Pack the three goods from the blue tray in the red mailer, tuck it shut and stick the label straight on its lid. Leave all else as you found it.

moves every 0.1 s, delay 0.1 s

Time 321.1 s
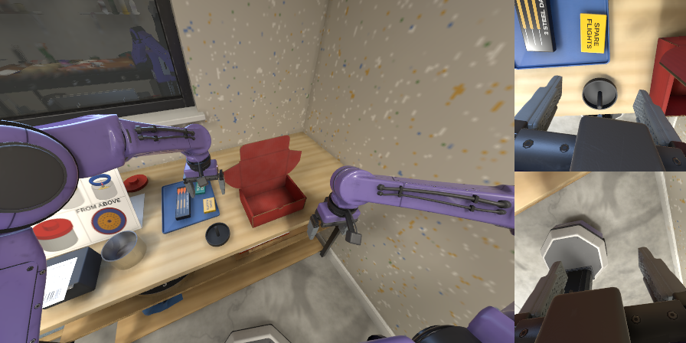C542 R553626318500600500599500515094e621551273 L456618352500600500599500515094e440526278

hold
R500498500 L500498500
R500493500e500493500 L500493500e500493500
R500485500e500485500 L500485500e500485500
R500477500e500477500 L500477500e500477500
R500470499e500472499 L500470499e500472499
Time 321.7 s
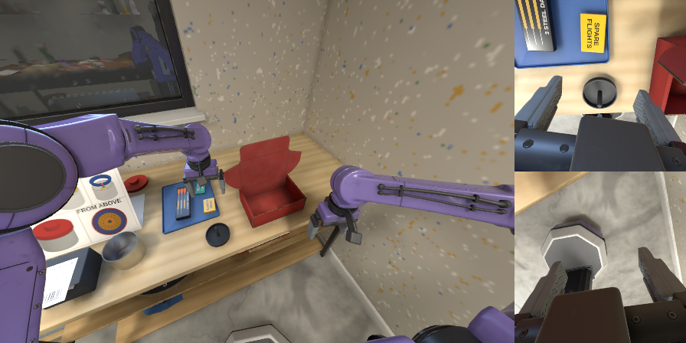C542 R553625318500600500599500515094e621551273 L456618351500600500599500515094e440526278

R500467499e500470499 L500467499e500470498
R500466500e500470499 L500466500e500470498
R500469500e500471500 L500469500e500471499
R500470500e500471500 L500471500e500472500
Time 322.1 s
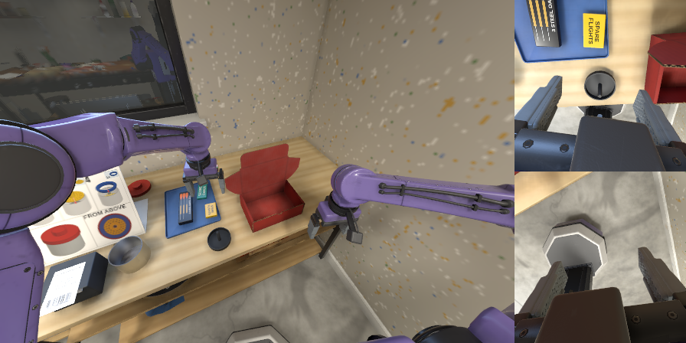C542 R553624318500600500599500515094e621551273 L456617351500600500599500515094e440526277

R500472500e500471500 L500472500e500472500
R500472500e500472500 L500472500e500472500
R500473500e500472501 L499472500e500472500
R500472500e500472501 L499472500e500472500
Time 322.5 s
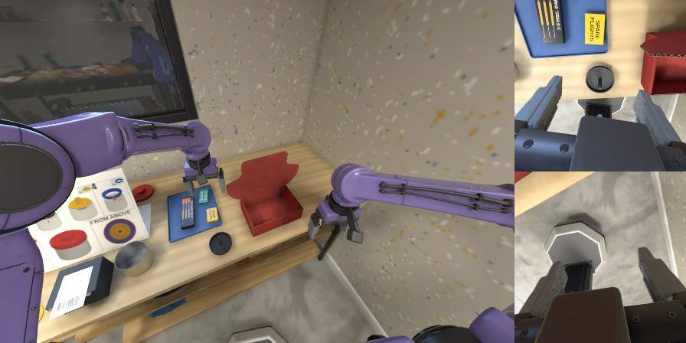C542 R553624318500600500599500515094e621551272 L456616351500600500599500515094e440526277

R500472500e500472501 L499473500e500472500
R500472500e500472500 L500472500e500472500
R500473500e500472500 L500473500e500472500
R500476500e500473501 L500476500e500473501
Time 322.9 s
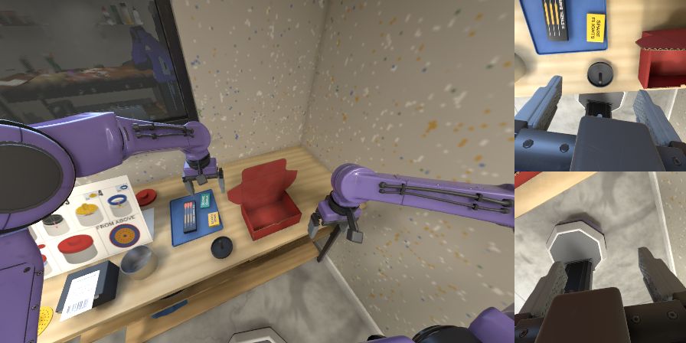C542 R553624318500600500599500515094e621551272 L455617352500600500599500515094e440526277

R500482500e500477502 L500482500e500478502
hold
hold
hold
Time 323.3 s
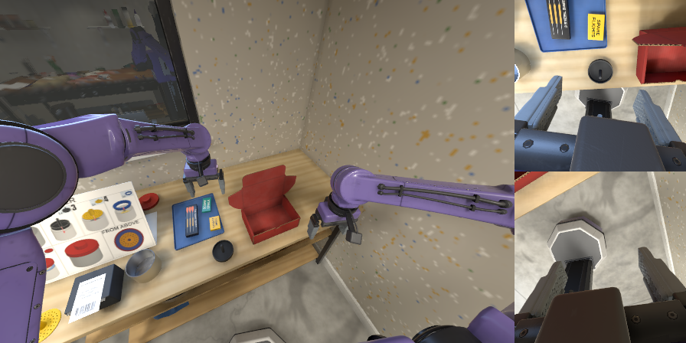C542 R553626318500600500599500515094e621551273 L456618352500600500599500515094e440526278

hold
hold
L499499498
L497498495499499499500
L493497489497499499500e486497497
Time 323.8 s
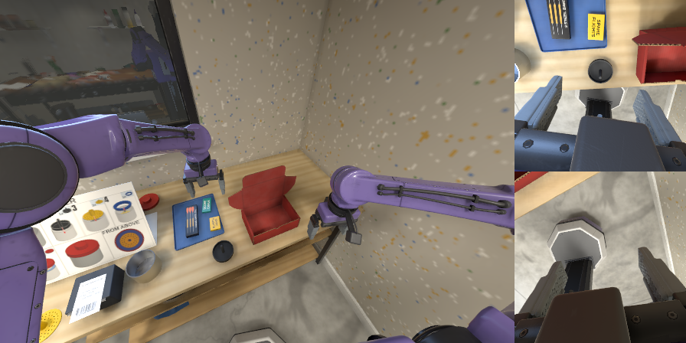C542 R553626318500600500599500515094e621551273 L455618351500600500599500515094e440526278

L488495482494498498500e475496496
L482493474492498497500e464495493
L478490468490498497500e455495489
L475487462489498496500e447497485
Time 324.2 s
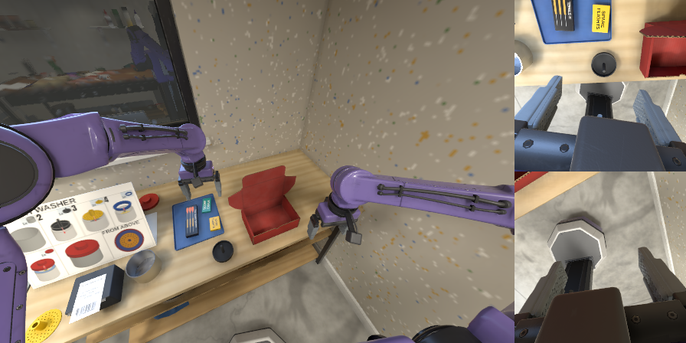C542 R553626318500600500599500515094e621551273 L452617347502600495599499516094e433525276

L473484458489499496500e440500480
L472481455491500497500e435503475
L470479455493502498500e432508470
L469477457496503499500e432514466
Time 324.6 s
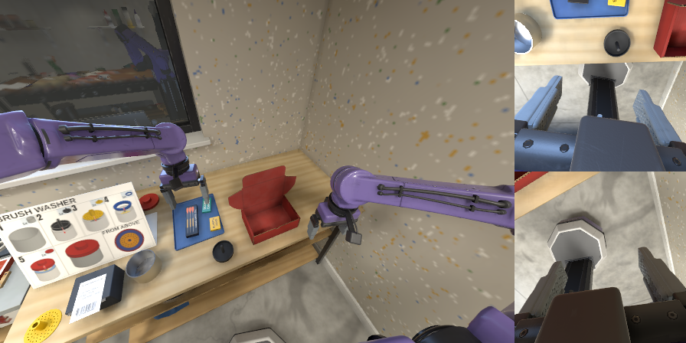C542 R553626318500600500599500515094e621551273 L444613334506599484598497518094e416524270

L468476461499503500500e434520463
L467476465502503501500e438525461
L467477470505503502500e444528461
L467479475508502503500e451531462
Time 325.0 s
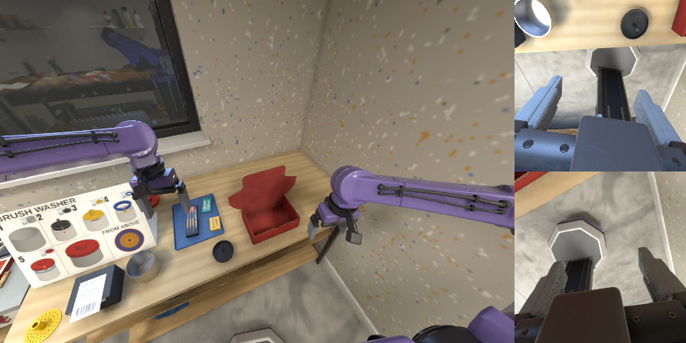C542 R553626318500600500599500515094e621551273 L435605321507598482599496515094e394529259

L469481480509501504500e458531465
L472483484510500504500e466530469
L476486488509499504500e474527474
R500500500 L481489492508498503500e481522479
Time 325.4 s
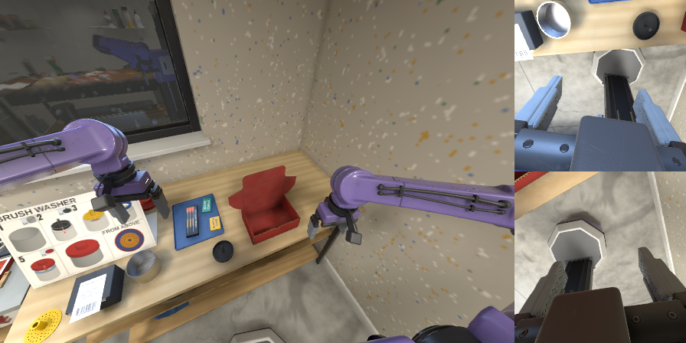C542 R553626318500600500599500515094e621551273 L425599314503600492599498513094e380539247

L487493495506498503500e488516486
L492496497
hold
R500500500 L499499500
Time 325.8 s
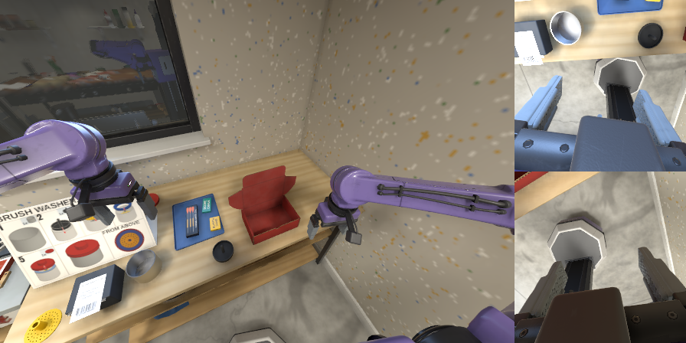C542 R553626318500600500599500515094e621551273 L420596312500600500599500515094e374545241

hold
hold
hold
B500500498
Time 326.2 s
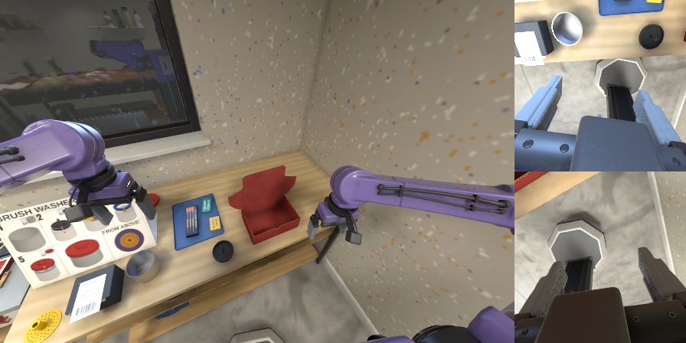C542 R553626318500600500599500515094e621551273 L419596312500600500599500515094e374545241

B503500489
B508500473
R501500500 L501500501 B514499454
R502501502 L502501503500501500500 B518499440
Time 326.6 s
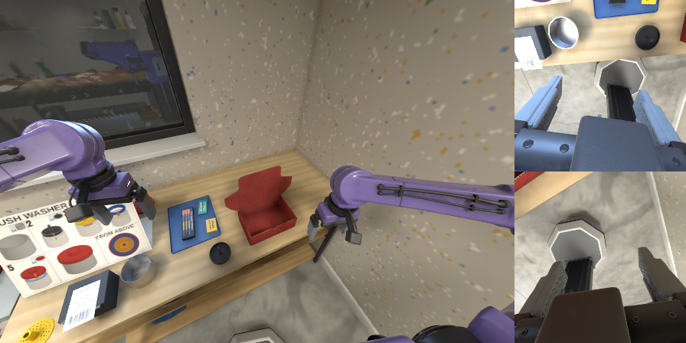C542 R553625318500600500599500515094e621551275 L419596312500600500599500515094e375545239

L503501504 B520499431
R502501501 B521499430
B520499431
B518499441
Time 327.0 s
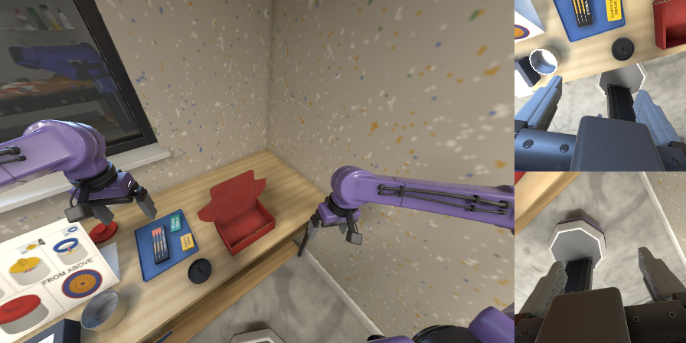C542 R553626318500600500599500515094e620551274 L419596312500600500599500514094e374545237

B513499455
L499499499 B508500474
L498499498
R498499498 L498499496
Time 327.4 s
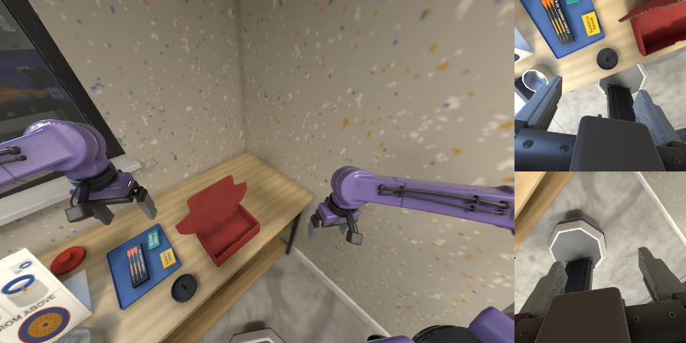C542 R553626317500600500599500515094e621552272 L419596312500600500599500514094e374545240

hold
hold
L500500501
hold
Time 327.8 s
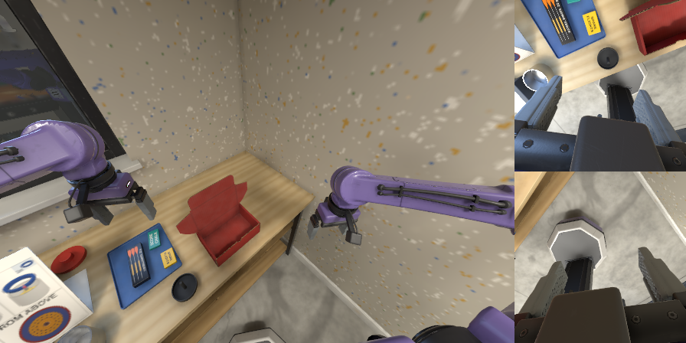C542 R553626318500600500599500515094e621551273 L419596312500600500599500514094e374545241

hold
hold
hold
hold
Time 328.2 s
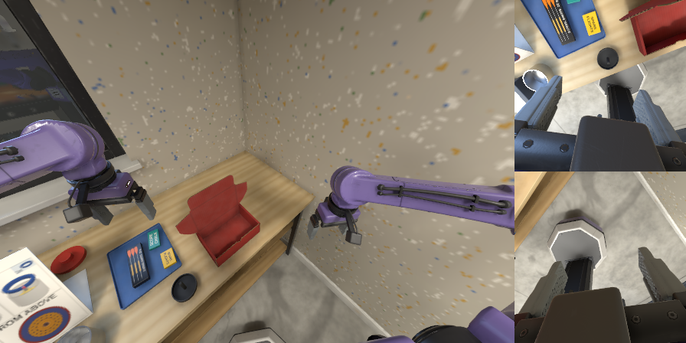C542 R553626318500600500599500515094e621551273 L419596312500600500599500514094e374545241

hold
L494514505500497500494
L487528509500494500486
L478546515500491500500
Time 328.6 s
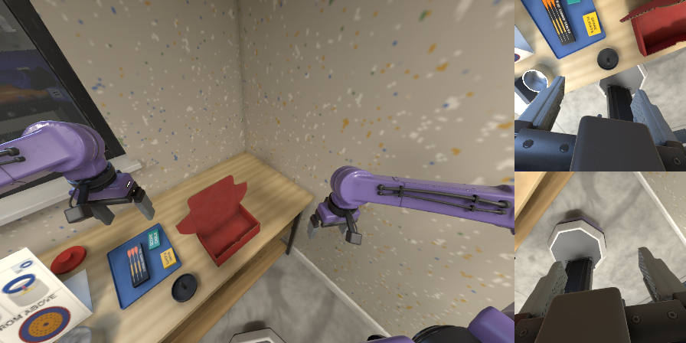C542 R553626318500600500599500515094e621551273 L418597312500600500599500515080e374545241

L473556518500489500491
L470562521500488500500e493524510
L470565521500488500491
L469565521501488500500
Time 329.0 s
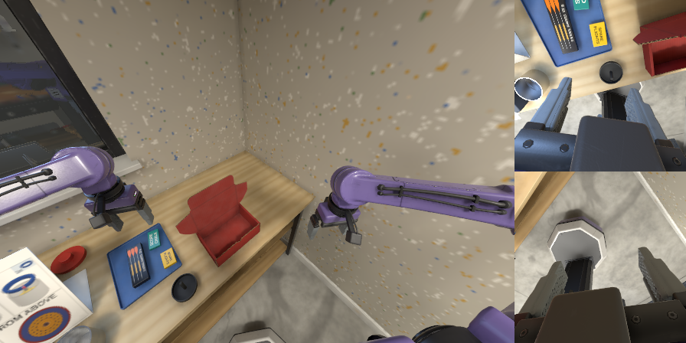C542 R553626318500600500599500515094e621551273 L409617319500600499596500529062e372553245

L469565521501488500496
L469565521501488500500
L469565521501487500500e502519521
L470564521501487501500e504520524
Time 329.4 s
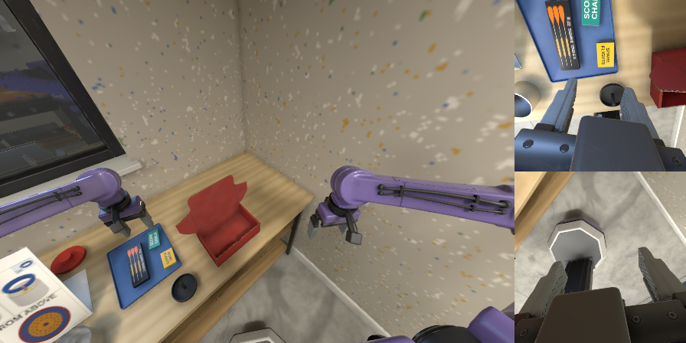C542 R553626318500600500599500515094e621551273 L401635325500600499592500540058e372557249

L471562520501488501500e505521524
L474554518501490500500
L479544515501492500500
L486528510501494500500
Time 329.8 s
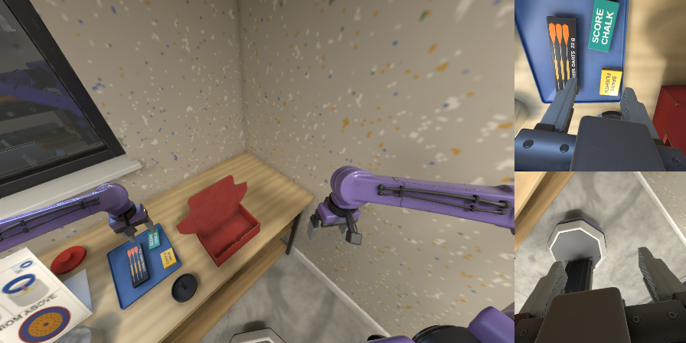C542 R553626318500600500599500515094e621551273 L392655331500600499586500551058e374563257

hold
hold
L500501500
hold
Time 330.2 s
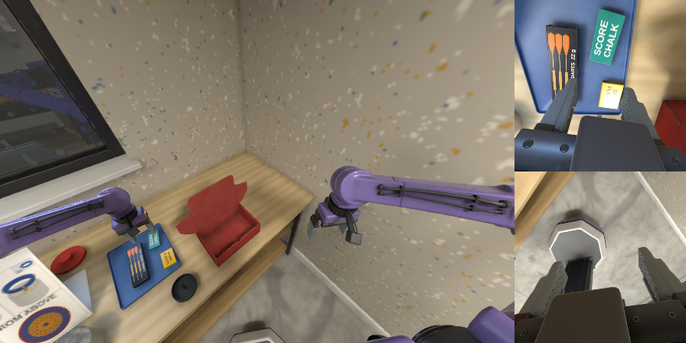C542 R553626318500600500599500515094e621551273 L389660333500600500584500555058e375566260

hold
L496513507500501500500
L491526515500503500500
L486542523500504500500
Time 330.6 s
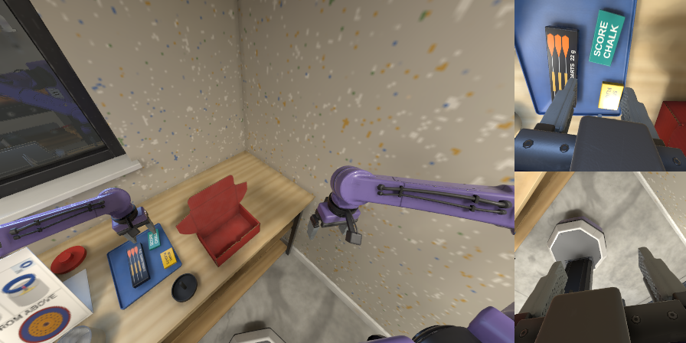C542 R553626318500600500599500515094e621551273 L388662334500600500584500554058e375566261

L484551528501505500500e518534532
L486555524
L490553516501503500500
L494544508
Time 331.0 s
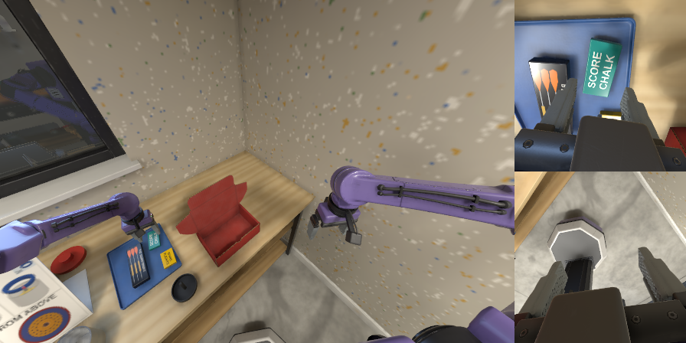C542 R553626318500600500599500515094e621551273 L384678341500600499586500550058e380575270

L498533503
L500519502
L500509501
L500503501
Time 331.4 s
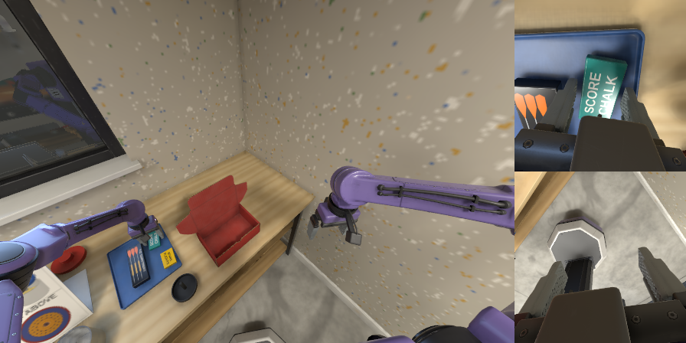C542 R553626318500600500599500515094e621551273 L383688343500600500587500549058e385583275

hold
hold
L500500499500500500475
hold
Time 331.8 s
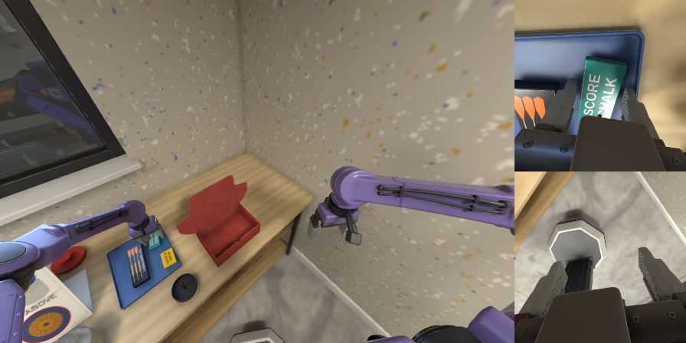C542 R553626318500600500599500515094e621551273 L383688343500600500587500549044e385584275

hold
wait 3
L500485500
L502469498
L509454490500503500500e482471480
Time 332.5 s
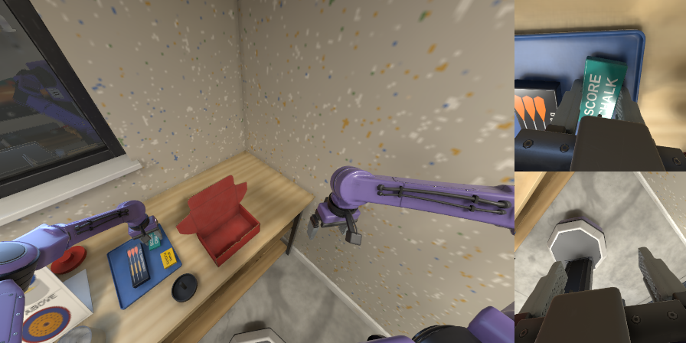C542 R553626318500600500599500515094e621551273 L383688343500600500587500549044e385583275

L517448478500506500500
L527450466500511499500
L534453459500513499500
L541459454499516499500
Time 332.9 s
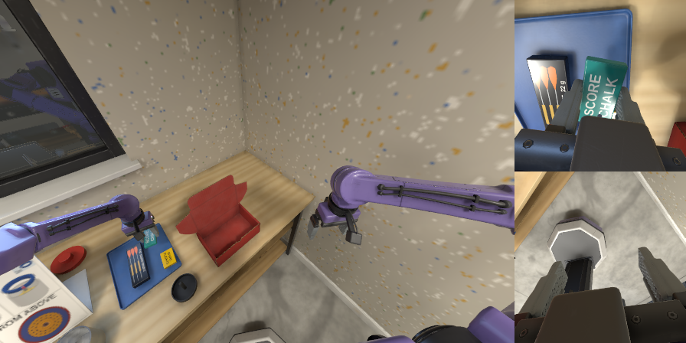C542 R553626318500600500599500515094e621551273 L387673338500600501589500545044e378572267

L545462454499517499500e483484463
L549466455499519499500
L552469457499520499500
L556474460500522499500
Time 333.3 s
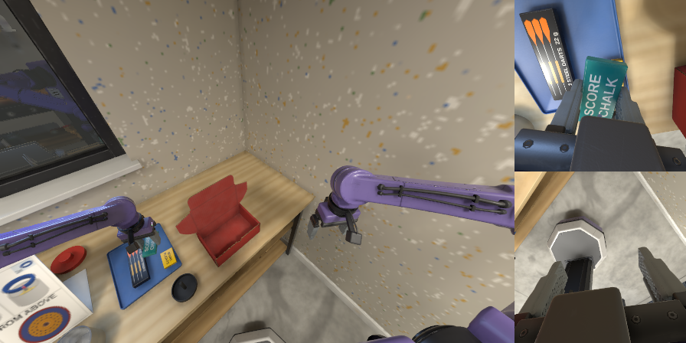C542 R553626318500600500599500515094e621551273 L400660324501600501596499528044e372566254

L559479465500523499500
L562486472500524499500e507491511
L564491480499525500500e512490524
L564498490499526500500
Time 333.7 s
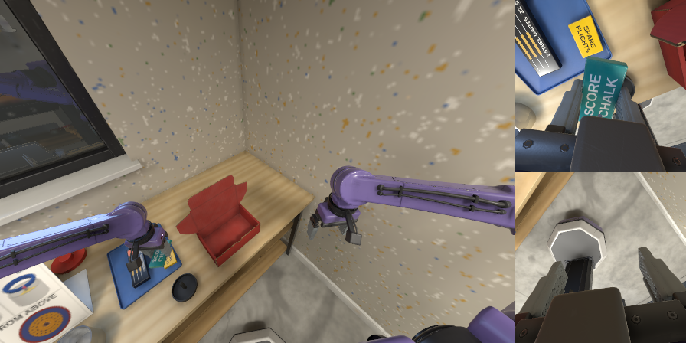C542 R553626318500600500599500515094e621551273 L418653312502600501600498504044e371563251

L563503499500526500500
L562507509500526499500
L561509518500526499500e539499554
L560510528500526500500e544505554
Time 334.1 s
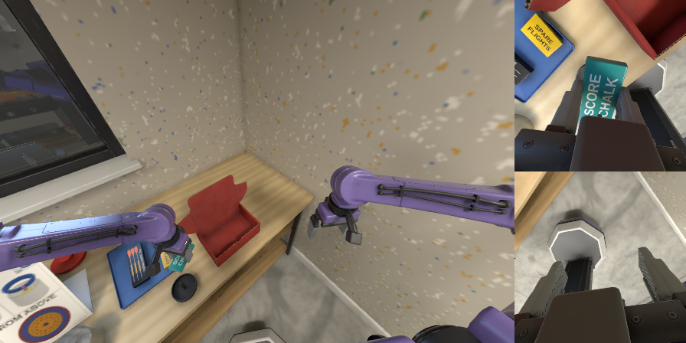C542 R553625318500600500599500515094e621551273 L441653311501600500596499472044e382559269

L559510537501525500500e548511552
L556509546501525500500e550514547
L553506552501523500500e551517542
L548504555501522500500
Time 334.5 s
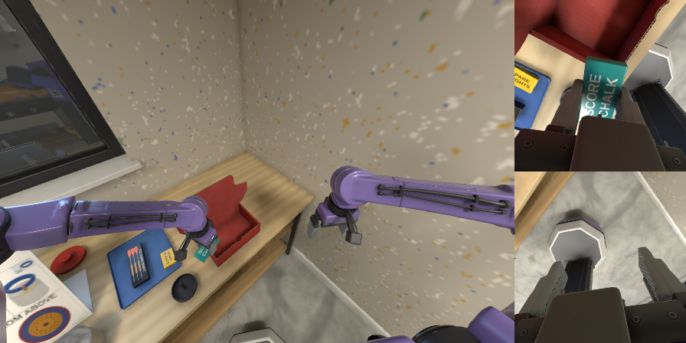C542 R553626318500600500599500515094e621551273 L457656321500600500587499450044e394561281

L543501556501520500500
L535500551501517500500
L527499543501513500500
L517498528501508500500
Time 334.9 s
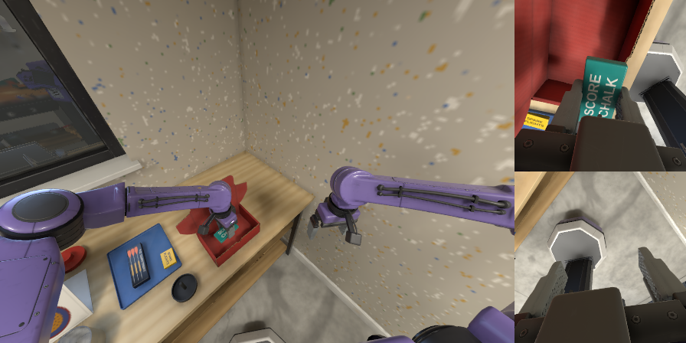C542 R553626318500600500599500515094e621551273 L471657338500600499573500431044e410567292

hold
L503499505
hold
hold
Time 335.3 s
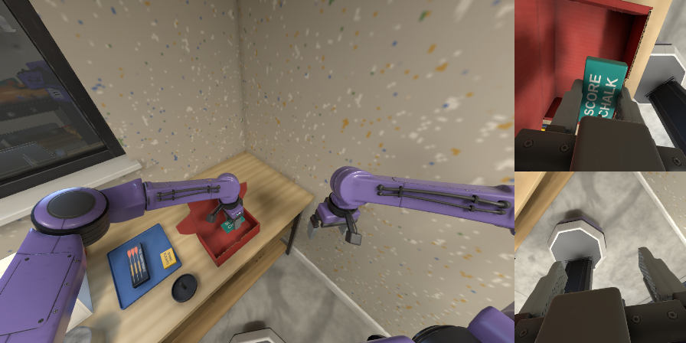C542 R553626318500600500599500515094e621551273 L475657345500600500568500427044e416569295

hold
L502509511e506514503
L505520521500501500500e516524506
L507534530
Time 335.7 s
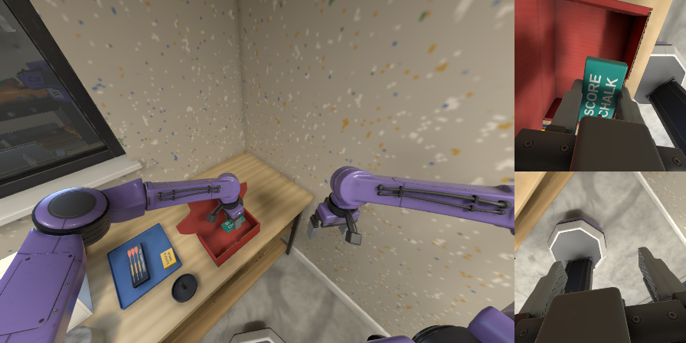C542 R553626318500600500599500515094e621551273 L475657346500600500568500427044e416570295

L508543531
L506549524
L504552513
L501550504
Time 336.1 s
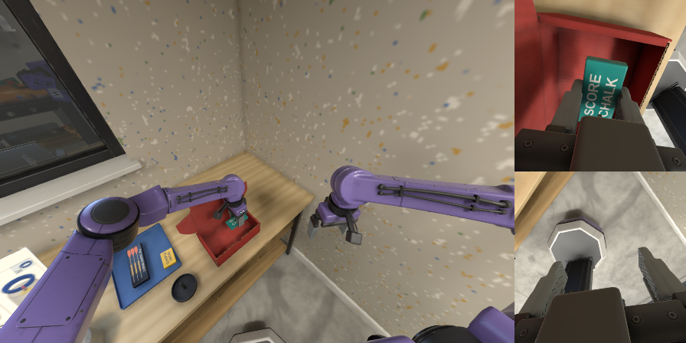C542 R553626318500600500599500515094e621551273 L477669355500600499567500426044e426581297

L500546500
L499537500e510527496
L499528500e507522496
L500516500e504512497
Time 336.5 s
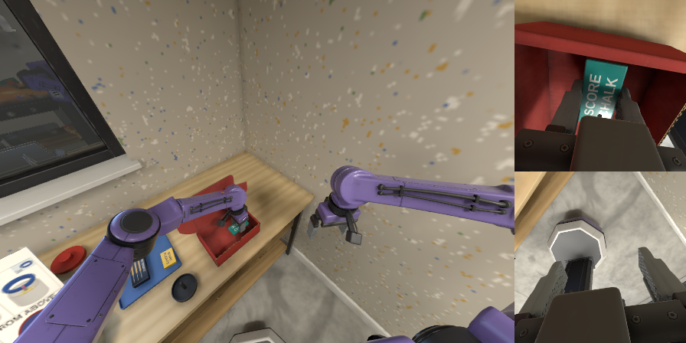C542 R553625318500600500599500515094e621551273 L478684356500600500567500426044e432591297

L500507500500500500513
hold
hold
hold
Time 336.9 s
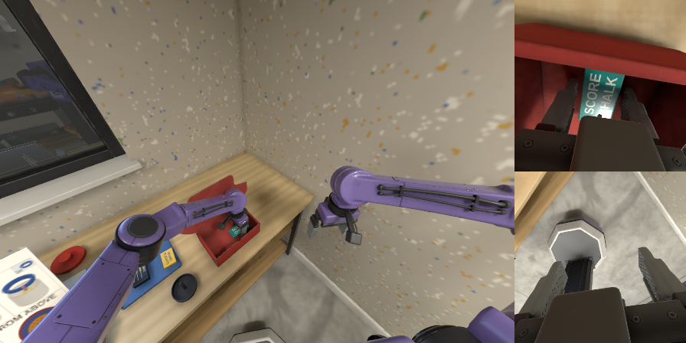C542 R553626318500600500599500515094e621551273 L478688356500600500567500426057e433594296

hold
hold
L500486500
L500470500
L500451500
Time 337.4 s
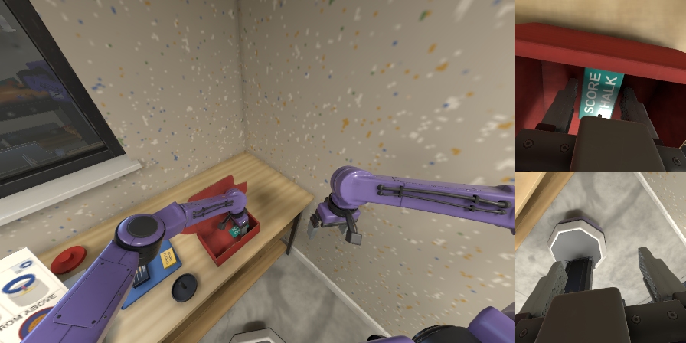C542 R553626318500600500599500515094e621551273 L478686356500600500567500426057e433594296

L500441497500500500503e478461502
L500436488e473458500
L500437476500501500504e468457496
L495442465
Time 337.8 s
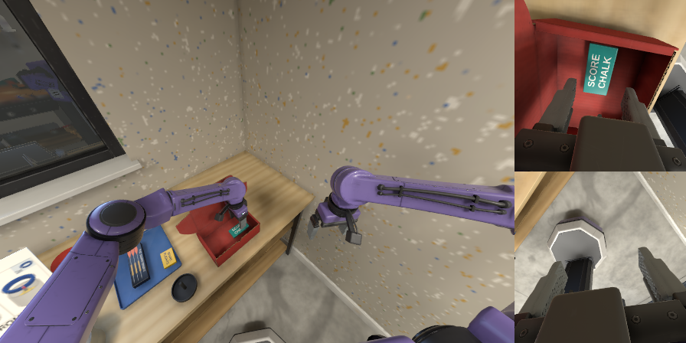C542 R553626318500600500599500515094e621551273 L478668354500600501567500426064e426582297

L489448456499501500505
L479455452499501500500
L471461449499501500504
L462469450e448472470
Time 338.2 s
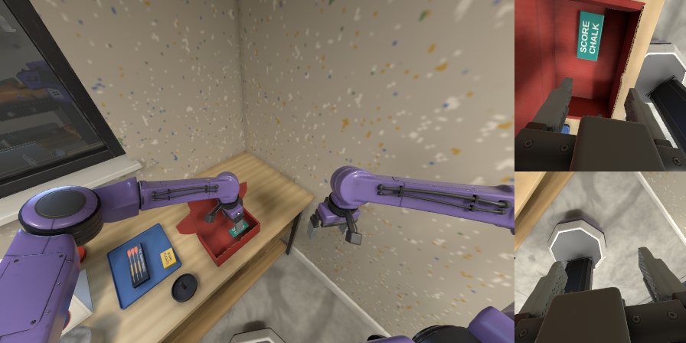C542 R553626318500600500599500515094e621551273 L473650339500600501566501425073e410564292

L455476451498501500504e446480465
L449484454498501500500e446488461
L445490457498502500504e446493456
L441496461e447501452
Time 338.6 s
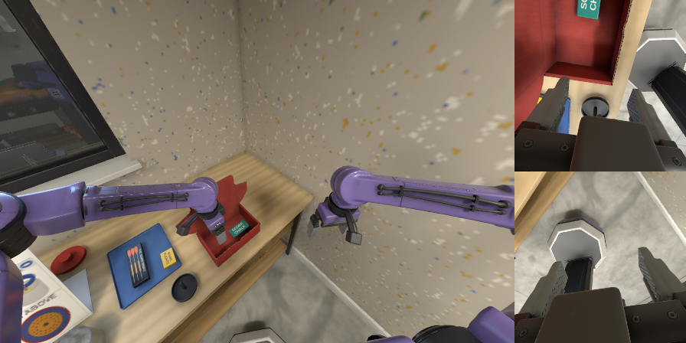C542 R553626318500600500599500515094e621551273 L460644326500600501565500424081e397559283

L439500464499501501504
L436505468499501501500
L435509472
L433513477e463521443
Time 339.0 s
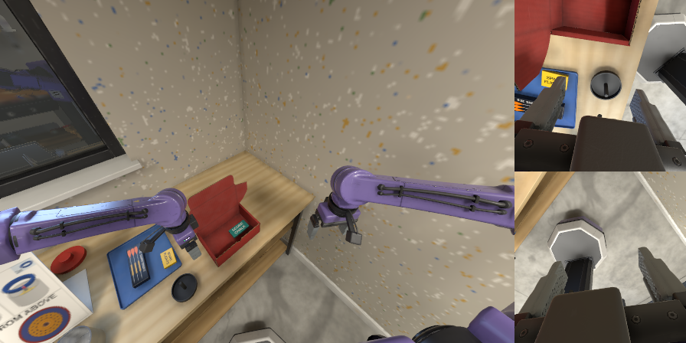C542 R553626318500600500599500515094e621551273 L441644315500600501564500423085e381560267

L433517482499501501500e469525445
L433521488
L433524494499502501503
L436527503
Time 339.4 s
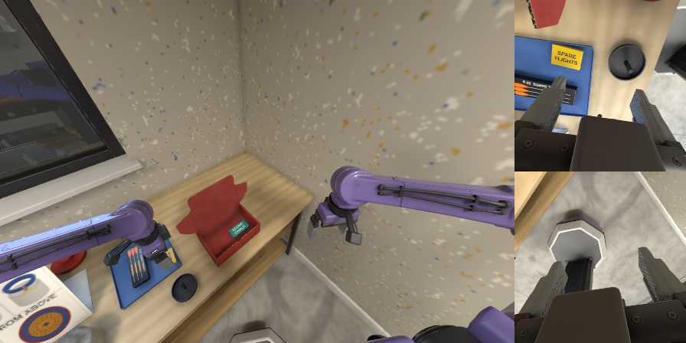C542 R553626318500600500599500515094e621551273 L420649310500600500563500423086e370567250

L440528511
L451526516500501500500
L462521518
L477514514
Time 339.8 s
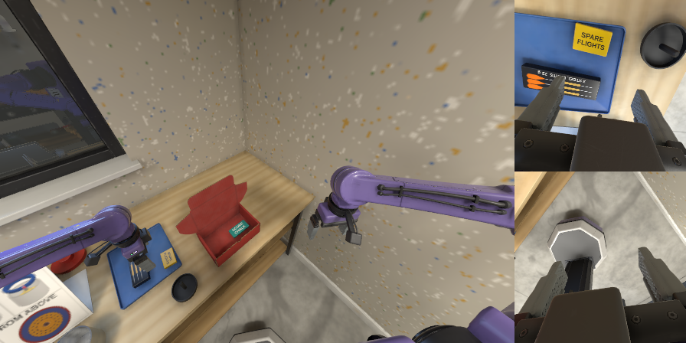C542 R553626318500600500599500515094e621551273 L402658313501600500562499422088e367572242

hold
hold
hold
hold
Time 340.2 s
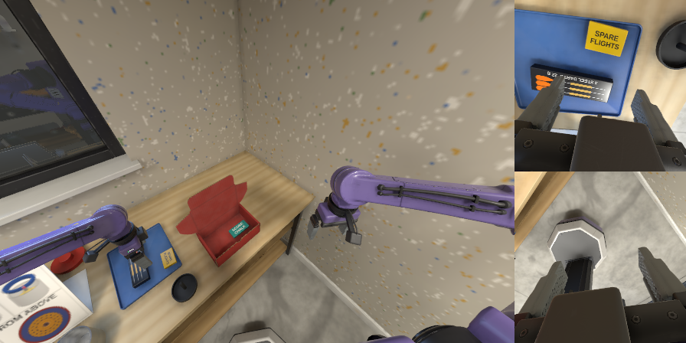C542 R553626318500600500599500515094e621551273 L397660315501600500562499421088e368572244

hold
L507513506500501501497
L514526511500502501500
L522542517500503500500e514507541
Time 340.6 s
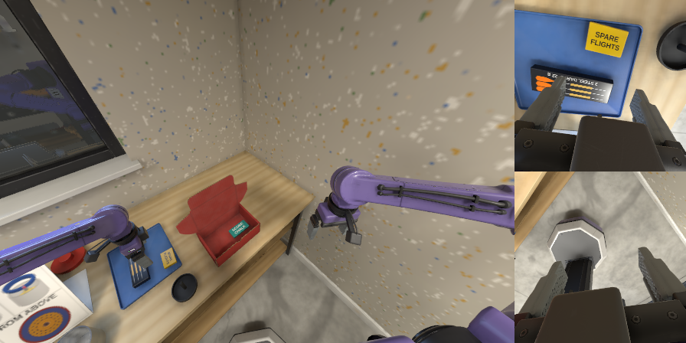C542 R553626318500600500599500515094e621551273 L399663317500600500561500421085e369572248

L526551520500504500500e517514544
L523554517
L517552512
L509543506
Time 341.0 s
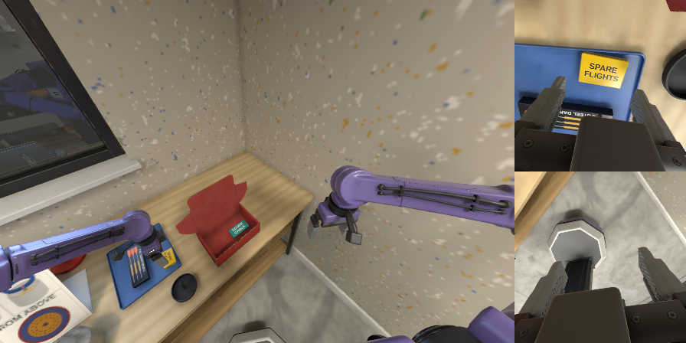C542 R553625318500600500599500515094e621551273 L405677322500600499559500419085e373575258

L503533502
L501520500
hold
hold
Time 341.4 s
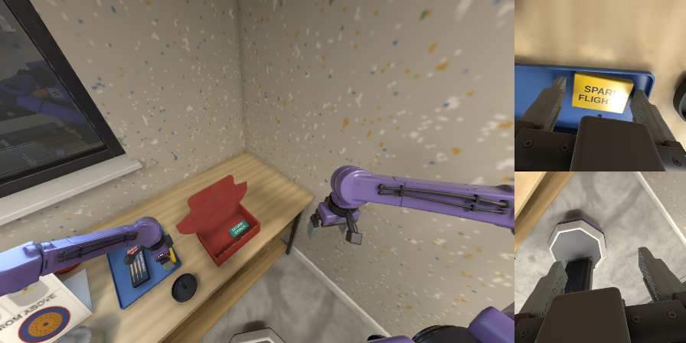C542 R553625318500600500599500515094e621551273 L407687323500600500558500419085e377579265

hold
hold
L500500500500501500473
hold
hold
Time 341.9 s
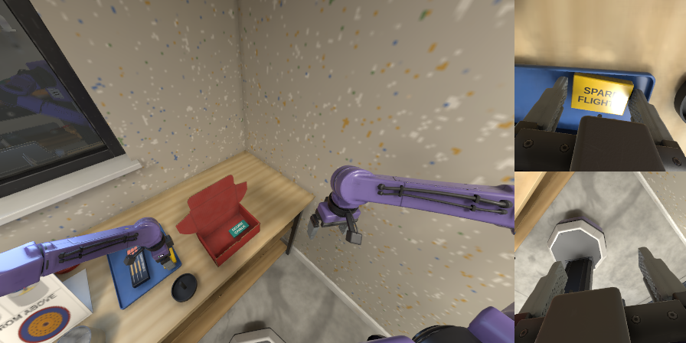C542 R553625318500600500599500515094e621551273 L407688323500600500558500419069e377580265

hold
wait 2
L500486500
L500472499e492489487
L504455494500499500500e488483479
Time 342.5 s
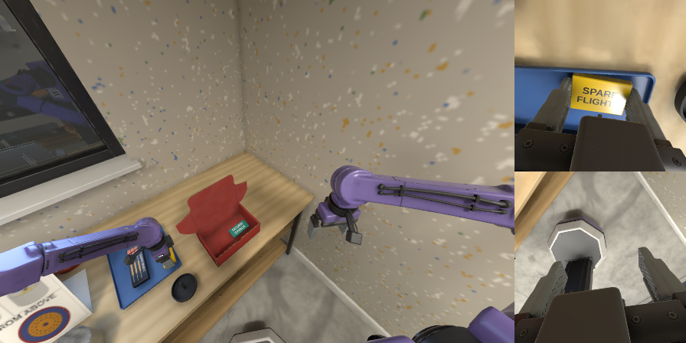C542 R553625318500600500599500515094e621551273 L407687323500600500558500418069e377580265

L509446486
L516443478500499500500
L523445472500498500500
L532450471
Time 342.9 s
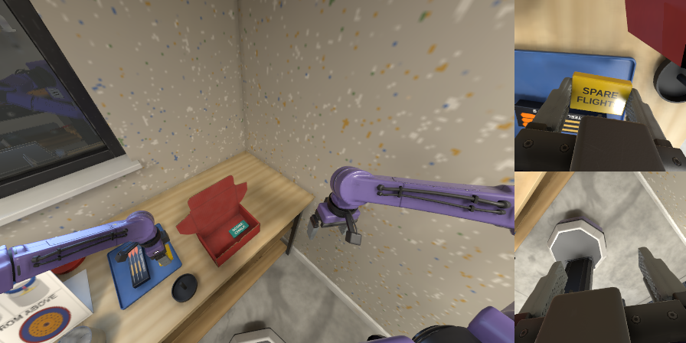C542 R553626318500600500599500515094e621551273 L409672320500600501558501419069e372574257

L540455473499498500500
L550464478499498500500e504486505
L557472483499497500500e511485520
L563484492499497500500e519487536
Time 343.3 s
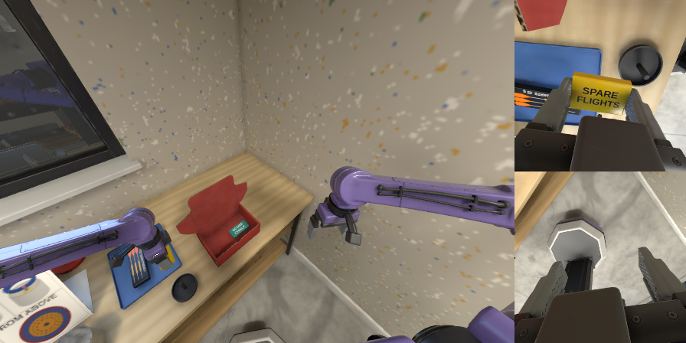C542 R553626318500600500599500515094e621551273 L421657311500600501560501420069e371568252

L566492501
L566502511499498499500
L564507520500497499500
L560511529500497499500e548500554
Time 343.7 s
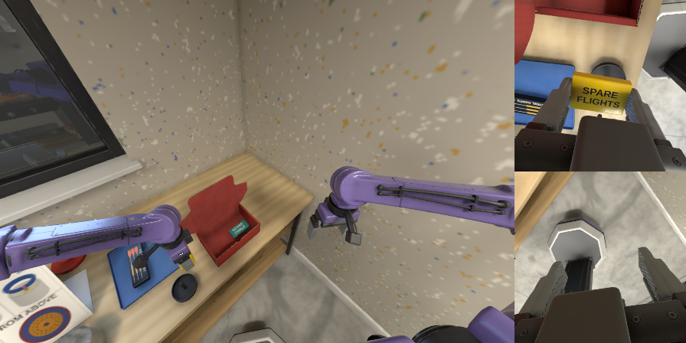C542 R553626318500600500599500515094e621551273 L441653310499600500563501422069e379564266

L555512537500497499500e549508549
L545510545500497499500
L535506551501497499500
L523502550
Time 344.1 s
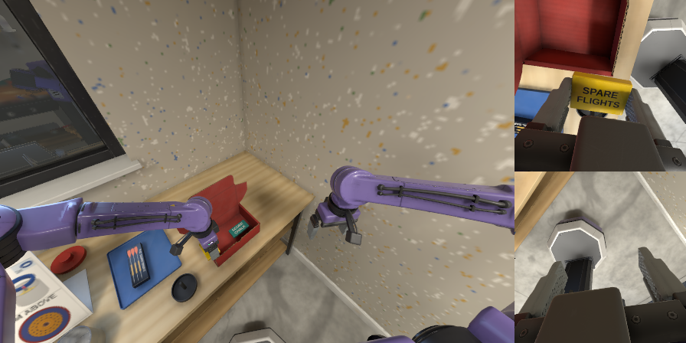C542 R553626318500600500599500515094e621551273 L458657321499600499565500424069e394564283

L513499543501498499500
L506498528
L501498515
hold
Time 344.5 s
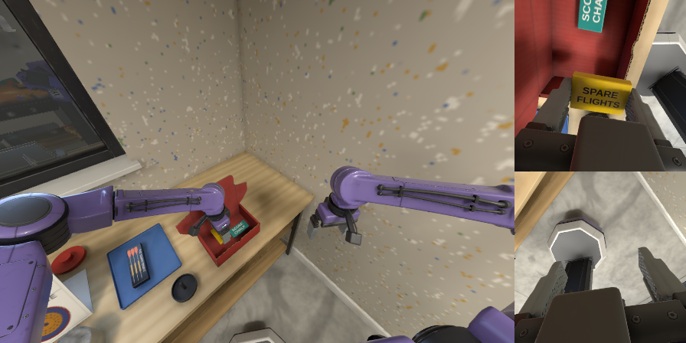C542 R553626318500600500599500515094e621551273 L464657334500600499567500426069e403567289

hold
hold
hold
L494511504e497511500
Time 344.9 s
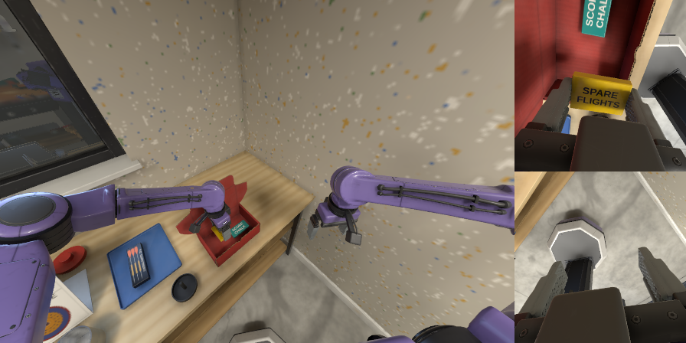C542 R553626318500600500599500515094e621551273 L464657336500600500567500426069e404567289

L488523507
L483538508
L483546508
Re500500500 L488551505501500500500e504530503
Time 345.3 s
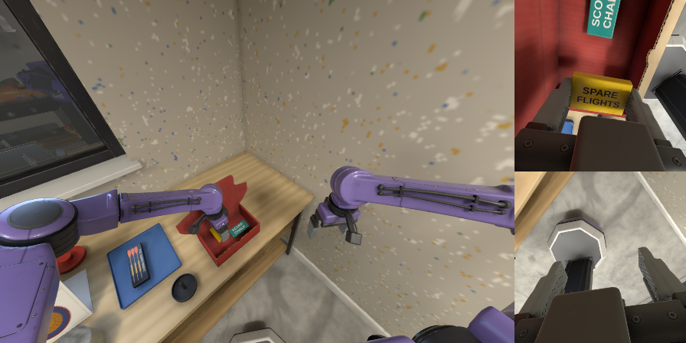C542 R553626318500600500599500515094e621551273 L461664338500600499567499426069e403571290

L494552503e506531503
L498548500e509529504
L500542500e509527503
L500533500e508520502
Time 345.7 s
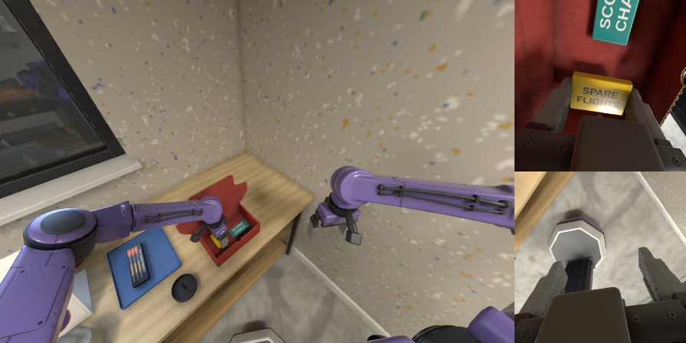C542 R553626318500600500599500515094e621551273 L459680339500600500567500426069e405580291

L500524500
L500514500
L500507499500500500513
hold
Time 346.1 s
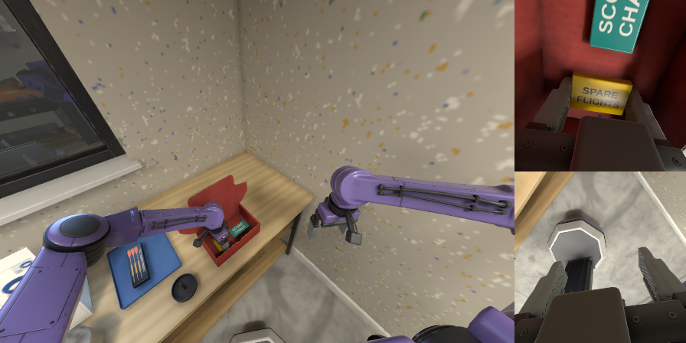C542 R553626318500600500599500515094e621551273 L459688339500600500567500426071e408586291

hold
hold
L500500500
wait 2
L500485500
L500469500
L500449499e485469495
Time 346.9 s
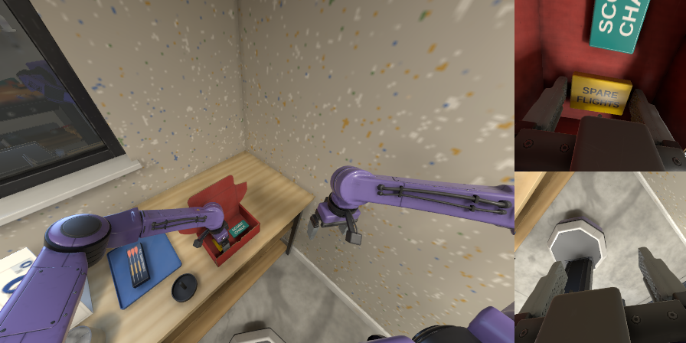C542 R553626318500600500599500515094e621551273 L459688339500600500567500426082e408586291

L500439496500498500500e484464493
L500434486500493500500e479459488
L500436474500487500497e479456485
L495444463499481500500e475456479
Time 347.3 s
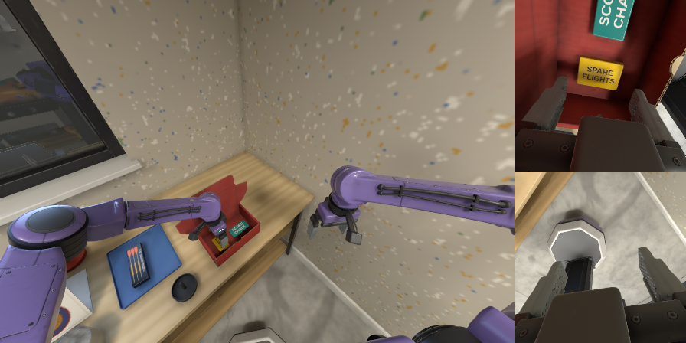C542 R553626318500600500599500515094e621551273 L459670338500600501569500427082e403575289

L488453456499477500500e472462474
L479463454499475500500e468467468
L471472454499475500500e464477463
L463481456499474500500
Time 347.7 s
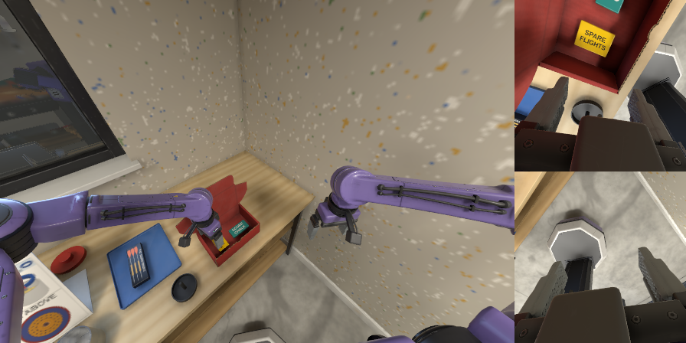C542 R553626318500600500599500515094e621551273 L456654326500600501583501445079e394562282

L457489458499474500497
L451496461499474500500
L447501464499475500500e461506445
L443506467499475500500e463515441
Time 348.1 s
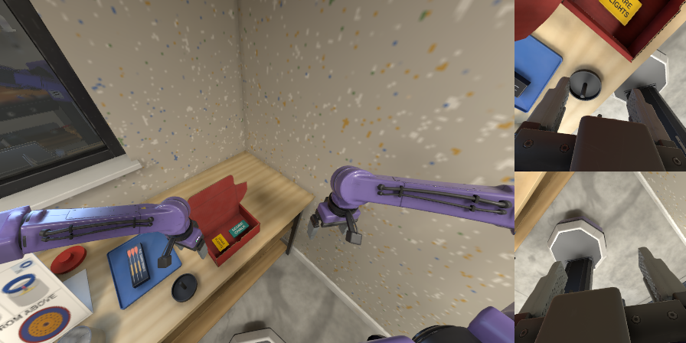C542 R553626318500600500599500515094e621551273 L443649312500600501595500470076e381558267

L440510471499474500497e467522439
L438514476499474501500e472528439
L438516481499474501500
L438518486499474501500
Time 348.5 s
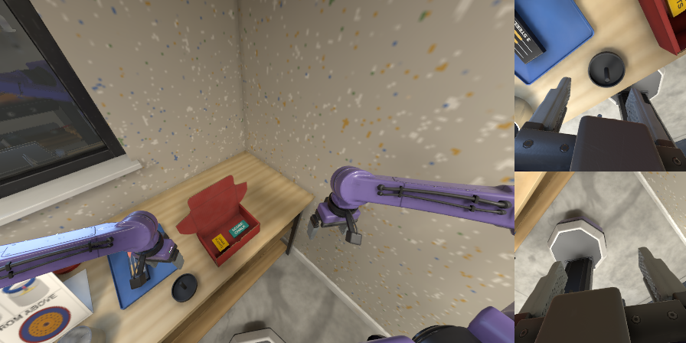C542 R553626318500600500599500515094e621551273 L425651303501600501600499498073e370563248

L439518492499474500500
L441517498499474500500
L443516504499475501500
L448513511499475501500
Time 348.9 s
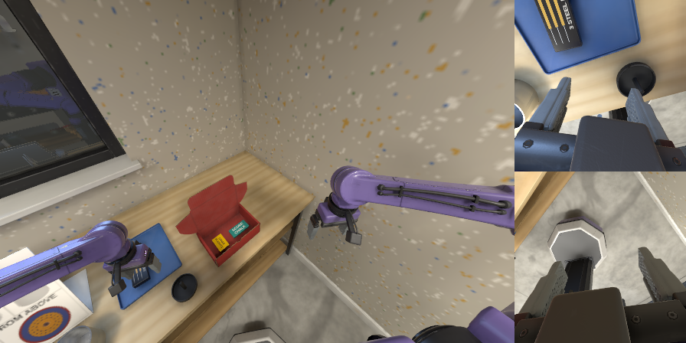C542 R553626318500600500599500515094e621551273 L406656300501600500597499526073e365573231

L454510518500476501500
L463506521500478501500
L471503521500482501500
L482501515500488500500
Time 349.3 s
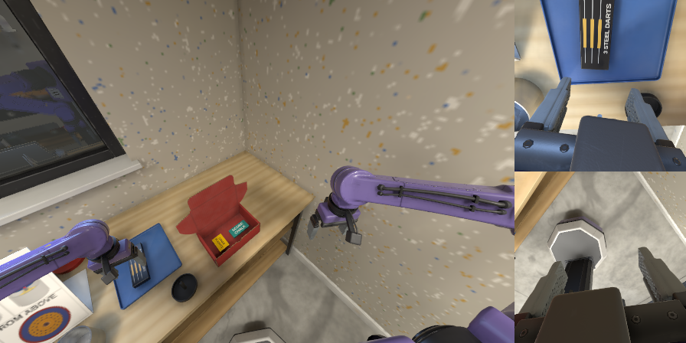C542 R553626318500600500599500515094e621551273 L390660304500600500586500550073e365574230

hold
hold
hold
hold
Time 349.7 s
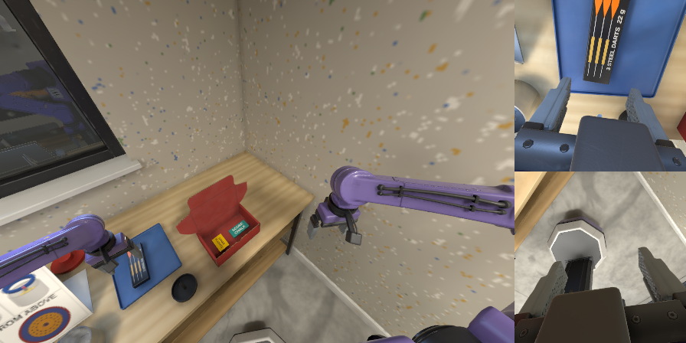C542 R553626318500600500599500515094e621551273 L386661308501600500581500559073e366572233

L495512506
L490526514
L483542522500501501500e508497541
L481551526e511504548
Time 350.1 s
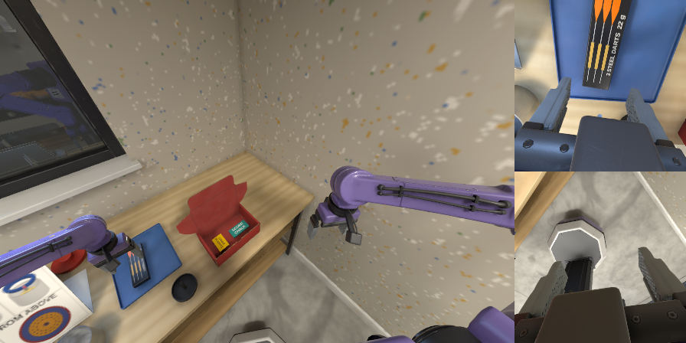C542 R553626318500600500599500515094e621551273 L384665310500600500580500559073e366571237

L483554523
L488552516501501500500
L494543508
L497533503
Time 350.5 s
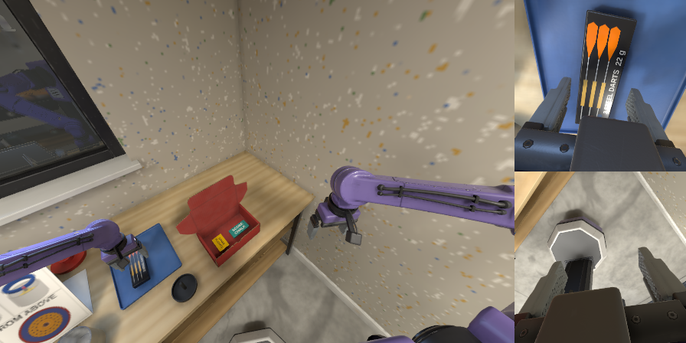C542 R553626318500600500599500515094e621551273 L379682317500600499581501559073e370573251

L500520501
hold
hold
hold
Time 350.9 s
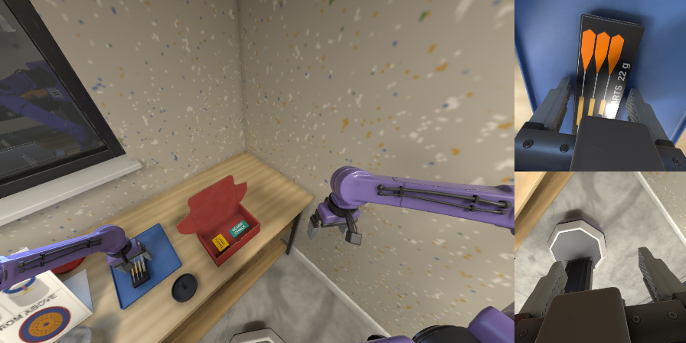C542 R553626318500600500599500515094e621551273 L379688317500600500581500558073e372576256

hold
L499500500500500500470
hold
hold
L500500500
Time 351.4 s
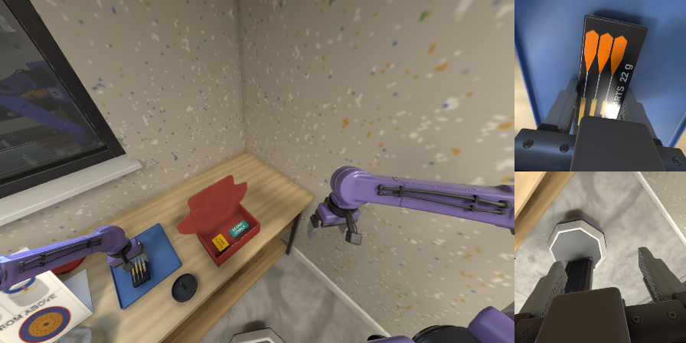C542 R553626318500600500599500515094e621551273 L378688317500600500581500558054e372576256

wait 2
L500485500
L501470499
L504451495500503500500e489484470
L509440489500506500500e487486460
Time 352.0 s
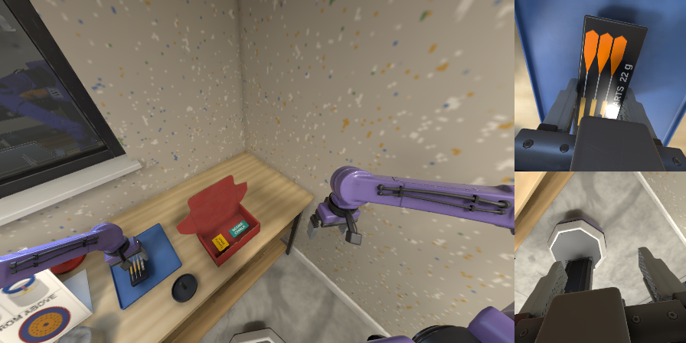C542 R553626318500600500599500515094e621551273 L378683317500600500581500558054e371574254

L514435485500510500500e487490454
L520434482500513500500e489495453
L525436481499516500500e492500458
L531438481499517500500
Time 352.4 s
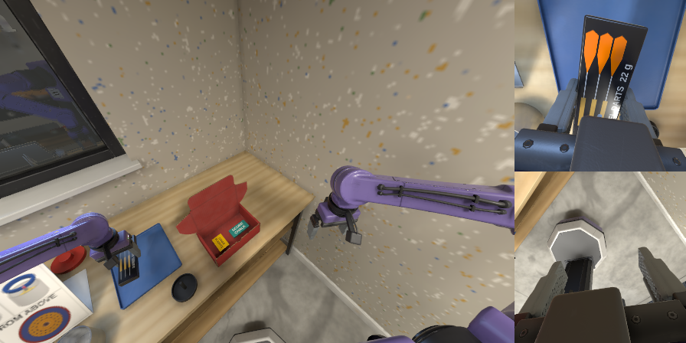C542 R553626318500600500599500515094e621551273 L383663313500600501587500549054e367570241

L537441483499518500500
L543444485499519500500
L550450489499521500500
L556455493499522500500
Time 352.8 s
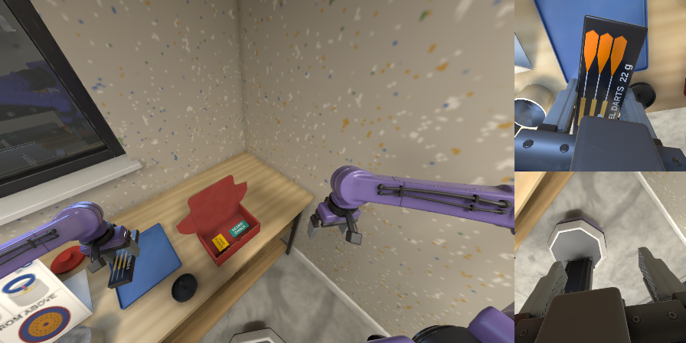C542 R553626318500600500599500515094e621551273 L394644308500600501595500531054e366572230

L561463497499522500500
L565470501499522500500e510466534
L568478506499523500500e516463545
L570485510499523499500e523465553
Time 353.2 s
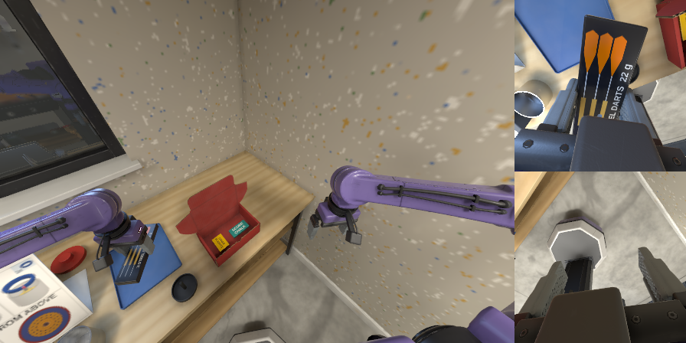C542 R553626318500600500599500515094e621551273 L413633307499600500600501508054e367564236

L571493514500524499500
L571500518500524499500
L569507522500524499500e539482562
L567514525500524499500e543492562
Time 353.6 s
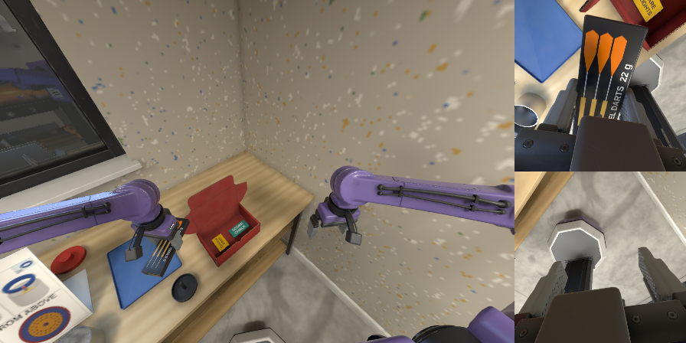C542 R553626318500600500599500515094e621551273 L435630311499600500598501482054e375552254

L564520529500524499500e544503560
L561526532500524499500e546511557
L555532536501524499500
L548537539501524499500
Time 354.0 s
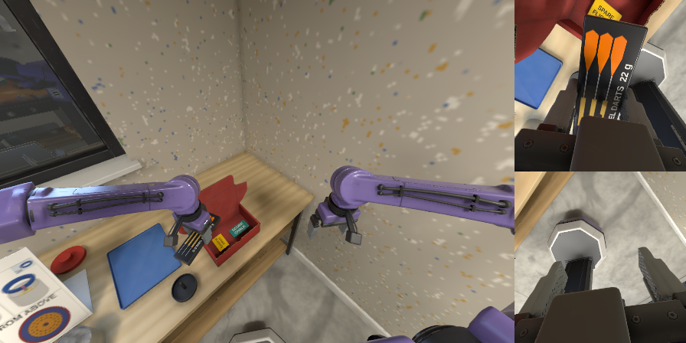C542 R553626318500600500599500515094e621551273 L454637321499600499590501457054e389551273

L539542541501524498500
L530544542501524499500e537539534
L521541538500521499500e529538525
L513534531501517499500e522534518
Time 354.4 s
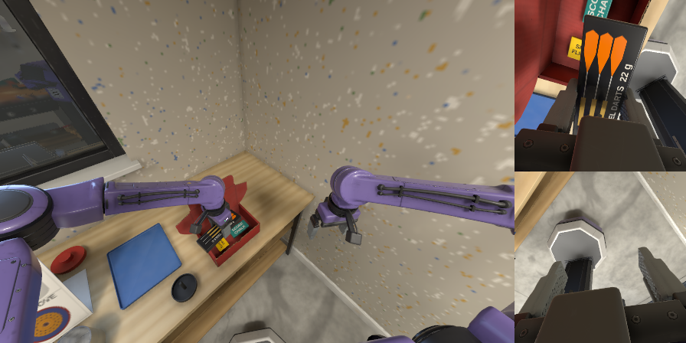C542 R553626318500600500599500515094e621551273 L466650334499600499576500435054e403560287

L507522520501511499500
L503512510
hold
hold
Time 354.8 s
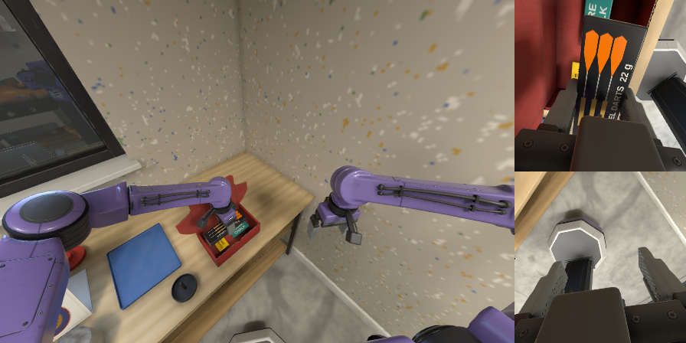C542 R553626318500600500599500515094e621551273 L469657340500600500567500426054e409569292

hold
hold
L499509507
L498520514
L497533519
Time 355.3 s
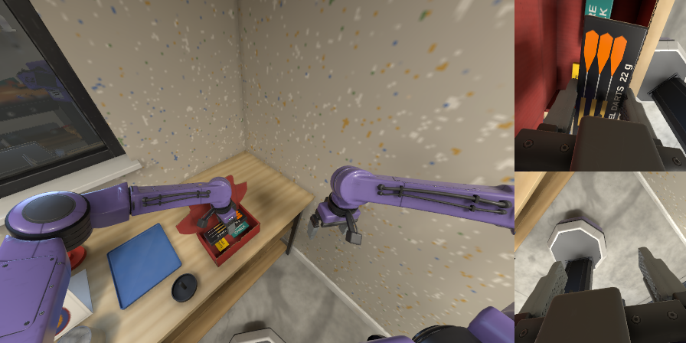C542 R553626318500600500599500515094e621551273 L469658342500600500567500426054e409569292

L497541520
L497546514e514534506
L498547508
L499543502
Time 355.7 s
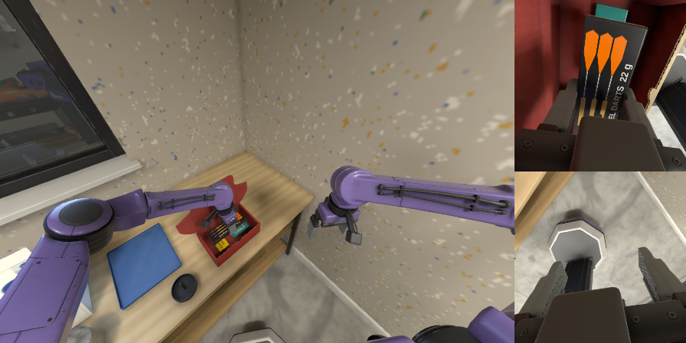C542 R553626318500600500599500515094e621551273 L468671347500600499567500426054e414577294

L500537500
L500529500
L500521500
L500513500
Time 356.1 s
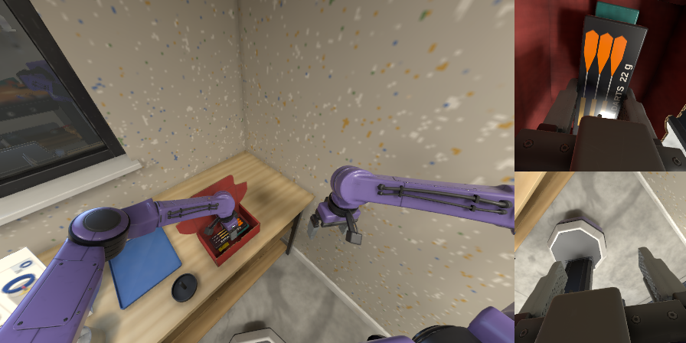C542 R553625318500600500599500515094e621551273 L468683348500600500567500426054e417585295

L500506500500500500513
L500502499
hold
hold
hold
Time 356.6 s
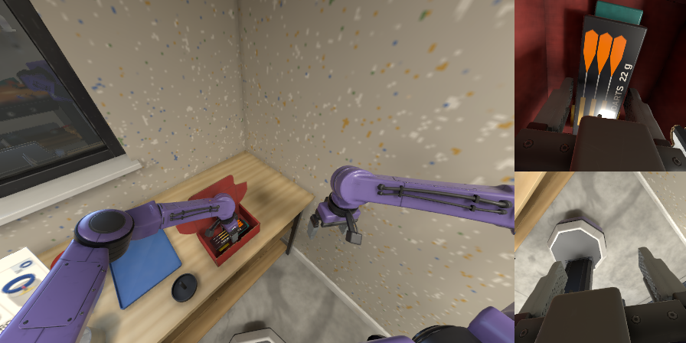C542 R553625318500600500599500515094e621551273 L468685348500600500567500426067e418587295

hold
R497495507500495500494 L500486500
R493489515500489501486 L500471500e491483499
R489482525500482501500 L501453499e486473498
R486479530500478501492 L502443497500500500495e484467497
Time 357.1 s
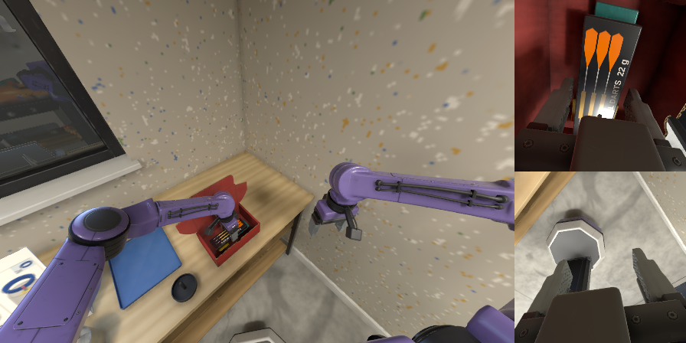C542 R552624320500600500598500521080e620550274 L468680348500600500567500426067e417585295

R485477533500476501500 L505438490e484462495
R485476534500475502491 L509437482500500500495e486459494
R485476534501475502500 L512438476e487459492
R485476534501475502492 L513438472499500500493e490459491
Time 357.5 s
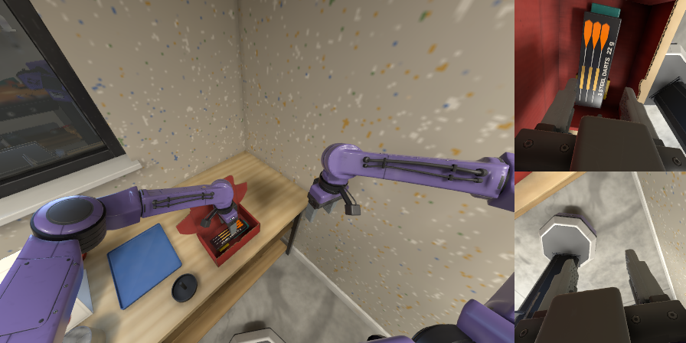C542 R547617331499600499589502546063e614545280 L470661344500600501567500426057e412574294

R485476534501475502500 L512438471e490460489
R485476534501475502492 L508438470499500501492e489460486
R485476534501475502500 L504438470e488462484
R485476534501475501492 L499438471499500500491e486463480
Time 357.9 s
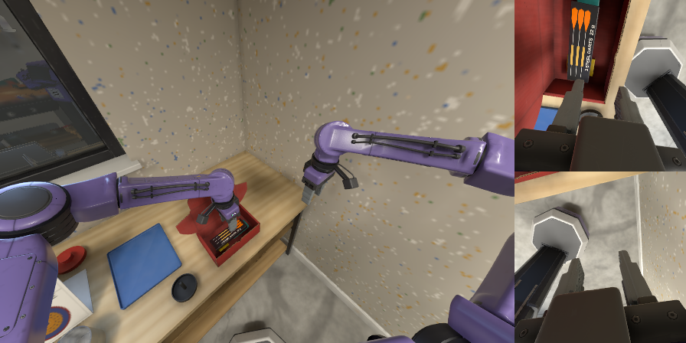C542 R542608343496600499570503571047e606542288 L473639334500600501567501426042e407558289

R485475534501475501500 L492438473499500500500e483465477
R485476534501476502493 L485438477e479468473
R485476534502476502500 L475440482e476473471
R485477534502476502500 L468442487e475477469
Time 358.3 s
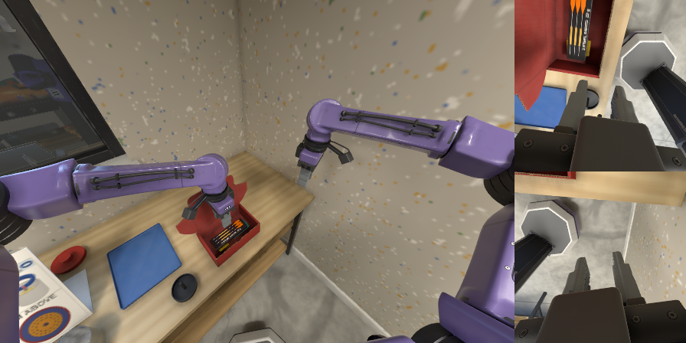C542 R537600354495600499548504588032e598542295 L470619326500600501567501426033e401547281

R485476534502475502500 L463445493e475482469
R485476535502475502500 L461449498e478486471
R485476535502475502500 L464457501
R485476535502475501500 L470466502
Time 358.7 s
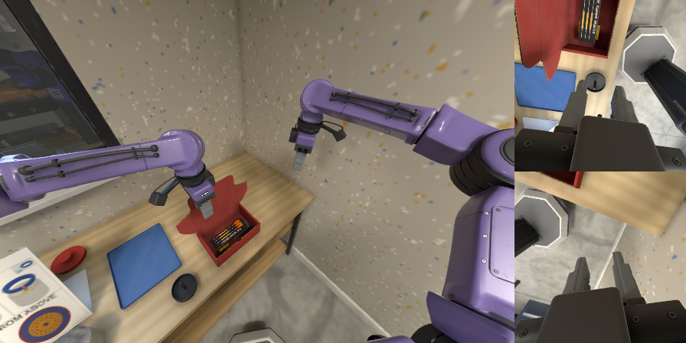C542 R533593364493600498525503597032e591542299 L459604325500600501567500426033e395543273

R485477534502476501500 L480478502
R486477533502476501500
R487480529502479502500
R490483525502482502500
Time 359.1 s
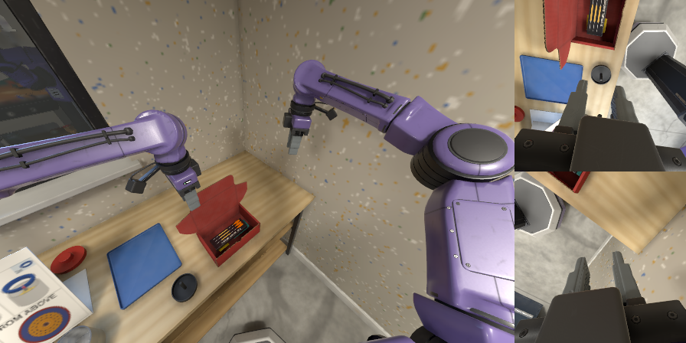C542 R528586375492600498498502600032e579543305 L453597325500600500567500426033e391541268

R494489516502489501500
hold
hold
R500499500
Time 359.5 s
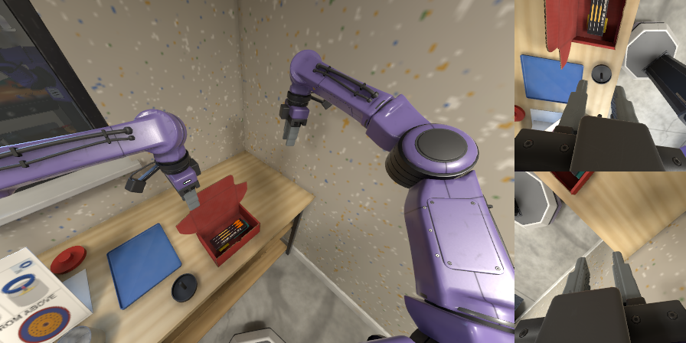C542 R526582380491600498485500599032e570545308 L453597325500600500567500426033e391541268

hold
hold
B500500501
B500500505
B500500512
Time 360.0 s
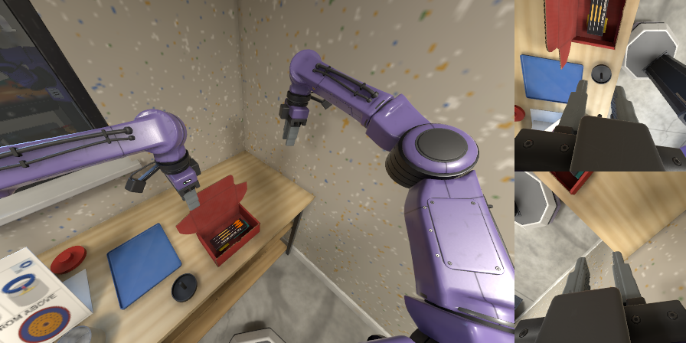C542 R526582380491600499485500599032e570545308 L453597325500600500567500426033e391541268

B500500520
B500500526
R498500500 B500500532
R498500500 B500500538
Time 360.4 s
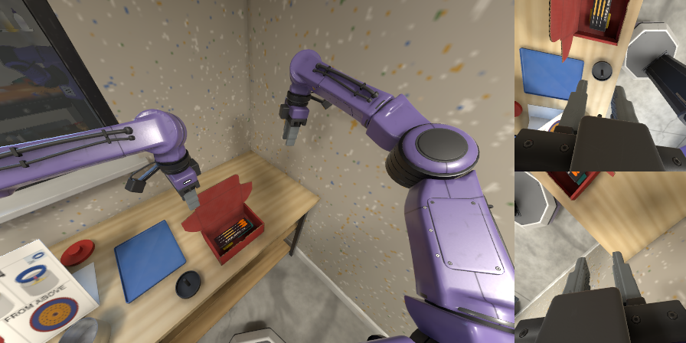C542 R526582380491600499485500599032e570545308 L453597325500600500567500426033e391541268

L499500499 B500500545
B500500550
B500500556
B500500561
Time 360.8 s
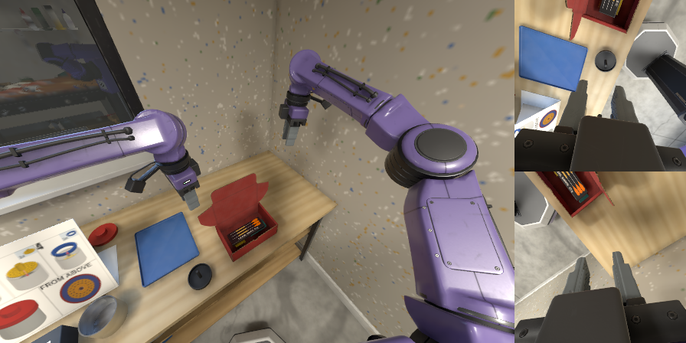C542 R525582380491600499485500599032e567545310 L453597325500600500567500426033e390541266

R498500500 B500500566
B500500570
L499499500 B500500574
R499499499500499500500 B500500578
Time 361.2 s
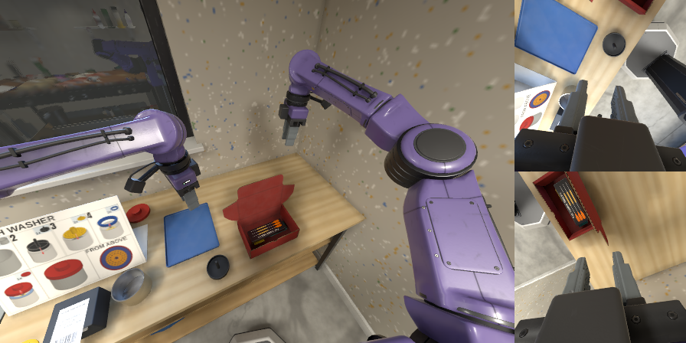C542 R525582380491600499485500599032e569545308 L453597325500600500567500426033e391541268

B500500582
L499500499 B500500585
B500500588
B499500590
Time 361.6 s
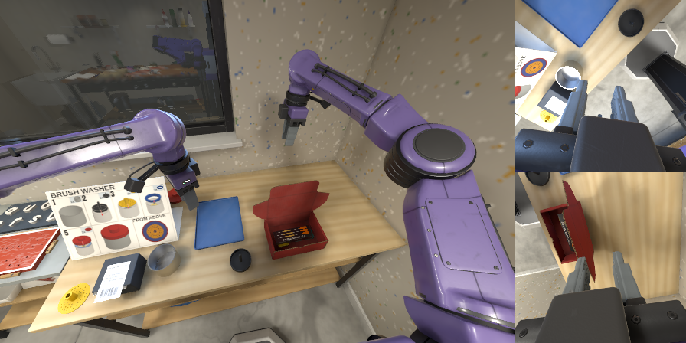C542 R525582380491600498485500599032e569545308 L453597325500600500567500426033e391541268

R500500500 B499500591
B500500592
B500500593
B500500594
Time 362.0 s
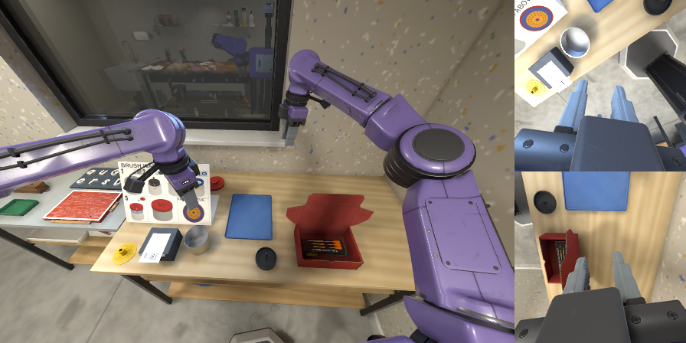C542 R525582380491600498485500599032e569545308 L452597325500600500567500426033e391541268

B500500593
B500500593
B500500591
R500499499 B500500589
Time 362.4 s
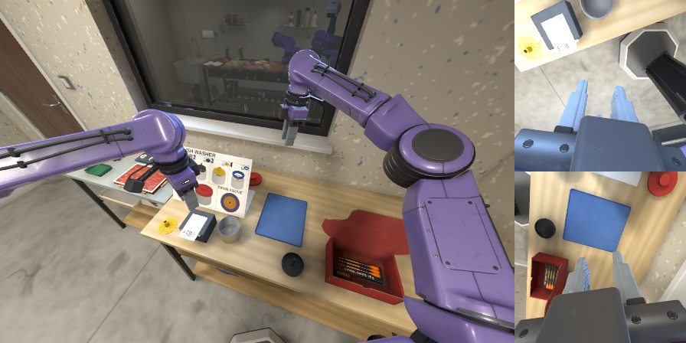C542 R525582380491600498485500599032e569545308 L452597325500600500567500426033e391541268

B500500587
B500500584
B500500581
B500500577
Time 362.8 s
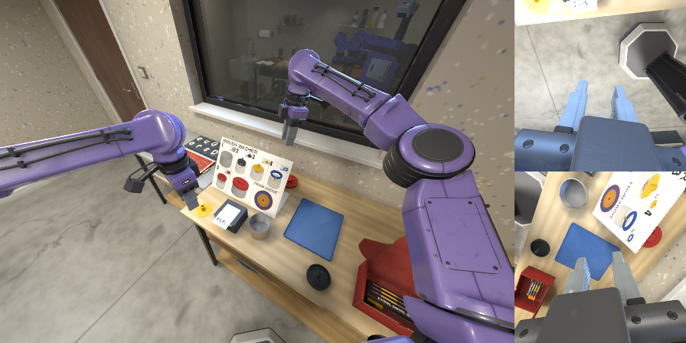C542 R525582380491600498485500599032e569545308 L452597325500600500567500426033e391541268

B500500574
R501500499 B500500569
B500500565
B499501559
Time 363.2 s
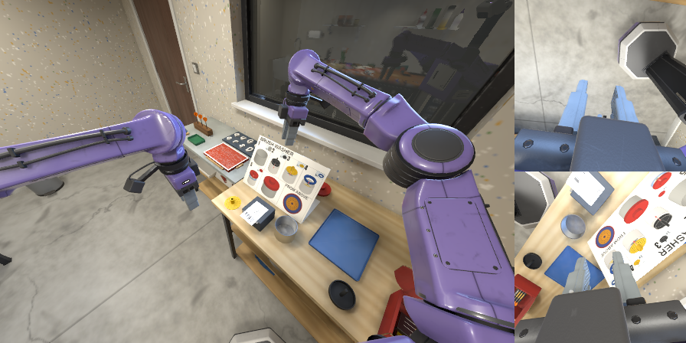C542 R525582380491600498485500599032e569545308 L452597325500600500567500426033e391541268

B500501554
R502499500 B500501548
L502500500 B500501543
B499501536
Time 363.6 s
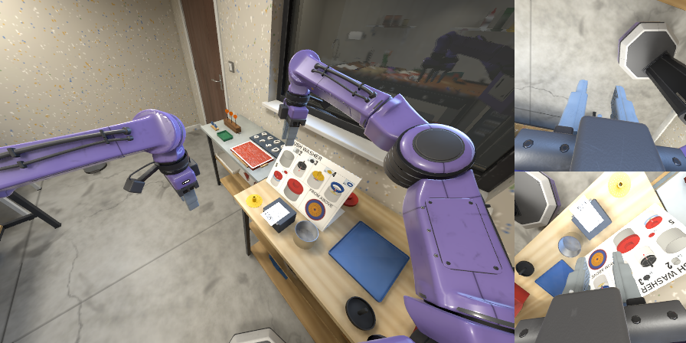C542 R525582380491600499485500599032e568545309 L453597325500600500567500426033e390541266

B500501530
R501500499500501500500 B500501523
R501500499 L501499500 B500501517
R502500500 B500501510
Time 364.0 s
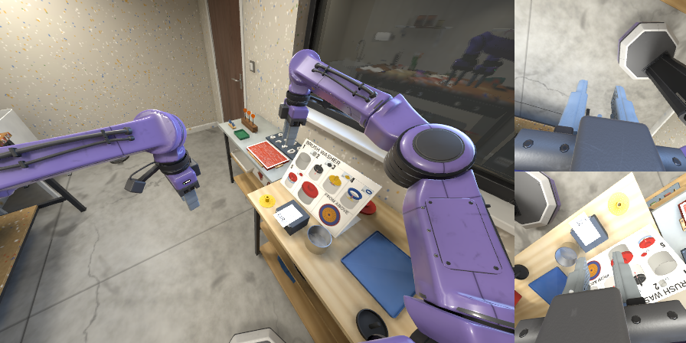C542 R525582380491600499485500599032e569545309 L453597325500600500567500426033e391541268

B499501503
B495501494
B489501483
B482501473
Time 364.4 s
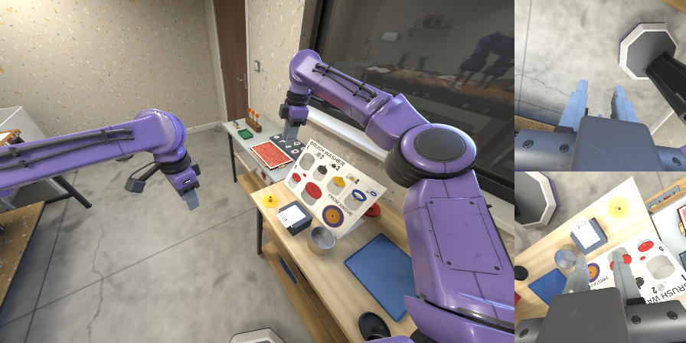C542 R526582380492600498485500599032e570545308 L453597325500600500567500426033e392540268

R503499497 L503499498 B475501464
B468502457
R502499497 L502499498 B461502449
L501499498 B456502441
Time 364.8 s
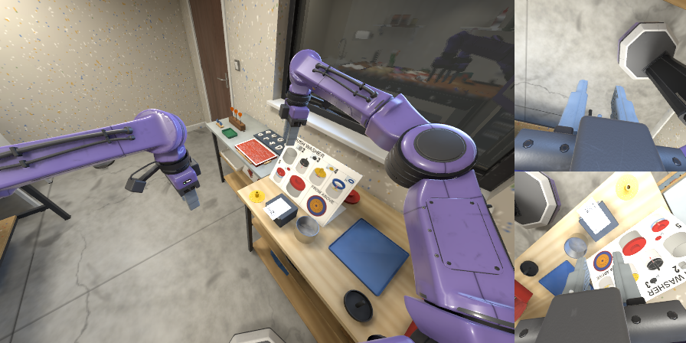C542 R526582380492600498485500599032e570545308 L453597325500600500567500426033e391540268

R501498497 B452503433
L501499498 B448504425
B445504420
B443504418
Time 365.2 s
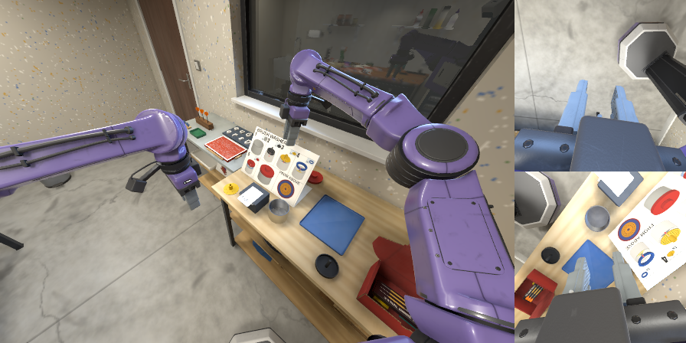C542 R526582380492600498485500599032e570544308 L453597325500600500567500426033e392540268

R500499498 B442504416
B441504414
B442504415
B444504417
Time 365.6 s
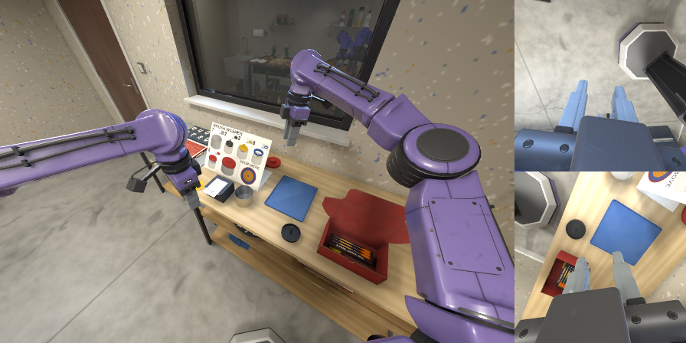C542 R526582380491600498485500599032e570545308 L453597325500600500567500426033e391540268

L500500500500501500500 B447504421
B450504426
B454503432
L498500500 B459503441
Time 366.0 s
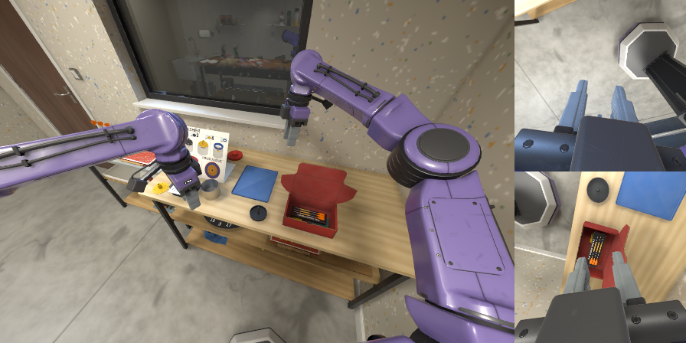C542 R526582380491600499485500599032e572545304 L453597325500600500567500425033e393540269

R497500501 L497500500 B465502450
B471502459
R497501502 B478501470
B486501480
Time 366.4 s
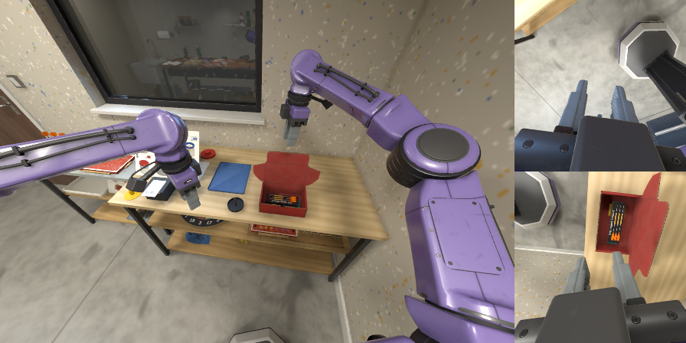C542 R526582380491600499485500599032e569545309 L453597326500600500567500425033e391540269

L498501501500499500500 B493501491
R497501502 L497501501 B503501492
B517500484
L499501502 B533500469
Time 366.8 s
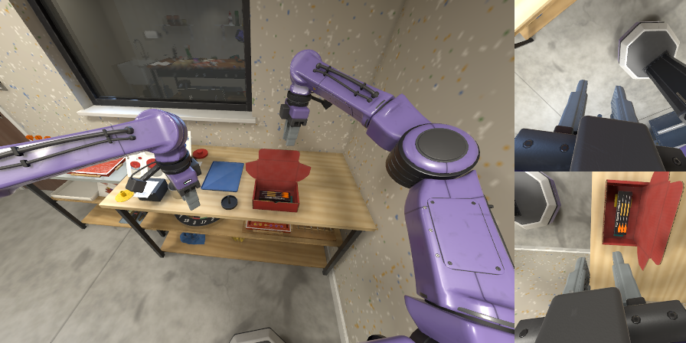C542 R526582380491600499485500599032e570545309 L453597325500600500567500426033e391540269

R501503505 L501502506 B547498453
R504505507 B557497444
R505504506 B563496441
B563496443
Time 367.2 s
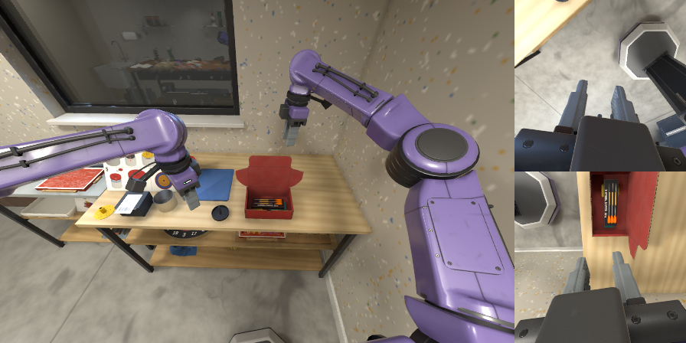C542 R526582380492600499486500599032e571545309 L453597326500600500567500426033e392540269

B558496447
B548497456
B536498469
B520499483
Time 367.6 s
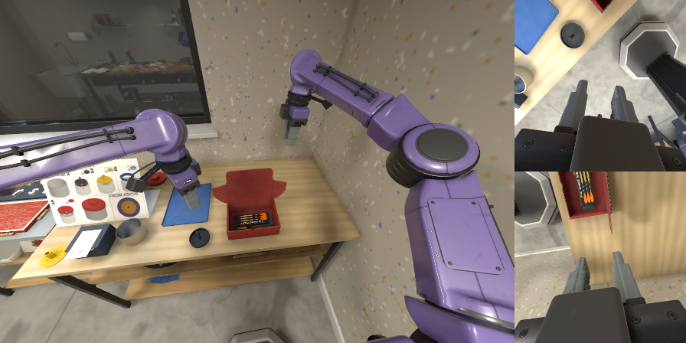C543 R526583379491600498485501599032e570544307 L453597325500600500567500426033e392540267

R499497496
R498496495 L499498494
hold
R498499498
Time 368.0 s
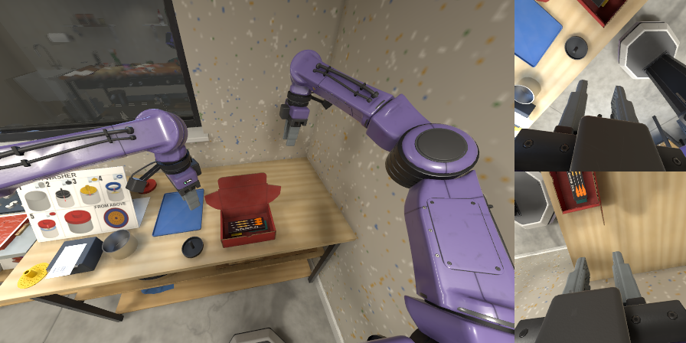C542 R526582380491600498485500599032e569545308 L453597325499600500567500426033e392540268

hold
hold
hold
hold
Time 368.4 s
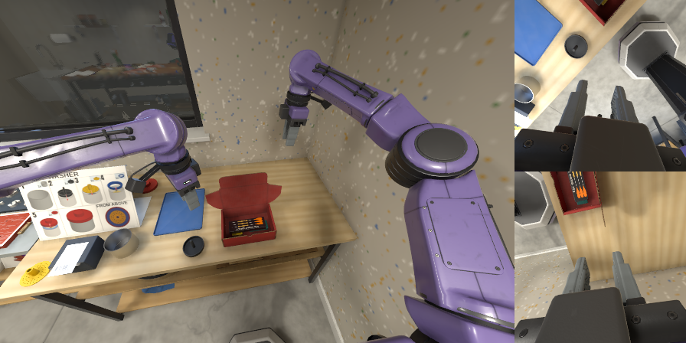C542 R526582380491600498485500599032e570545308 L453597325500600500567500426033e392540268

hold
hold
R500500501
hold
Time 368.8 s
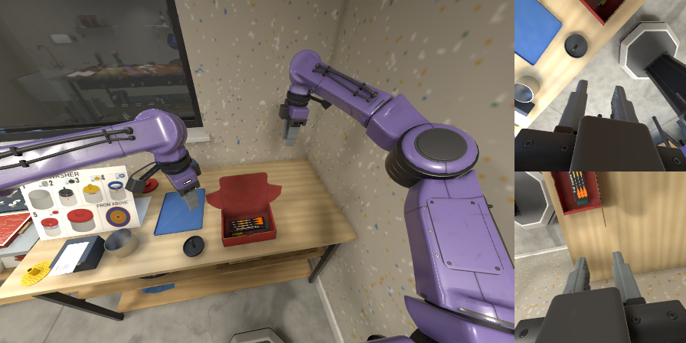C542 R526582380491600499485500599032e570545309 L453597325500600500567500426033e392540269

hold
R500510500 L499505506500503500500
R499525501 L497514517500507499500
R498545503 L495525532500512498500
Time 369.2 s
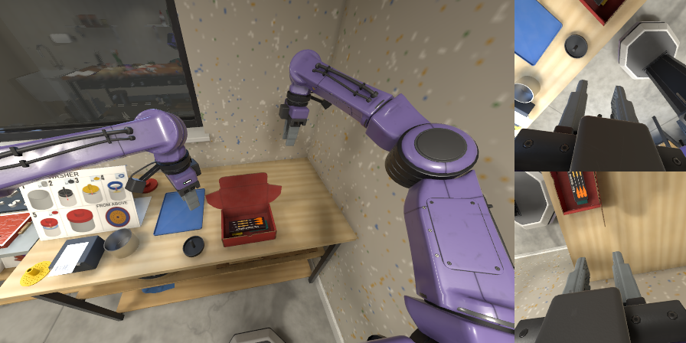C542 R526582380491600499485500599032e570545308 L453597325500600500567500426033e392540268

R498560505 L493534545501516497500
R497570506500499500500e512526508 L492540552501518497500e509533529
R498573505e510529509 L491542555502519497500e511537530
R497573504e507531509 L491543555502520497500e515539530
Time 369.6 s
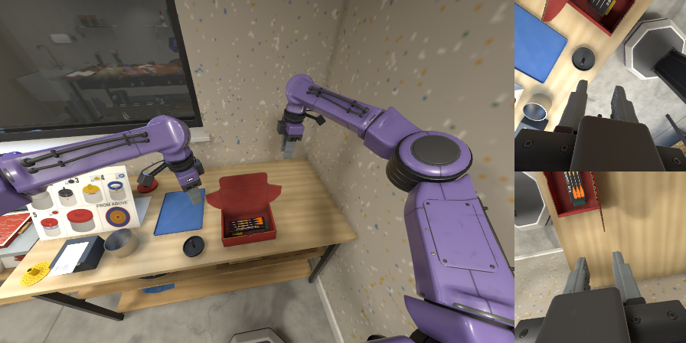C542 R525599381492600498485500599032e573550310 L451606337502600500555499416033e393547275

R498572504e503531509 L491543555502520497500e518538529
R498566504 L491543554503520497500e522539529
R498557504 L492542554503520497500
R498540503 L492538549503518498500
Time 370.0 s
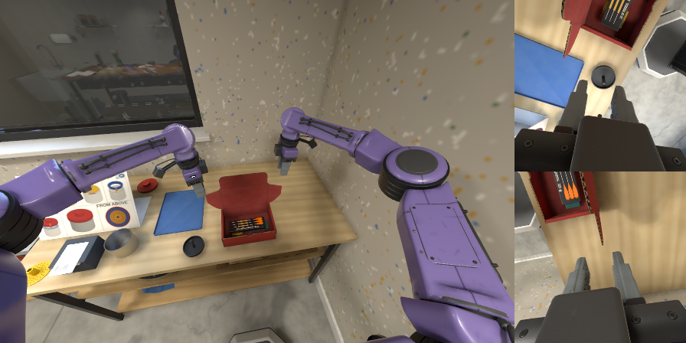C542 R524622382492600498485500599032e574560313 L448620355506600500535498406033e399559285

R499522501 L493532542503515498500
L495522529503510499500
L498512516502506499500
L499505506
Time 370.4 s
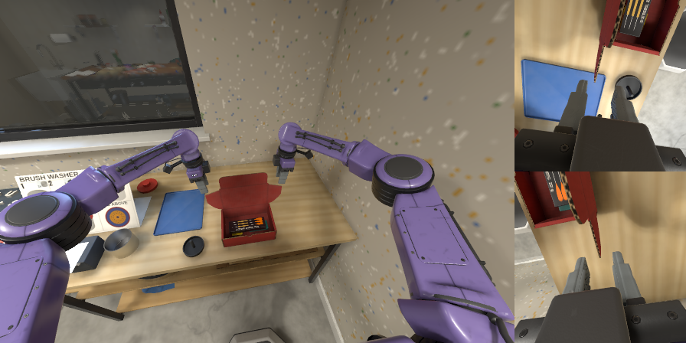C542 R524632383492600498485500599032e574564314 L446631369508600500518499402033e408569291

hold
hold
hold
R500509499500499500500 L501508499
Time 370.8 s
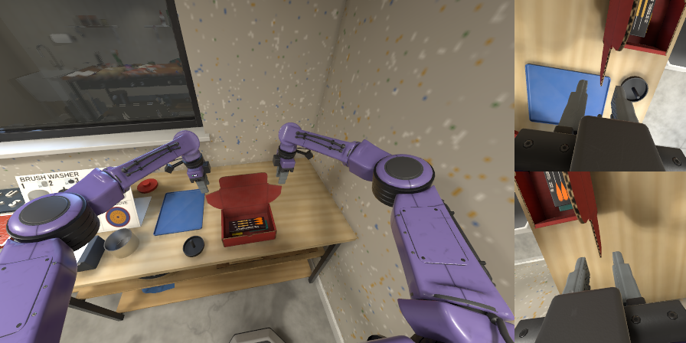C542 R524632383491600499485500599032e574564314 L446632371509600501516500401033e409570293

R499518498 L503517497
R499526497 L503525497
R498527498 L503527498500499500500
R498526499 L502526499
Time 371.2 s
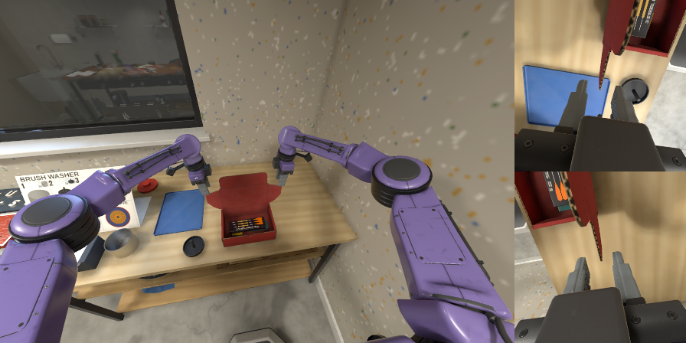C542 R524636383491600499484500599032e573566315 L446636370509600501516500401033e409572293

R498522499 L503522499e501514502
R499515499 L502515499e501509500
Le499507499
L500503500
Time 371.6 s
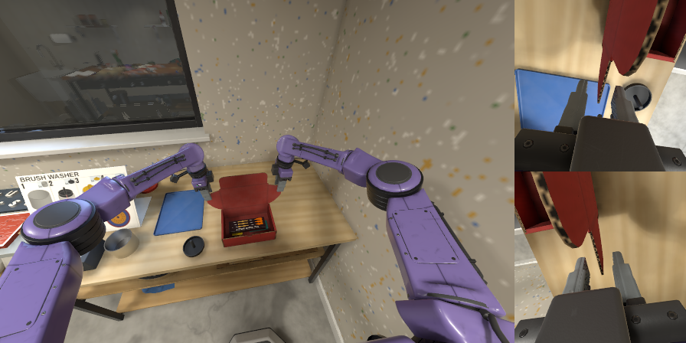C542 R523644382492600498484500599032e573569315 L447644370509600501517500401033e410576293

R500501500500500500468 L500500500500500500467
R500500500
hold
hold
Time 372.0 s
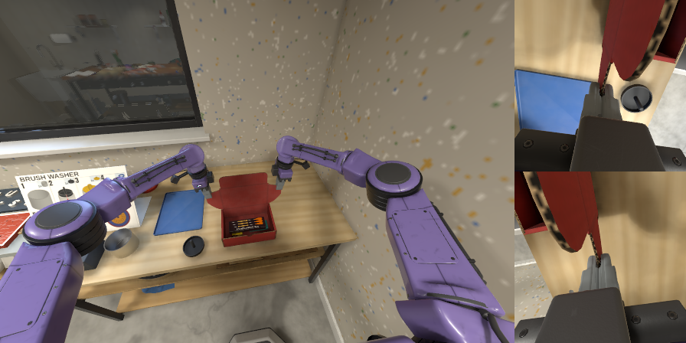C542 R523645382492600499484500599002e573569315 L447645370509600501517500401002e410576293

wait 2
R500500497501505500500 L501500497501495500500
R500500494501511500500 L501500494501489500500
R500500490502518501500 L502500491502482500500
R500500488501522501500e514491496 L503500489501478500500
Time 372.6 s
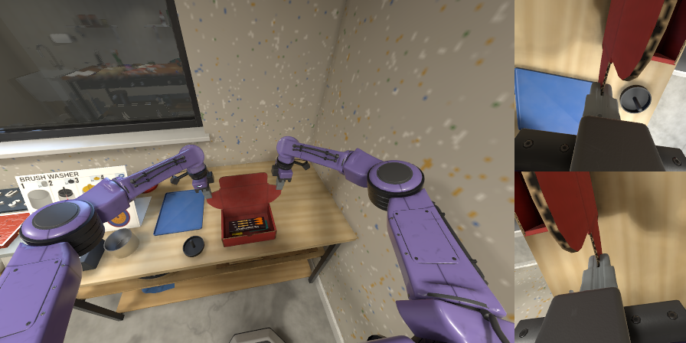C542 R523645382491600500488499599002e574568315 L447645369509600502521501402002e409575292

R499500488501524501500 L504500489501476500500
R498500488501525501500 L505500489501475500500
R498501488501526501500 L506501489501474500500
R497501487502526501500 L507501489502474499500e493491496
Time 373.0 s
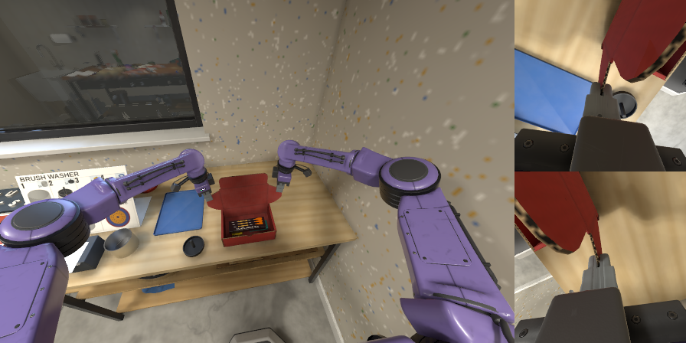C542 R523645378491600504513498599002e578565313 L448645366507600506544503410002e405572290

R496501488501526502500 L507501489501475499500e494493496
R496501488501525502500 L508501490501475499500
R495501488501525502500 L508501490502475499500
R495501488502525502500e502487496 L509501490503475499500
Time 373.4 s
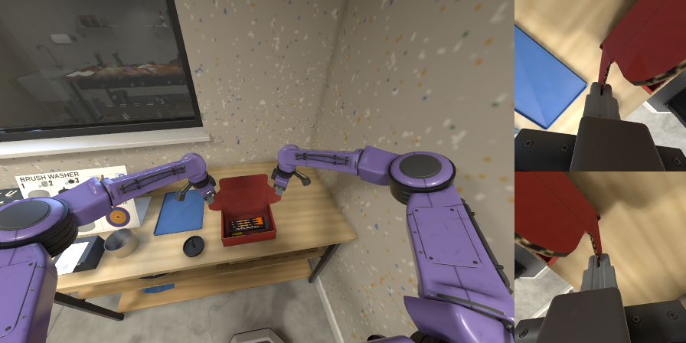C542 R522645374491599508541496591002e580560312 L450645362506599511568504426002e402569289

R494502488503525502500e501487496 L510502490503475499500
R494502488503525503500e500487496 L510502490504475499500
R493502488504524503500e497485496 L510502491504475498500
R493502488504524503500e495485496 L510502491504476498500
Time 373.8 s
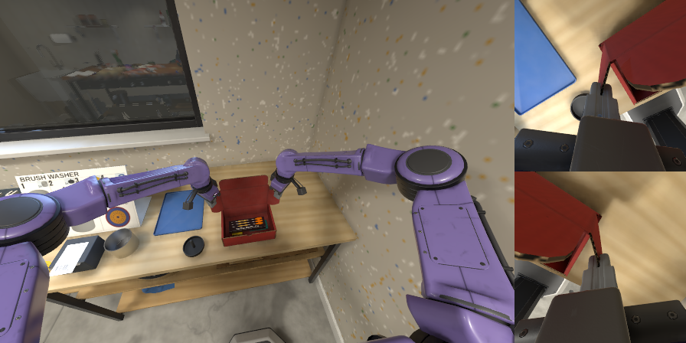C542 R521646371492599514565495576002e580556310 L453646359503599516586506449002e402565288

R492502489504524503500 L511502492504476498500
R492503489504524504500 L511503492505476497500
R492504489505524505500 L511504492506476497500e505492501
R492504488506524506500 L512505492507477497500
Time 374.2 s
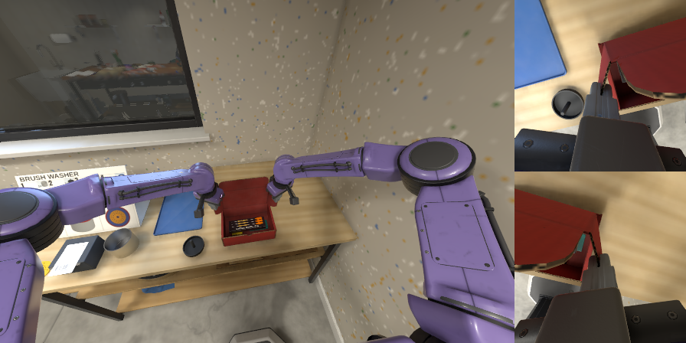C542 R518646367493597522585494553002e577549309 L457646356500597523597506477002e404560288

R492504488506524506500e486483496 L512505492508477497500
R492505489507523506500e483483496 L511505492509477496500
R492507489510521507500e479482495 L511507491511479496500
R494509488513518507500 L509510489514482497500
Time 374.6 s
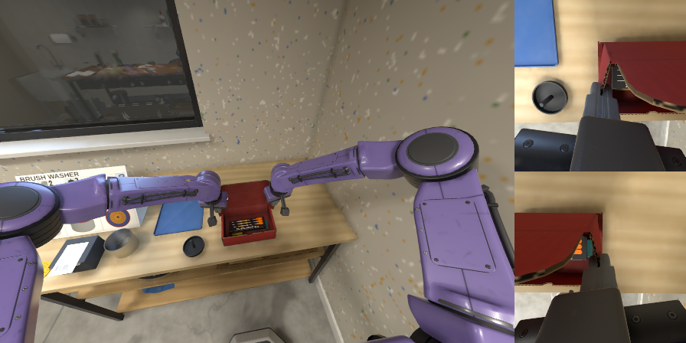C542 R516648364494595530595496532002e574545308 L460648354496595530600504500002e406558288

R497513485516513507500 L508513487518487498500
R500516483519509506500 L506516485520491500500
R501518483521505506500 L504518484523495501500e508504505
R502520484523503505500 L503520485524497502500e509514508
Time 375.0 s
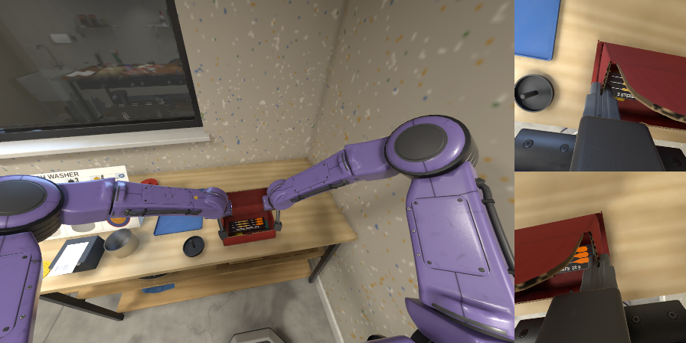C542 R514652360493588546599500515002e565539306 L463651351492589546599500517002e409555289

R502522486524501505500 L502522486525499503500e509522510
R501522488524501505500e516549519 L502522489524499503500e511528512
R500520491521501505500e518553518 L502520491522500503500
R500516493518501504500e519552514 L501517493519499502500
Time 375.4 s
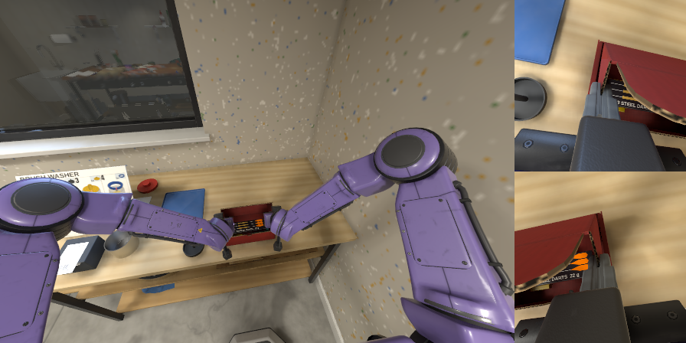C542 R515659354489570570599501514002e569553312 L464659346488571570598498519002e412563293

R500510496512500503500e516537508 L501511495512500501500
L501506497507500501500
hold
hold
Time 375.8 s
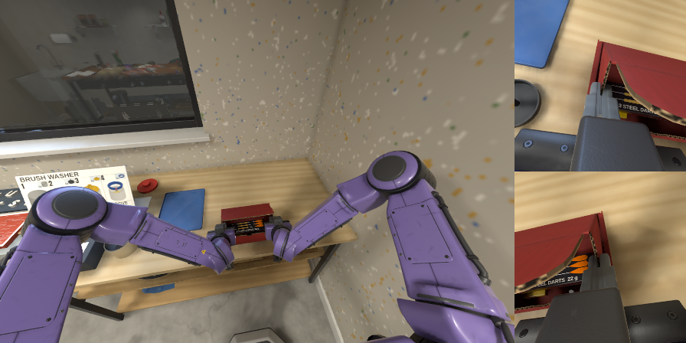C542 R515663353487560579599502514002e572562314 L464662344487561578598497519002e414568294

R500500500
hold
L500500500500500500512
hold
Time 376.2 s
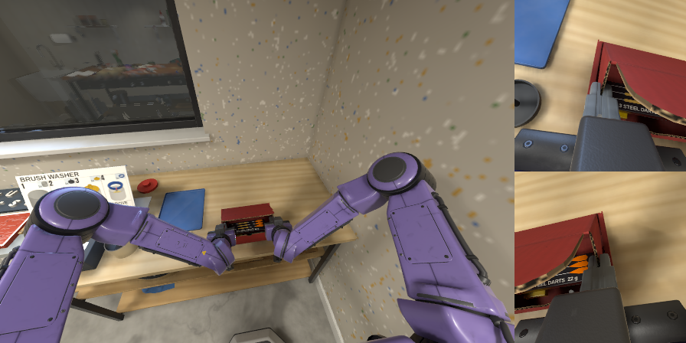C542 R515663353487560579599502514002e573563314 L464663344487560579598498519006e414568294

hold
hold
L500495494
L501487483
L492481476499500499500
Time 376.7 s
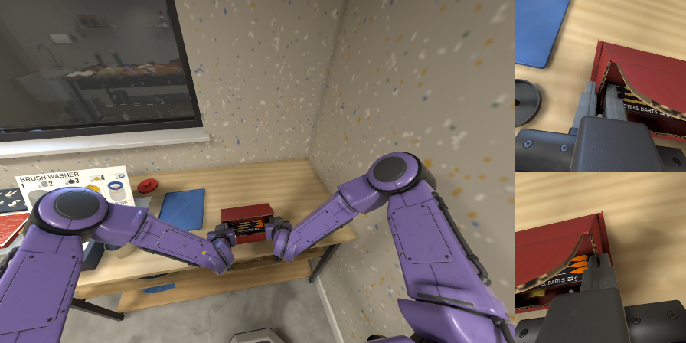C542 R515663353487560579599502514002e573563314 L464662344487560579598498518014e414568294

L475479477497499498500
L463482482493499496503
L462487485487498493500
L469492485482498490500
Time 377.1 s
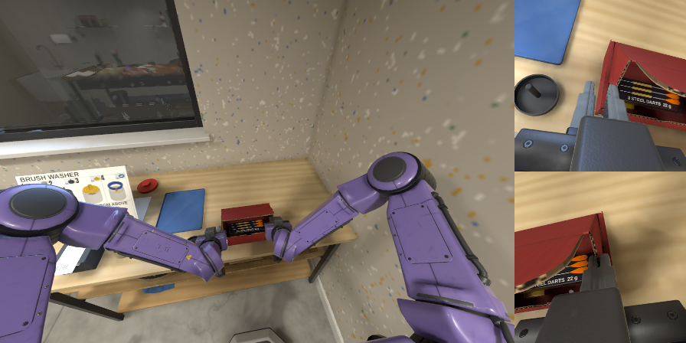C542 R515663353487560579599502514002e573563314 L457656337488564576598496519017e407562290

L476495485479498488500
L481497484478498487504
L484499483478499486500
L487500483479500485500
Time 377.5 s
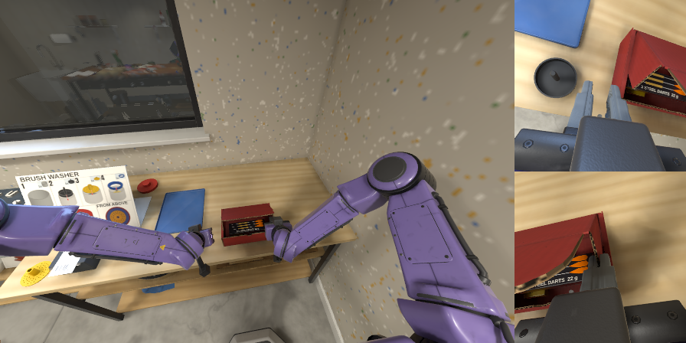C542 R515663353487560579599502514002e573563314 L449654332496580560597488523021e395553280

L490500483480500484500
L492500484480501483504
L494500485481501482500
L496500486481501482500e486497481
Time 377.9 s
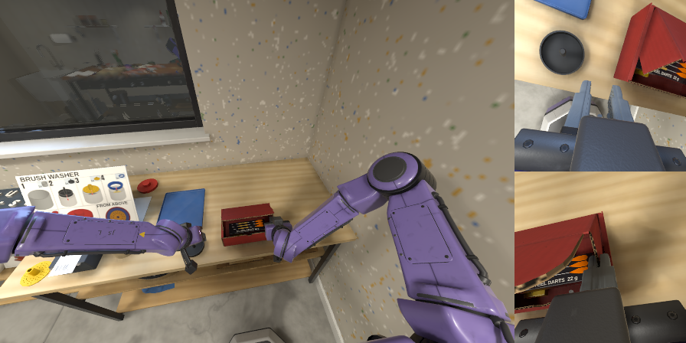C542 R515663353487560579599502514002e573563314 L446655326511591540594477527025e388549271

L498499488482501481500e481510482
L500499489483501481503e474524480
L502499490484501480500
L503499490484501479500
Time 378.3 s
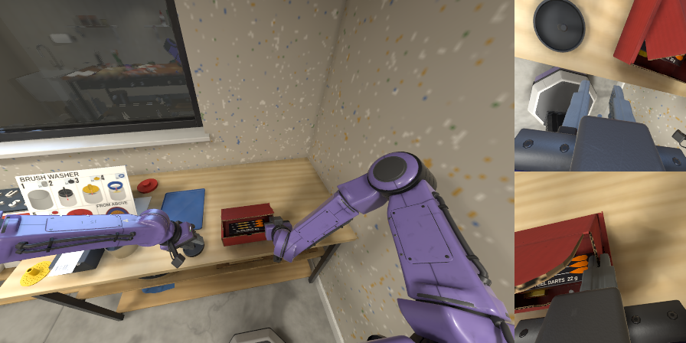C542 R515662353487560579599502514002e573563314 L445654322530593522588464532028e383550264

L504498491485501479500
L505497492485501478503
L506496494486501478500
L508495496487500477500
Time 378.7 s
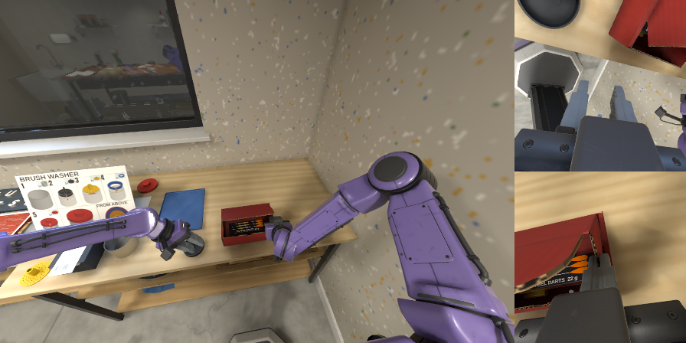C542 R515662353487560579599502514002e573562314 L446653319551586506578451538031e375561259

L509495499488500477500
L509494500489500477503
L509493502489499476500
L510492504490499476500
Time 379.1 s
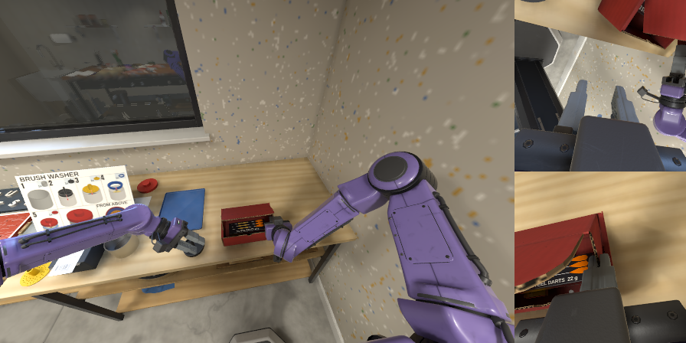C542 R515662353487560579599502514002e573562314 L449652319571571496565438545034e373570258

L511492507491498476500
L512491509492497476500
L512490511492497475500
L512489513493496475500
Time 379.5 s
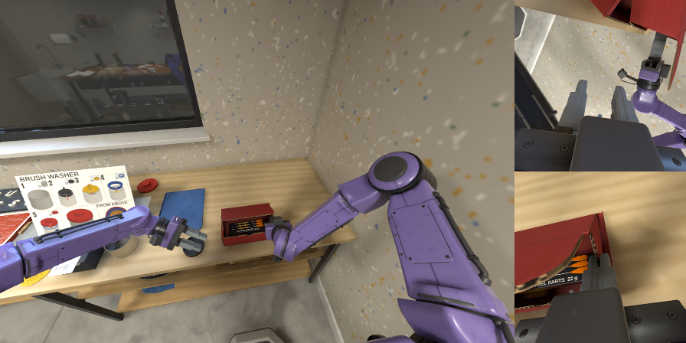C542 R515662353487560579599502514002e573562314 L452649321587549491546429553034e374577261

L511488515493496475500
L512487517494495475500
L512486519494494476500
L512485521495493476500
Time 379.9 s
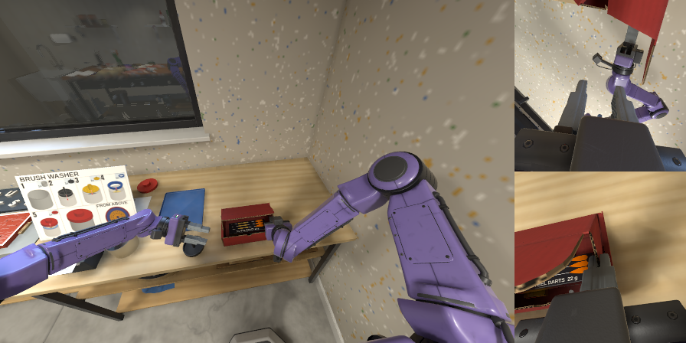C542 R515662353487560579599502514002e573562314 L456645326597523492523424560034e377585264

L512484523495492476500
L516484522496492478500
L523485520497493481500e513523507
L528488514498495487500
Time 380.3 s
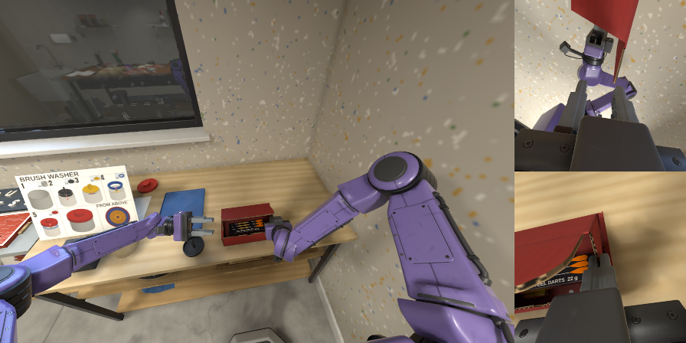C542 R515662353487560579599502514002e573562314 L460640333600497500498424565034e381593268

L531491508
L526495504
L517497501500499499500
hold
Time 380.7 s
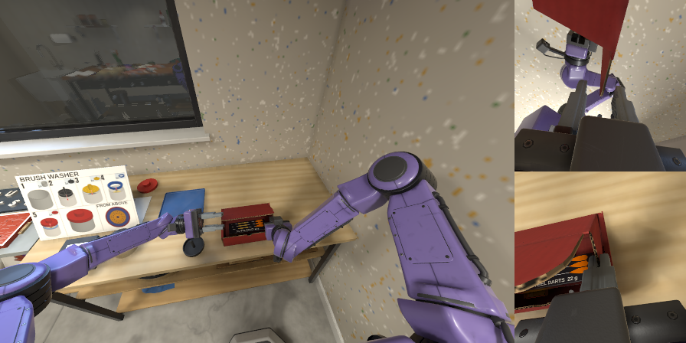C542 R515662353487560579599502514002e573563314 L469638336599489503490426566034e384598271

hold
L500500500500500500466
hold
hold
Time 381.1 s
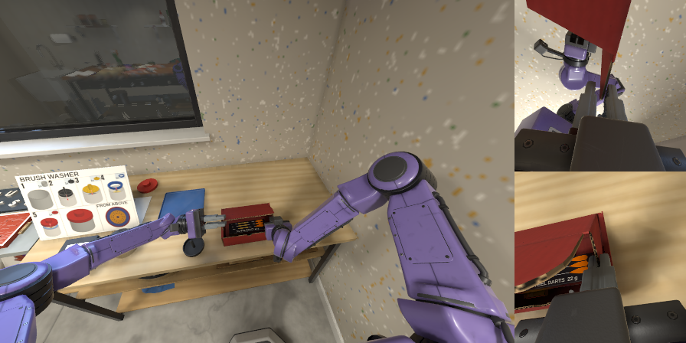C542 R515662353487560579599502514002e573563314 L471637336599488503489426566003e385598271

hold
hold
hold
R500499500500500500512
hold
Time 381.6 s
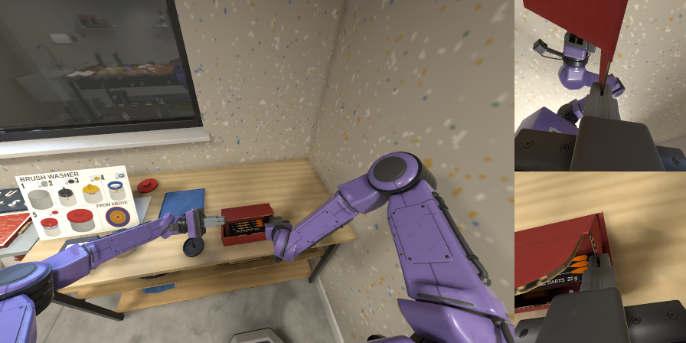C542 R515662353487560579599502514002e573563314 L470637336599488503489425566002e385598271

hold
hold
R502496494e509502499
R504488484e520502496
R514481481e532496491
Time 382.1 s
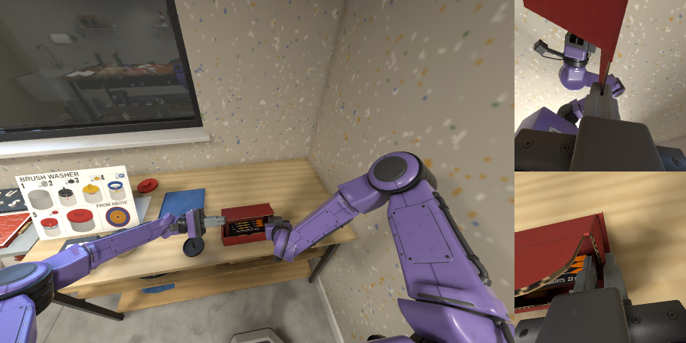C542 R515662353487560579599502514014e573563314 L471637336599488503489425566002e385598271

R530478488499500499500e541485484
R543475500496499497497e542469476
R549470509492496492500e538451468
R543467516487494488500
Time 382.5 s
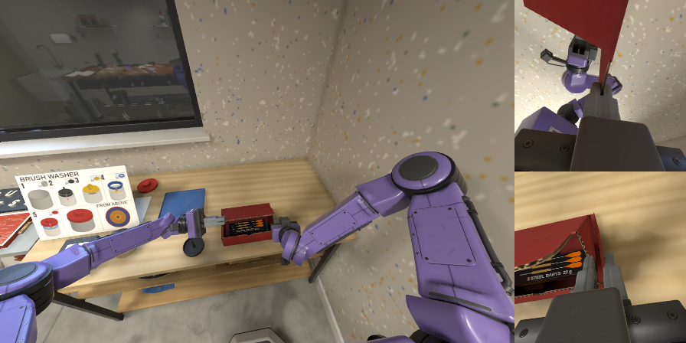C542 R522656349488561578599502514011e585559310 L471637336599488503489425566002e385598271

R531465524483492487500
R515468532480491487497
R501472539479491489500
R489477540480491492500
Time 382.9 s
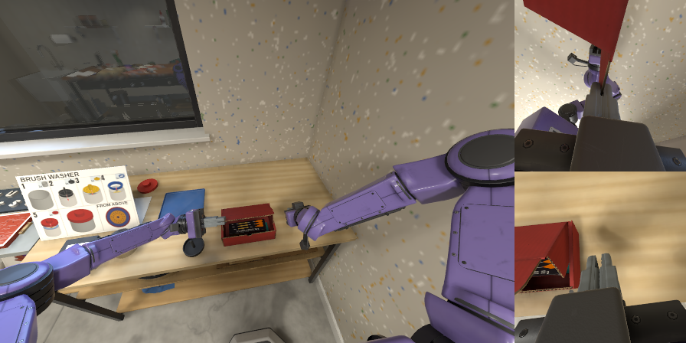C542 R534646355491574566597492523006e589540300 L470638336599488503489425566002e385598272

R481481537484492495500e426467493
R476485533487493498500e461493503
R475490529489493498494e496515513
R469498529485492499500e517537526
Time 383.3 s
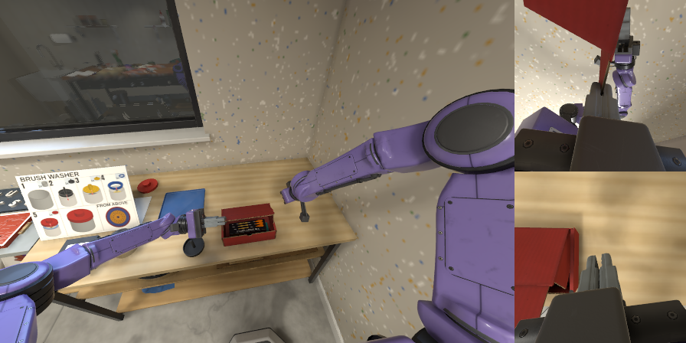C542 R530640367492586550594489533006e568528297 L471638336599488503489425566002e385598272

R462504530482490499500e514552534
R451510529479488501500
R444516525479487503500
R440524516480486505500
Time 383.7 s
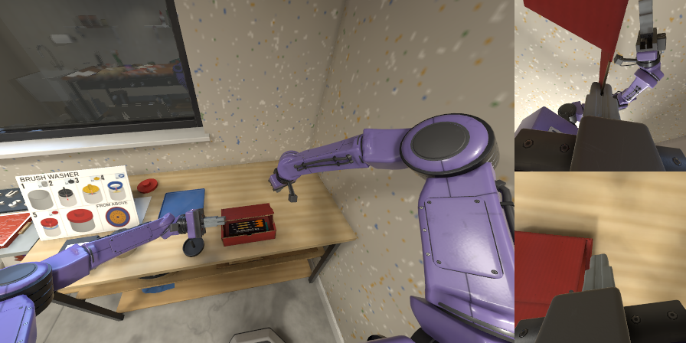C542 R518639376490594533590495544000e571541306 L470637336599488503489425566002e384598271

R439531508481486506500
R440538497484486507500
R445541489486488507500
R455540483489490506500
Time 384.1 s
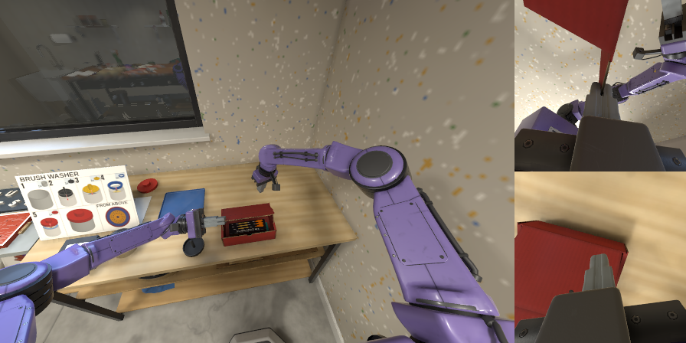C542 R499648380481598509582510557000e559562315 L471637336599488503489426566002e385598271

R466536482492493505500
R479528483496495503500
R490521486498498502500
R497513490
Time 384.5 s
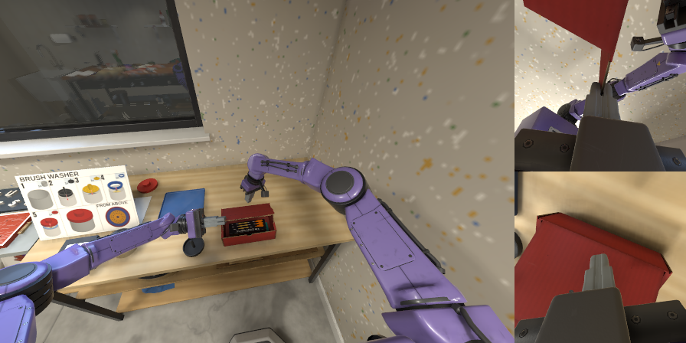C542 R487660375475597496575522562000e550575316 L471637336599488503489425566002e385598271

hold
hold
hold
L500502499505499501500
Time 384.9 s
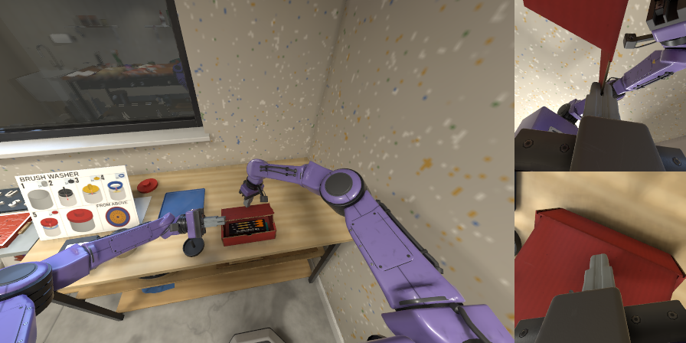C542 R486663372474597496575523563000e550576316 L471637336599488503489425566002e385598271

L500504498511499502500
L500507496517499503500
L500508496521500504500
L500509496523500504500
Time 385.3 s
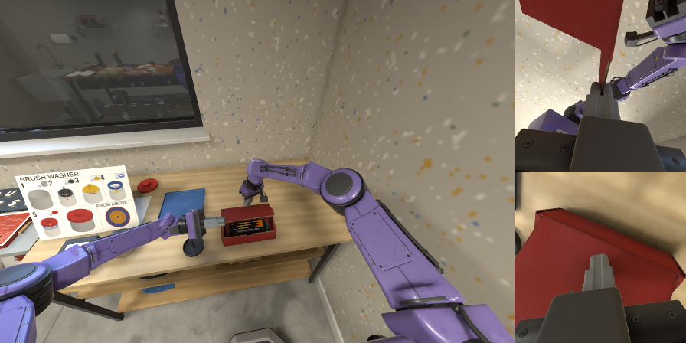C542 R486663372474597496575523563000e550576316 L471638335599489502490420559002e385598271

L500509496524500504500
L500510496525499504500
L501510497525499505500
L501510497525499505500
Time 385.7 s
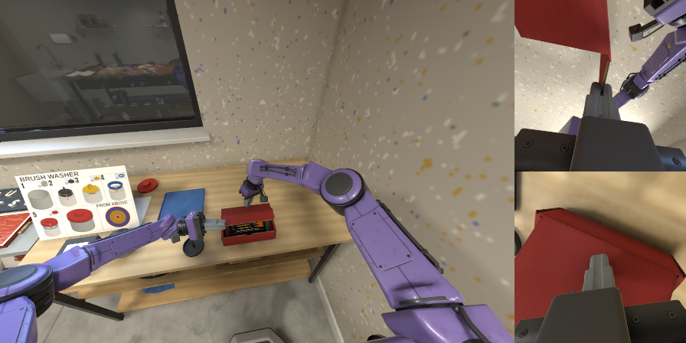C542 R486663372474597496575523563000e550576316 L471641334600493500493407537002e385599271

L501510498525500505500
L500510499525500504500
L500510499526500504500
L500510499526499504500
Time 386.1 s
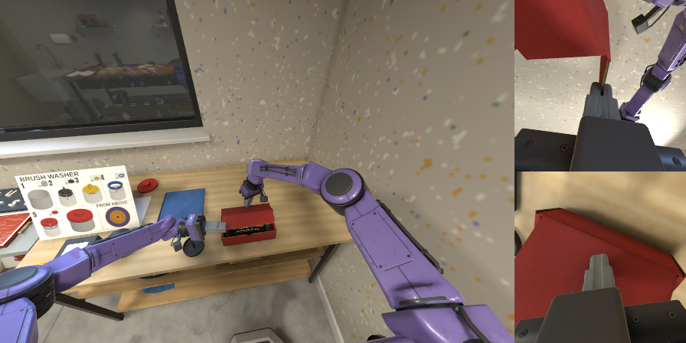C542 R486663372474597496575522563000e550576316 L471644333600498499498401511002e385600270

L500510499526499505500
L500509500525500505500
L500509501525500505500
L500510502525500504500
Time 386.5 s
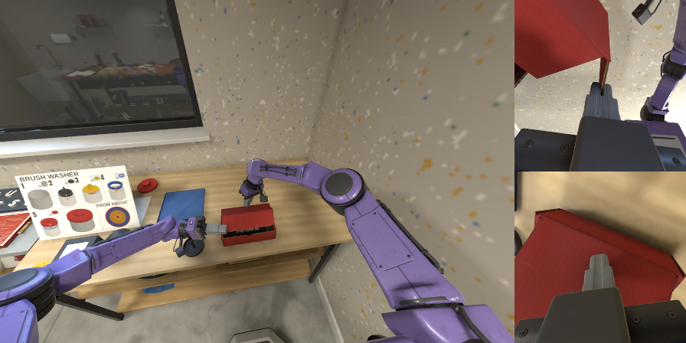C542 R486663372474597496575523563000e550576316 L471648333600503499502401484002e385601270

L499510503525500504500e501507496
L499510503525500504500
L499509504525500505500
L499509504526500504500
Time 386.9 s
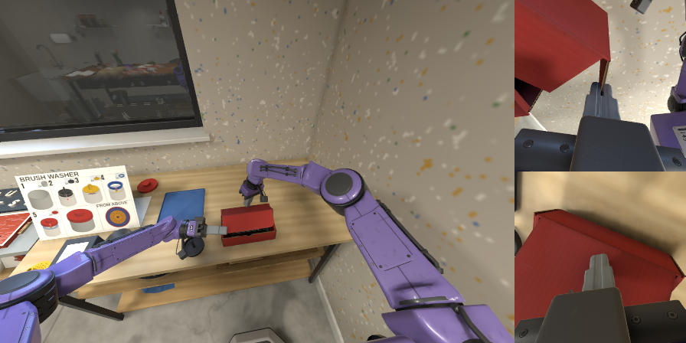C542 R486663372474597496575523563000e550576316 L471651333600507500507409459002e385603269

L499508505526500504500
L499509505525500504500
L499508506525500504500
L499508506525500504500
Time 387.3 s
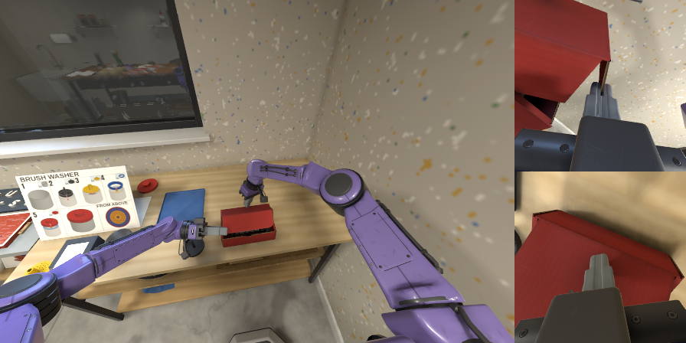C542 R486663372474597496575523563000e550576316 L471654335599511503510424436002e386605268

L499507506524500504500
L499506507522500504500
L499504505517500503500
L500501502505500501500
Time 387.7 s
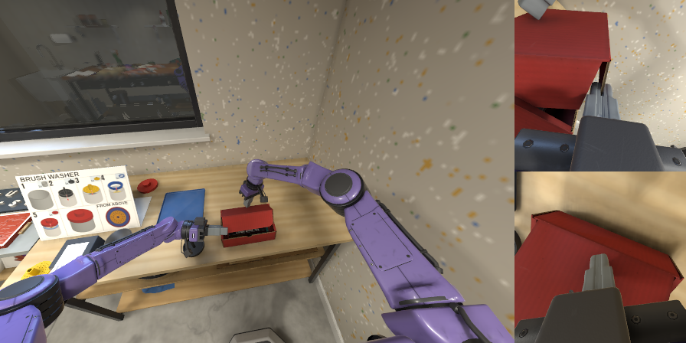C542 R486663372474597496575523563000e550576316 L470657337599514506513443419002e386606268

L501498497493500499500
L501495494483500498500
L502493493478500497500
L501492493475500496500
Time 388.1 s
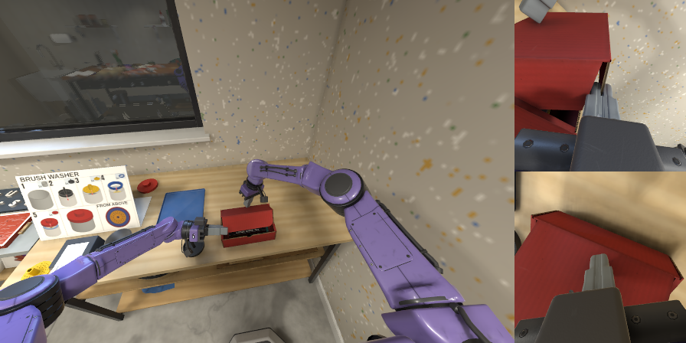C542 R486663372475597496575522563000e550576316 L470657337599514507513443419002e386606268

L501492494476501496512
L501494495483501497500
hold
hold
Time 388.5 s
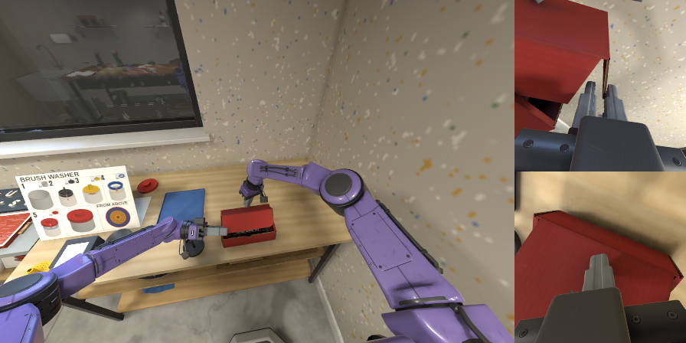C542 R486663372475597496575522563000e550576316 L470655335599511503510423437014e386604269

L499500500498500500500
L493498499494500499500
L487496498489499498500
L481492497484498497500
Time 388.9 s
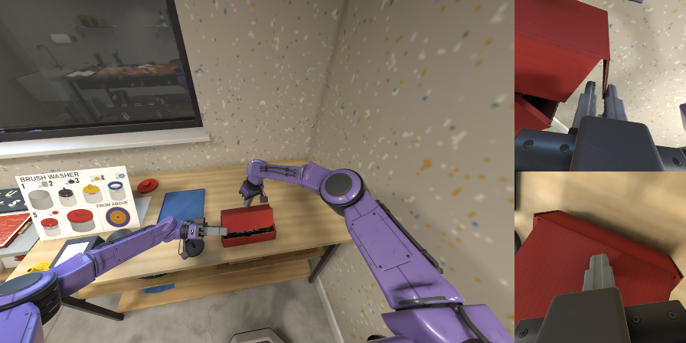C542 R486663372474597496575523563000e550576316 L470654335599510502510420440014e386604269

L480490496482495496497
L485488496483490494500e484497481
L491489496485485493500e482499474
L497489495488482492500
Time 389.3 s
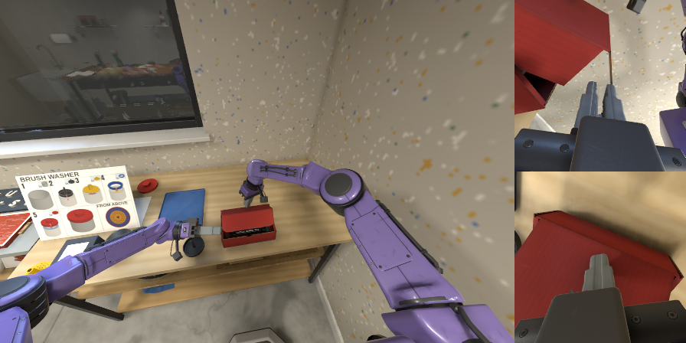C542 R486663372474597496575523563000e550576316 L464651334600507506509411456011e382602266

L499488495489480492500
L500488496490479492500
L500488496490479493497
L500489496490479493500
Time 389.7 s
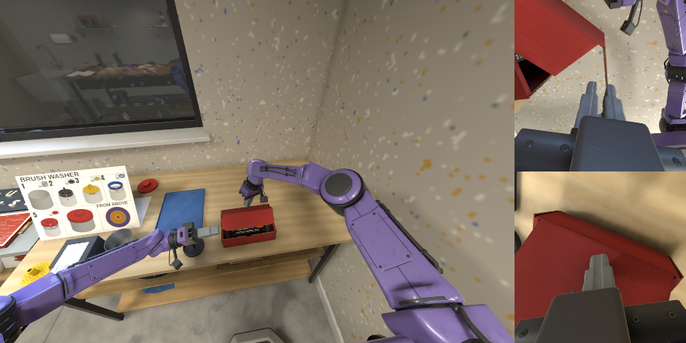C542 R486663372474597496575522563000e550576316 L464648332597500526508405470011e377602256

L500489496490479493500
L499490496490478492500
L499490496490478492500
L498490495490479492500
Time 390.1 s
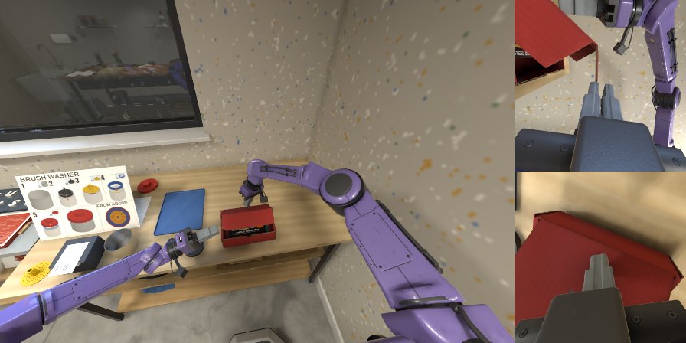C542 R486663372474597496575522563000e550576316 L464644331586497551506401484006e372603245

L499490495490479493494
L500491495490479493500
L502492495490479493500
L511493497491481493500
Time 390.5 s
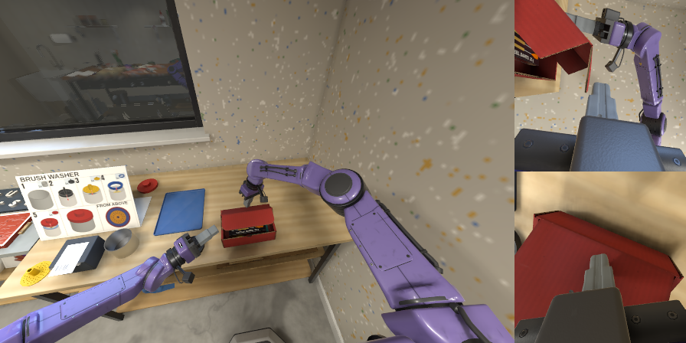C542 R486663372474597496575522563000e550576316 L463641330574497568501400495000e372605238

L522495499492484494500e517536486
L537498503e524542499
L548501506497494499500
L555502509499498500500
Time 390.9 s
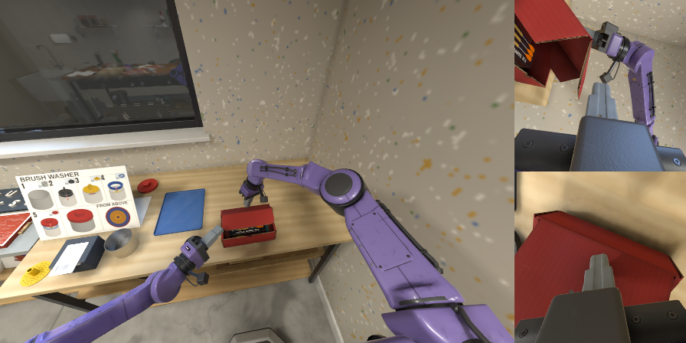C542 R486663372474597496575522563000e550576316 L469639330560499580494400504000e376614233

L557502509
L552503508e528522536
L544502506e523513535
L528502504
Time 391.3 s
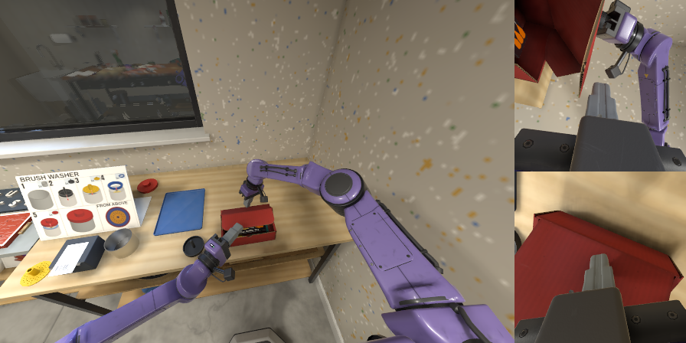C542 R486663372474597496575523563000e550576316 L486639332558499581493400504000e386626241

L515501502
hold
hold
hold
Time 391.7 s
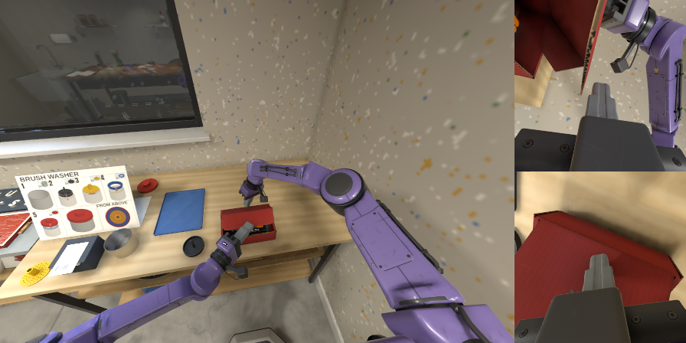C542 R486663372474597496575523563000e550576316 L493640334558500581494400504000e389627247

R499499499 L498505501
R498499498 L497510503
L496516503
R498500498 L498519503
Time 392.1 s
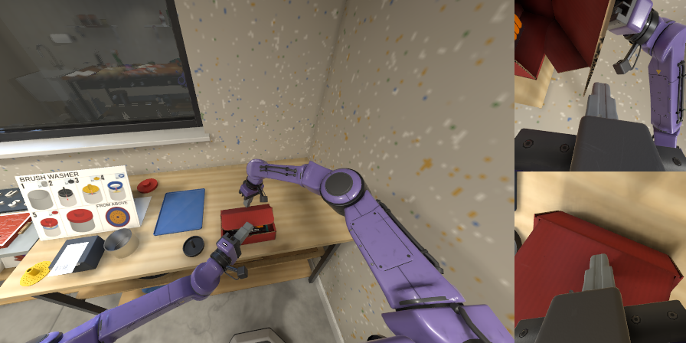C542 R486663372474597496575522563000e550576316 L493641334558500581494400504000e389627247

L498521504
L499522505
L498521508
L498520510
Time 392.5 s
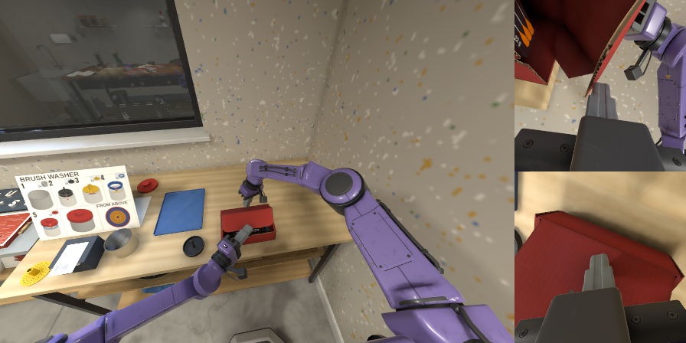C542 R486663372475597496575522563000e550575316 L492648335558500581494400504000e391629247

L497518512
R499501499 L497517514
L497515516
L497512516
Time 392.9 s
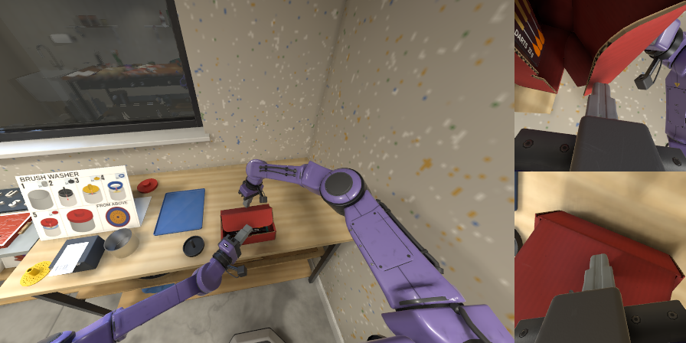C542 R486663372474597496575522563000e550575316 L492653339559499581493400504000e393630248

L497508513
hold
hold
hold
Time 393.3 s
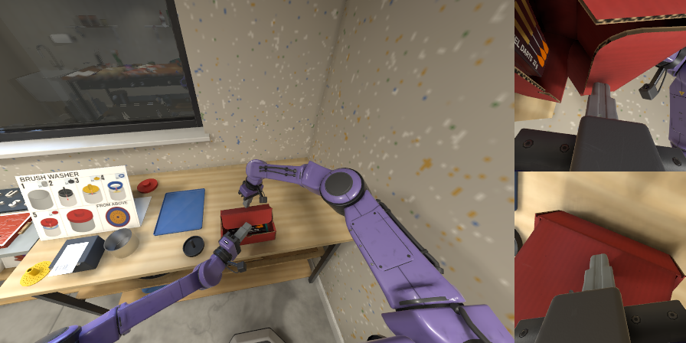C542 R485663372474597496575522563000e550575316 L491656343559500581493400504000e395631250

hold
R499501498500499500500 L498503499
R498502497 L498506497500499500500
R498503496 L498510496
R499504495 L499512496
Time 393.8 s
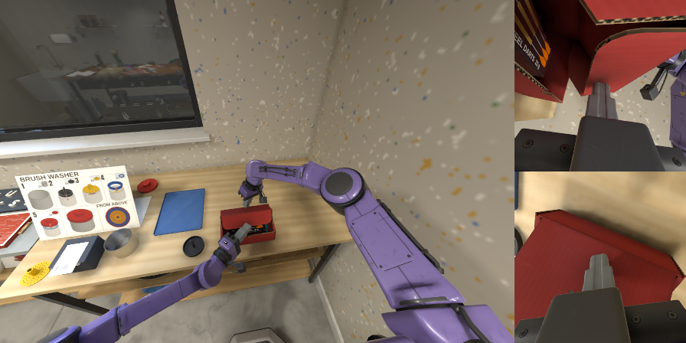C542 R485663371474597496574522563000e550575316 L491657342558500581494400504000e395631250

R499505496e503504501 L499514497
R500505496 L500514497
R500506497 L500515498
R500507496 L500514498
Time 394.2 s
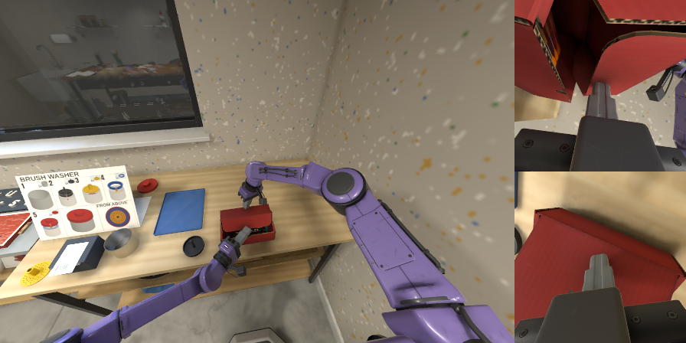C542 R485664370475597496574522563000e551576316 L491662341558500581493400504000e396632249

R500507496 L500513499
R500508496 L500512500
L500509500
R500508497
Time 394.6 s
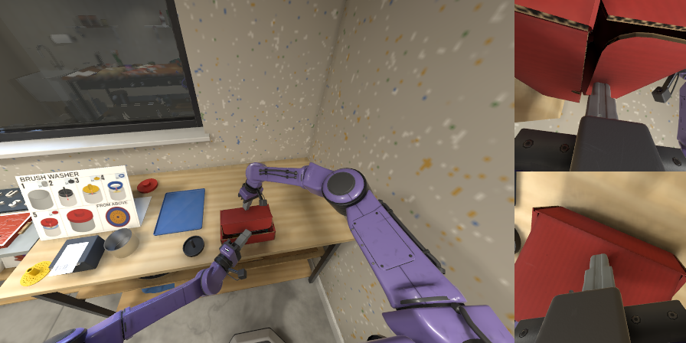C542 R485665369474597496574522563000e551576316 L491665340558500582494400504000e397632250

R500508497
R500509497
R500511496 L499498498
R500513496 L498496494
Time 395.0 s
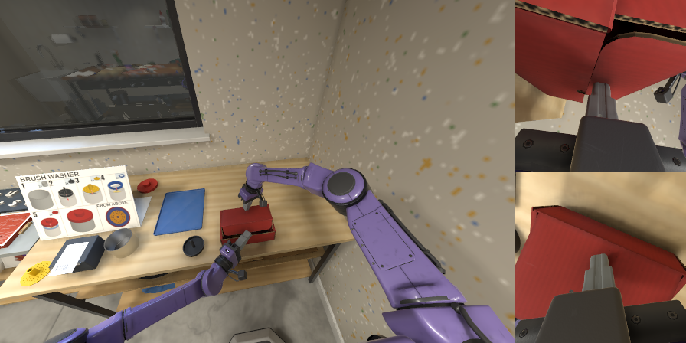C542 R485665369474597496574522563000e551576317 L491666340558500581494400505000e397633250

R500514496 L498494488e494500487
R500515496 L497493483
R500514497 L497494480
R499511499 L497494479
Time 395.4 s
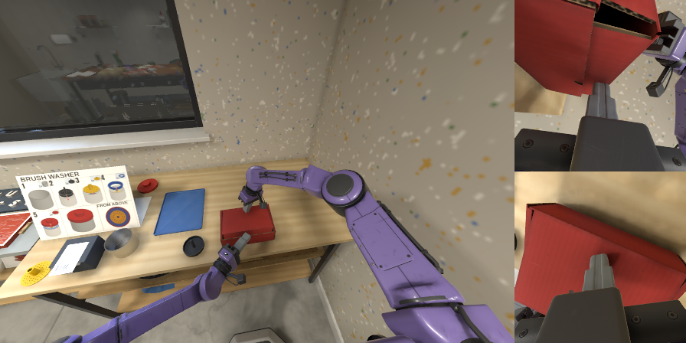C542 R485668368475597496574522563000e551577316 L490665336558500582494400504000e395633247

R499508500 L498494481
R499508500 L498495484
R499508500
L499499496
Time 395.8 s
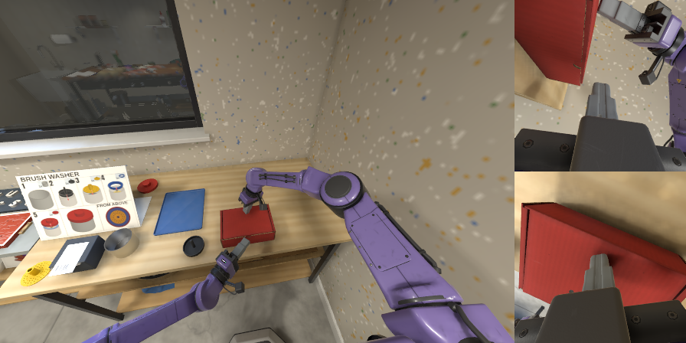C542 R485670368475597496574522563000e550578317 L489663330558500582494400504000e393632243

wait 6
L499501501
hold
hold
hold
R499492500 L494497496498506500510
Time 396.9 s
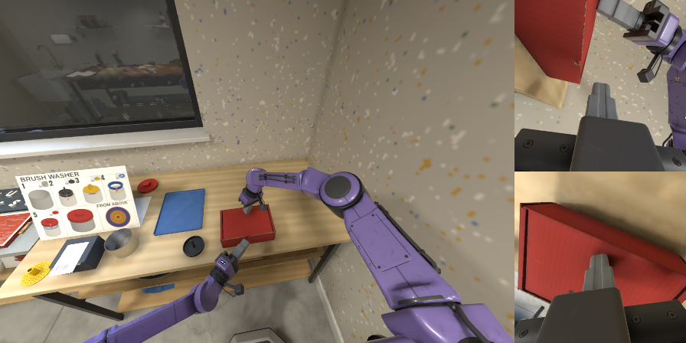C542 R485670368475597496574522563000e550579316 L489663329558500582494400504000e392632242

R499479500 L488494491497512500507
R499462500 L480491486496518500500
R500449501 L477490483495522501500
R500442500e513465497 L476490484492522504505
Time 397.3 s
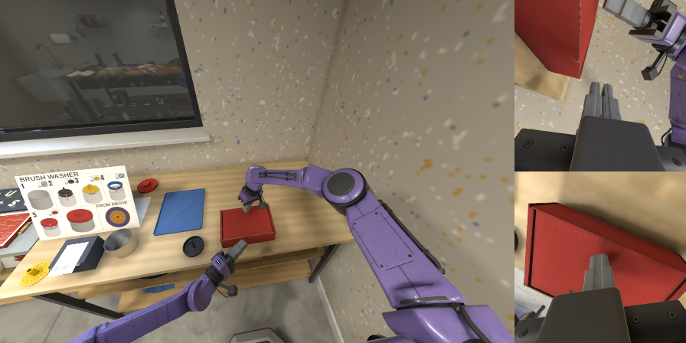C542 R485665367475597496574522563000e552575316 L486661326565501576494400507004e387626242

R500439500e513467496 L476491488489521508507
R500440500 L476493496487517513500
R501443500 L476495504486512517503
R500451500 L475496513487505520500
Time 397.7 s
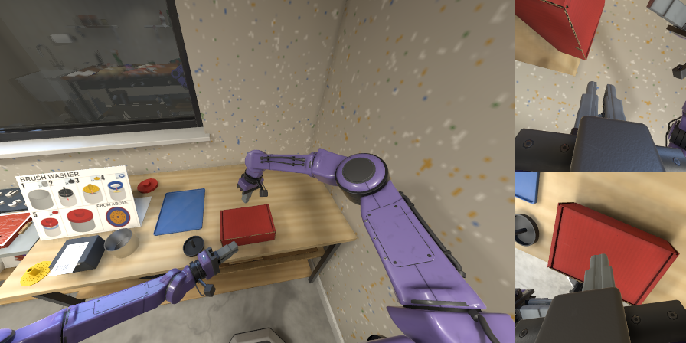C542 R485647368474597496574522563000e556564315 L479658322580513558503402517011e376609248

R501461500 L474495520488499521503
R500475499 L474494525491493521500
L475493528493488520503
L475492528496484518500
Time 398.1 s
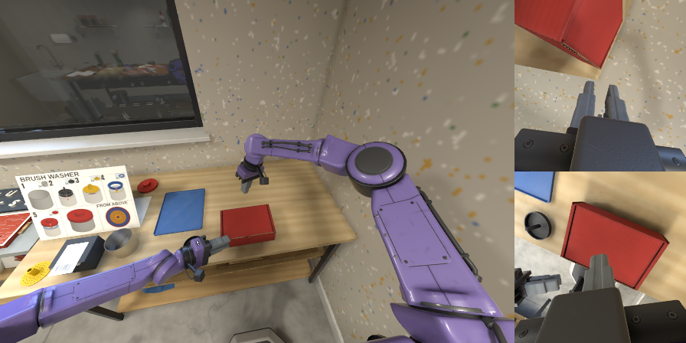C542 R485633368475597496574522563000e557556314 L471657328576537553524408530017e372597251

R500499500 L473490529499481516500
L472488528502478512500
L474486525506476509500
L477484520508475506500
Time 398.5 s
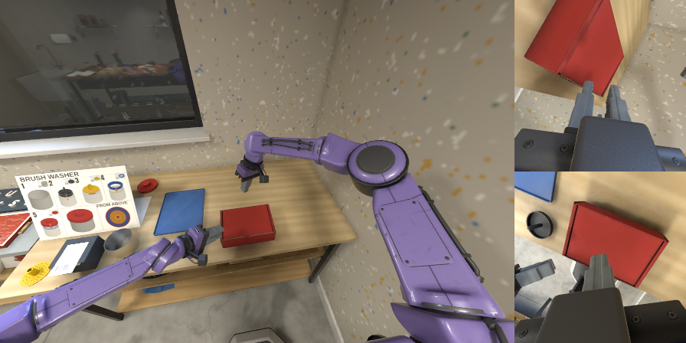C542 R485632368475597496574522563000e557556313 L463654336557552564535414539020e373604245

L478484516510475504503
L480484508513477501500
L483485500515478499500
L484486493516479497500
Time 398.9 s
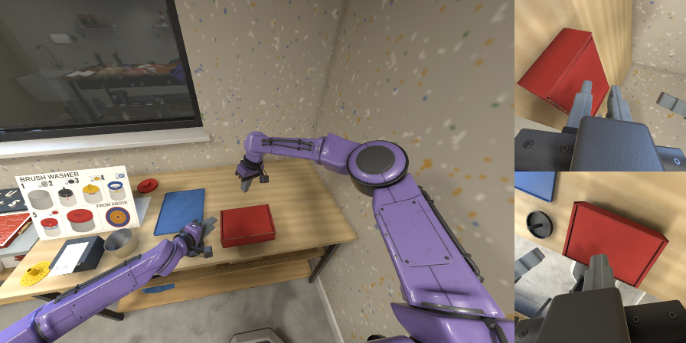C542 R485632368475597496574522563000e557556313 L455649342533546582528412538023e376612240

L486486489517480495500
L487489481518482493500e507517473
L489493473520484492500e506514470
L491496465520486491500e503508472
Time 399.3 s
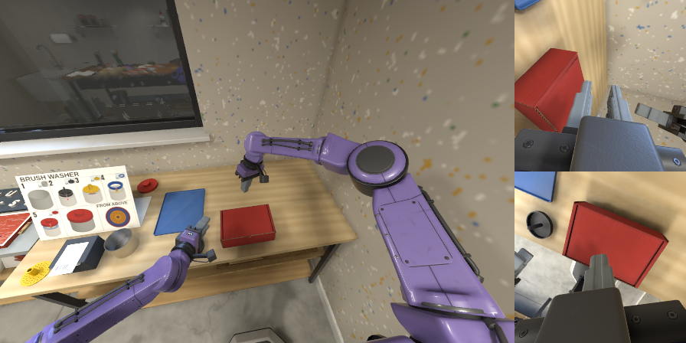C542 R485632368475597496574522563000e557556313 L450645339517531593518406529023e378617234

L493498461521488490500e503507474
L494499463519490491500e504507477
L496499469516492492500
L498499479510495495500
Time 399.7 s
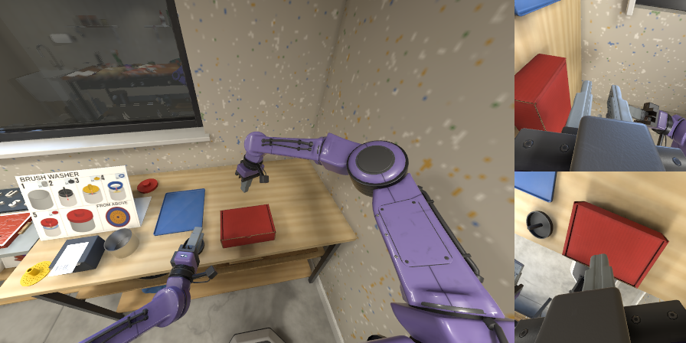C542 R485632368475597496574522563000e557556313 L447644328505509599505401509023e378619226

L500500489
L500501496502499499500
L501501499
hold
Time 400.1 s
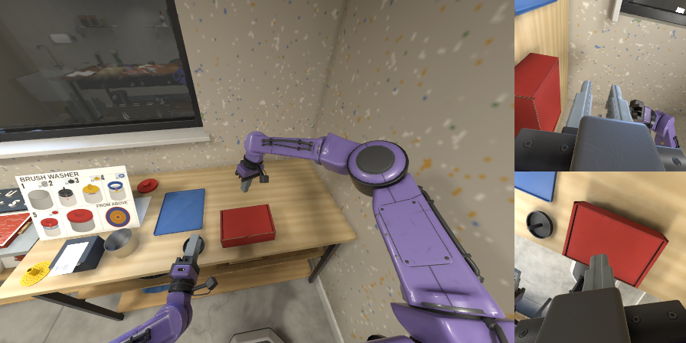C542 R485632368475597496574522563000e557556313 L446644323501500600500400500023e379620222

hold
B499500505
B497500519
R499500500 L499500499 B494500538
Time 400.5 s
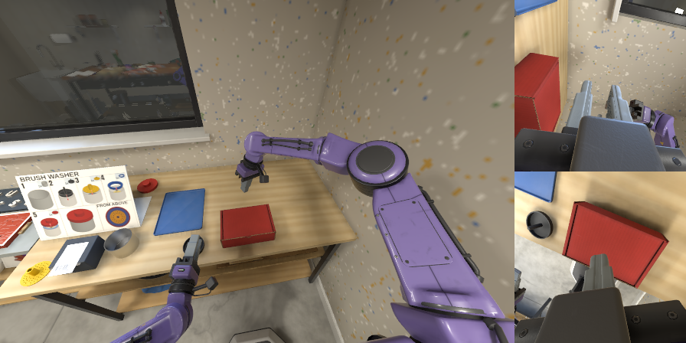C542 R485632368475597496574522563000e557556313 L446644323500500600500400500023e380621222

R497499499 B493500551
B492500552
R498499499 B494500543
B496500526
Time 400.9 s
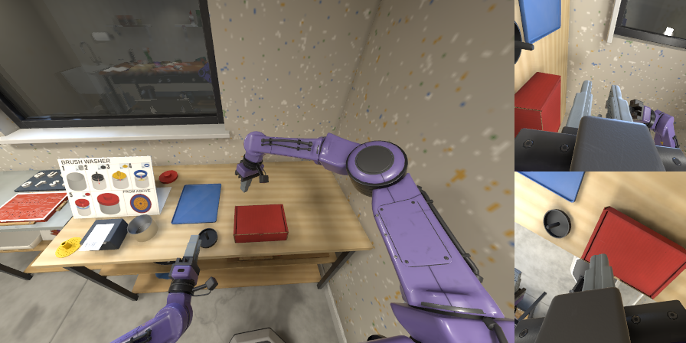C542 R485632368475597496574522563000e557556314 L446644323500500600500400500023e380620222

hold
R504501502 L503500502
hold
hold
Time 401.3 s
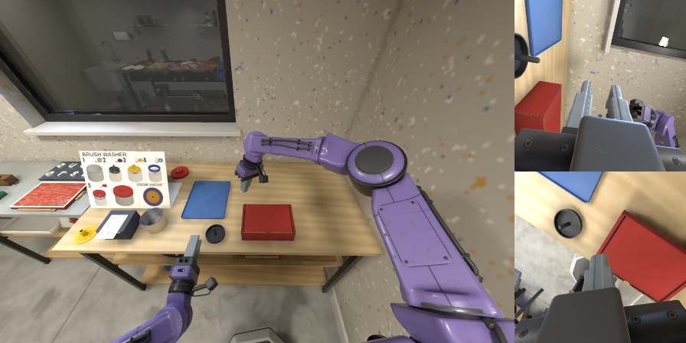C542 R485632368475597496574522563000e557556313 L446644323500500600500400500023e379620222

hold
L485500499 B500500500
L469500500
L449500501
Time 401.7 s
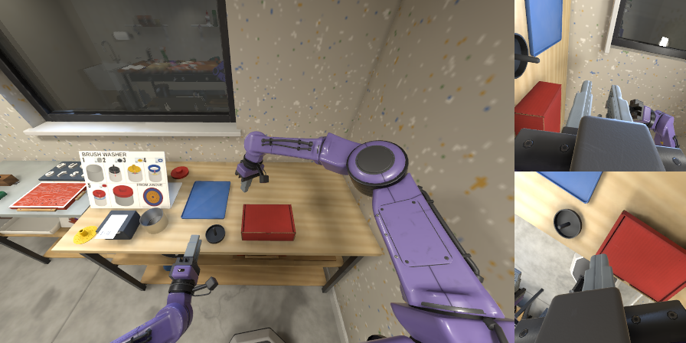C542 R485632368475597496574522563000e557556314 L446644323500500600500400500023e379620223

L438500501
L430500501
L429499501
L428499501
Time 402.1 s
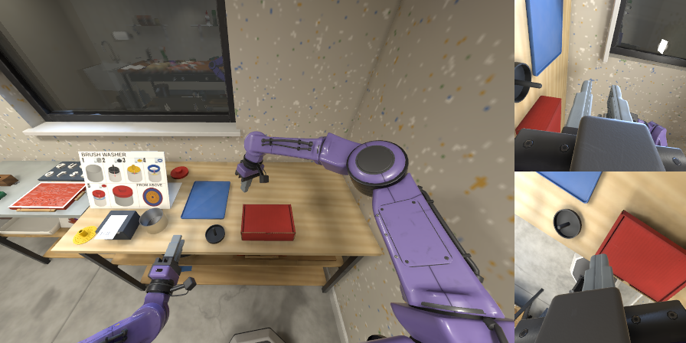C542 R485632368475597496574522563000e557556313 L425644323501500600500400500023e369599221

L428499501
L427500501
L427499501
L428500501
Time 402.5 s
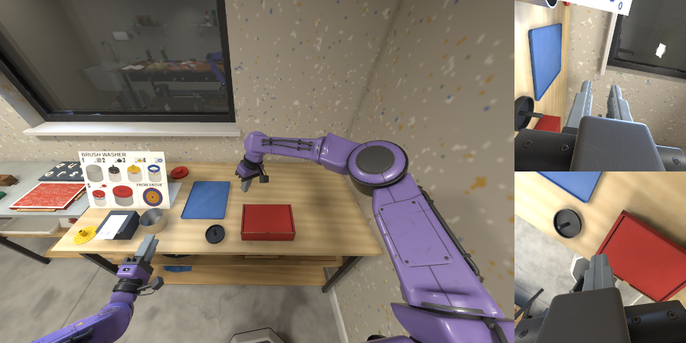C542 R485632368474597496574522563000e557556313 L405644323501500600500400500023e366587220

L428499500
L428500500
L428499500
L428500501
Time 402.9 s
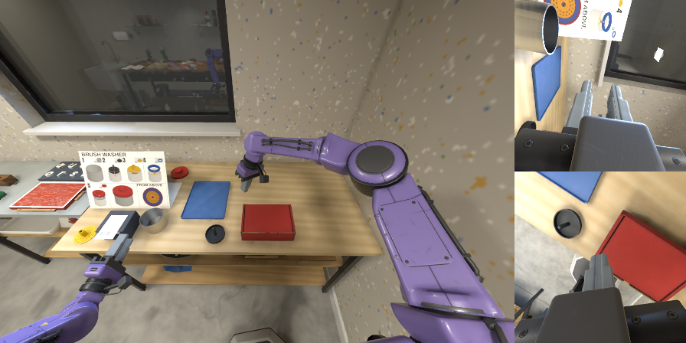C542 R485632368475597496574522563000e557556313 L379644323501500600500400500023e366577218

L427499501
L428500501
L431500500
L440500500
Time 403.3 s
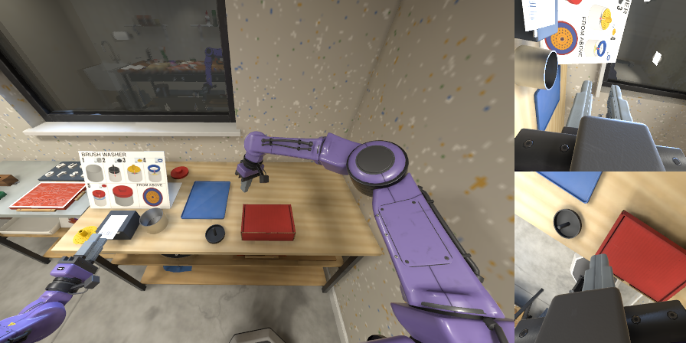C542 R485632368475597496574522563000e557556313 L359644324501500600500400500023e366577218

L452500500
L470500500
L484499500
hold
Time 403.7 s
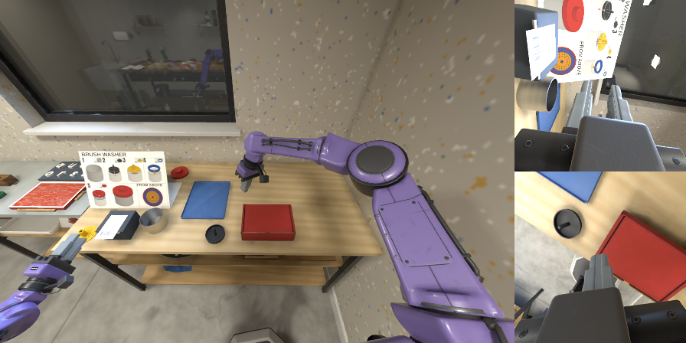C542 R485632368475597496574522563000e557556313 L342644324501500600500400500023e366580219

hold
hold
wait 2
L501500499
hold
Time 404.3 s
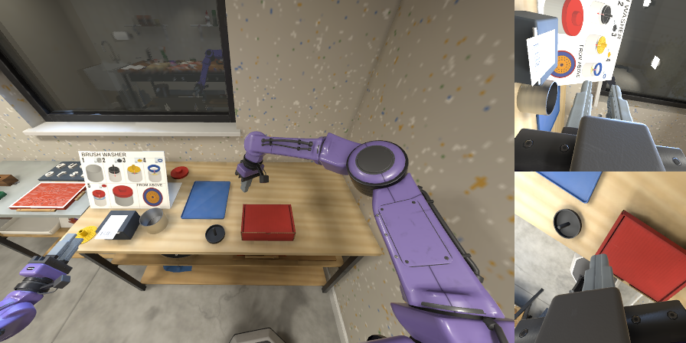C542 R485632368475597496574522563000e557556313 L340644324500500600500400500023e366580219

hold
hold
L501513503
L501527507
L501545511500499500500
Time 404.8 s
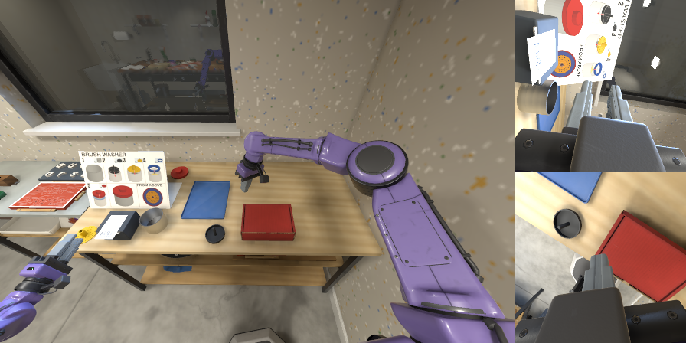C542 R485632368475597496574522563000e557556313 L340644324500500600500400500023e366581219

L500554514
L500557515
L501553515500499500500
L501540517
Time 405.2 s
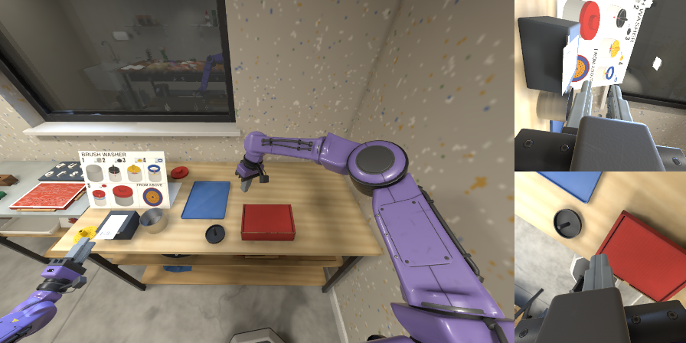C542 R485632368475597496574522563000e557556313 L341660327500500600500400500023e368596225

L501526519
L500513522e511522515
L500505521
L500502515
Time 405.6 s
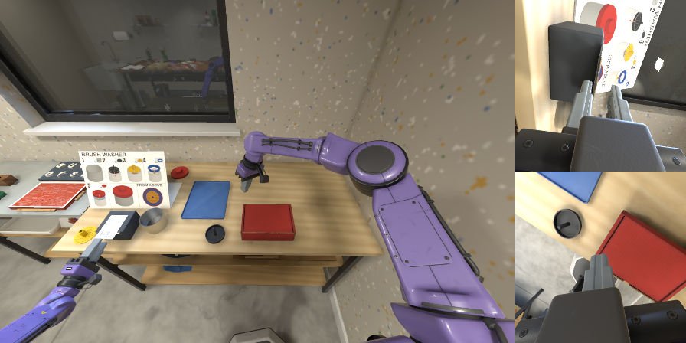C542 R485632368475597496574522563000e557556313 L341670334500500600500400500023e373609233

hold
hold
hold
hold
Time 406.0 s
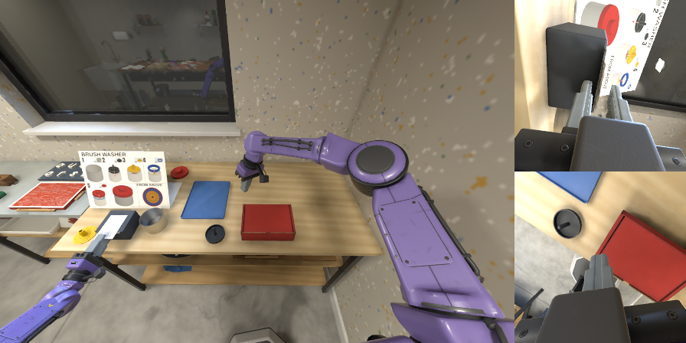C542 R485631368475597496574522563000e557556313 L341670337499500600500400500023e374610234

L500500500500499500477
hold
hold
L500500500500500500500
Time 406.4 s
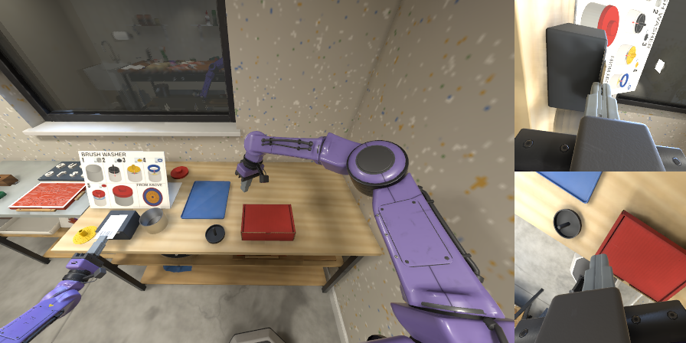C542 R485631368475597496574522563000e557556313 L341670337499500600500400500000e374610234

hold
hold
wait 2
Le499496504
Le498493508
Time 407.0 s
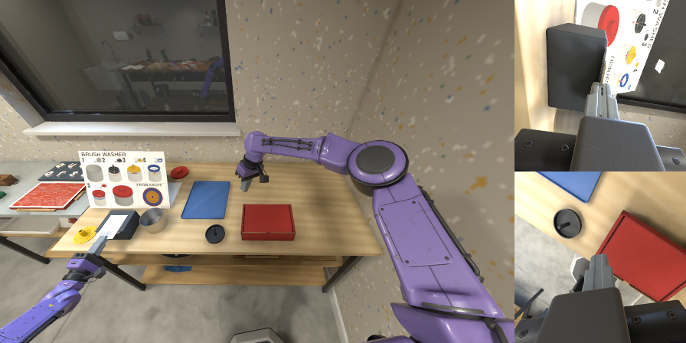C542 R485631368475597496574522563000e557556313 L341671337499500600500400500000e374610234

Le497490510
hold
Le498491510
Le498491511
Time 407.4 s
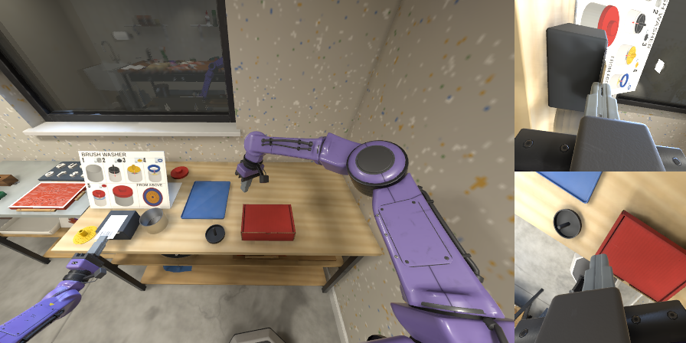C542 R485632368475597496574522563000e557556313 L341671337499500600500400500000e373607237

hold
hold
hold
hold
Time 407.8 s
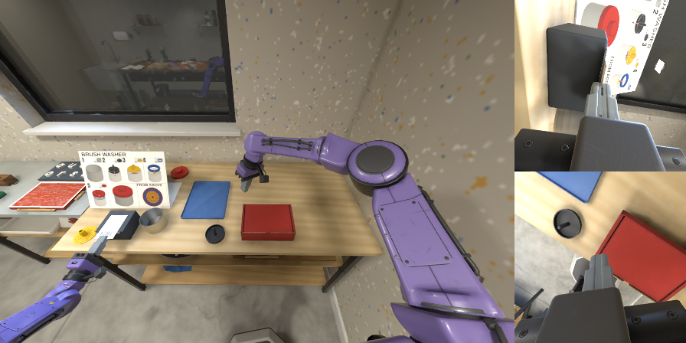C542 R485632368475597496574522563000e557556313 L341671337499500600500400500000e372606239

hold
R507502501499505498510 L500498493
R514504502498511496522 L500494487
R523506503497517493500 L501482483
R527507502497520492513 L501468486
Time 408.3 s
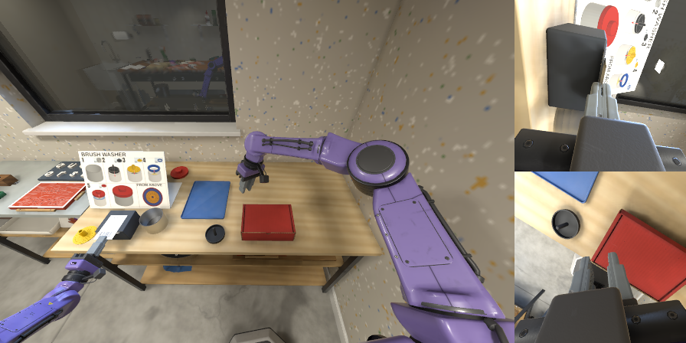C542 R487632368476597496577522560022e558555313 L341670336499500600500400500000e372604237

R529508502497522491500 L502455490
R530509503498523491510 L505449494
R530509504498523490500 L520451497
R530509504499523490500 L538457501
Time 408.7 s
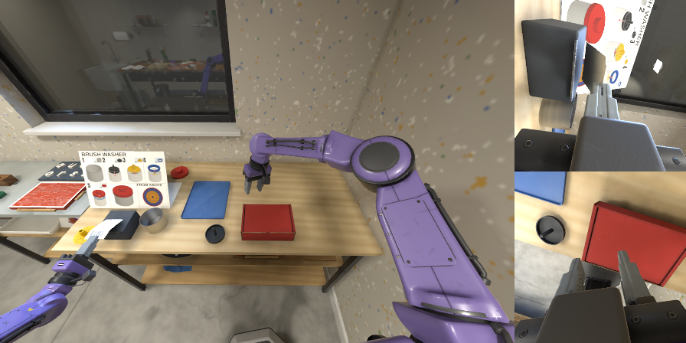C542 R496635369484599497590516540045e558552312 L341659332498500600500400500000e367594230

R530508504500523491500 L556467504
R530508503500523491500 L567477506
R527507503500521492500e501495498 L572486507
R522506503500517493500 L574491507500501500500
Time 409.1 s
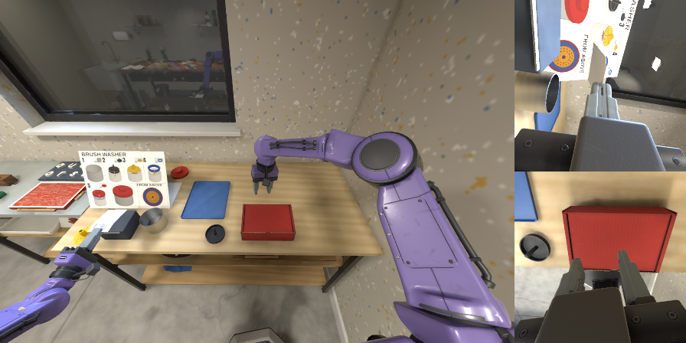C542 R505637370494600499599506515045e558549311 L355647333498500600500400500000e366584222

R514504502500511496500 L575494508
L575496507
R503501500 L575498507
L575499507500501500500
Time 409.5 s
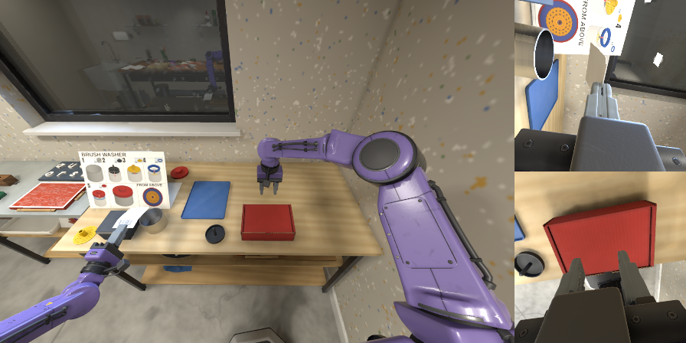C542 R511639371500600500600500500045e558549311 L379644335499500600500400500000e366585223

L575500507e504524520
L575501507
L575502507
L575502507
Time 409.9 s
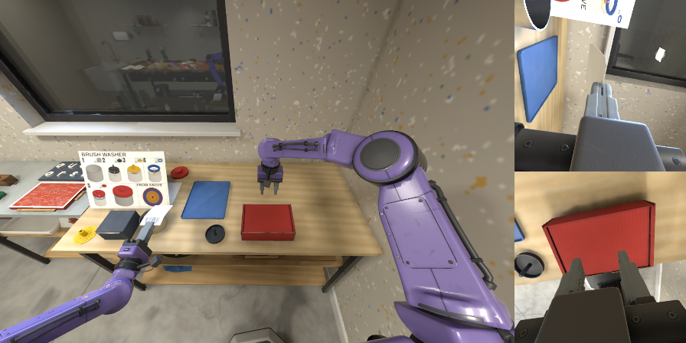C542 R511639371500600500600500499045e558549311 L403644337499500600500400500000e367591229

L574503507500501500500
L575503506e520539533
L575504506e526542534
L575504506e531543534
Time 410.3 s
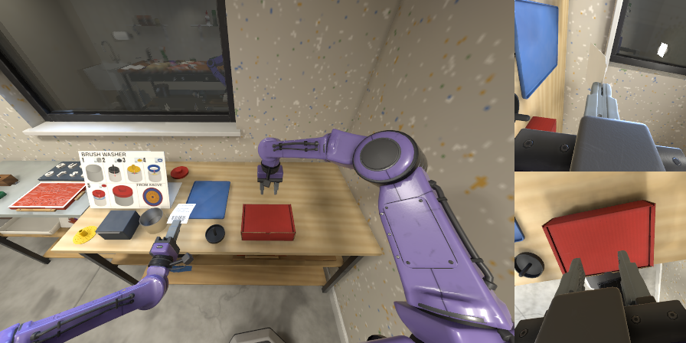C542 R511639371500600500600500499045e558549311 L430645340500500600500400500000e373606242

L574504507e536542535
L574504507e541541535
L575505507e545540533
L575505507e550537531
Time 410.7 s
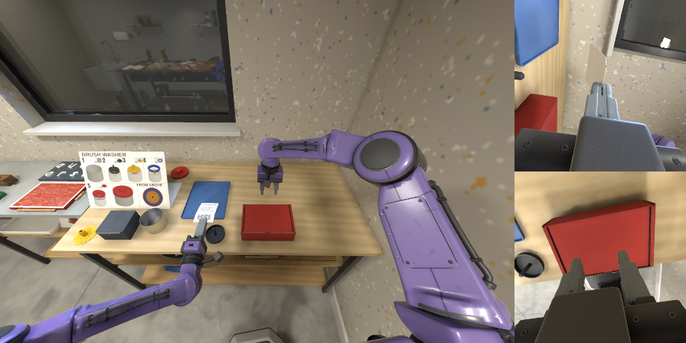C542 R511639371500600500600500499045e558549311 L451647342500500600500400500000e382616250

L574505506e554534529
L574504506e557530526
L574505506500501500500e560527523
L575505506e563523521
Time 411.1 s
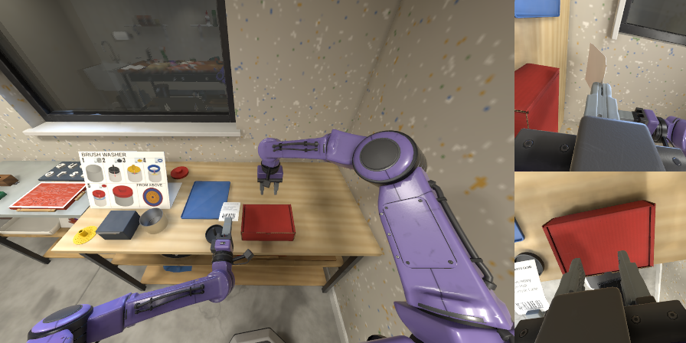C542 R511639371500600500600500499045e558549311 L474648345500500600500400500000e398628260

L574505507e565519518
L571505506e565514515
L562504505
L550503504
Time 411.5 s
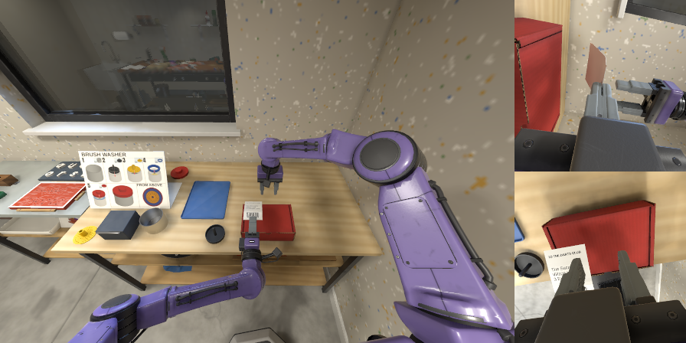C542 R511639371500600500600500499045e558549311 L498650347500499600500400499000e419634267

L532502502
hold
hold
hold
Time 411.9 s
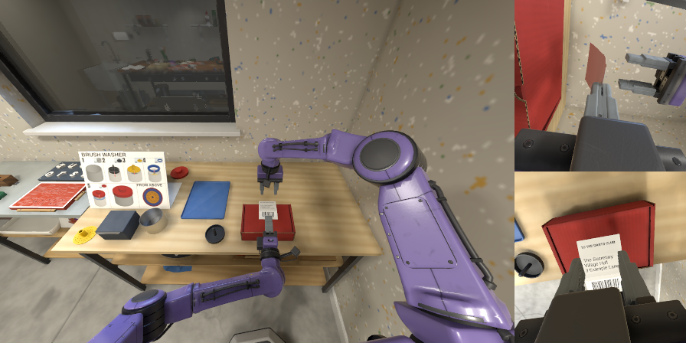C542 R511639371500600500600500499045e558549311 L511651348500500600500400500000e431635269

hold
hold
R500510500 L500513502500501500500
R500521499 L500526504
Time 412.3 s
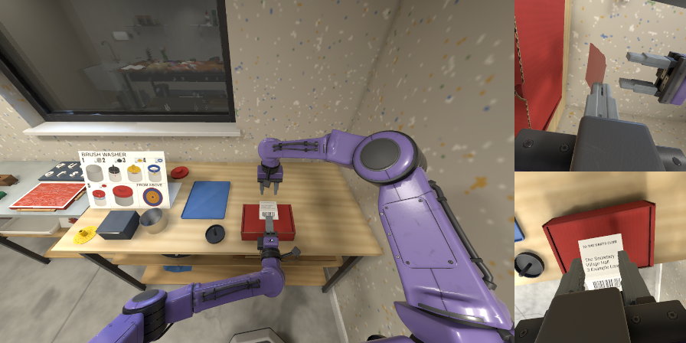C542 R511639371500600500600500499045e558549311 L511651348501500600500400500000e432635269

R500532499 L499536505e508503496
R500535499 L499537504500501500500
R500535500500501500500 L499532502
R500535499 L500525500
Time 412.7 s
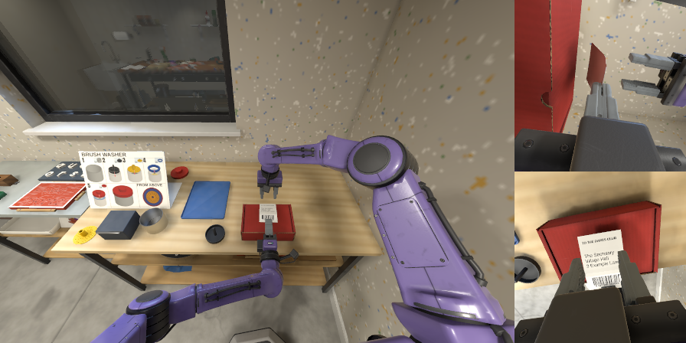C542 R511647371500600500600500499045e557553312 L511660349502499600500400499000e434636268

R500535499 L500514500
R500535499
R500534500501500500500
R500533499
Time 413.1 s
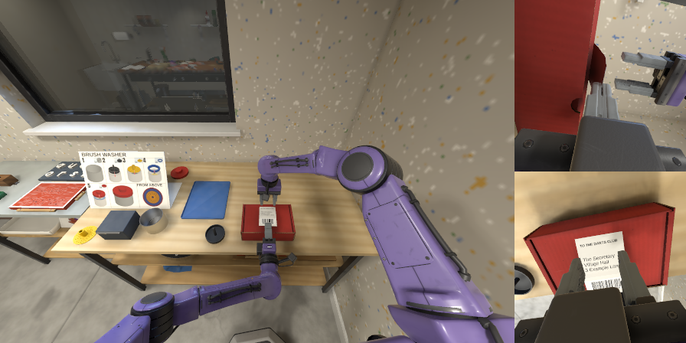C542 R511659371500600499600500499045e554559314 L511666350502500600500400499000e436636268

R500527499e497519504
R500521499
R500516500
R500514500
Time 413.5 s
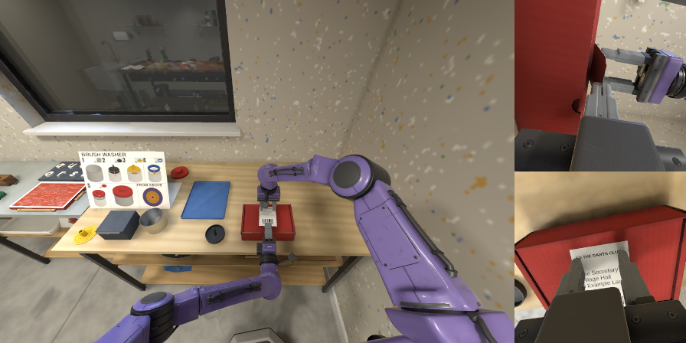C542 R511668370500600500600500499045e553565315 L511666350502500600500400500000e436636268

R500510500
hold
hold
hold
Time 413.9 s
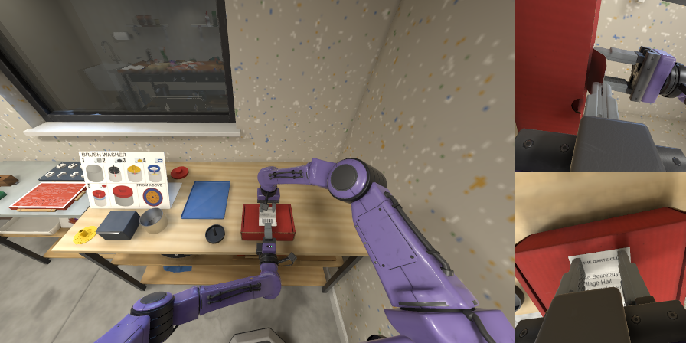C542 R511671371500600501600500499045e552567316 L511666350502500600500400500000e436636268

hold
L500498499500500500510
hold
L500497500
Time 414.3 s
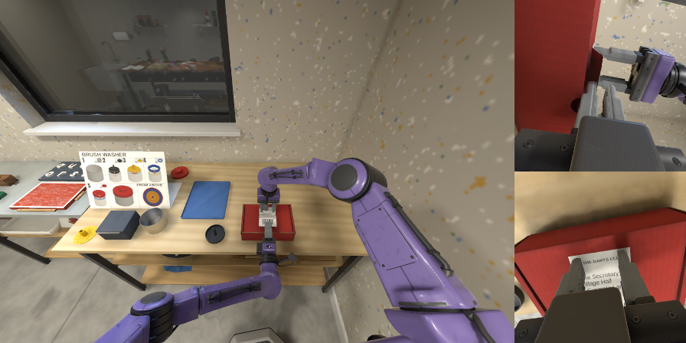C542 R511671371500600501600500499045e552567316 L511666350502500600500400500010e436636269

hold
L500499500
L500500491
L498500481500500500505
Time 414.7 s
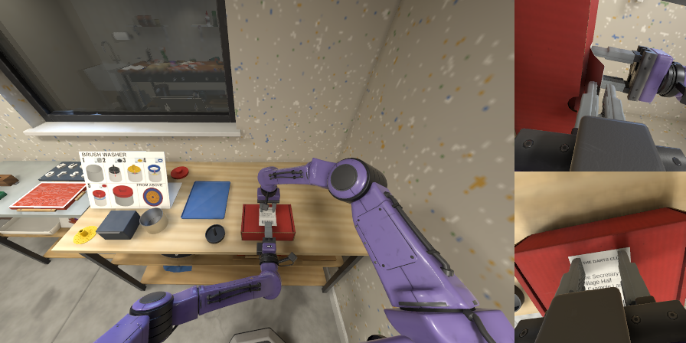C542 R511671371500600501600500499045e552567316 L511665350502500600500400500010e435636269

L492497475
L482494477500500500513e475505488
L465488485e460501489
R500503499 L450482494500500500514e447494491
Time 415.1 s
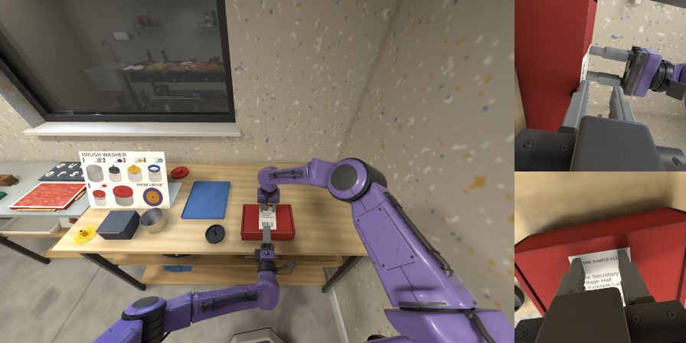C542 R511671371500600501600500499045e552567316 L508664342503500600500400500029e431638266

R500498499 L438478500e439487493
R500493497 L436477503500500500507e438481492
R500492485 L442479503
R500494473 L453482501501499500500
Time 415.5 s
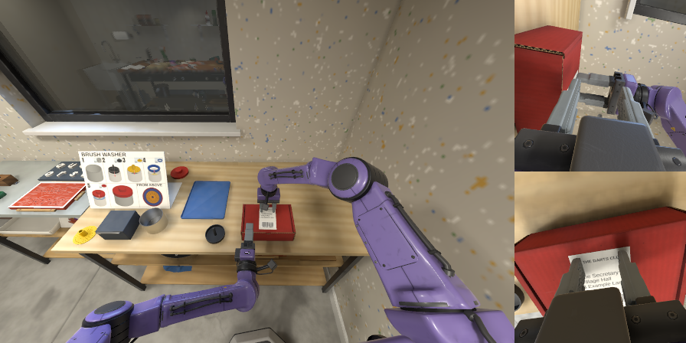C542 R511670370500600500600500499045e553567315 L490658341503501600500400501050e413635262

R500501469 L470487500
R500508476
R500510487 L495498501
R500509495
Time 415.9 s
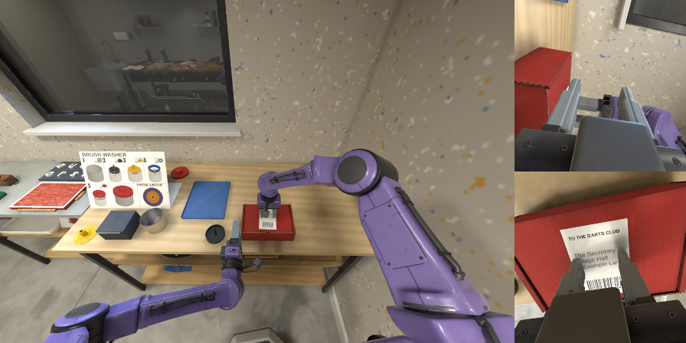C542 R511670362500600501600500499045e554560315 L480654341502500600500400500050e402630261

hold
R500503499
R500498499
R500493496
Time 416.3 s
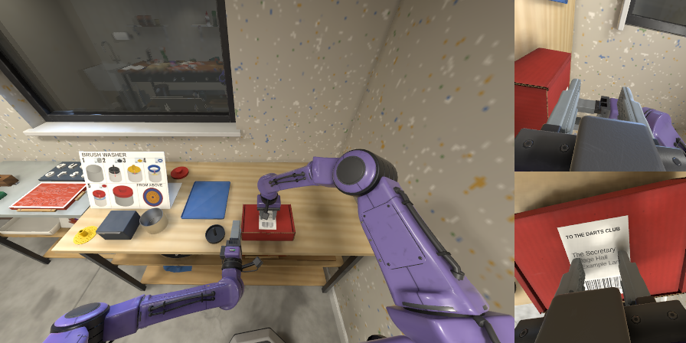C542 R511671362500600501600500499045e553561315 L480654341502500600500400500050e402630261

R500492484
R500494472e504481495
R500502470
R500508476
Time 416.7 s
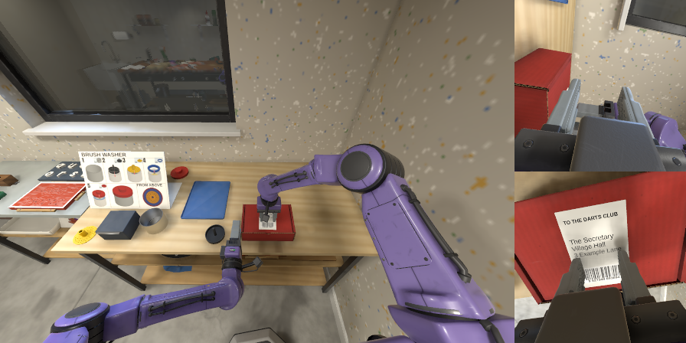C542 R511669356500600500600500499045e554557313 L480654341502500600500400500050e402630261

R500510487
R499508495
hold
hold
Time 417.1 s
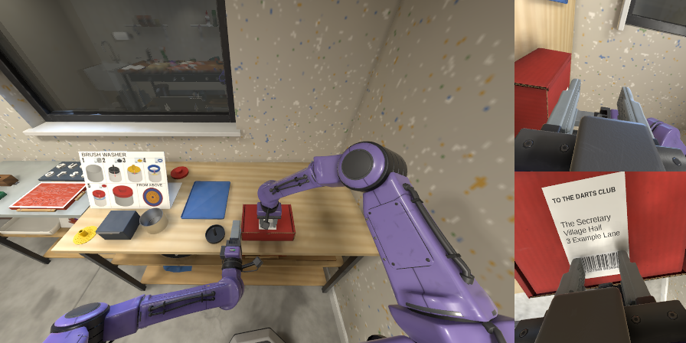C542 R511671352500600501600500499045e554555313 L480654341502500600500400500050e402630261

R500498499
R500493499499500500464
R500491499
hold
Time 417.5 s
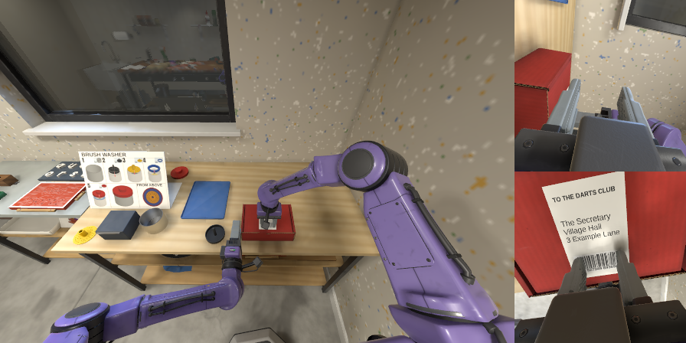C542 R511670351500600500600500499025e554555313 L480654341502500600500400500050e402630261

R500495499
R500498500
hold
R500502501
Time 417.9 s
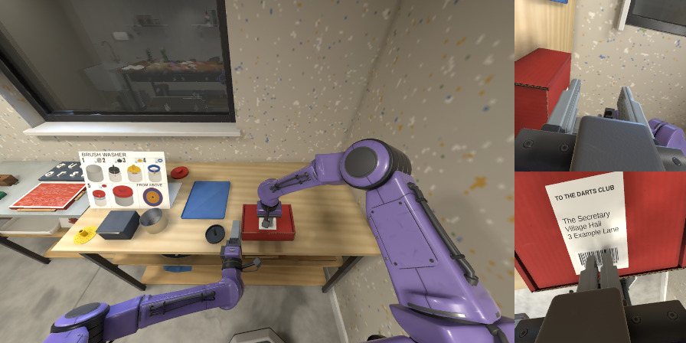C542 R511669351500600500600500499008e554553312 L480654341502500600500400500050e402630261

R500506500
R500510500
R500510499
R500508500
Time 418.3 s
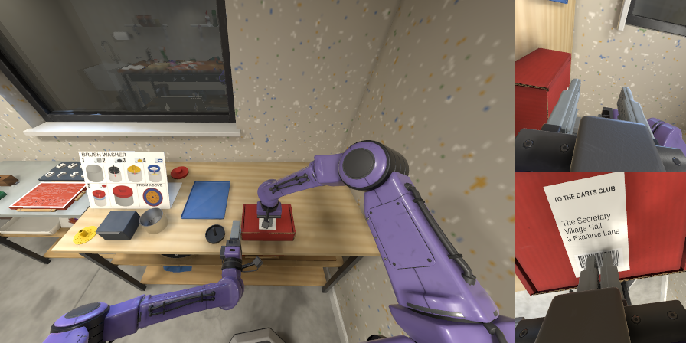C542 R511671351500600500600500499008e554554313 L480654341502500600500400500050e402630261

hold
R500503500
R500498500
R500493502
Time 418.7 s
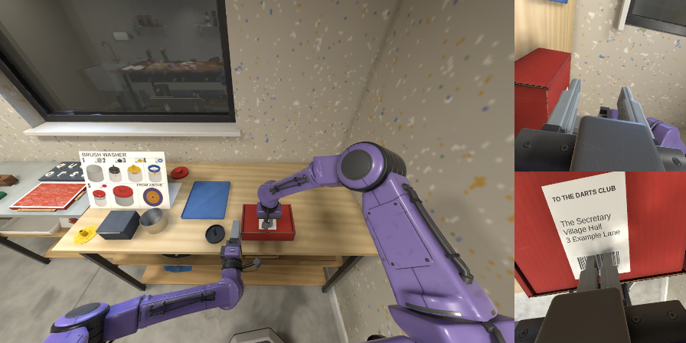C542 R511671352500600500600500499008e553555313 L480654341502500600500400500050e402630261

R500491515
R501492527
R501500529
R501507523
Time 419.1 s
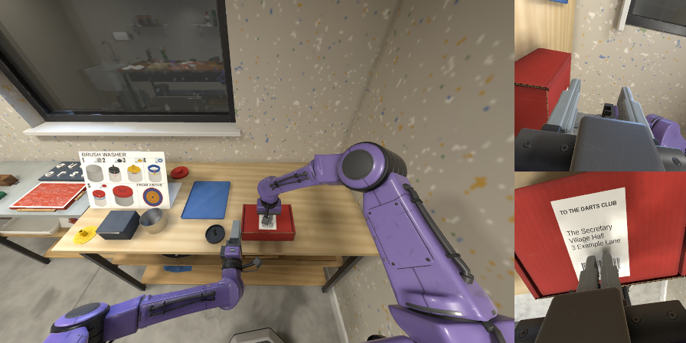C542 R511669356500600500600500499008e554555313 L480654341502500600500400500050e402630261

R500510513
R500508506
hold
R500503500
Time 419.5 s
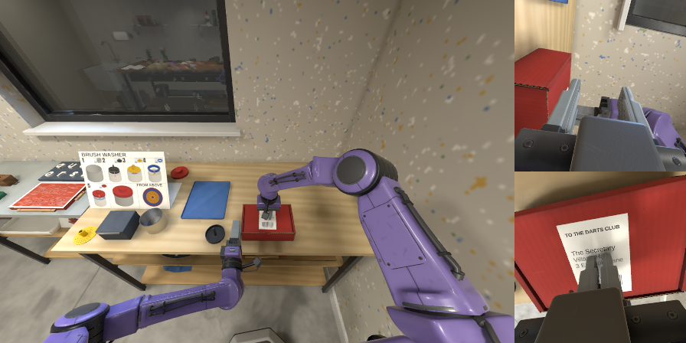C542 R511671361500600500600500498008e553561315 L480654341502500600500400500050e402630261

R500498500e502499500
R500493503e504498500
R501491515e503504501
R501492527e499514503
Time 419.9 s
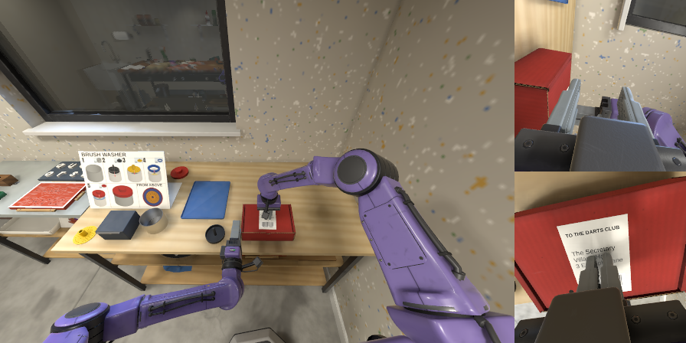C542 R511670361500600500600500499008e554560314 L480654341502500600500400500050e402630261

R501500529e496522504
R501508523e495522503
R500510513e495516502
R500508506e498510501
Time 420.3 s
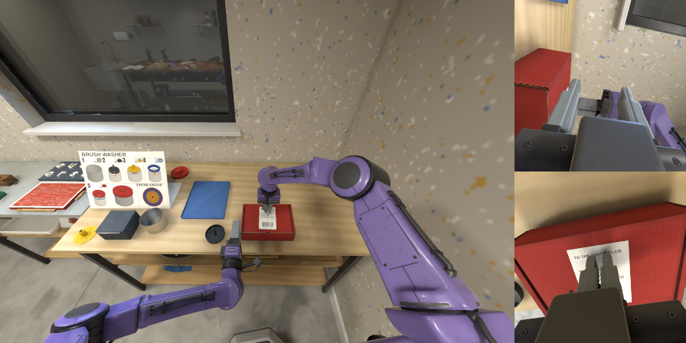C542 R511670369500600500600500499008e553565315 L480654341502500600500400500050e402630261

hold
R500502500
R500492500
R501480500500500500508
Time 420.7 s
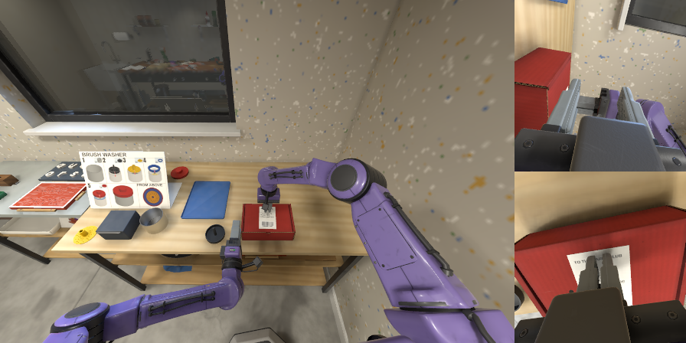C542 R511671371500600500600500499008e552568316 L480654341502500600500400500050e402630261

R505464498
R511453494500500500516
R520449490
R526449488500500500512e531458487
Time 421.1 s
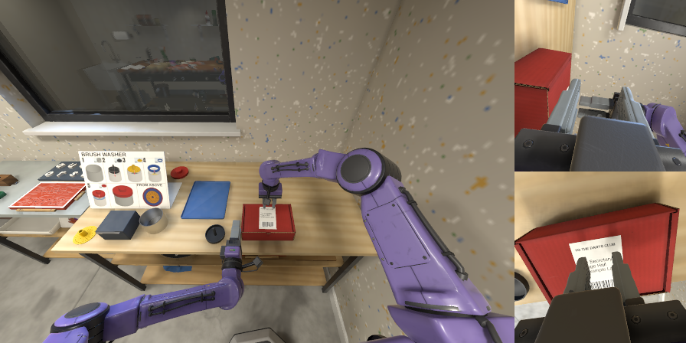C542 R513660370500600501600500499031e555560314 L480654341502500600500400500050e402630261

R529451487
R528454487499500500508
R524461488
R520469490
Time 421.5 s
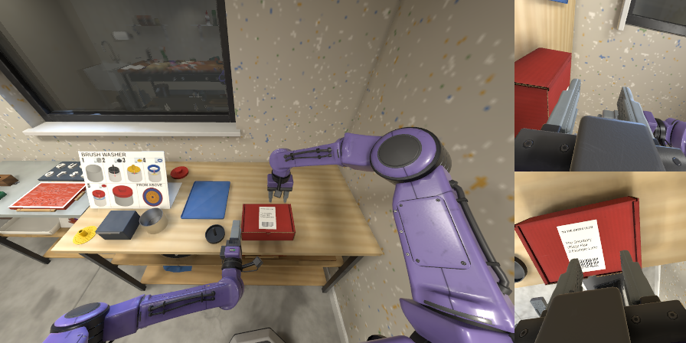C542 R522644366500600501600500499051e565547310 L479654341502500600500400500050e402630261

R513480494
R507490497
hold
hold
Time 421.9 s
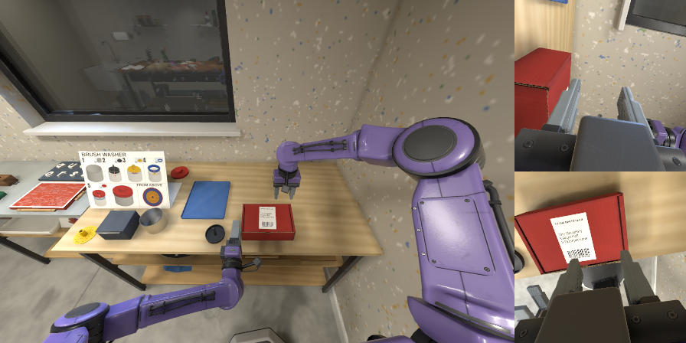C542 R526638364500600500600500499051e570541306 L480654341502500600500400500050e402630261

hold
hold
hold
hold
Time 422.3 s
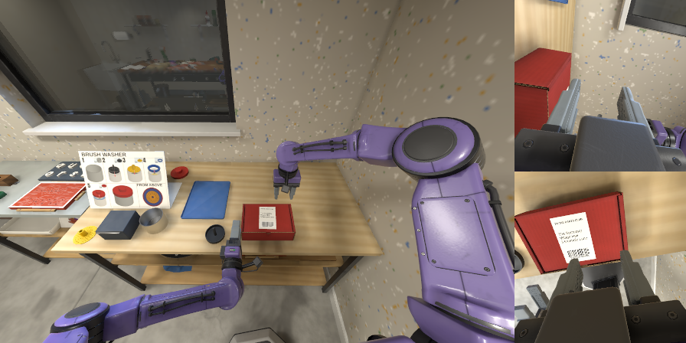C542 R526638364500600500600500499051e570541306 L480654341502500600500400500050e402630261

hold
hold
hold
hold
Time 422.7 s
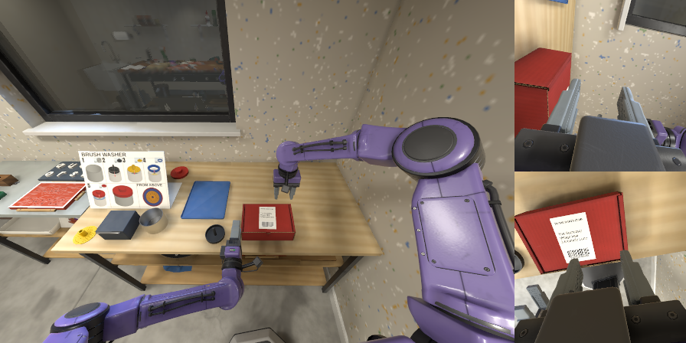C542 R526638364500600500600500499051e570541306 L480654341502500600500400500050e402630261

done
